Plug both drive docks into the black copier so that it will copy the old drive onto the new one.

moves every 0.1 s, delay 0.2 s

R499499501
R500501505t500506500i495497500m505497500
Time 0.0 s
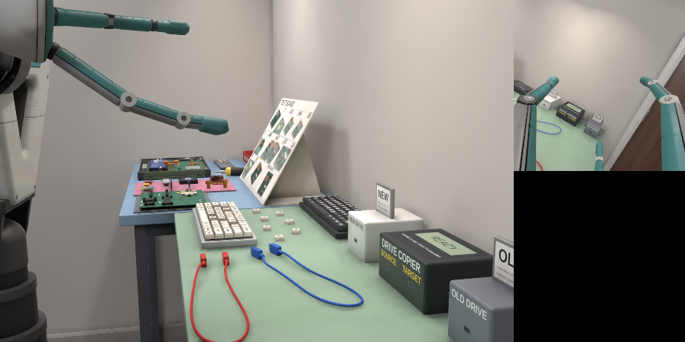C510 R490489385590507543541513410175t500404700i583548700m417548700e409571366

R501506511t500512500i490494500m510494500
R501507512t500512500i490494500m510494500
R500505509t500511500i491495500m509495500
Rt500511500i490495500m510495500
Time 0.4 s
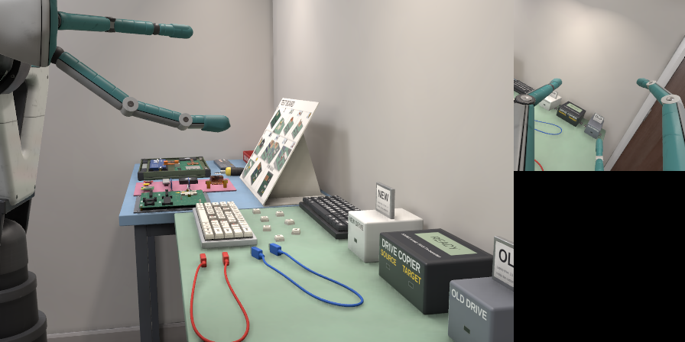C510 R490491388590507543541513410157t500415700i574542700m426542700e408572368

Rt500511500i490495500m510495500
Rt500511500i491495500m509495500
Rt500511500i491494500m509494500
Rt500511500i491494500m509494500
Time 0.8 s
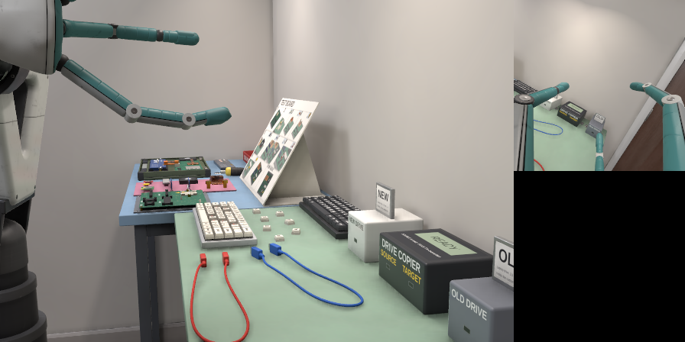C510 R490491388590507542541513410130t500429700i562536700m438536700e408573369

Rt500511500i490494500m510494500
R499498502t500511500i490495500m510494500
R498498502t500511500i490494500m510494500
Rt500511500i490494500m510494500
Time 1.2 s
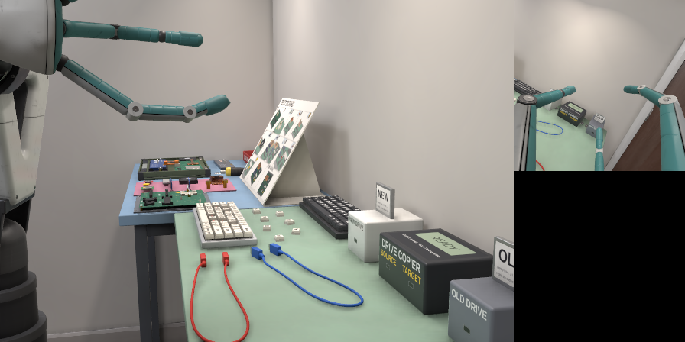C510 R490491388590507543541513410105t500442700i552530700m448530700e408573369

R498498502t500512500i490494500m510494500
Rt500512500i490494500m510494500
Rt500512500i490494500m511494500
Rt500512500i489494500m511494500
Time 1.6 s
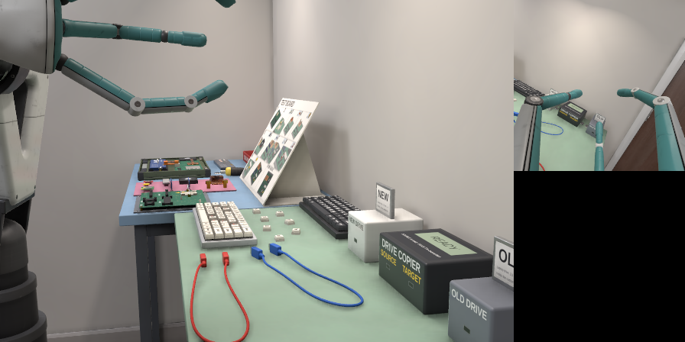C510 R490491389590507543541513410072t500459700i538522700m463521700e408573369

Rt500513500i489494500m511494500
Rt500513500i489494500m511494500
R500498503500499500500t500513500i489494500m511494500
R502497505500498499500t500512500i489494500m511494500
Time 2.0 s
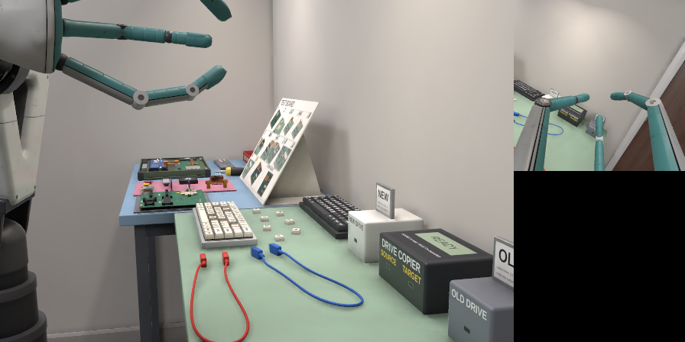C510 R490491389590507543541513410041t500475700i524514700m476514700e408573369

R505496509500496499500t500506500i490494500m510494500
R508494513501494499500t500504500i495497500m505497500
R511493517501492499500t500504499i496498499m504498499
R513492522501491499500t500502500m501499500e519497497
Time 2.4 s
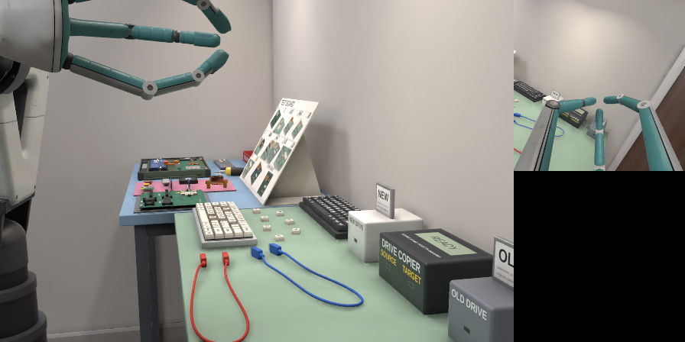C510 R492490391589506546545513412015t500486700i512507700m488507700e410572369

R515491526501489499500i499499500e522496497
R517490531502487499500t500499500e525495497
R518489535502486499500e526493496
R519489540501484500500e529492496
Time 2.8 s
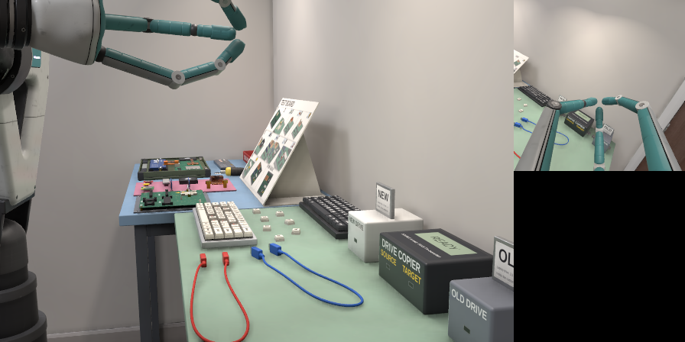C510 R496488398584505555554514417012t500488700i511506699m489506700e415571367

R519490544501483500500e530490496
R519491549500482501500e532488495
R518493552499482502500
R517494556499482502500
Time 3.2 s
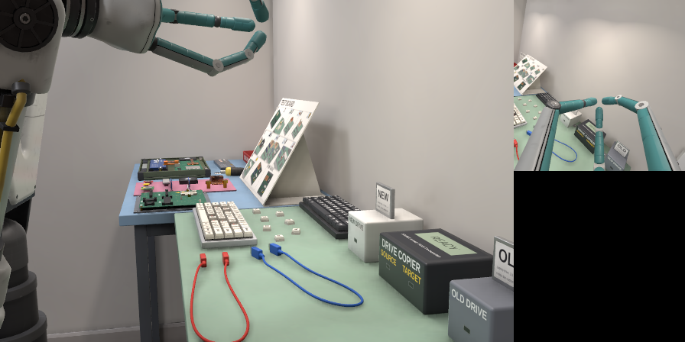C510 R501485412572504569568515428012t500488699i511506700m489506700e424568366

R516497559498482503500e533483495
R515500561497481504500e533481494
R513504563496482506500e533478492
R511509563495482507500e532478493
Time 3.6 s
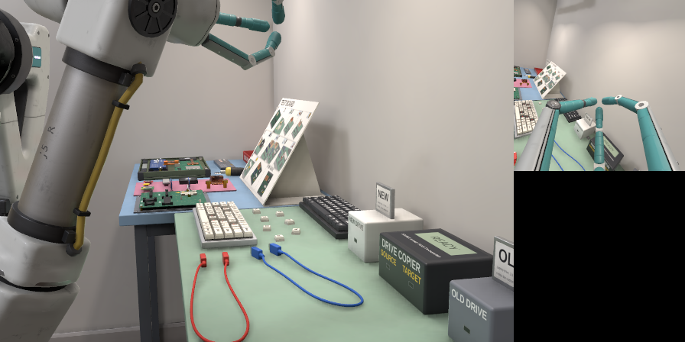C510 R507484435553508584583517446012t500488699i511506700m489506700e439561363

R508514563493483507500e530477494
R507520562492484508500e528476494
R505525560491486508500e526475493
R504531557490487509500e524474492
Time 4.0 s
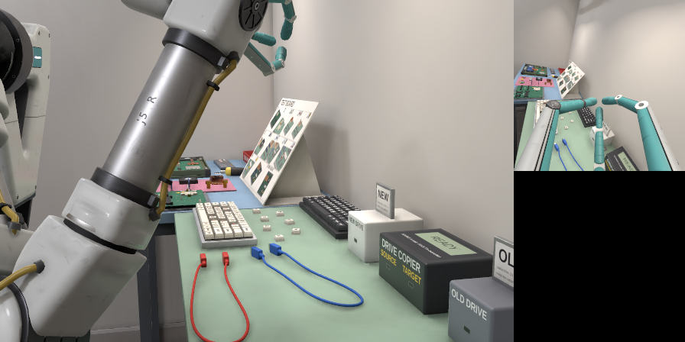C510 R509488453536516592590520461012t500488699i511506700m489506700e448555362

R503537552489489510500e522474492
R502543547489490510500e519474491
R501547541488492510500e517474491
R501551535487493510500e515474490
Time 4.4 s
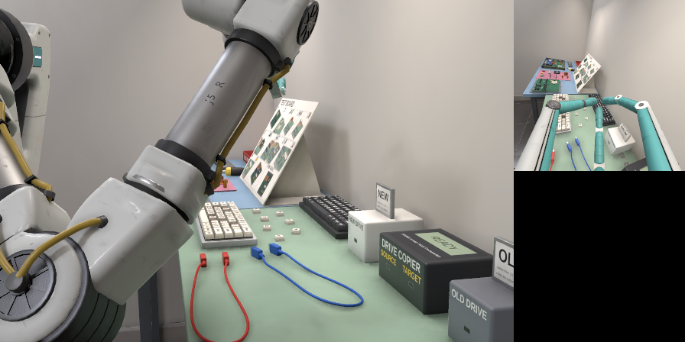C510 R509502474518532593592527473012t500488699i511506700m489506700e459544360

R501553528487495510500e513474491
R501555521487497509500e510475490
R501556515487498509500e508476490
R502555509487499508500e507476490
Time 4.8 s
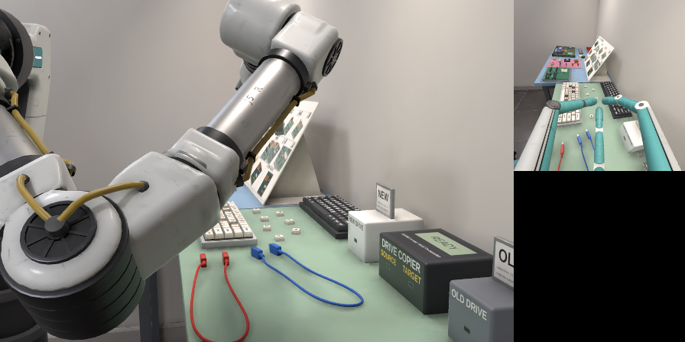C510 R509518483509545589591532475012t500488699i511506700m489506700e463537358

R502554504487500508500e506477491
R502552499488500507500e505479491
R501549495489501507500e503481492
R501545493490501506500e502483492
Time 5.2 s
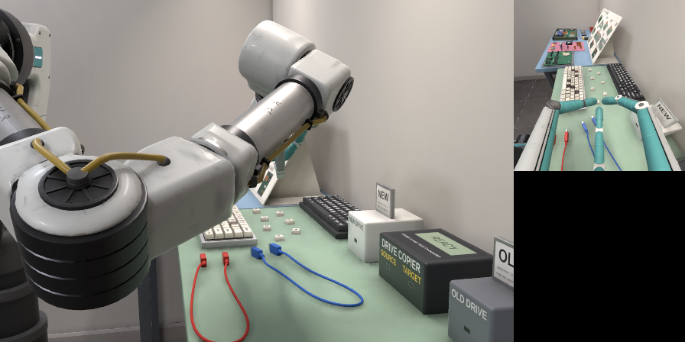C510 R509537485503558581588537471012t500488699i511506700m489506700e467529355

R501540491490502505500e501485493
R500535490491502504500e501487494
R500530490492502504500e500489494
R501525490494502503500e500490495
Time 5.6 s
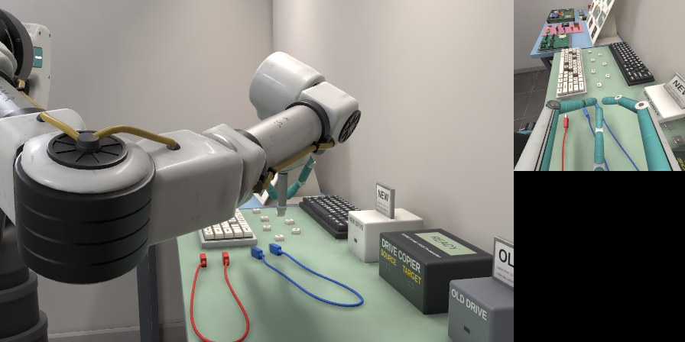C510 R510553482499567574585539465012t500488699i511506700m489506700e468523353

R500520492495501503500e499493496
R500513495e499495497
R499508497498500501500
hold
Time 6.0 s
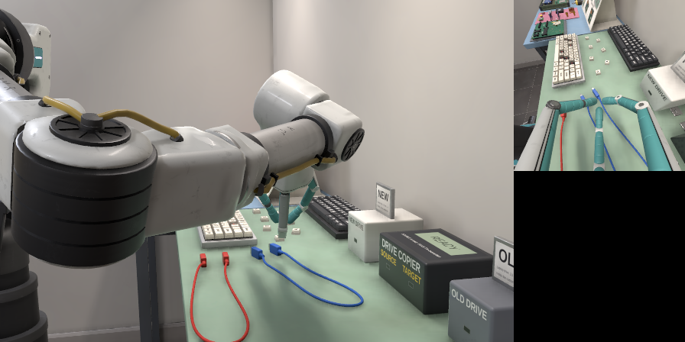C510 R510563478498572569583540461012t500488699i511506700m489506700e468520352

hold
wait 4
Re498498500
Re496495500
R499500501e495494501
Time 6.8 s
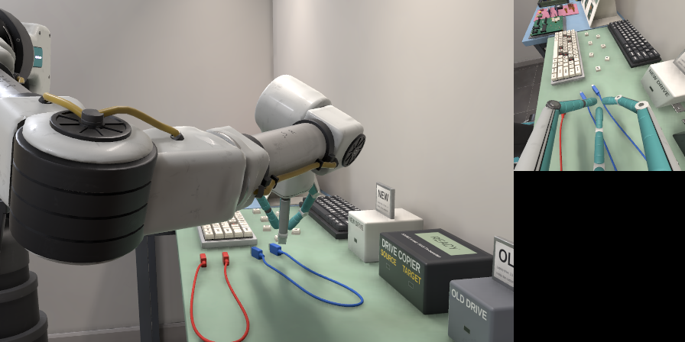C510 R510564478498573568583540461012t500488699i511506700m489506700e468519351

Re495493501
Re494492501
Re494490501
Re493489502
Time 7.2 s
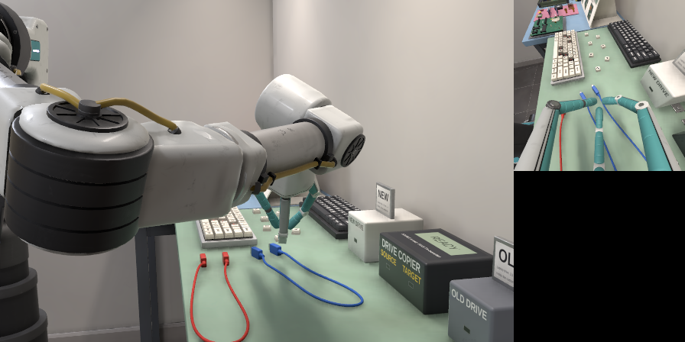C510 R510564478498573569583540461012t500488699i511506700m489506700e467517352

Re493488502
Re492487503
R499500501e492485503
Re492485503
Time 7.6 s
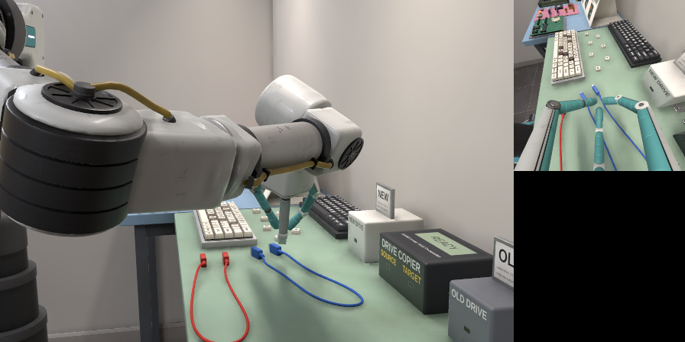C510 R510564478497573569583540461012t500488699i511506700m489506700e465512353

Re493485503
Re493486503
Re493485504
Re493484504
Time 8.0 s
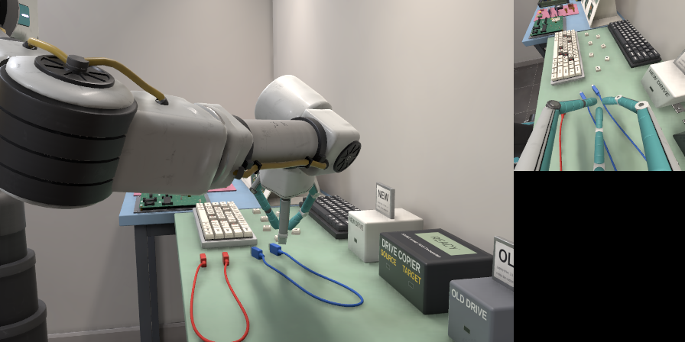C510 R510564478497573569583540461012t500488699i511506700m489506700e463507354

Re493484504
Re493485504
Re494485504
Re494485505
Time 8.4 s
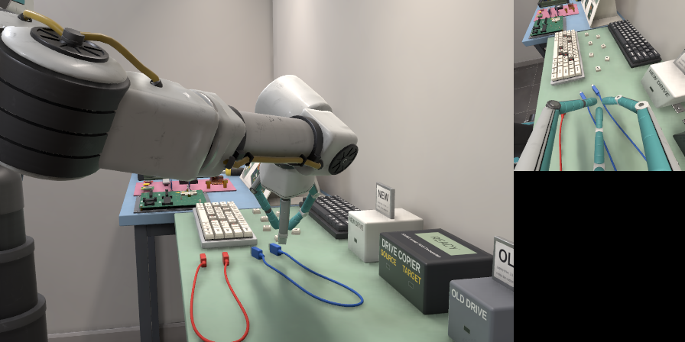C510 R510564478497573569583540461012t500488699i511506700m489506700e461502356

Re494484505
Re494484505
Re494484505
R499499501e494485506
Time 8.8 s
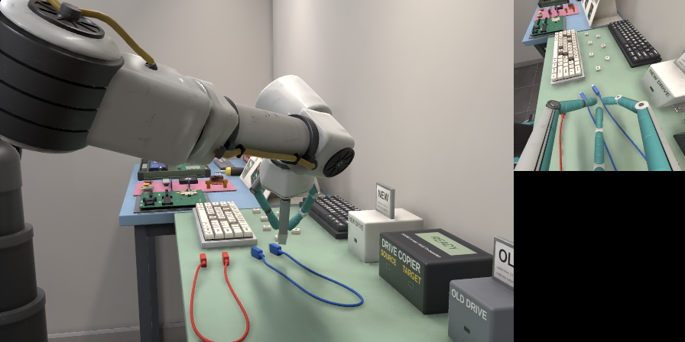C510 R510564478497573569583540461012t500488699i511506700m489506700e460497358

Re495485506
Re495485506
Re495485506
R499498501e495487505
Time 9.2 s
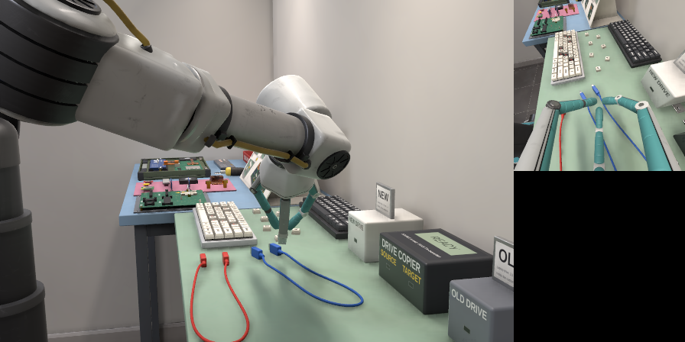C510 R510564478497573569583540461012t500488699i511506700m489506700e459493360

Re496490505
Re496491503
Re497493503
Re497494502
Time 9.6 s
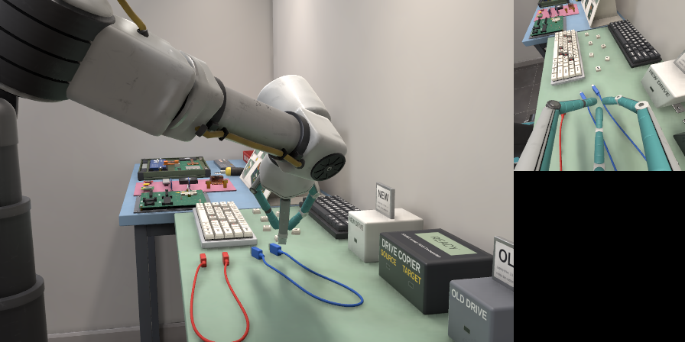C510 R510564478497573569583540461012t500488699i511506700m489506700e457488362

hold
Re498496501
hold
hold
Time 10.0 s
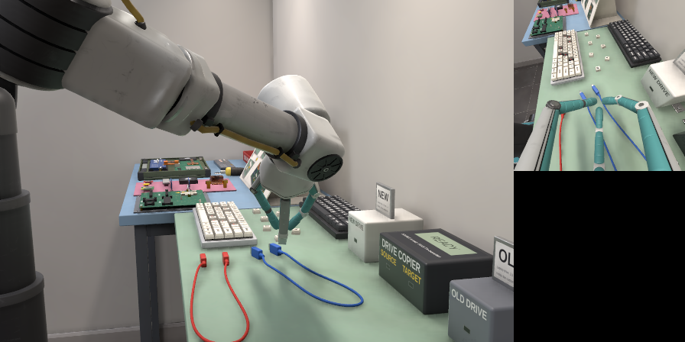C510 R510564478498573569583540461012t500488699i511506700m489506700e457486363

hold
hold
R497503506
R496508511
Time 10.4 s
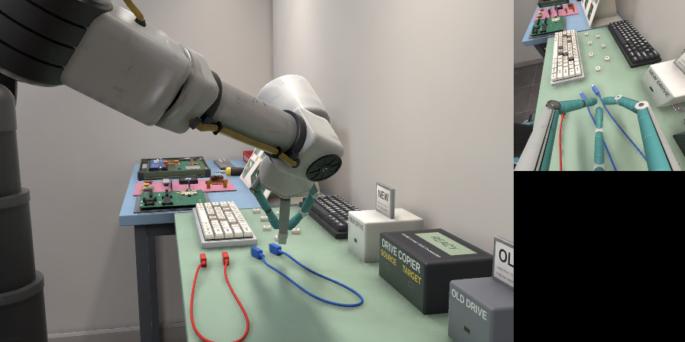C510 R510564478498573569583540461012t500488699i511506700m489506700e457486363

R495513516
R495515518
R495516519
R496517517499501499500
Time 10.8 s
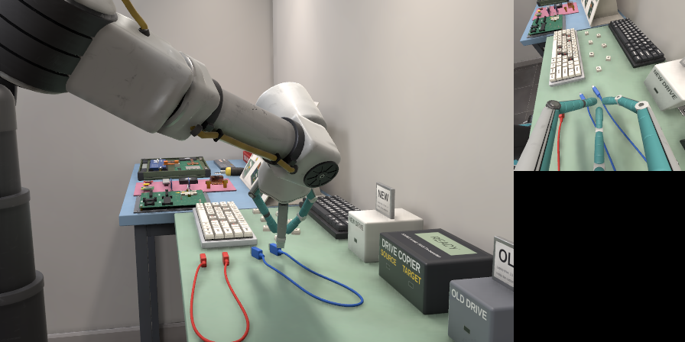C510 R509568482497573569583540461012t500488699i511506700m489506700e457488367

R497516515
R498515513
R499513511
R500511508500500501500
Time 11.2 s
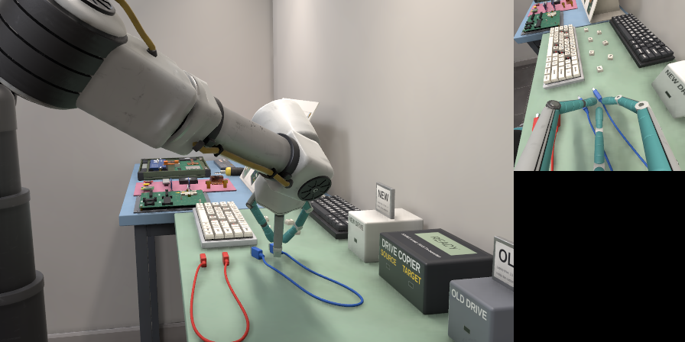C510 R508573486498573568583539460012t500488699i511506700m489506700e458491370

R501507505500502504500
R502503504500503508500
R503501503500504511500
R503500503500505512500m499501500
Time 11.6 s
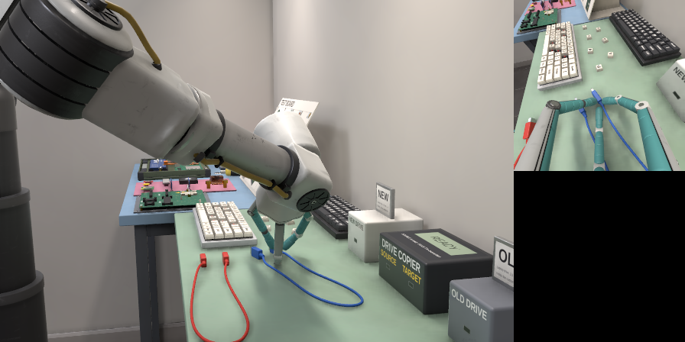C510 R509577489497573568581541459011t500488699i511506700m490506700e458493374

R503500503499505512500
R503500503499505512500
R503500502499504512500m497502501
R503500502499504513500
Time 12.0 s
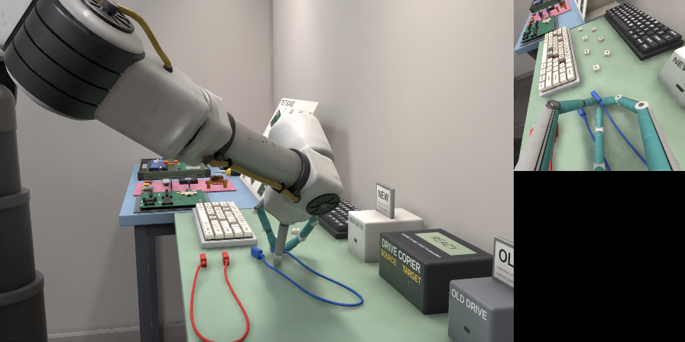C510 R510577489490573568571553454010t500488699i511506700m491505699e460493378

R504500503498505515500m497503501
R505501504497506519500
R506501504497506521500
R506502504497505522500m497504502
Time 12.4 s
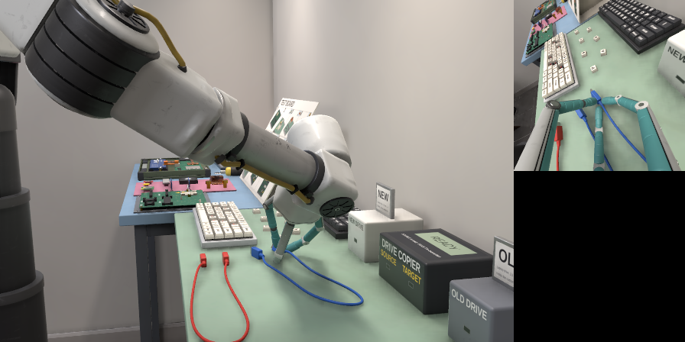C510 R510577490483572568561562450011t500488699i511506700m490505699e462493382

R506503503497503523500
R505502503498502522500t500502500i497499500m500502501
R503502503500501516500i497498499m502500500
R501502502501500509500t500504499i494497498m506498498
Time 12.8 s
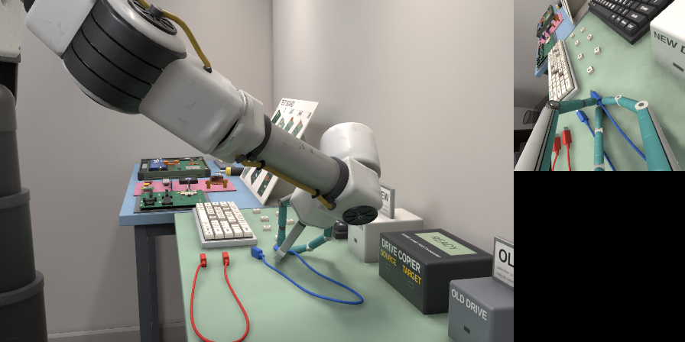C510 R512578490468568566541573445011t500488699i511506700m489505699e467493393

Rt500504498i495497498
hold
R499495500
R499489500
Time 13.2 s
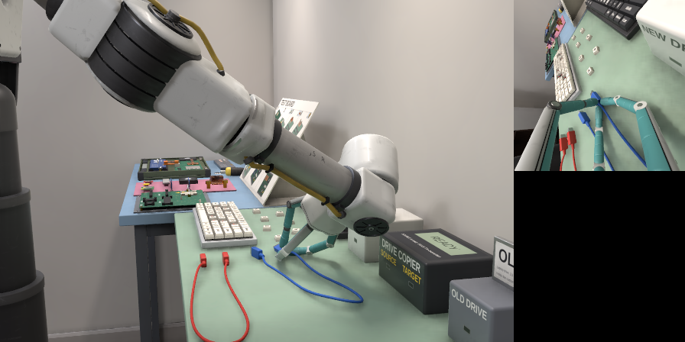C510 R512578491460563567532578446006t500490699i509504699m492504698e470493403

R499481501t500503500m504498499
R499476501
R499479501
R499484501
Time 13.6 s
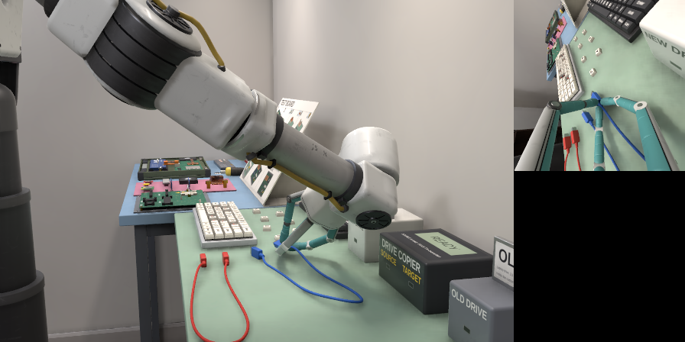C510 R512574491461563567532577445006t500491699i509504699m492504699e470492399

hold
hold
hold
hold
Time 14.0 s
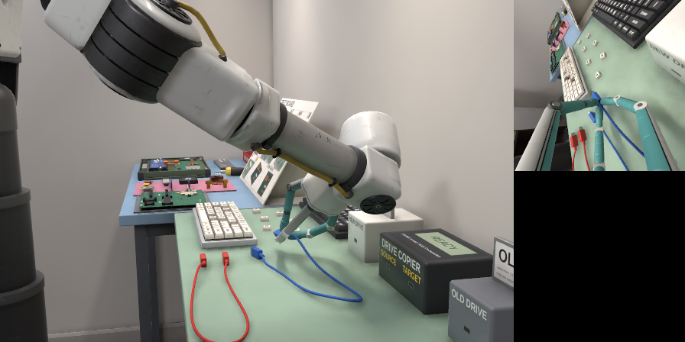C510 R512570491461563567532577445006t500491699i509504699m492504699e471491397

R500496497499505503500
R501493492498510505500
R502491486497516508500
R503491481497519509500
R503492477498521509500
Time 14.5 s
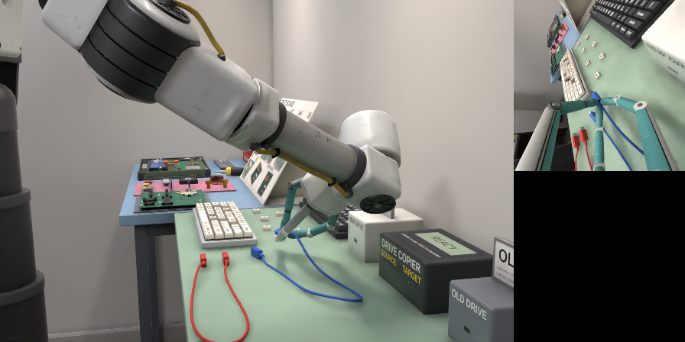C510 R513569490462563568528578443006t500491699i509504699m492504699e470491395

R504493475499521508500
R504494472500522507500
R504494471500522506500
R504495469500523506500
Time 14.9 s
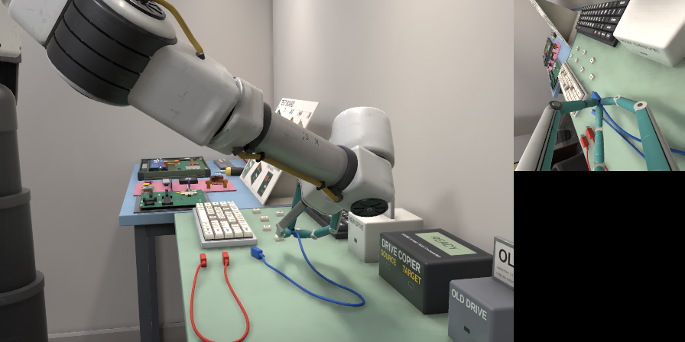C510 R515566482473562574504577437006t500491699i509504699m492504699e463491379

R504495469501523505500
R504497468501523504500
R504498468502523503500
R505499468502523503500
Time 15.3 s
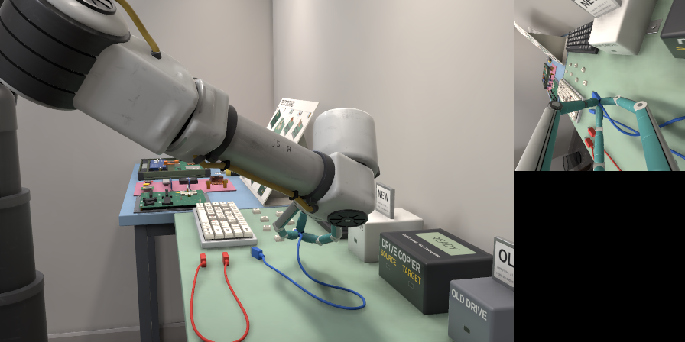C510 R518565473488561579484577438006t500491699i509504699m492504699e457491369

R505499468502523503500
R506500469502523502500
R506500469502524502500
R505501470502524501500
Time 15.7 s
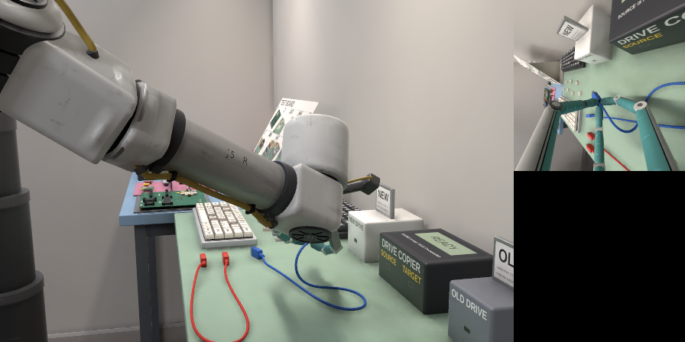C510 R521565463506559581466577446006t500491699i509504699m492504699e447490358

R506501471502524501500
R506502472502523501500
R507502473502523501500
R507503475503523502500
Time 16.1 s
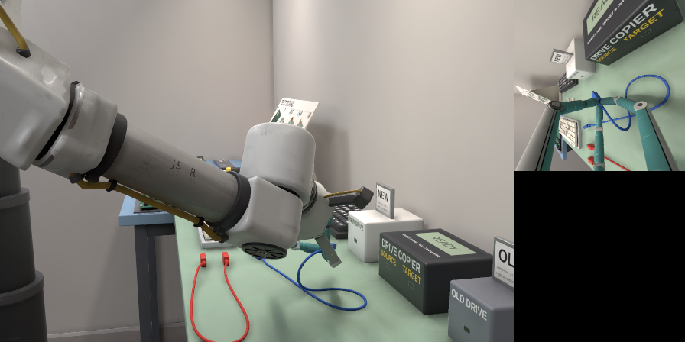C510 R525566452527558577451577459006t500491699i509504699m492504699e437489350

R507503477503524502500
R507503479503524502500
R508503481503523502500
R509503483503523502500
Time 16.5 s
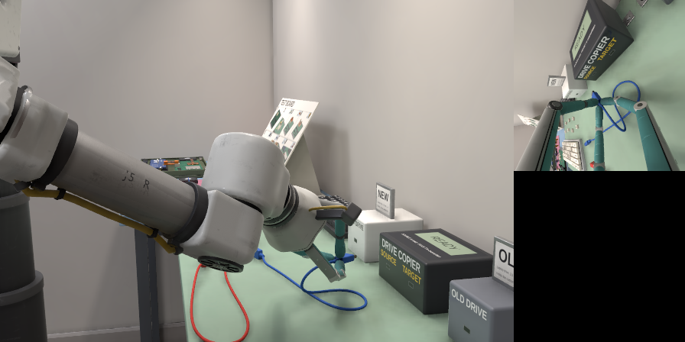C510 R529567443545556569441577476006t500491699i509504699m492504699e429489346

R509504486503523502500
R509503489503522503500
R509503492503521503500
R511504493502517503500
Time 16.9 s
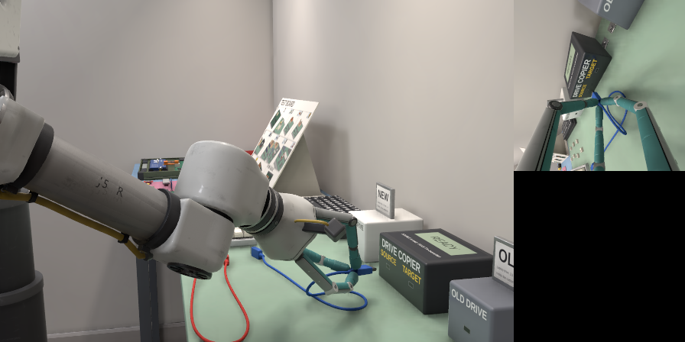C510 R534568435561555557435576496006t500491699i509504699m492504699e427488344

R512506494502514502500
R511505496
R508503499
R505501501
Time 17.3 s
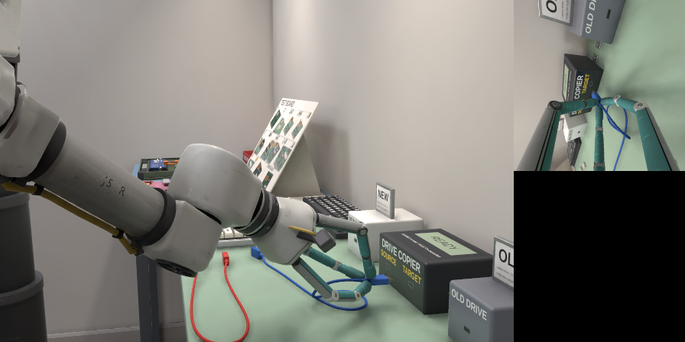C510 R539571431570556544433573513006t500491699i509504699m492504699e432486345

hold
hold
hold
hold
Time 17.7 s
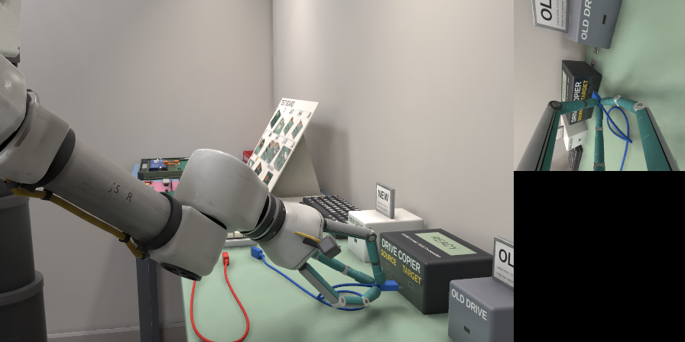C510 R541572431571556543433573515006t500491699i509504699m492504699e433487346

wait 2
R503498502
R506499504499499500500
R508499504
R507498503
R506498502
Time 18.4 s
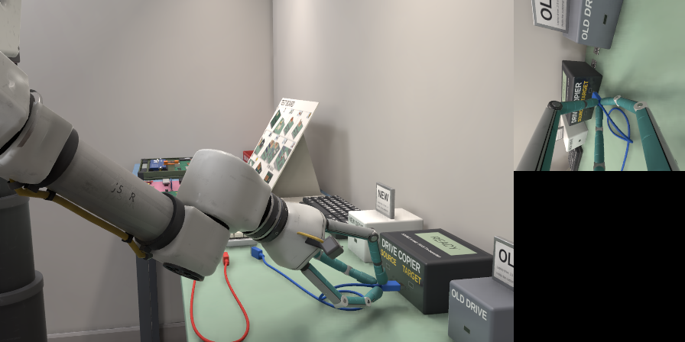C510 R542572432571556543433573514006t500491699i509504699m492504699e434487347

R504498502
R504498502
R504497502
R505496502
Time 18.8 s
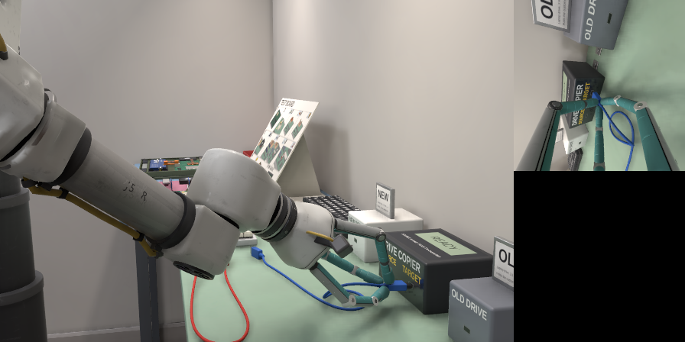C510 R544572432570556543433573514006t500491699i509504699m492504699e436487348

R506496502
R507496502
R507496503
R507496503i495496498
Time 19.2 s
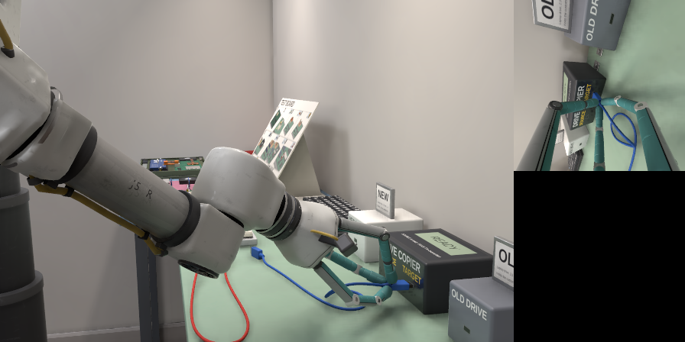C510 R545572432570557543433573514005t500492699i509506699m492504699e437486348

hold
hold
hold
hold
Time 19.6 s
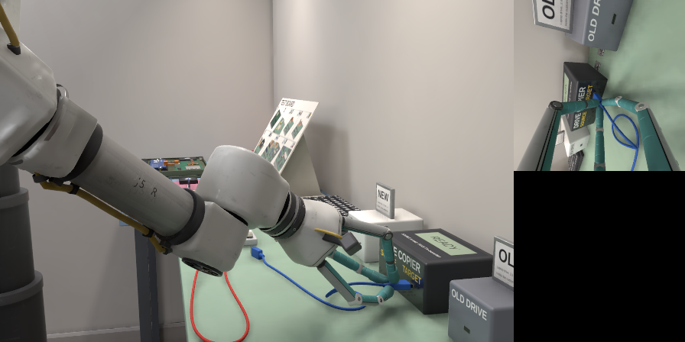C510 R546571432570557543433573514006t500493698i508507699m492506699e438486348

R506497502t500505498i490492496m509494496
R507497502t500509497i484488494m515490494
R508497502t500510496i483487493m517489493
R508498502
R508498502
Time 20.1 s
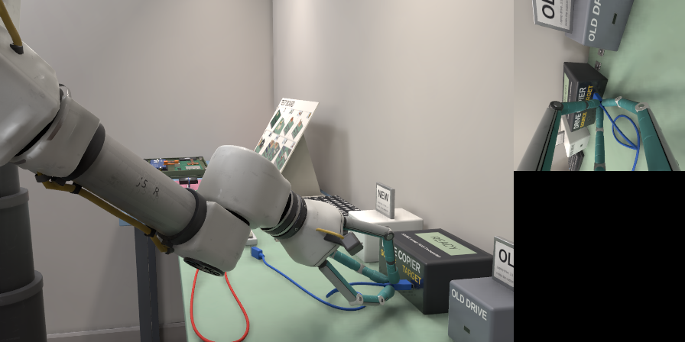C510 R546571432570557543433573513005t500495698i508508699m492506699e438486348

hold
hold
hold
R502498501
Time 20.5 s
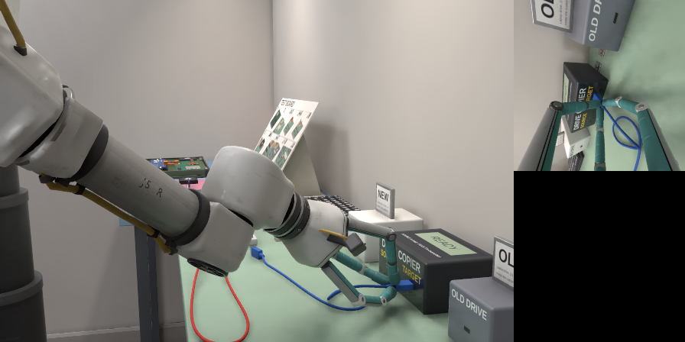C510 R547572433570557543433573513004t500496697i508508699m492507699e439486349

R499499500
R496499500
R494500499
Rt500504499i488491495m511493495
Rt500496501i497497498m502499499
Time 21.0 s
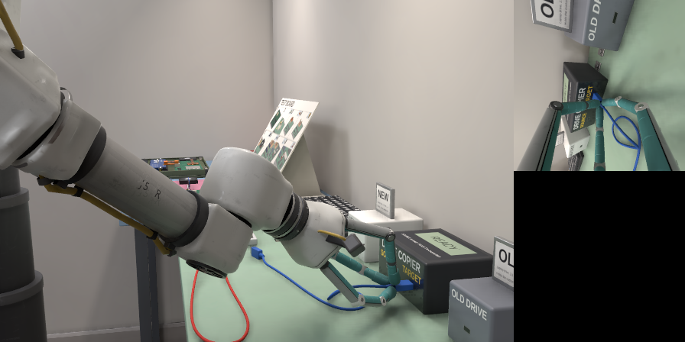C510 R547572433570557543433573513004t500495697i508507699m492505699e438487349

Rt500491502i504501500m495504501
Rt500490502i505503500m494505501
R498498501t500492501i506503500m494505501
Rt500498500i503502500m497502500
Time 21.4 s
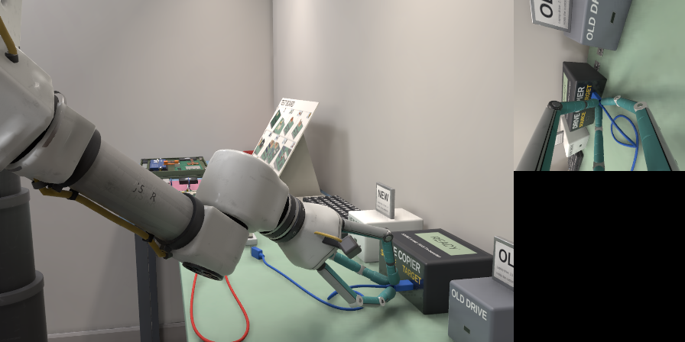C510 R546572432570556543433573514010t500488699i510506699m490505699e436487349

hold
Ri499500500m501500500
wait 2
R499498501
hold
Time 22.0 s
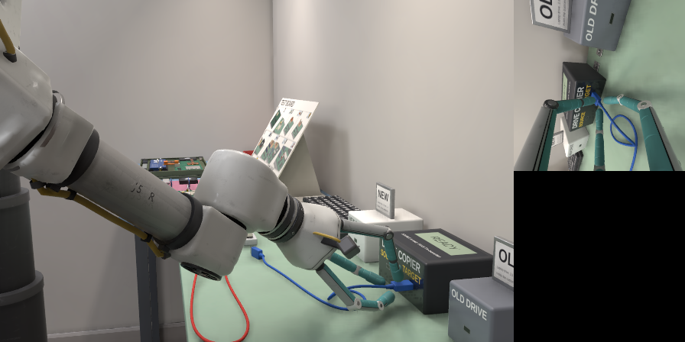C510 R546572432570556543433573514018t500484699i513508699m487508700e436487348

R498496500
R497493498
R496488495
R493484493
R489480490
R485478489500499500500t500502500i498498500m503498500
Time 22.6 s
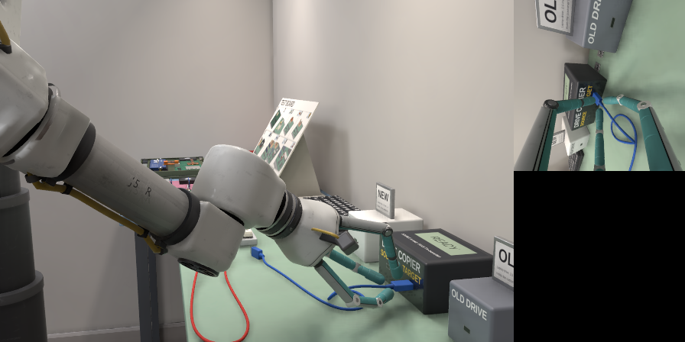C510 R545570431570556543433573514018t500484699i513508699m487508700e436486347

R486481494496495499500t500503499i497498499m504497498
R489485501493490498500t500507498i491494497m510494497
R493489508489486497500t500501500i499500500m501499500
R493491511487483496500t500503499i495497498m505497498
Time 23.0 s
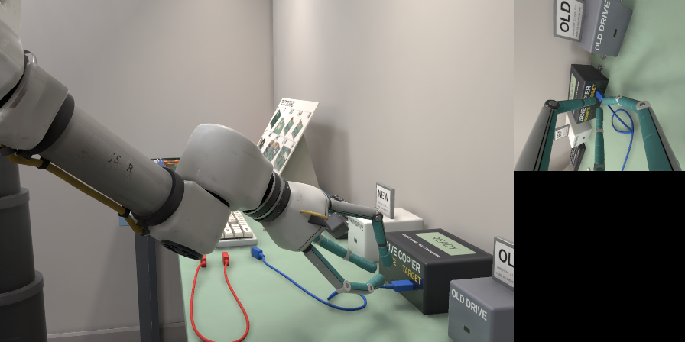C510 R541564428570557544433574510012t500487699i511506699m490506699e434479342

R491491513486482496500t500498502i504502502m495502502
R489492514487481496500t500499501
R488492516487480496500
R488493517487480495500
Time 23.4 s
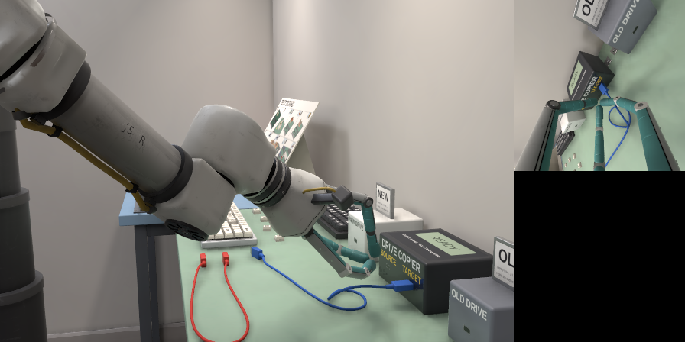C510 R538562431564560548437577487007t500489699i508505698m492504698e440472340

R488494518487480495500
R486495519488480495500
R485495520488480495500
R485496521489479494500
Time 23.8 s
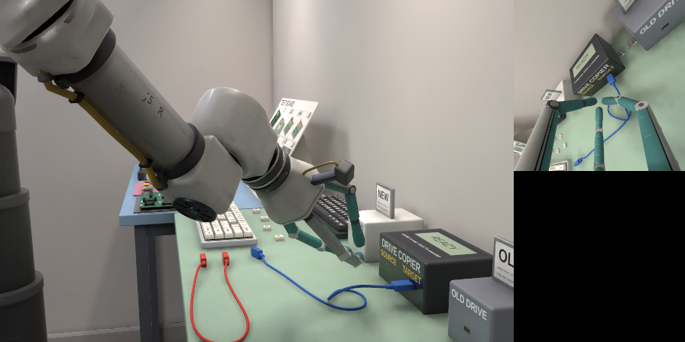C510 R533560437555565553449576460011t500488699i511506700m489506700e448462341

R485497522489479494500
R484498522490479494500
R484498523490479494500
R483499523491479493500
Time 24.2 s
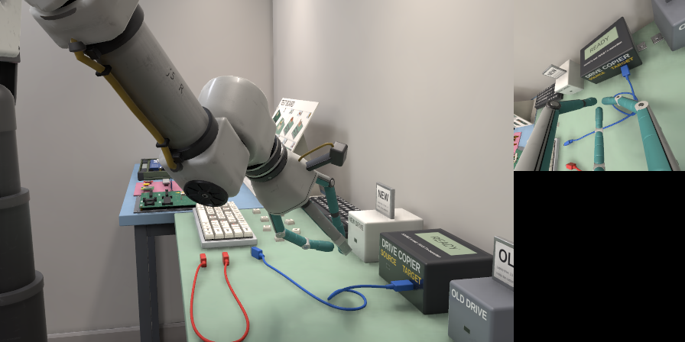C510 R528560443548567556464573443011t500488699i511506700m489506700e453458342

R483499523491478493500
R482500524492478493500
R483500524492478493500
R483501525493478493500
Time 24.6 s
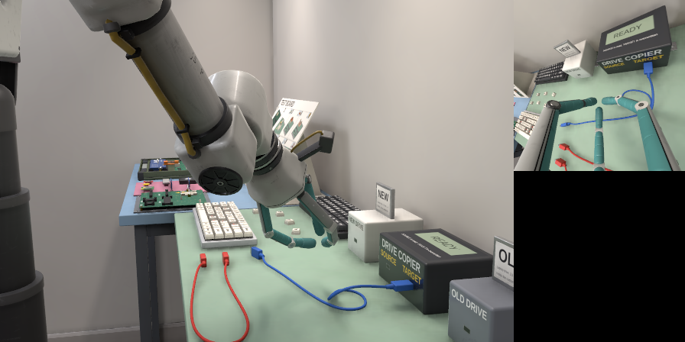C510 R522560451539570560486569429011t500488699i511506700m489506700e459454346

R483502524493478492500
R483502524494478492500
R483503523494478492500
R484504523495478492500
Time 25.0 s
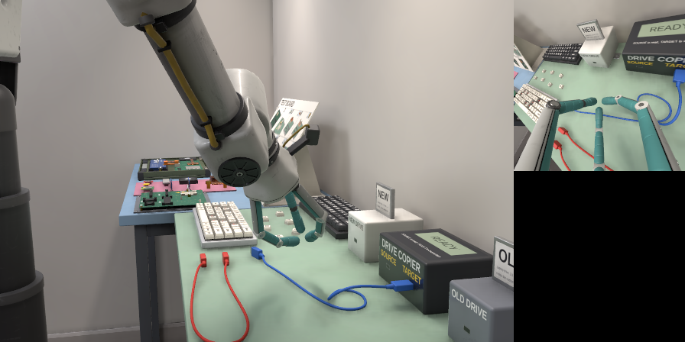C510 R516561458530572563511563423011t500488699i511506700m489506700e464452350

R484504523495478492500
R484505523496478492500
R485504522497478491500
R485506520497478491500
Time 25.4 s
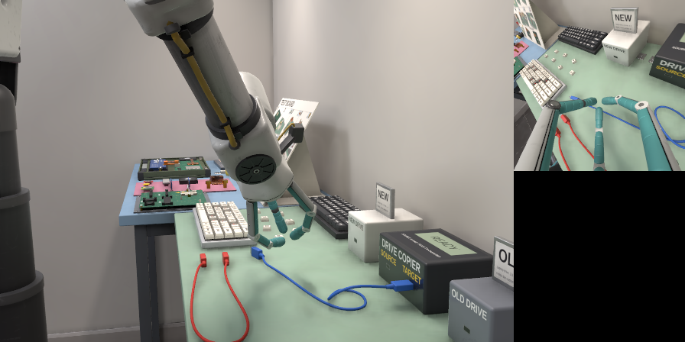C510 R510563466520573565536556426011t500488699i511506700m489506700e467454354

R486505519497478491500e500516507
R487506519498478491500e500517508
R488507518499478492500e498520508
R489507517499479492500e497521508
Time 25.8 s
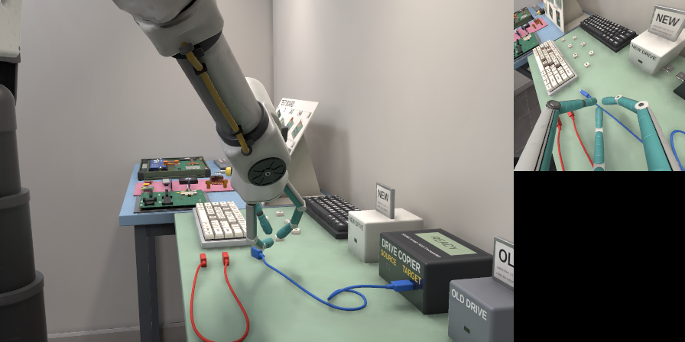C510 R505566473510574567562548438011t500488699i511506700m489506700e468460358

R490506514500481492500e496520507
R492505511500484493500
R494503508500488495500
R496502505500492497500
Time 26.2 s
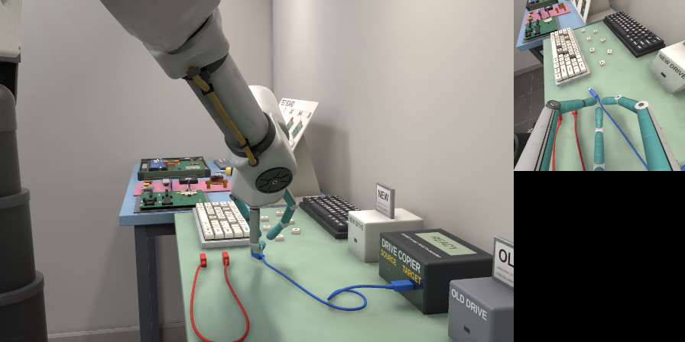C510 R501568477502573568577542452011t500488699i511506700m489506700e468465360

R498500503
R499500502500498499500
hold
R499499501
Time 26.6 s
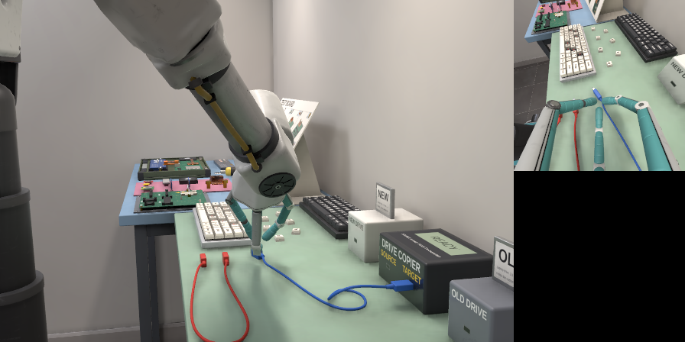C510 R500569479498573568582540459011t500488699i511506700m489506700e468468362

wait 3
R497505506
R496510510
R497515513
R498516513
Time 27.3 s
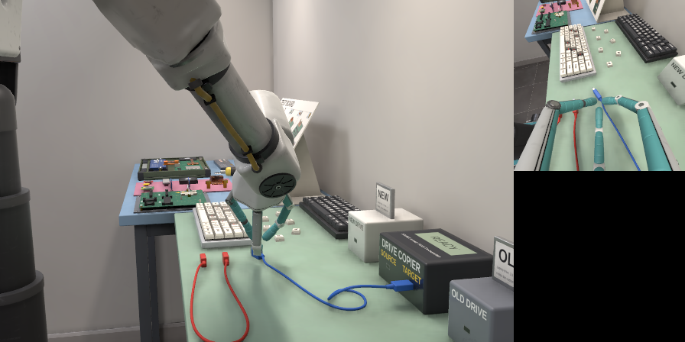C510 R500569479498573568583539460011t500488699i511506700m489506700e468468362

R500515510
R500512507
R502507505500501504500
R502503504500503508500
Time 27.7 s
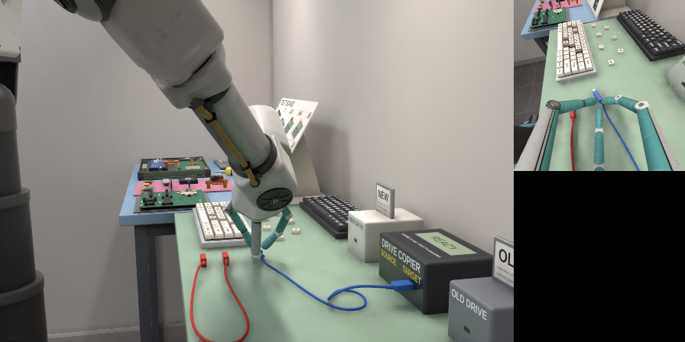C510 R499575483498573568583540460011t500488699i511506700m489506700e468473366

R503501503500504511500
R503500503500505512500m500501500
R503500502500505512500m499502500
R503500502499505512500
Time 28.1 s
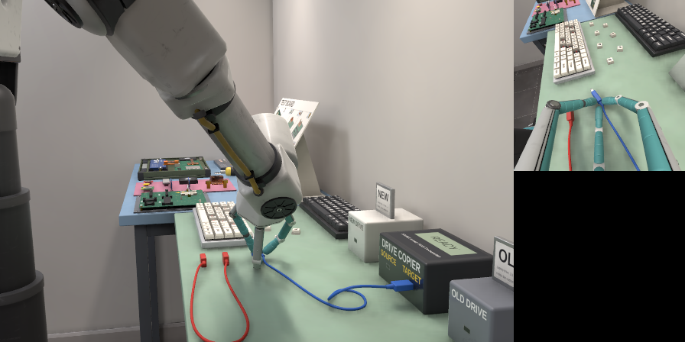C510 R500577484494573568577547457011t500488699i511506700m490505699e469475369

R503500502499505512500
R503500503499504512500m498503501
R504501503498505515500
R506501504498506519500m497503502
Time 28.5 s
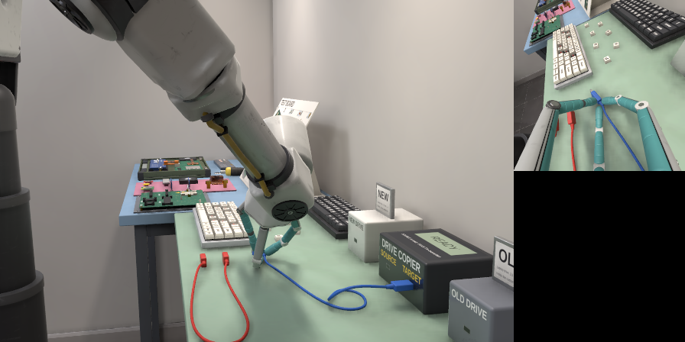C510 R501577484488572568569555453011t500488699i511506700m491505699e470476371

R506501504497506521500
R506502504497505522500
R506503504497503523500e511506532
R505503503498502522500t500503500i497499500m501501501
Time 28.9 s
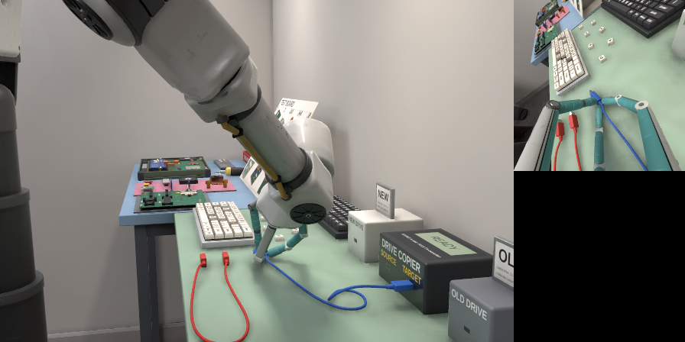C510 R502577485478570567554567448011t500488699i511506700m490505699e472477377

R503502502500500516500t500503499i496498499m504499499
R501502502501500509500t500504499i494497498m506498498
Rt500504499i494497498m506497498
Rt500504499
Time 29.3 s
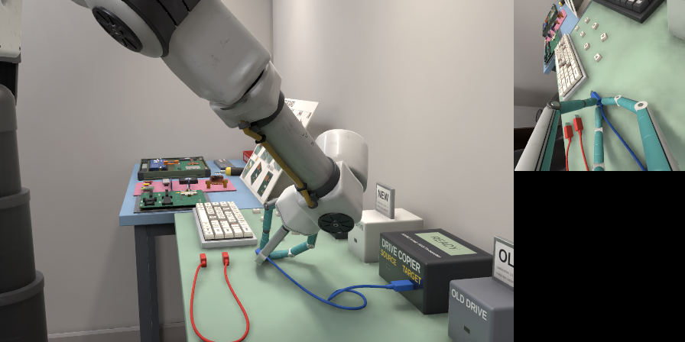C510 R503578486462564566534577445008t500490699i509505699m491504699e476480388

R499495500
R499489501500500500500
R500481501
R499476501
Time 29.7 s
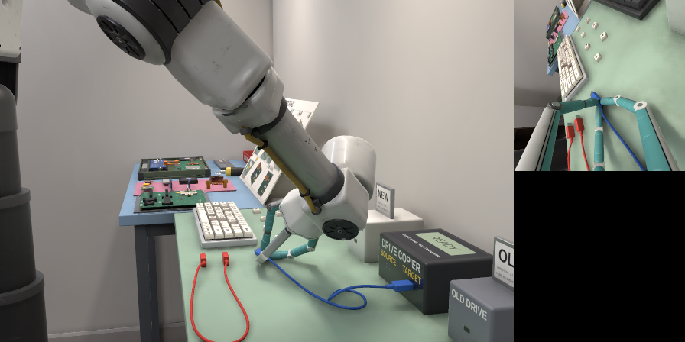C510 R503578486461563567532578446006t500490699i509504699m492504699e476481389

R499479501
R499484501
hold
hold
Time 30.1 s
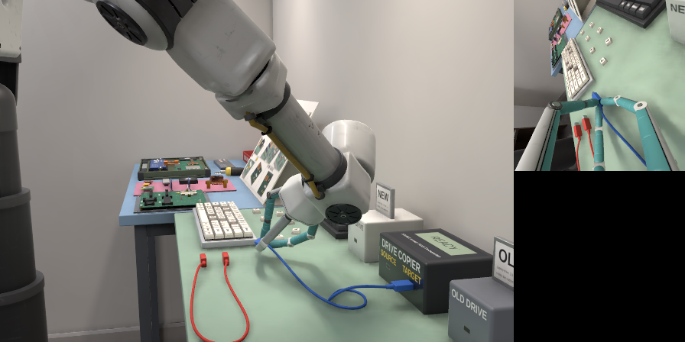C510 R503572486461563567532578446005t500491699i509505699m492504699e477477385

hold
hold
R500497500499506502500
R500496500499512503500
R501496499498517504500
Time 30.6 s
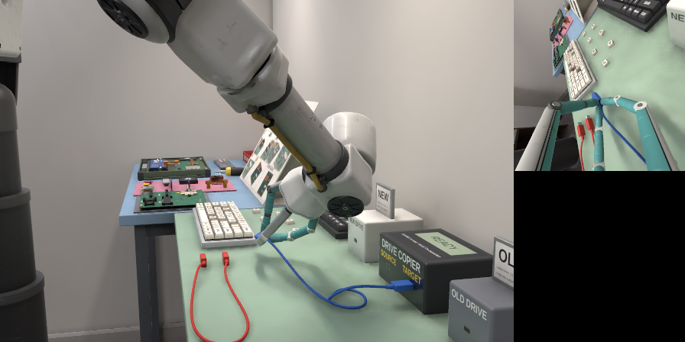C510 R503570486461563567532578446005t500491699i509505699m492504699e477476384

R501496499498520504500
R502496499499522504500
R503496500499524504500e487497474
R504496500500524504500
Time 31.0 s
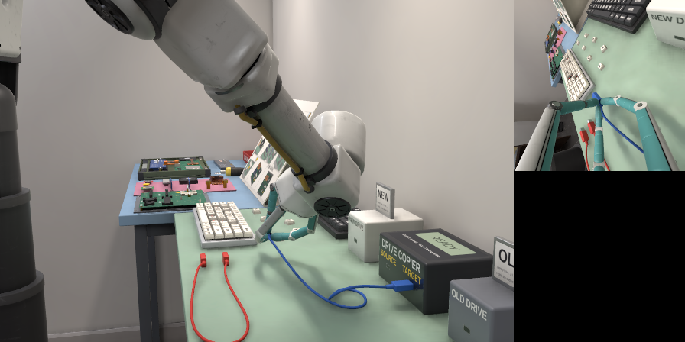C510 R505569486470563571520577440005t500491699i509505699m492504699e475475378

R504496500500524503500
R504498500500524503500
R505498500500524502500
R505499500500524502500
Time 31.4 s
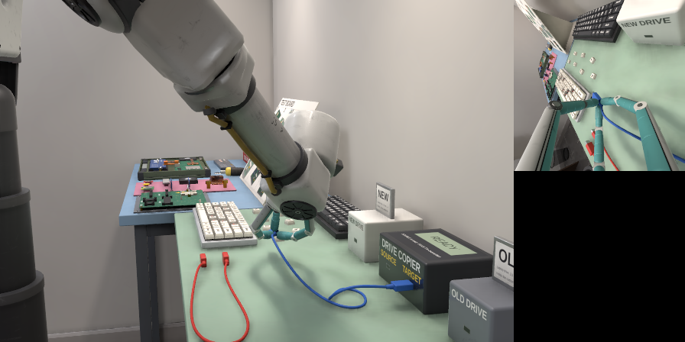C510 R507568486487563577499577437005t500491699i509505699m492504699e470474370

R505498501501523502500
R506498502501523502500
R506499502501524502500
R507500501502524502500
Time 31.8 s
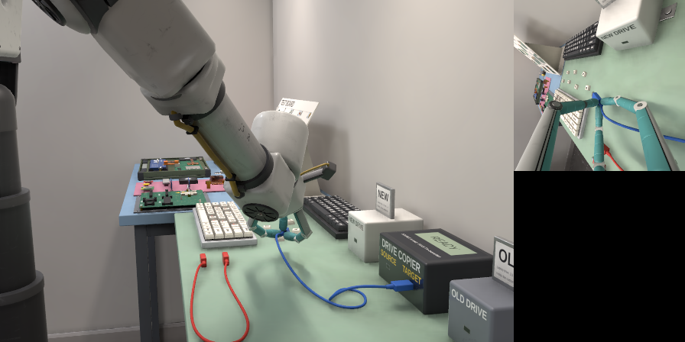C510 R511568486509562578478577441005t500491699i509505699m492504699e465475364

R507500502502524502500
R507500502502524502500
R507500502502524501500
R507501503503523501500
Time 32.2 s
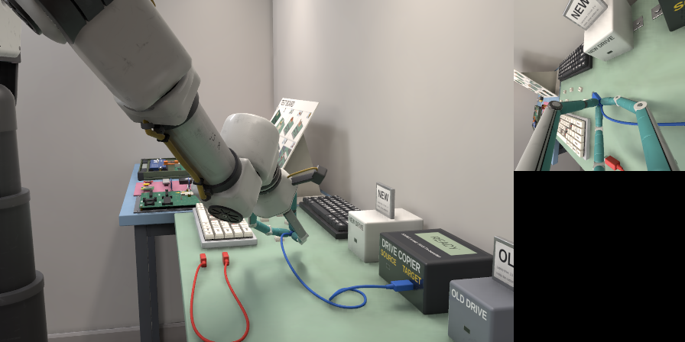C510 R514568486526562575463577449005t500491699i509505699m492504699e463477362

R507501503504523502500
R508501503504524502500
R508501503504524502500e485525509
R509502503505523502500
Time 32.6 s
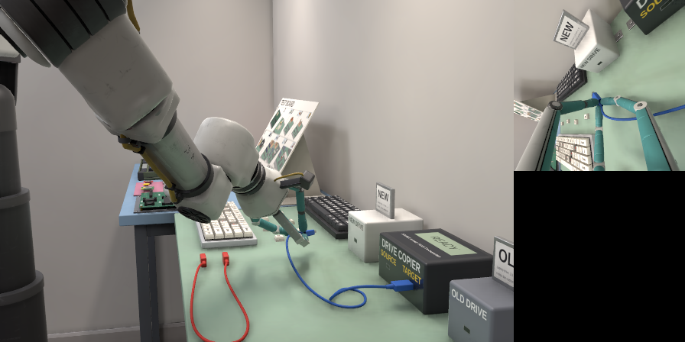C510 R518568486543560567449578463005t500491699i509505699m492504699e460482363

R508502503506523503500
R508502503507523503500
R508502503507523503500
R508502503508521503500
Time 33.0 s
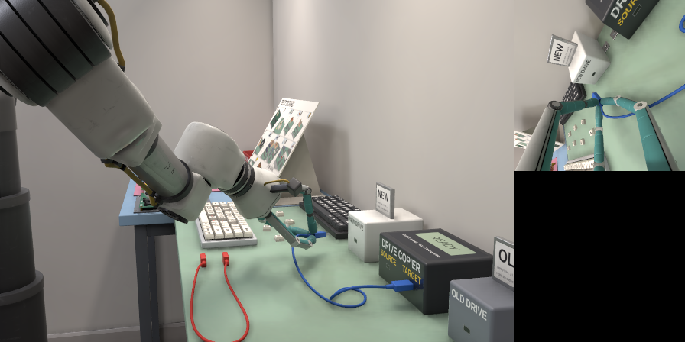C510 R523569486558558557439577483005t500491699i509505699m492504699e455491367

R508503503508520503500
R508503502507517502500
R507503503506514502500
R507502502504509501500
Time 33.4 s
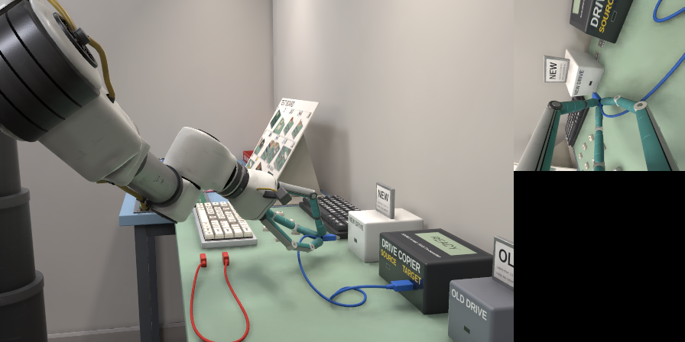C510 R526570486568557546434575506005t500491699i509505699m492504699e451499373

R506502502
R504501501
hold
hold
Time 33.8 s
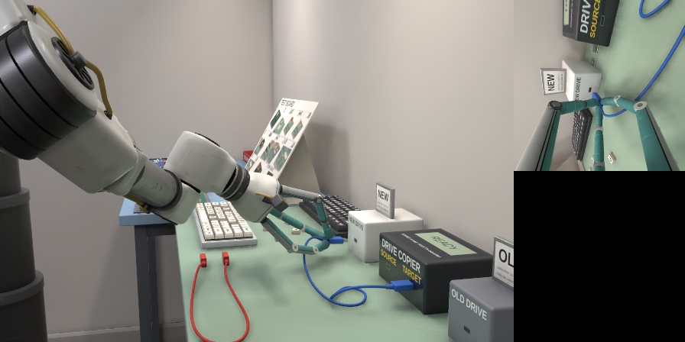C510 R529571486573555541434573518005t500491699i509505699m492504699e449503377

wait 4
R502500503500501499500
R505500505500501498500
R506500505
R506499504
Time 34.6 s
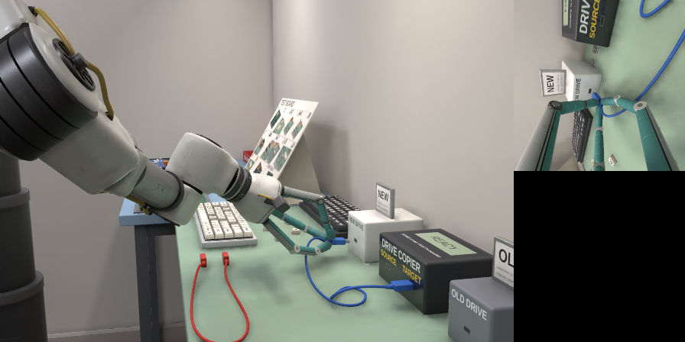C510 R530572486573555540434573518005t500491699i509505699m492504699e449503377

R505499502
R505499501
R504498501
R504497502
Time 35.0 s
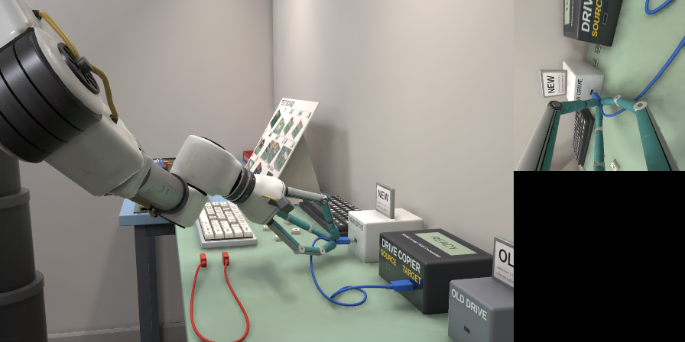C510 R532572488574554540436574519005t500491699i509505699m492504699e449504379

R505497502
R506497502
R507497501
R508497501
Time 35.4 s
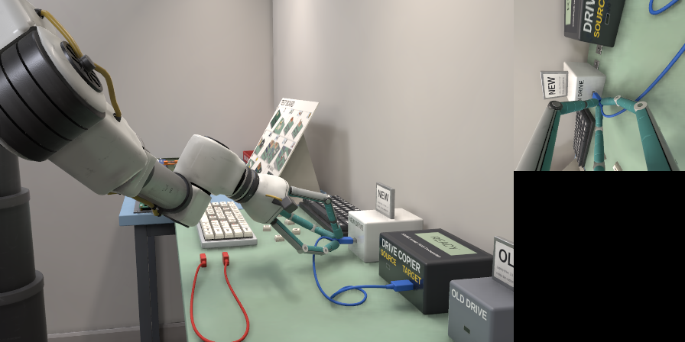C510 R534572488574554540436574519005t500492699i509505699m492504699e450503380

R508497501m505497498
hold
hold
hold
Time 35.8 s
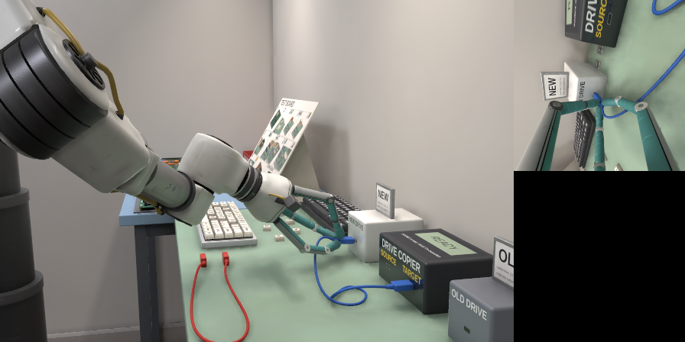C510 R535571488574555540435574519006t500493698i508507699m492506699e451503380

R507498501t500502499i493493497m507495497
R508498501t500507498i488490495m513491495
R509498501t500510496i483488492m517489492
R509499500m518489492
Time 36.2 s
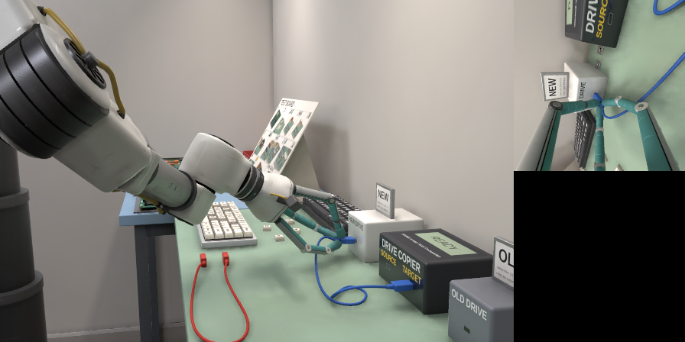C510 R535571488573555540435574519005t500494698i508507699m492506699e451503380

hold
R508498500
hold
hold
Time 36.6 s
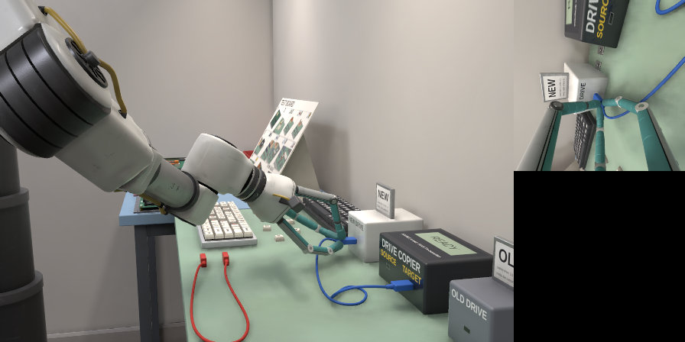C510 R536572488573555540435574518004t500496697i508508699m492507699e451503380

R507498499
hold
R503499499
R499500499
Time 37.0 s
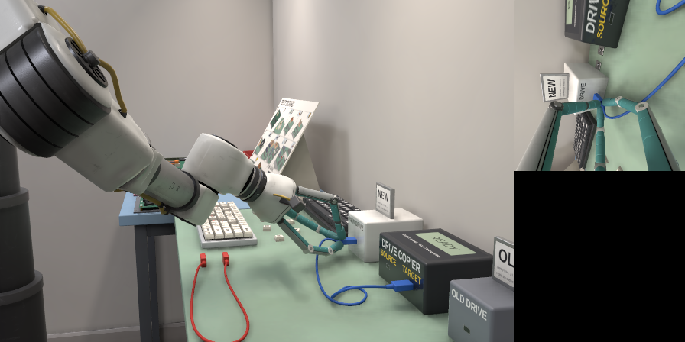C510 R536572488573555541435574518004t500497697i508508699m493507699e451503380

R496501499
R494501499i483488493
Rt500504499i488491495m511492495
Rt500496501i497497498m502498498
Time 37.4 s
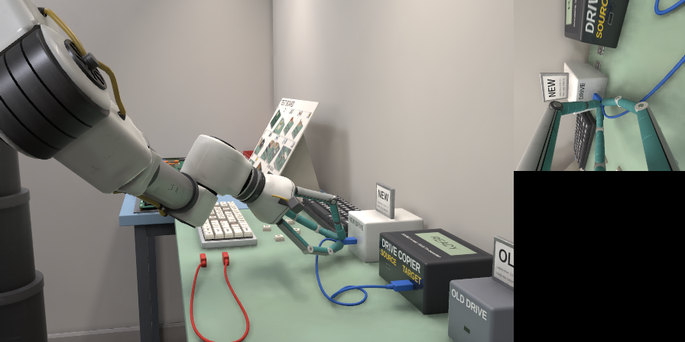C510 R536572488574554540435574519004t500495697i509506699m492505699e451503380

Rt500491502i504502500m495503500
Rt500490502i505503500m494504501
Rt500492501m494505501
Rt500498501
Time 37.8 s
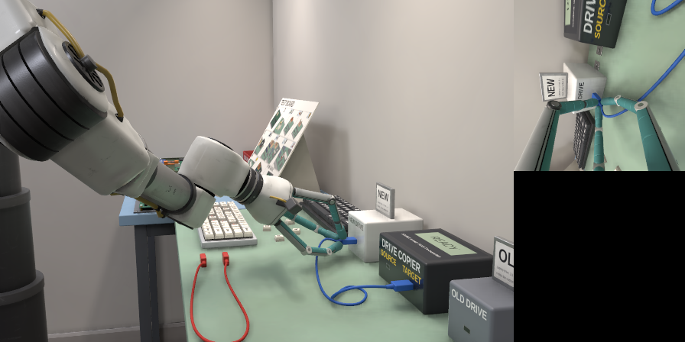C510 R535572488574554540436574519010t500488699i510505699m490505699e450503380

Rm499501500
Rt500501500i499500500
Rm501499500
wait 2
R498497499
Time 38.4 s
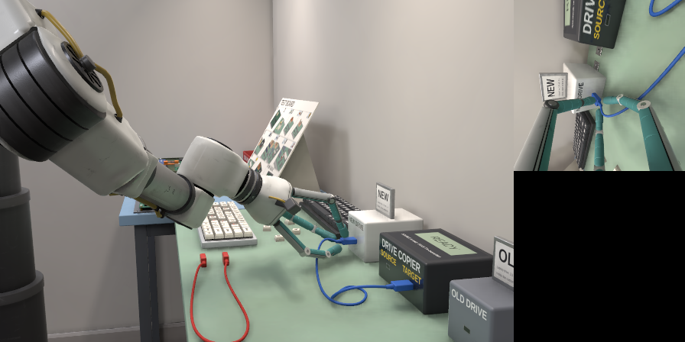C510 R535572487574554540436574519018t500484700i513508699m487508699e450503380

R497493498
R495489495
R493484493
R489481491
R485479490499500500500t500503500i498499500m502499500
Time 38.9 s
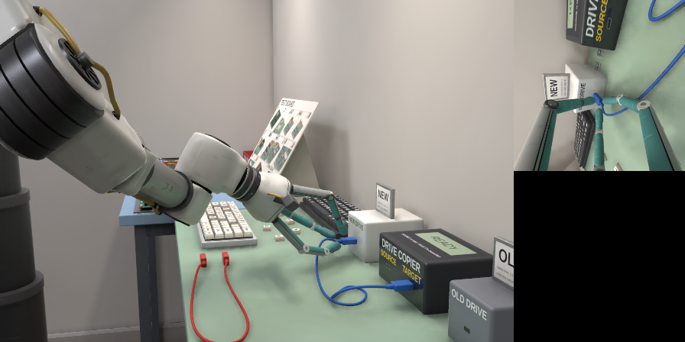C510 R534570486574554540436574519018t500484700i513508699m487508699e450503378

R485482491496496499500t500504499i496498499m504498499
R487485494492492498500t500508497i490494496m510494496
R488489496489488497500t500501500i499499500m502499500
R487491497487485497500t500504499i495497498m505497498
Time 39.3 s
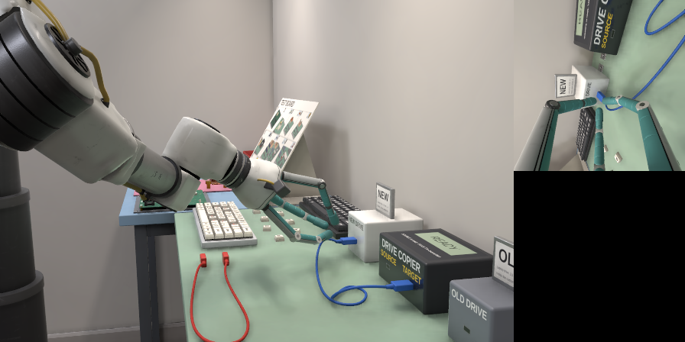C510 R530564483573555540436575516012t500488699i510506699m489506699e449500373

R485492497486484496500t500497502i504503502m496503502
R483492497486483496500
R481493496486482496500
R481494496486482496500
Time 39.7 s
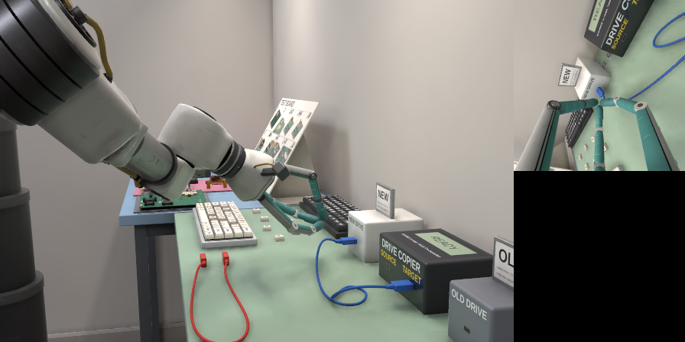C510 R525562482569558544438578494006t500490699i507505698m492504698e452494368

R479495495486482495500e510475485
R478496496487482495500
R476496495487482495500
R476497495488481495500
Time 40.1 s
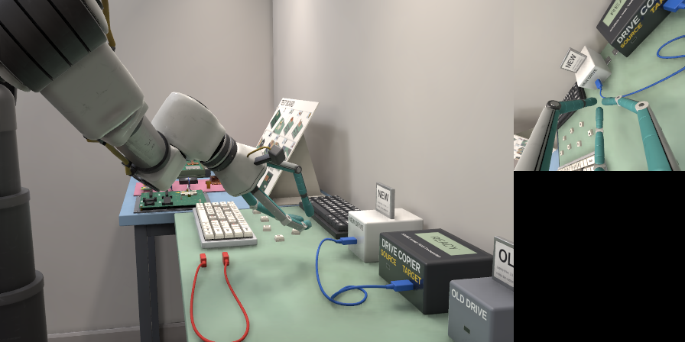C510 R518560480562562548448579467011t500488700i510506699m490506699e457485362

R475498494488481495500
R475499494488481494500
R474500494488481494500
R473500495489481494500
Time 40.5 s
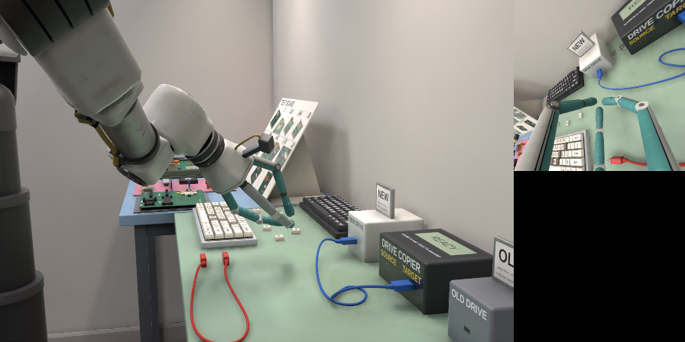C510 R510560478556564552460576448011t500488700i510506699m490506699e458479359

R473500495490481494500
R473501495490481494500
R473502494490480493500
R474503495490480493500
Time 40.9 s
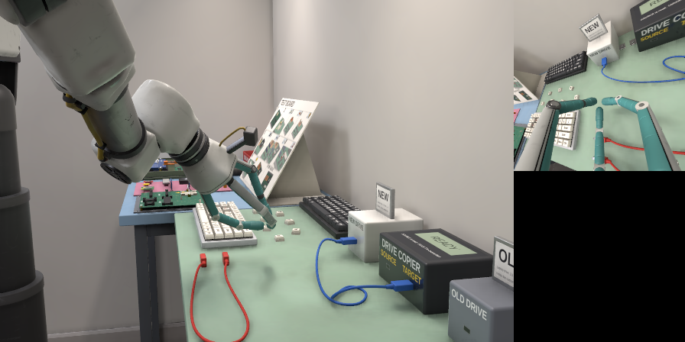C510 R502560476550567555479571433011t500488700i510506699m490506699e459474356

R474504494491480493500
R474504494491480493500
R474504494492480493500e497490492
R475505495492480493500e494493490
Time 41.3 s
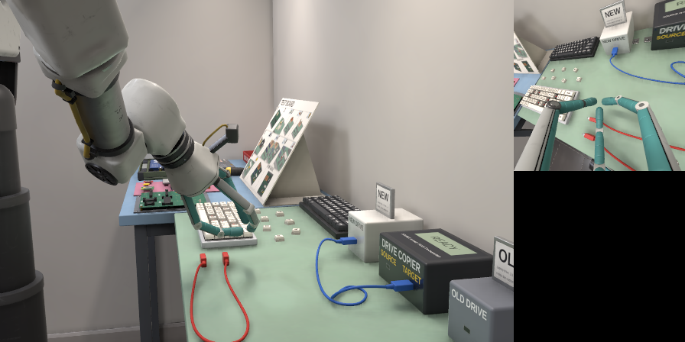C510 R493562474543569558501564423011t500488700i510506699m490506699e460469354

R476505496493480492500e494494491
R477506496493479492500e497492493
R478506496493479492500
R480507496493479492500
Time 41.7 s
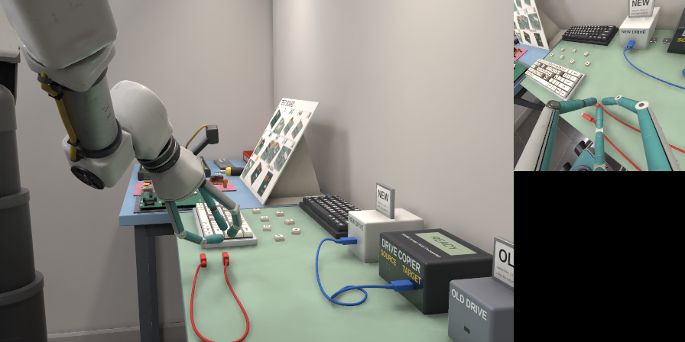C510 R483564472534571561528555421011t500488700i510506699m490506699e459466351

R481507496494480492500
R483507497495481492500
R485507497496483493500
R488506498496485494500
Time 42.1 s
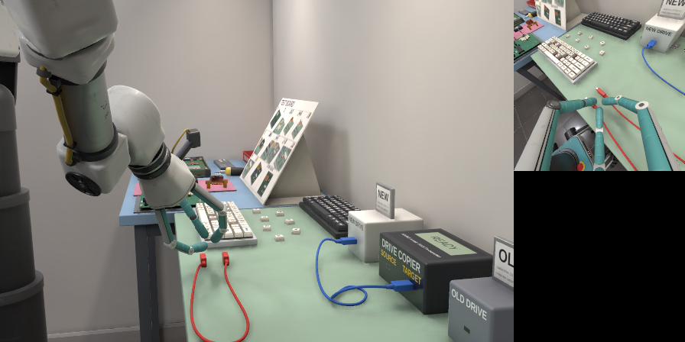C510 R477566470527573563548546426011t500488700i510506699m490506699e460464351

R492504499497489496500
R495502500498493497500
R497500501
R498500501500498499500
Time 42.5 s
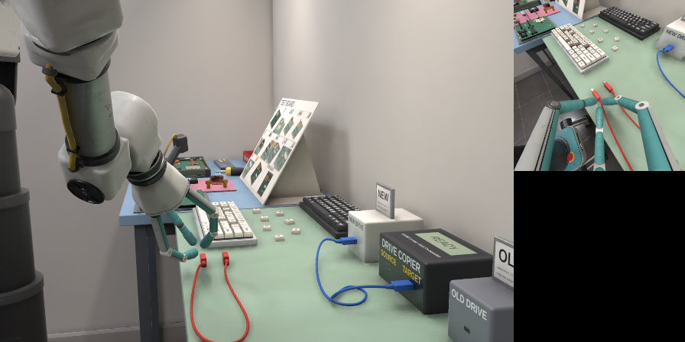C510 R473569469522573564562540433011t500488700i510506699m490506699e462462351

hold
R499499501
hold
hold
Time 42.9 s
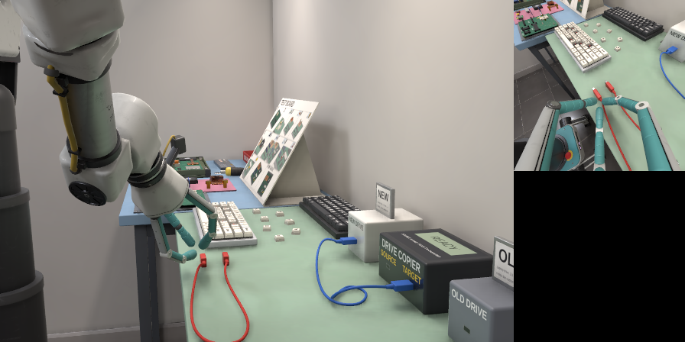C510 R473569469521573565565539435011t500488700i510506699m490506699e462462351

hold
R499505506
R500510511
R501515513
R503516512
R503515509
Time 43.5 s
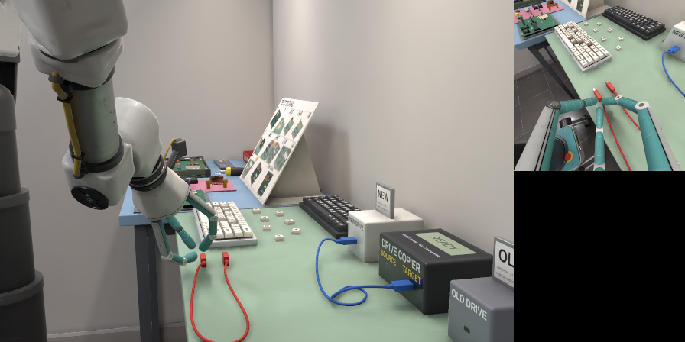C510 R473571471521573565565539435011t500488700i510506699m490506699e462463353

R503512506500500501500
R503508504501501504500
R503503502503503508500
R503501501504504511500
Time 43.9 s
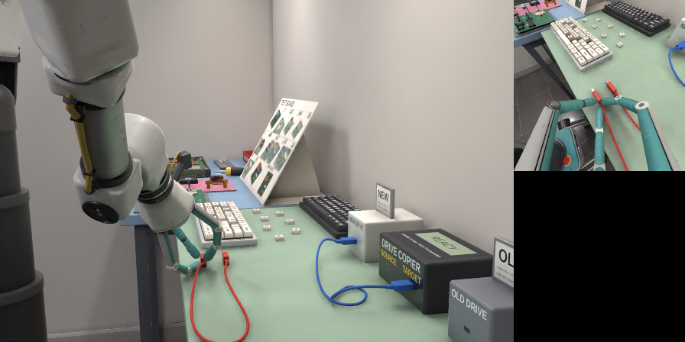C510 R474576474520573565564540435011t500488700i510506699m490506699e463468356

R503500501504505512500
R503500501504505512500
R504500501504505511500m498500501
R504500501503504511500
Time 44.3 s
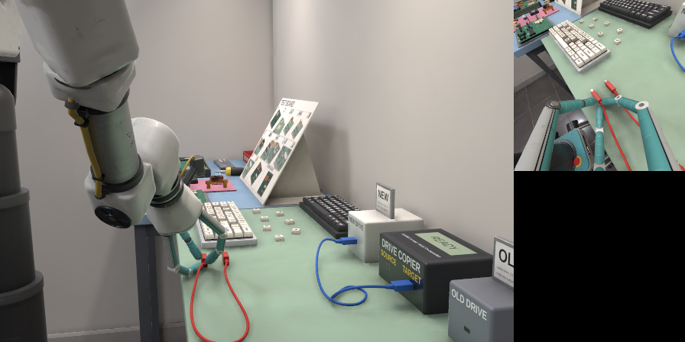C510 R475577474514573567555551434010t500488700i510506699m491506699e462469355

R503500502503504512500
R505501502504505515500m497502502
R506501502504506518500
R506501501504506521500
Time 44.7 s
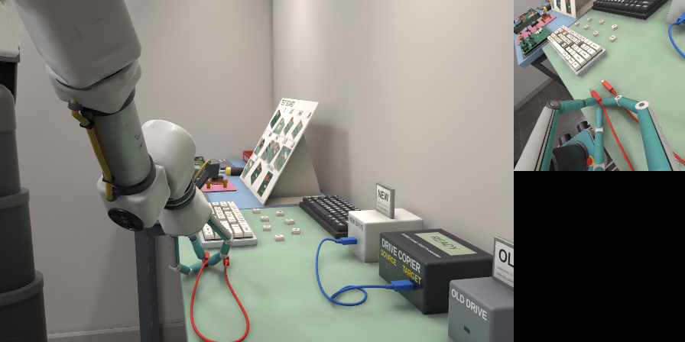C510 R476577474507572569543560433011t500488700i510506699m490505699e461469355

R506501501505505522500
R507502501505503523500m497504501
R506503501506502521500t500503500i499499500m502501500
R504502501505501515500t500503499i498498499m504499499
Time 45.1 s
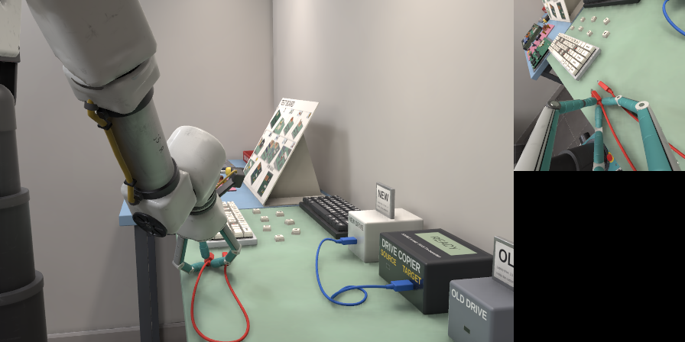C510 R478578475494568573523572434011t500488700i510506699m490505700e463469357

R502502501504500508500t500505498i495497498m507497497
R500501501m506497498
R499499501501500501500
R499495501
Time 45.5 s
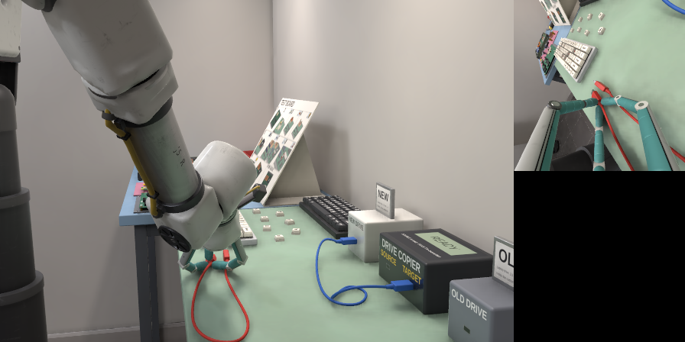C510 R478578475485563576512577438006t500490699i509505698m493504699e463471358

R499490501i496498499
R499482501e503485494
R499477501e504482493
R499479501e504483494
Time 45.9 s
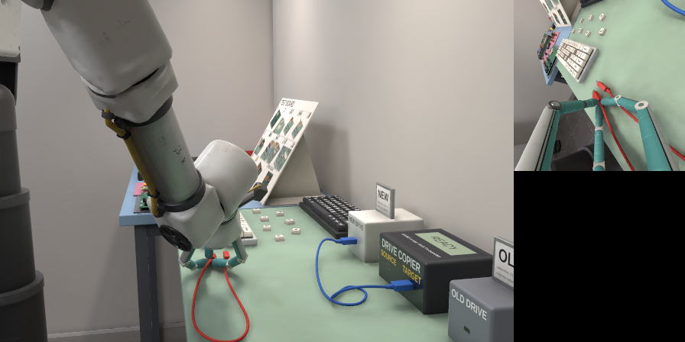C510 R478576475485563576512578438005t500491698i509505699m493503699e463471358

R499485501
R499491501
hold
hold
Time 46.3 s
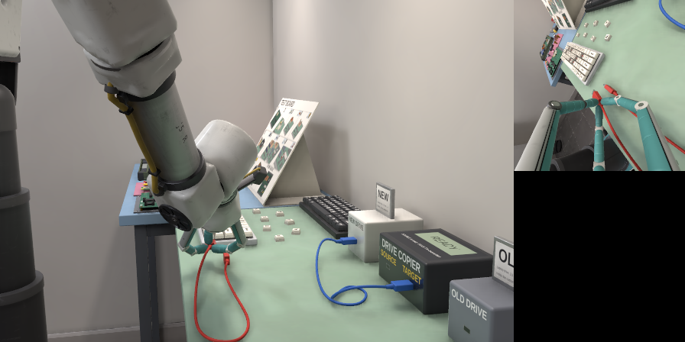C510 R478570475485563576512578438005t500491698i509505699m493503699e465466356

hold
R501496499500505500500
R504494498499511500500
R506492496498517499500
R508492495497520499500
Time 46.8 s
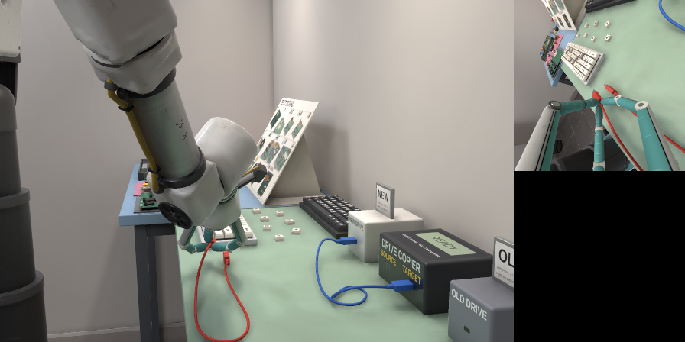C510 R479570475486563576511578438005t500491698i509505699m493503699e464465356

R510492494497522500500
R512492493498523500500
R515493491498523500500
R517493490498523500500
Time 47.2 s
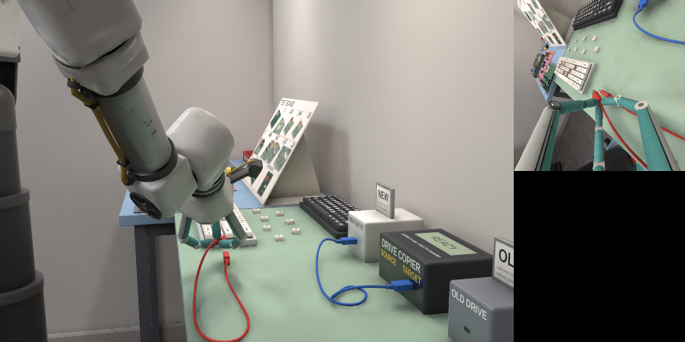C510 R482568473502565576498576435005t500491698i509505699m493503699e458466350

R519494489499523501500
R521495488499523501500
R522496487500523502500
R524497487501523502500
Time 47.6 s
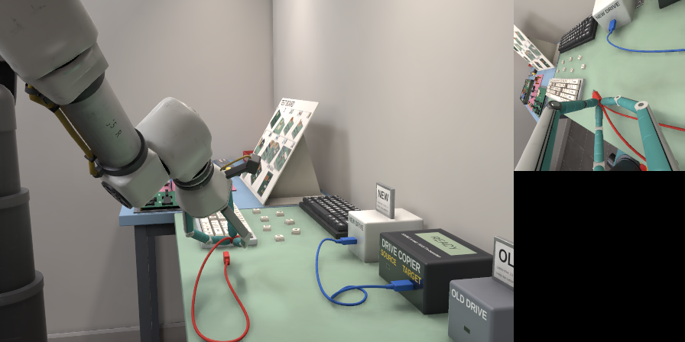C510 R489566470521567571480574436005t500491698i509505699m493503699e451469346

R526498487502523502500
R528499486502523502500
R529500485503523502500
R530501485504522503500
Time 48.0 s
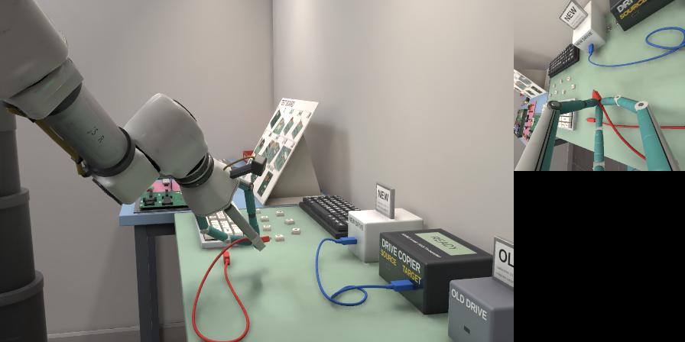C510 R499565465537567564462574444005t500491698i509505699m493503699e444474344

R531502485506522503500
R532503486507522503500
R532504487508521503500
R532505487509521502500
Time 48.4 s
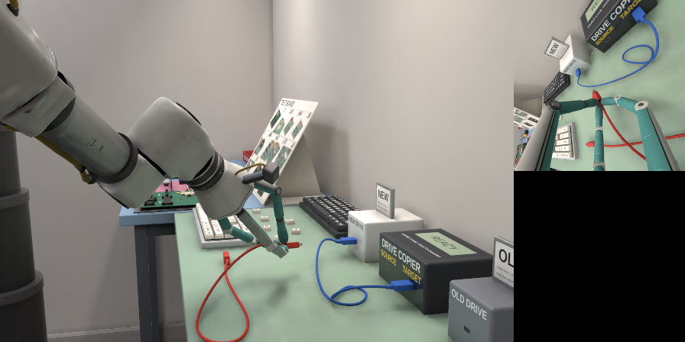C510 R511566458551566555445575462005t500491698i509505699m493503699e440480345

R531505488511520502500e482525510
R530506490512519501500e480528512
R527507491513517501500e478530514
R525507493513515500500e478530516
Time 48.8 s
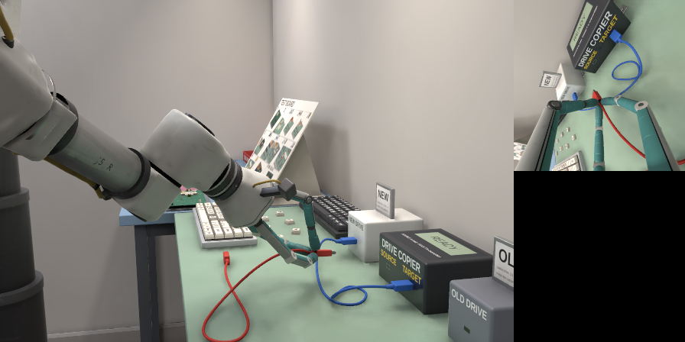C510 R522567454560563549437575481005t500491698i509505699m493503699e437486347

R523508495511512499500e480528517
R521508497509509499500
R516506499506506499500
R511504500
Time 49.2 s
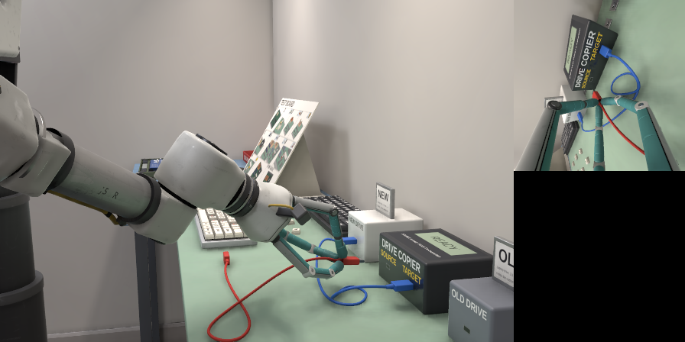C510 R531569451568556547435576503005t500491698i509505699m493503699e430495352

R506502501
hold
hold
hold
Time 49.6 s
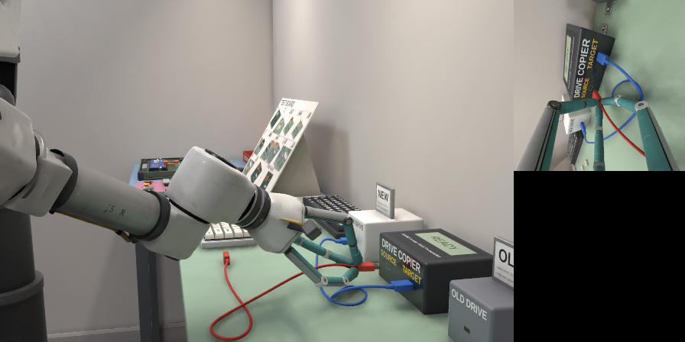C510 R536572451571554546436576511005t500491698i509505699m493503699e428500356

hold
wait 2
R503499502
R506499503
R508500503
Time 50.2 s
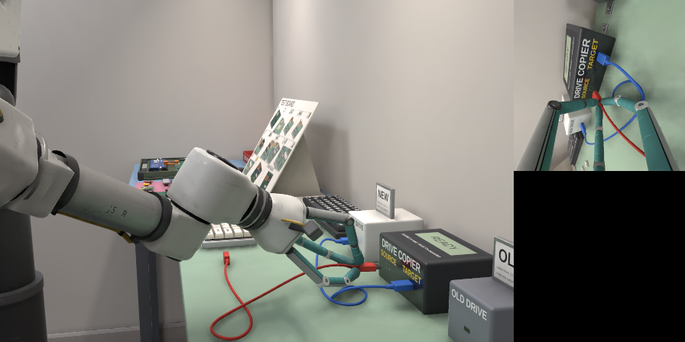C510 R537572451571554546436576511005t500491698i509505699m493503699e428500357

R507499503
R505499502
R503498502
R503498502
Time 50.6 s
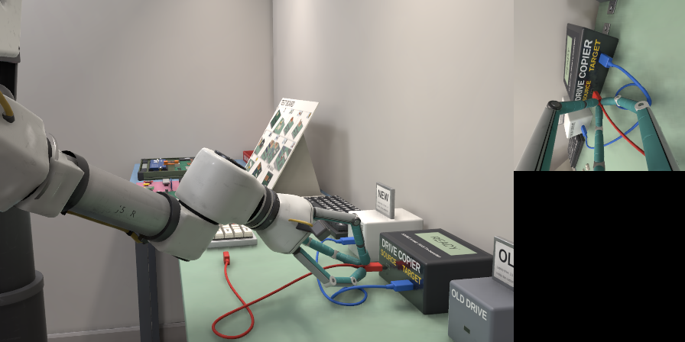C510 R539572452571553546436576511005t500491698i509505699m493503699e430500358

R504498502
R505497501
R506497501
R507497501
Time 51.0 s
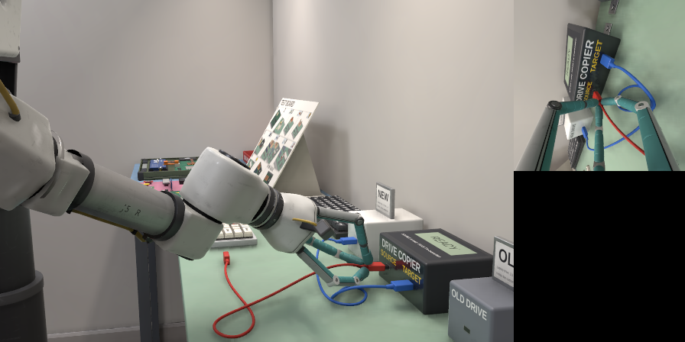C510 R541572452571554546436576511005t500492698i509506699m493503699e431500358

R508497502
R508497502
hold
hold
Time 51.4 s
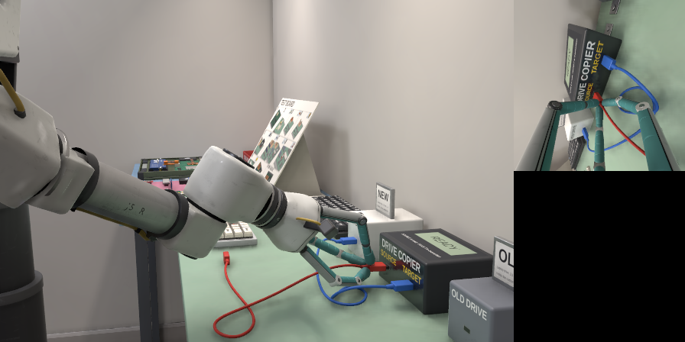C510 R541572452571554546435575511006t500493698i508508698m492505699e433500358

hold
R507496501t500502499i495493498m508495497
R509497501t500506498i490490496m513492495
R511497501t500510497i485487494m518489493
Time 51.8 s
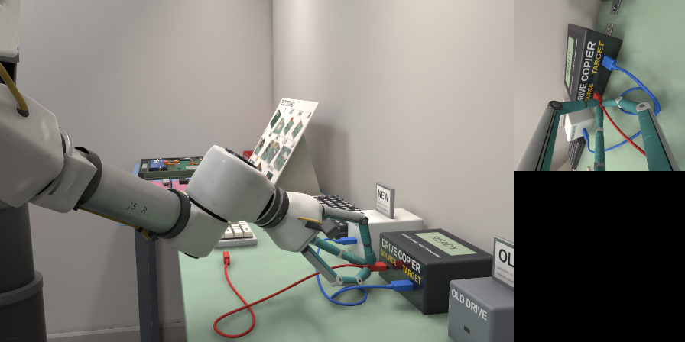C510 R542572452570554546435575511006t500493698i508509698m492506699e433499359

R511497501m518489492
Rm518488492
hold
R507497500
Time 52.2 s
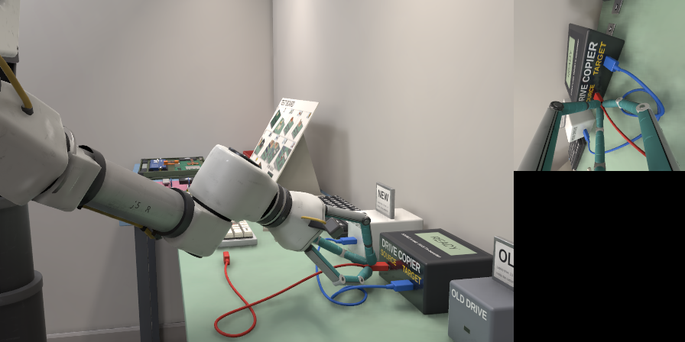C510 R543572452570554546435575510004t500497697i507510698m492507700e434499359

hold
hold
hold
R506497499
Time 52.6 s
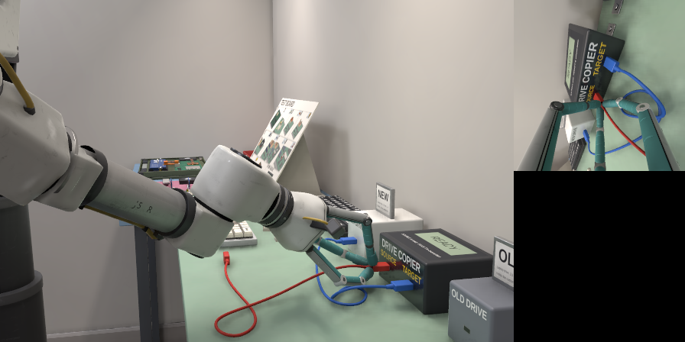C510 R543572452570554546435575510004t500497697i507510698m492507700e435499359

R503498499
R499499499
R496500499
R494501499t500507497
R494501500t500504498i490491495m513492494
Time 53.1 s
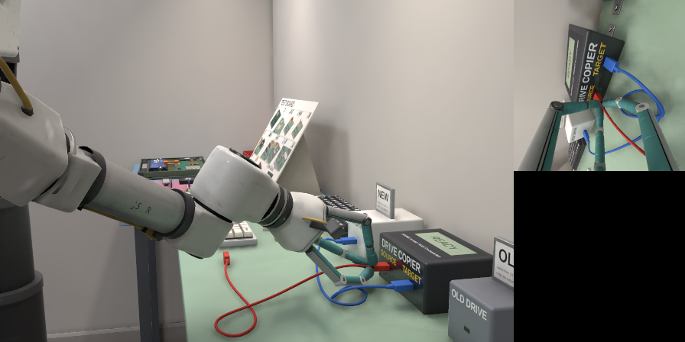C510 R543572452570554546435576511004t500495697i507508699m492505699e433500359

Rt500496500i499497498m502499498
Rt500491502i504501500m495504500
Rt500491503i505503501m493506501
Rt500493502i505503501m493506501
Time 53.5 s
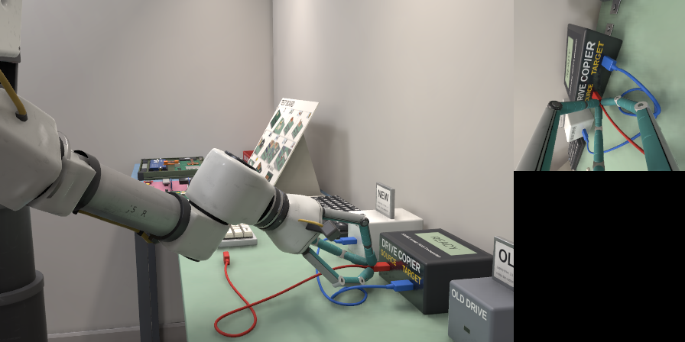C510 R542572452571553546436576511005t500492697i509505699m492502698e432500359

Rt500498500m497502500
Ri501500500
Rm501499500
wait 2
R499496499
R498493497
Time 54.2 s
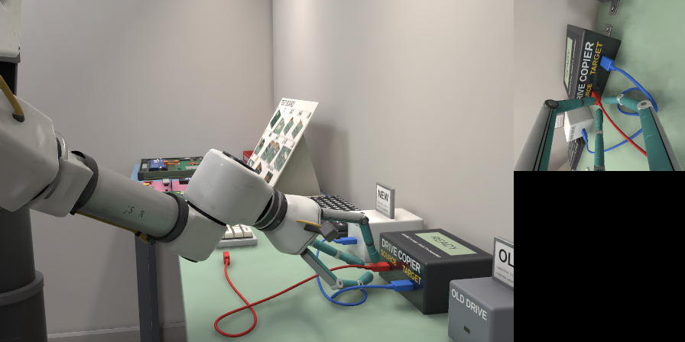C510 R542572452571554546436576511019t500484699i514508699m486508699e432500359

R496488494
R493485492
R489481488
R485480488499499499500t500502500i497499500m502499500
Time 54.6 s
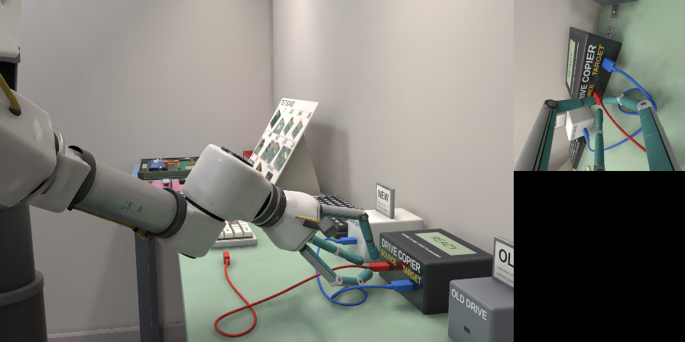C510 R541570450571554546436576511018t500484699i514508699m487507699e432499357

R485483492497497496500t500503499i496498499m503498499
R486487498494494492500t500507498i491495497m509495497
R487490503492490489500t500501500i499499500m501500500
R486491505490488487500t500504499i495497498m505498498
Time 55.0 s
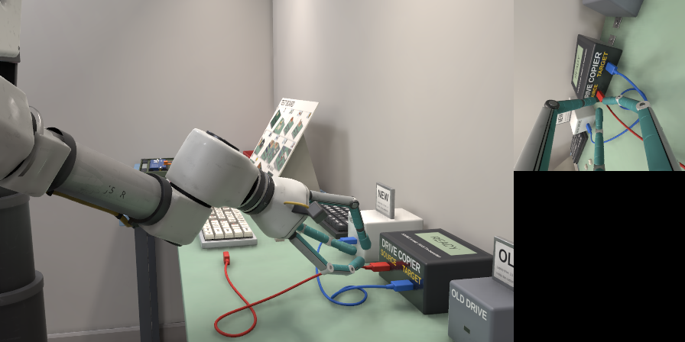C510 R537565447571553546437577508013t500487699i511506699m489506699e430494351

R483493506489486486500t500498502i503502502m497502502
R482493507490485486500t500502499i497498499m503498499
R480494509490484487500t500498501i504502502m497502502
R479495509490483488500
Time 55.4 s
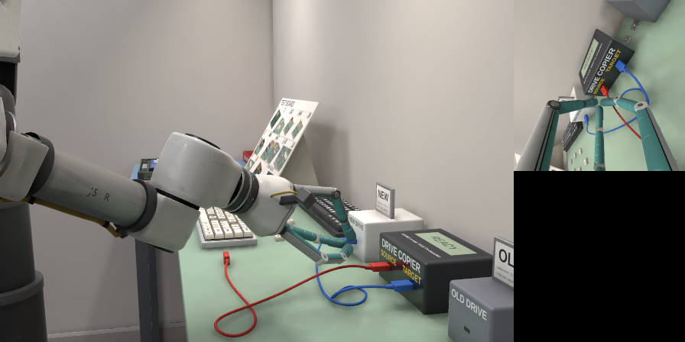C510 R532562448572548550449586492007t500489699i508505698m492505698e425495350

R478496510490482489500i503502501
R477497510490482489500
R475497511490482490500
R475498510490482490500
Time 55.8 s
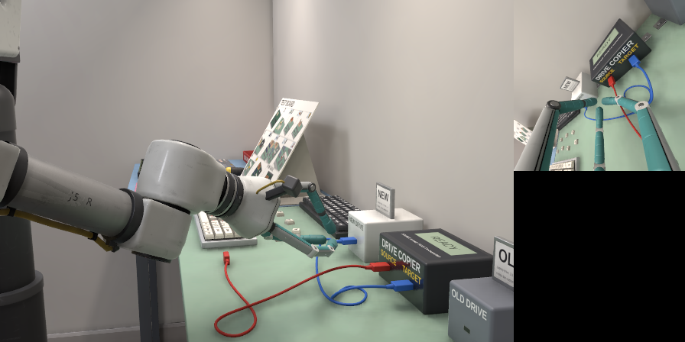C510 R525560451568544559465590473011t500488699i510506699m490506699e419496349

R475498511490481491500
R474499512490481492500
R474499513490481492500
R474499513490481493500
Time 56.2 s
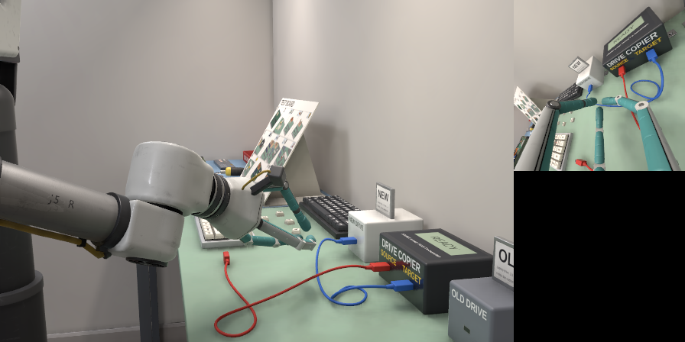C510 R517560455560544567483589457011t500488699i510506699m490506699e412499349

R474500513489481493500
R474500513489481493500
R475502513488481493500
R475502513488481494500
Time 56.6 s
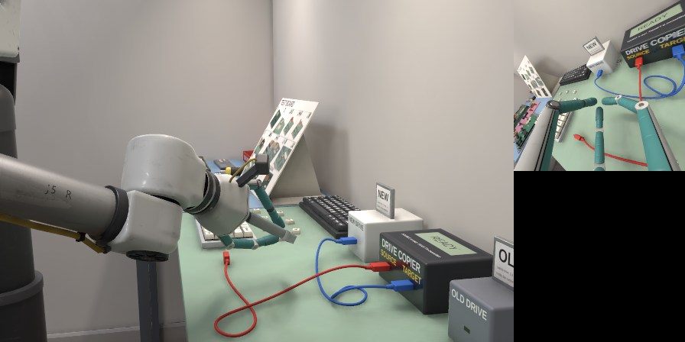C510 R507561459548548574501584445011t500488699i510506699m490506699e411497348

R476502512487482493500
R475503512487482493500
R476504512486483493500
R477504512486483493500
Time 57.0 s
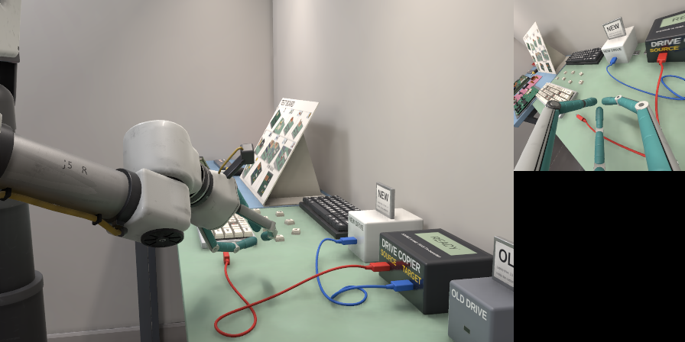C510 R498562463537554575520574436011t500488699i510506699m490506699e417493345

R478505512486483493500
R479505511486484492500
R480506511486485491500
R482506510486486491500
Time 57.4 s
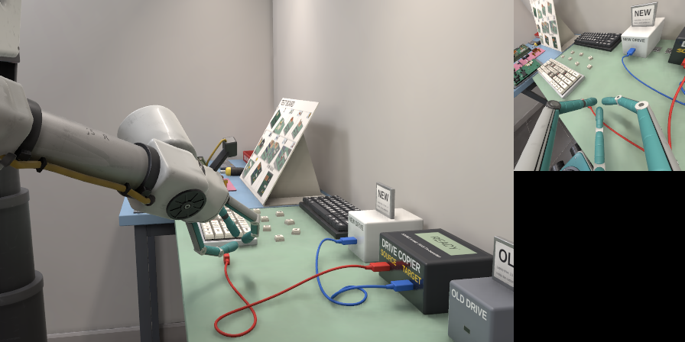C510 R490565466528563573539562432011t500488699i510506699m490506699e423489344

R485505509487488491500
R488504507489490492500
R492503505492493494500
R494502503495495496500
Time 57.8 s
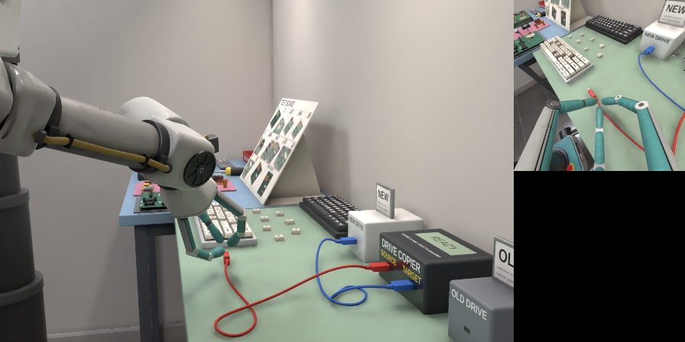C510 R484568468524571566557544431011t500488699i510506699m490506699e427490346

hold
hold
R498499502499499500500
hold
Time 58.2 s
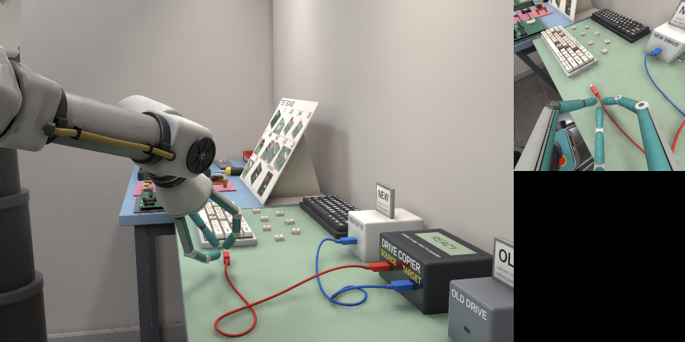C510 R483569469524573564562539432011t500488699i510506699m490506699e427490346

hold
hold
hold
R499503509
R500508516
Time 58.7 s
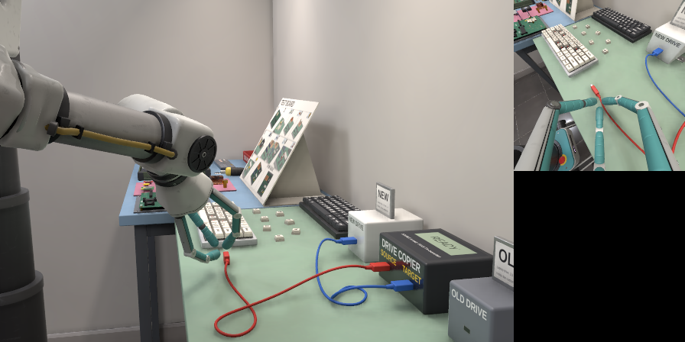C510 R483569469524574563562539432011t500488699i510506699m490506699e428490347

R501513521501499500500
R502516519
R503516515
R503514510
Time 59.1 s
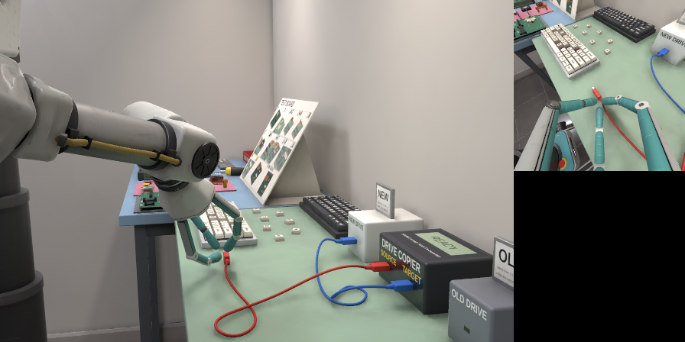C510 R483572473523573564562539432011t500488699i510506699m490506699e428493350

R504509506501501504500
R503504504503503507500
R504501502504504510500e508497500
R503500501505505511500e507496500
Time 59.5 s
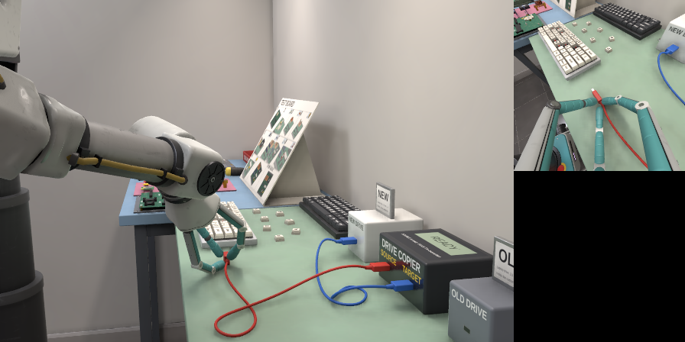C510 R484577477522573565561541433011t500488699i510506699m490506699e430497354

R504500501504505512500m499500500
R503500501504505512500
R503500501504505512500m498501501
R503501501504505512500
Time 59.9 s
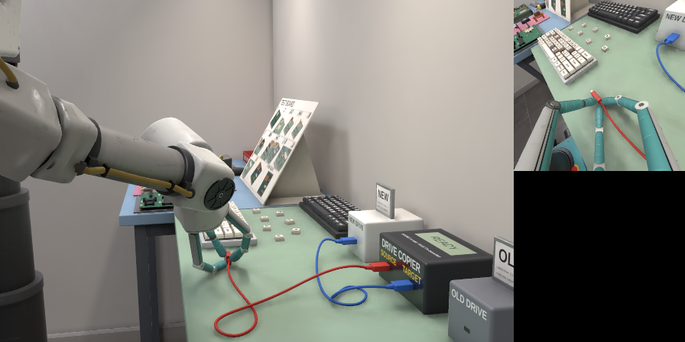C510 R485577477516572567551552432010t500488699i510506699m491505699e432496354

R504501501504505515500
R506501502505506518500m498502501
R506501502505506521500
R506502501505505522500m498503501
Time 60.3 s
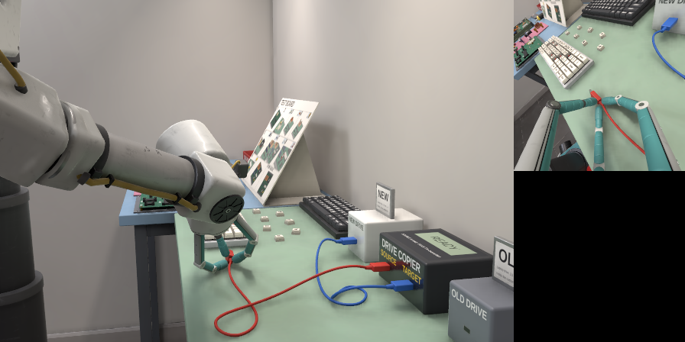C510 R486577477508571570538562432011t500488699i511506699m490505699e434497356

R506502501506503522500
R506502501507501521500i500501500m501501501
R504502501506500515500t500503499i496498499m504499499
R501502501505500508500t500504499i495497498m506498498
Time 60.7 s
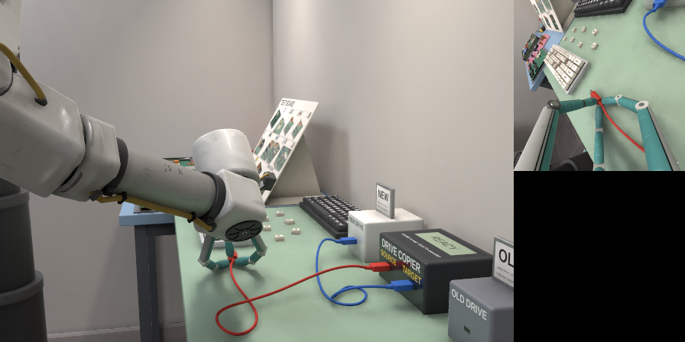C510 R488578477495567574518573434011t500488699i511506699m490505699e436499360

Rt500504499
Ri496498499
R499495501m503498499
R499489501
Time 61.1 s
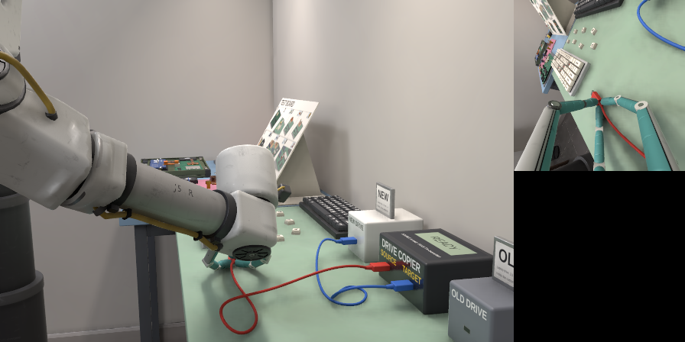C510 R488578477488563577510578438006t500490699i509505699m493504699e437502364

R499482501t500503499
R499477501i496498499m504498499
R499479501
R500484501
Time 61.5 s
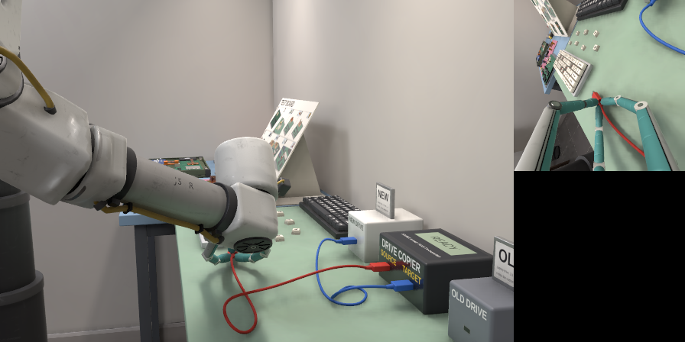C510 R488575477488563577510578438006t500491699i509505699m492504699e437501363

R499491501
hold
hold
hold
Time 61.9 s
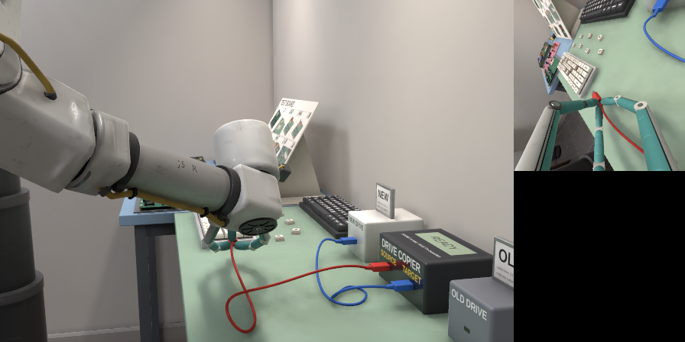C510 R488570477488563577510578438005t500491698i509505699m493504699e438498360

R502496495499506501500
R505493488498512502500
R510491479497517504500
R513490472496520504500
R517490466497522504500
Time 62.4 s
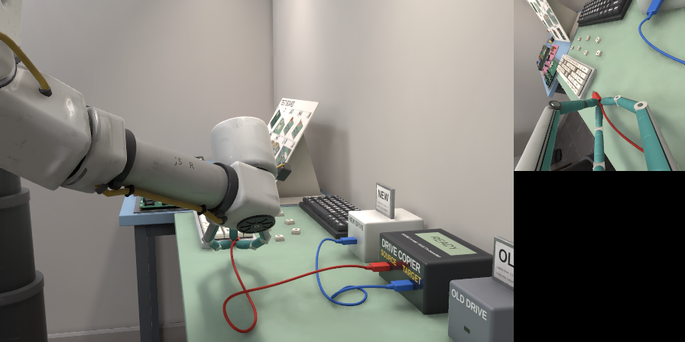C510 R489569476491563577506577437005t500491698i509505699m493504699e437497358

R520491461498524504500
R522492456499524504500
R523493452499524504500
R526495449500524504500
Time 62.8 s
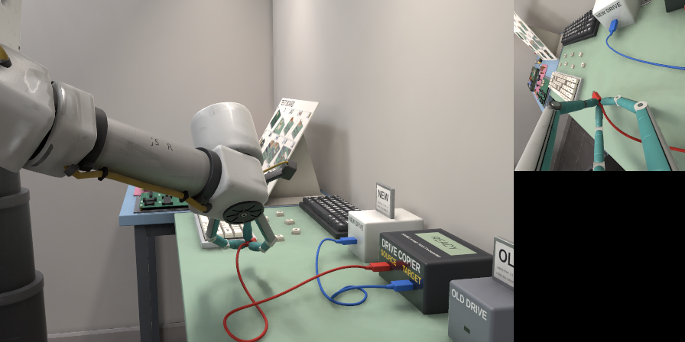C510 R496566465507566575486575435005t500491698i509505699m493504699e432491350

R527496447501524504500
R528498445502524503500
R529499445502524503500
R530500445503524502500
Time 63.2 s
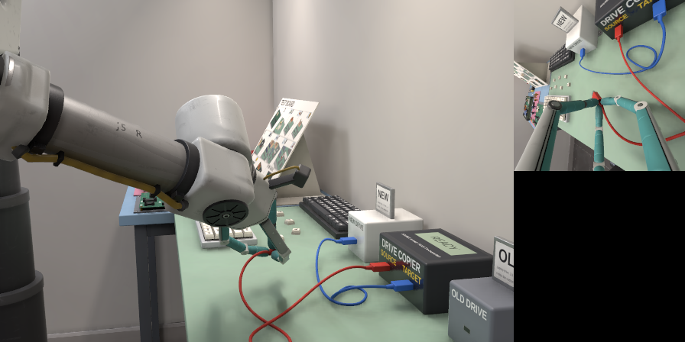C510 R508565446526567570463573443005t500491698i509505699m493504699e425484340

R531501445503524502500
R531502446504524502500
R531502448505523501500
R530504451506523501500
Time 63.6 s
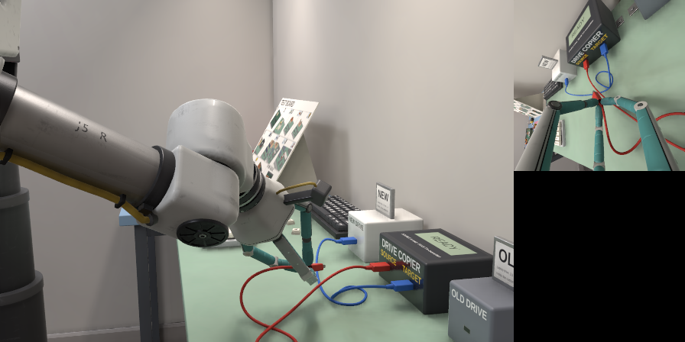C510 R518565429540566564449574456005t500491698i509505699m493503699e421481338

R529504454507523500500
R528505458507524500500
R527506463507523499500
R526506470508522499500
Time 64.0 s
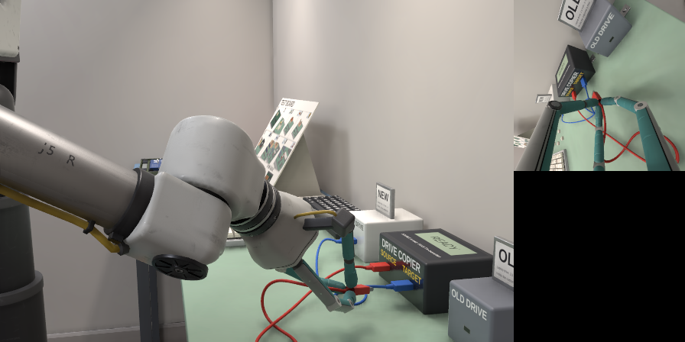C510 R530566412554563556438575476005t500491698i509505699m493503699e417483337

R524507475508521499500
R522507481507517499500
R520507486505513499500
R516505492503508499500
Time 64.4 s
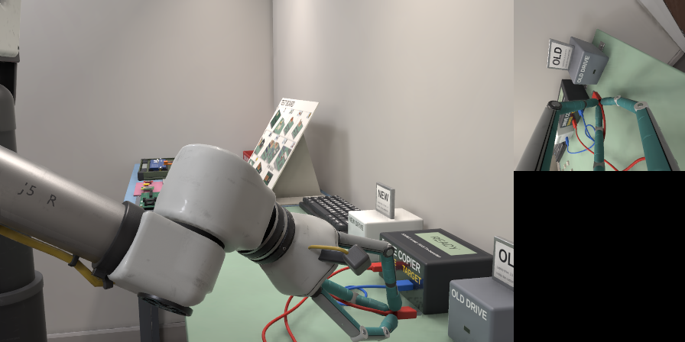C510 R541569399569557545435576502005t500491698i509505699m493503699e414490342

R511503497
R506501500500502499500
hold
hold
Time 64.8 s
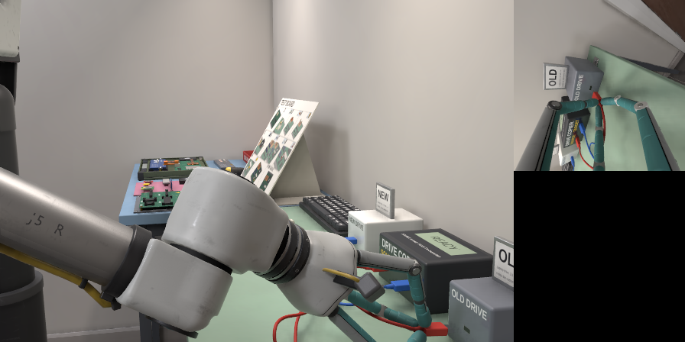C510 R547571395573555541436576511005t500491698i509505699m493503699e414494346

hold
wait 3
R504500503
R507501504500499499500
R509501504
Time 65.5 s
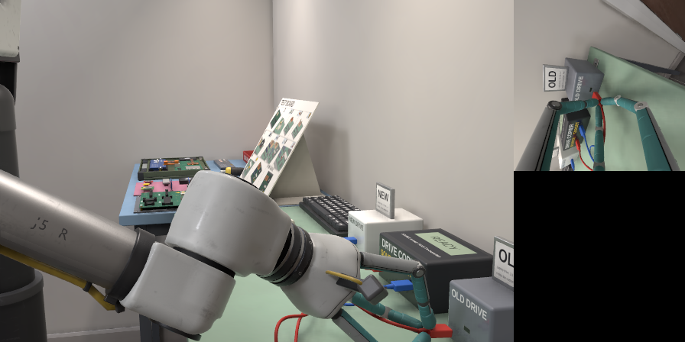C510 R547571396573555540437577511005t500491698i509505699m493503699e414494346

R507499503
R506497502
R504497502
R504498502
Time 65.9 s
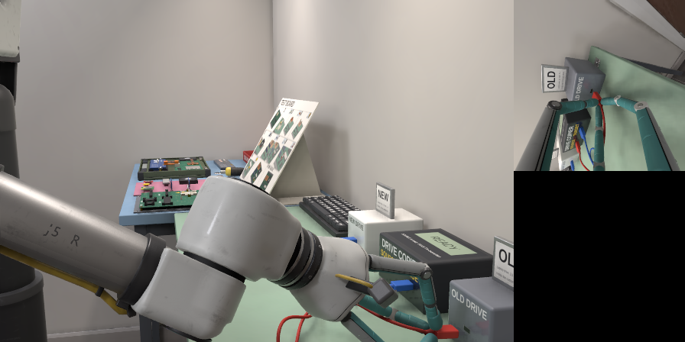C510 R550572397573554541437577511005t500491698i509505699m493503699e416496348

R504498502
R505497502
R506496502
R508496502
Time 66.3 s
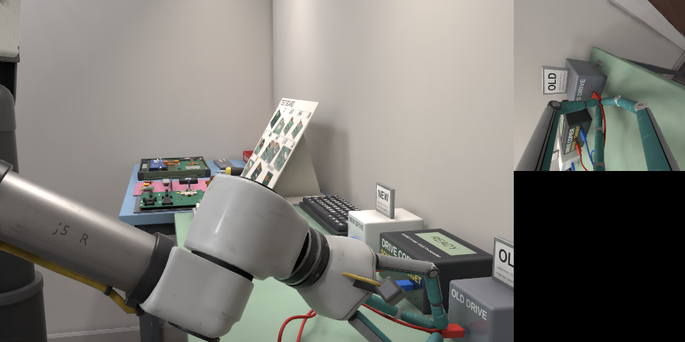C510 R551572397573554541437577511005t500492698i509505699m493504699e418496349

R508495501i496496498
R508496501
R507496502
hold
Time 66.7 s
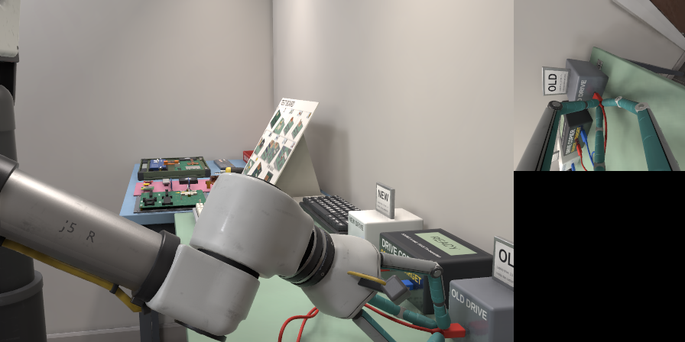C510 R552572397573555541437577510006t500493698i508508699m492506699e419496349

R506496502500500499500
hold
hold
hold
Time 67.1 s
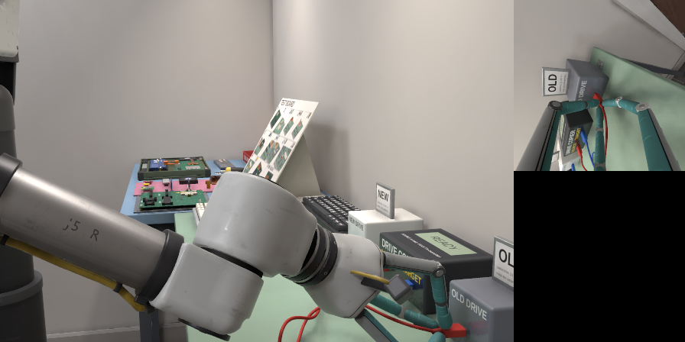C510 R553572397573555541437577510007t500493698i508508698m491506699e420496349

R507496502t500504499i492491497m510493496
R509496502t500509497i486488494m516490493
R510496502t500509496i485487493m518489492
R511496501t500508497
R511496501
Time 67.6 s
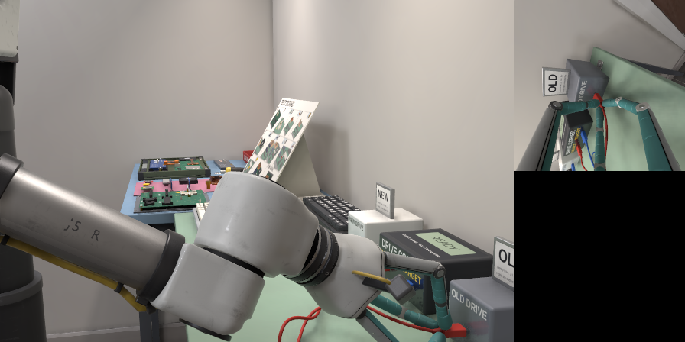C510 R553572397573555541436577510005t500496697i507509698m491507699e420496349

Rm518487492
hold
hold
hold
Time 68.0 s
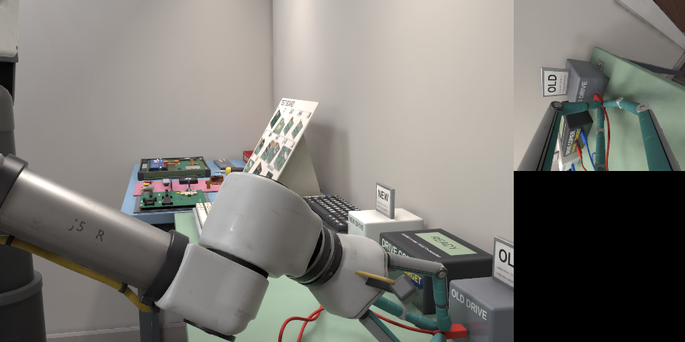C510 R554572397572555542436577510005t500497696i507510698m491508699e421496349

hold
R502497500
R498498499
R495499499
R493500499m517488493
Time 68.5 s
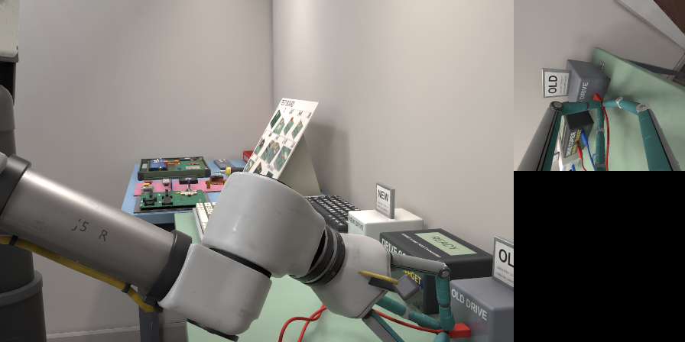C510 R554572397573555542437577510005t500497697i507510698m492508699e421496350

Rt500503499i490491496m512492495
Rt500496501i498497499m502499499
Rt500491501i505501500m495504500
Rt500491502i505502501m494505501
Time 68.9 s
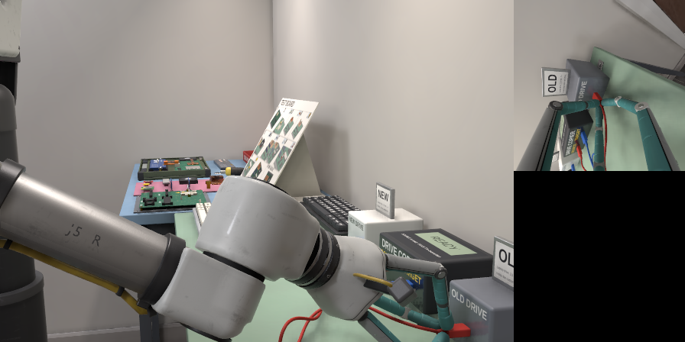C510 R553572397573554541437577510004t500494698i508506699m492504699e419497350

Rt500493501i506503501m494505501
Rt500498501i502501501m497502501
Rm499500500
Rt500501500m501500500
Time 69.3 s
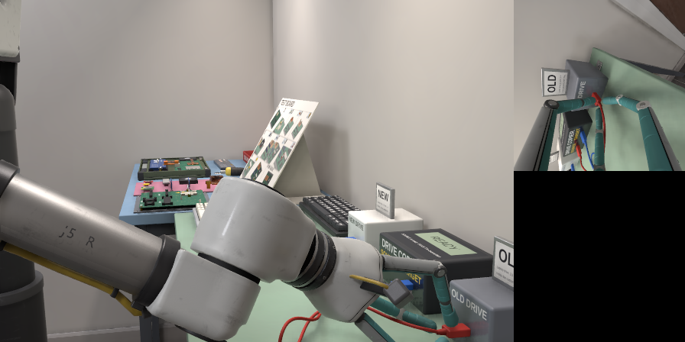C510 R553572396573554541437577510018t500484699i513507700m487508700e418497350

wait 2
R498495500
R497492498
R495488496
R493485493
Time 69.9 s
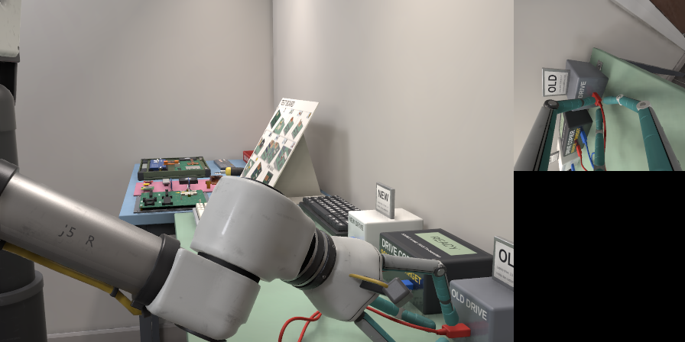C510 R552572396573554541437577510018t500484700i513508700m487508700e418497349

R489480491
R484476489t500498500i502501500m498501500
R479471491t500492500i507504500m493504500
R476464494t500487500i512507500m488506500
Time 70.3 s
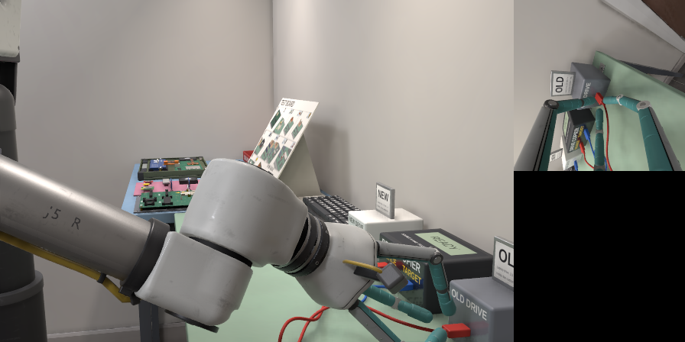C510 R549566393573554541437577510019t500484700i514508700m486508700e416491343

R473457496t500487500i512507500m488506500
R471451496
R470451497
R472453498
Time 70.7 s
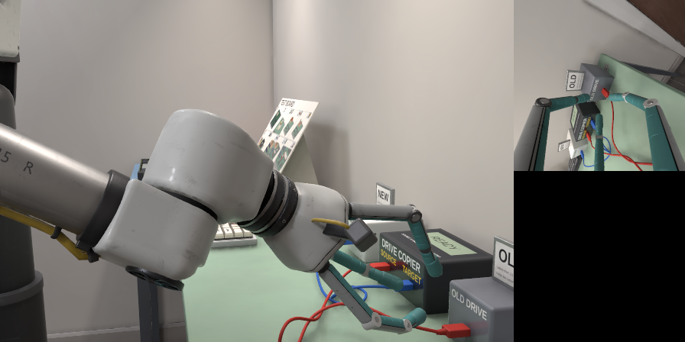C510 R542555390574554541437577510046t500470700i526515700m474514700e411482336

R476460499
R481467500
R487477501
R492485502
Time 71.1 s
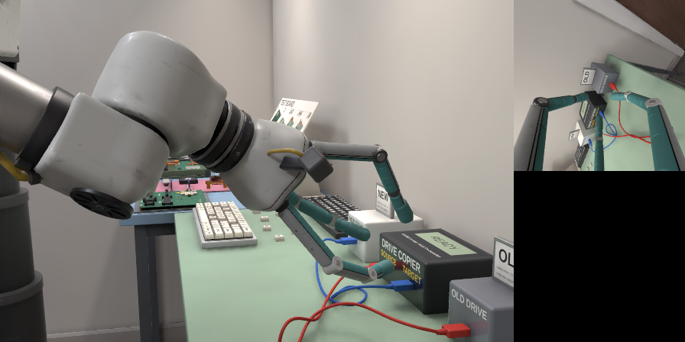C510 R533541388574554541437577510050t500469700i527516700m473515700e406465327

hold
hold
hold
hold
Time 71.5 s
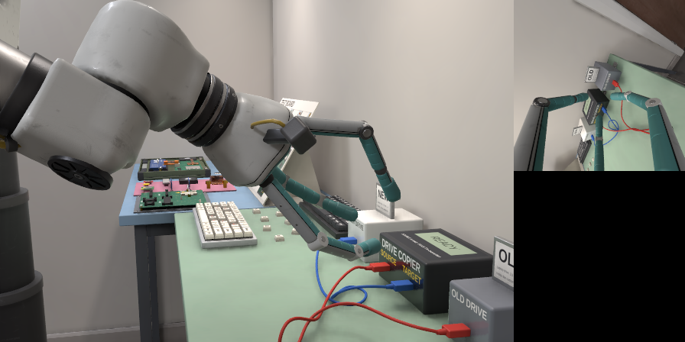C510 R530537388573554541437577510050t500469700i527516700m473515700e404459324

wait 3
R500498503
hold
hold
R500499502
hold
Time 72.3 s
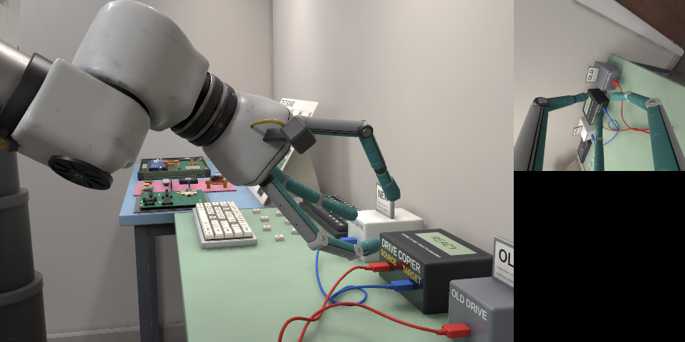C510 R531536388573554541437577510050t500469700i527516700m473515700e404459324

hold
hold
hold
hold
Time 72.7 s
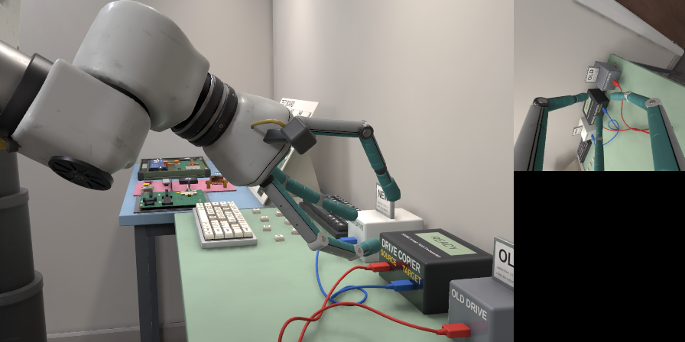C510 R531537388573554541437577510050t500469700i527516700m473515700e404459324

hold
hold
hold
hold
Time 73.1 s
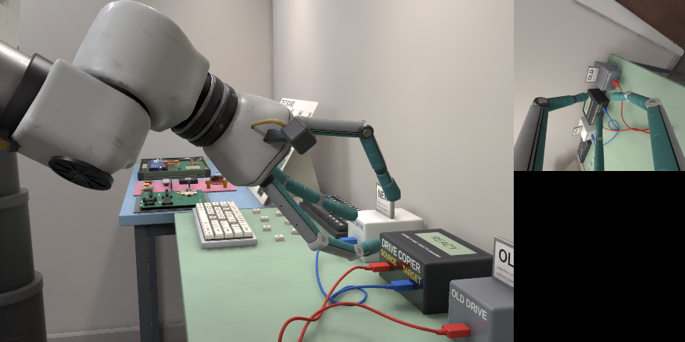C510 R531537388573554541437577510050t500469700i527516700m473515700e404459324

done
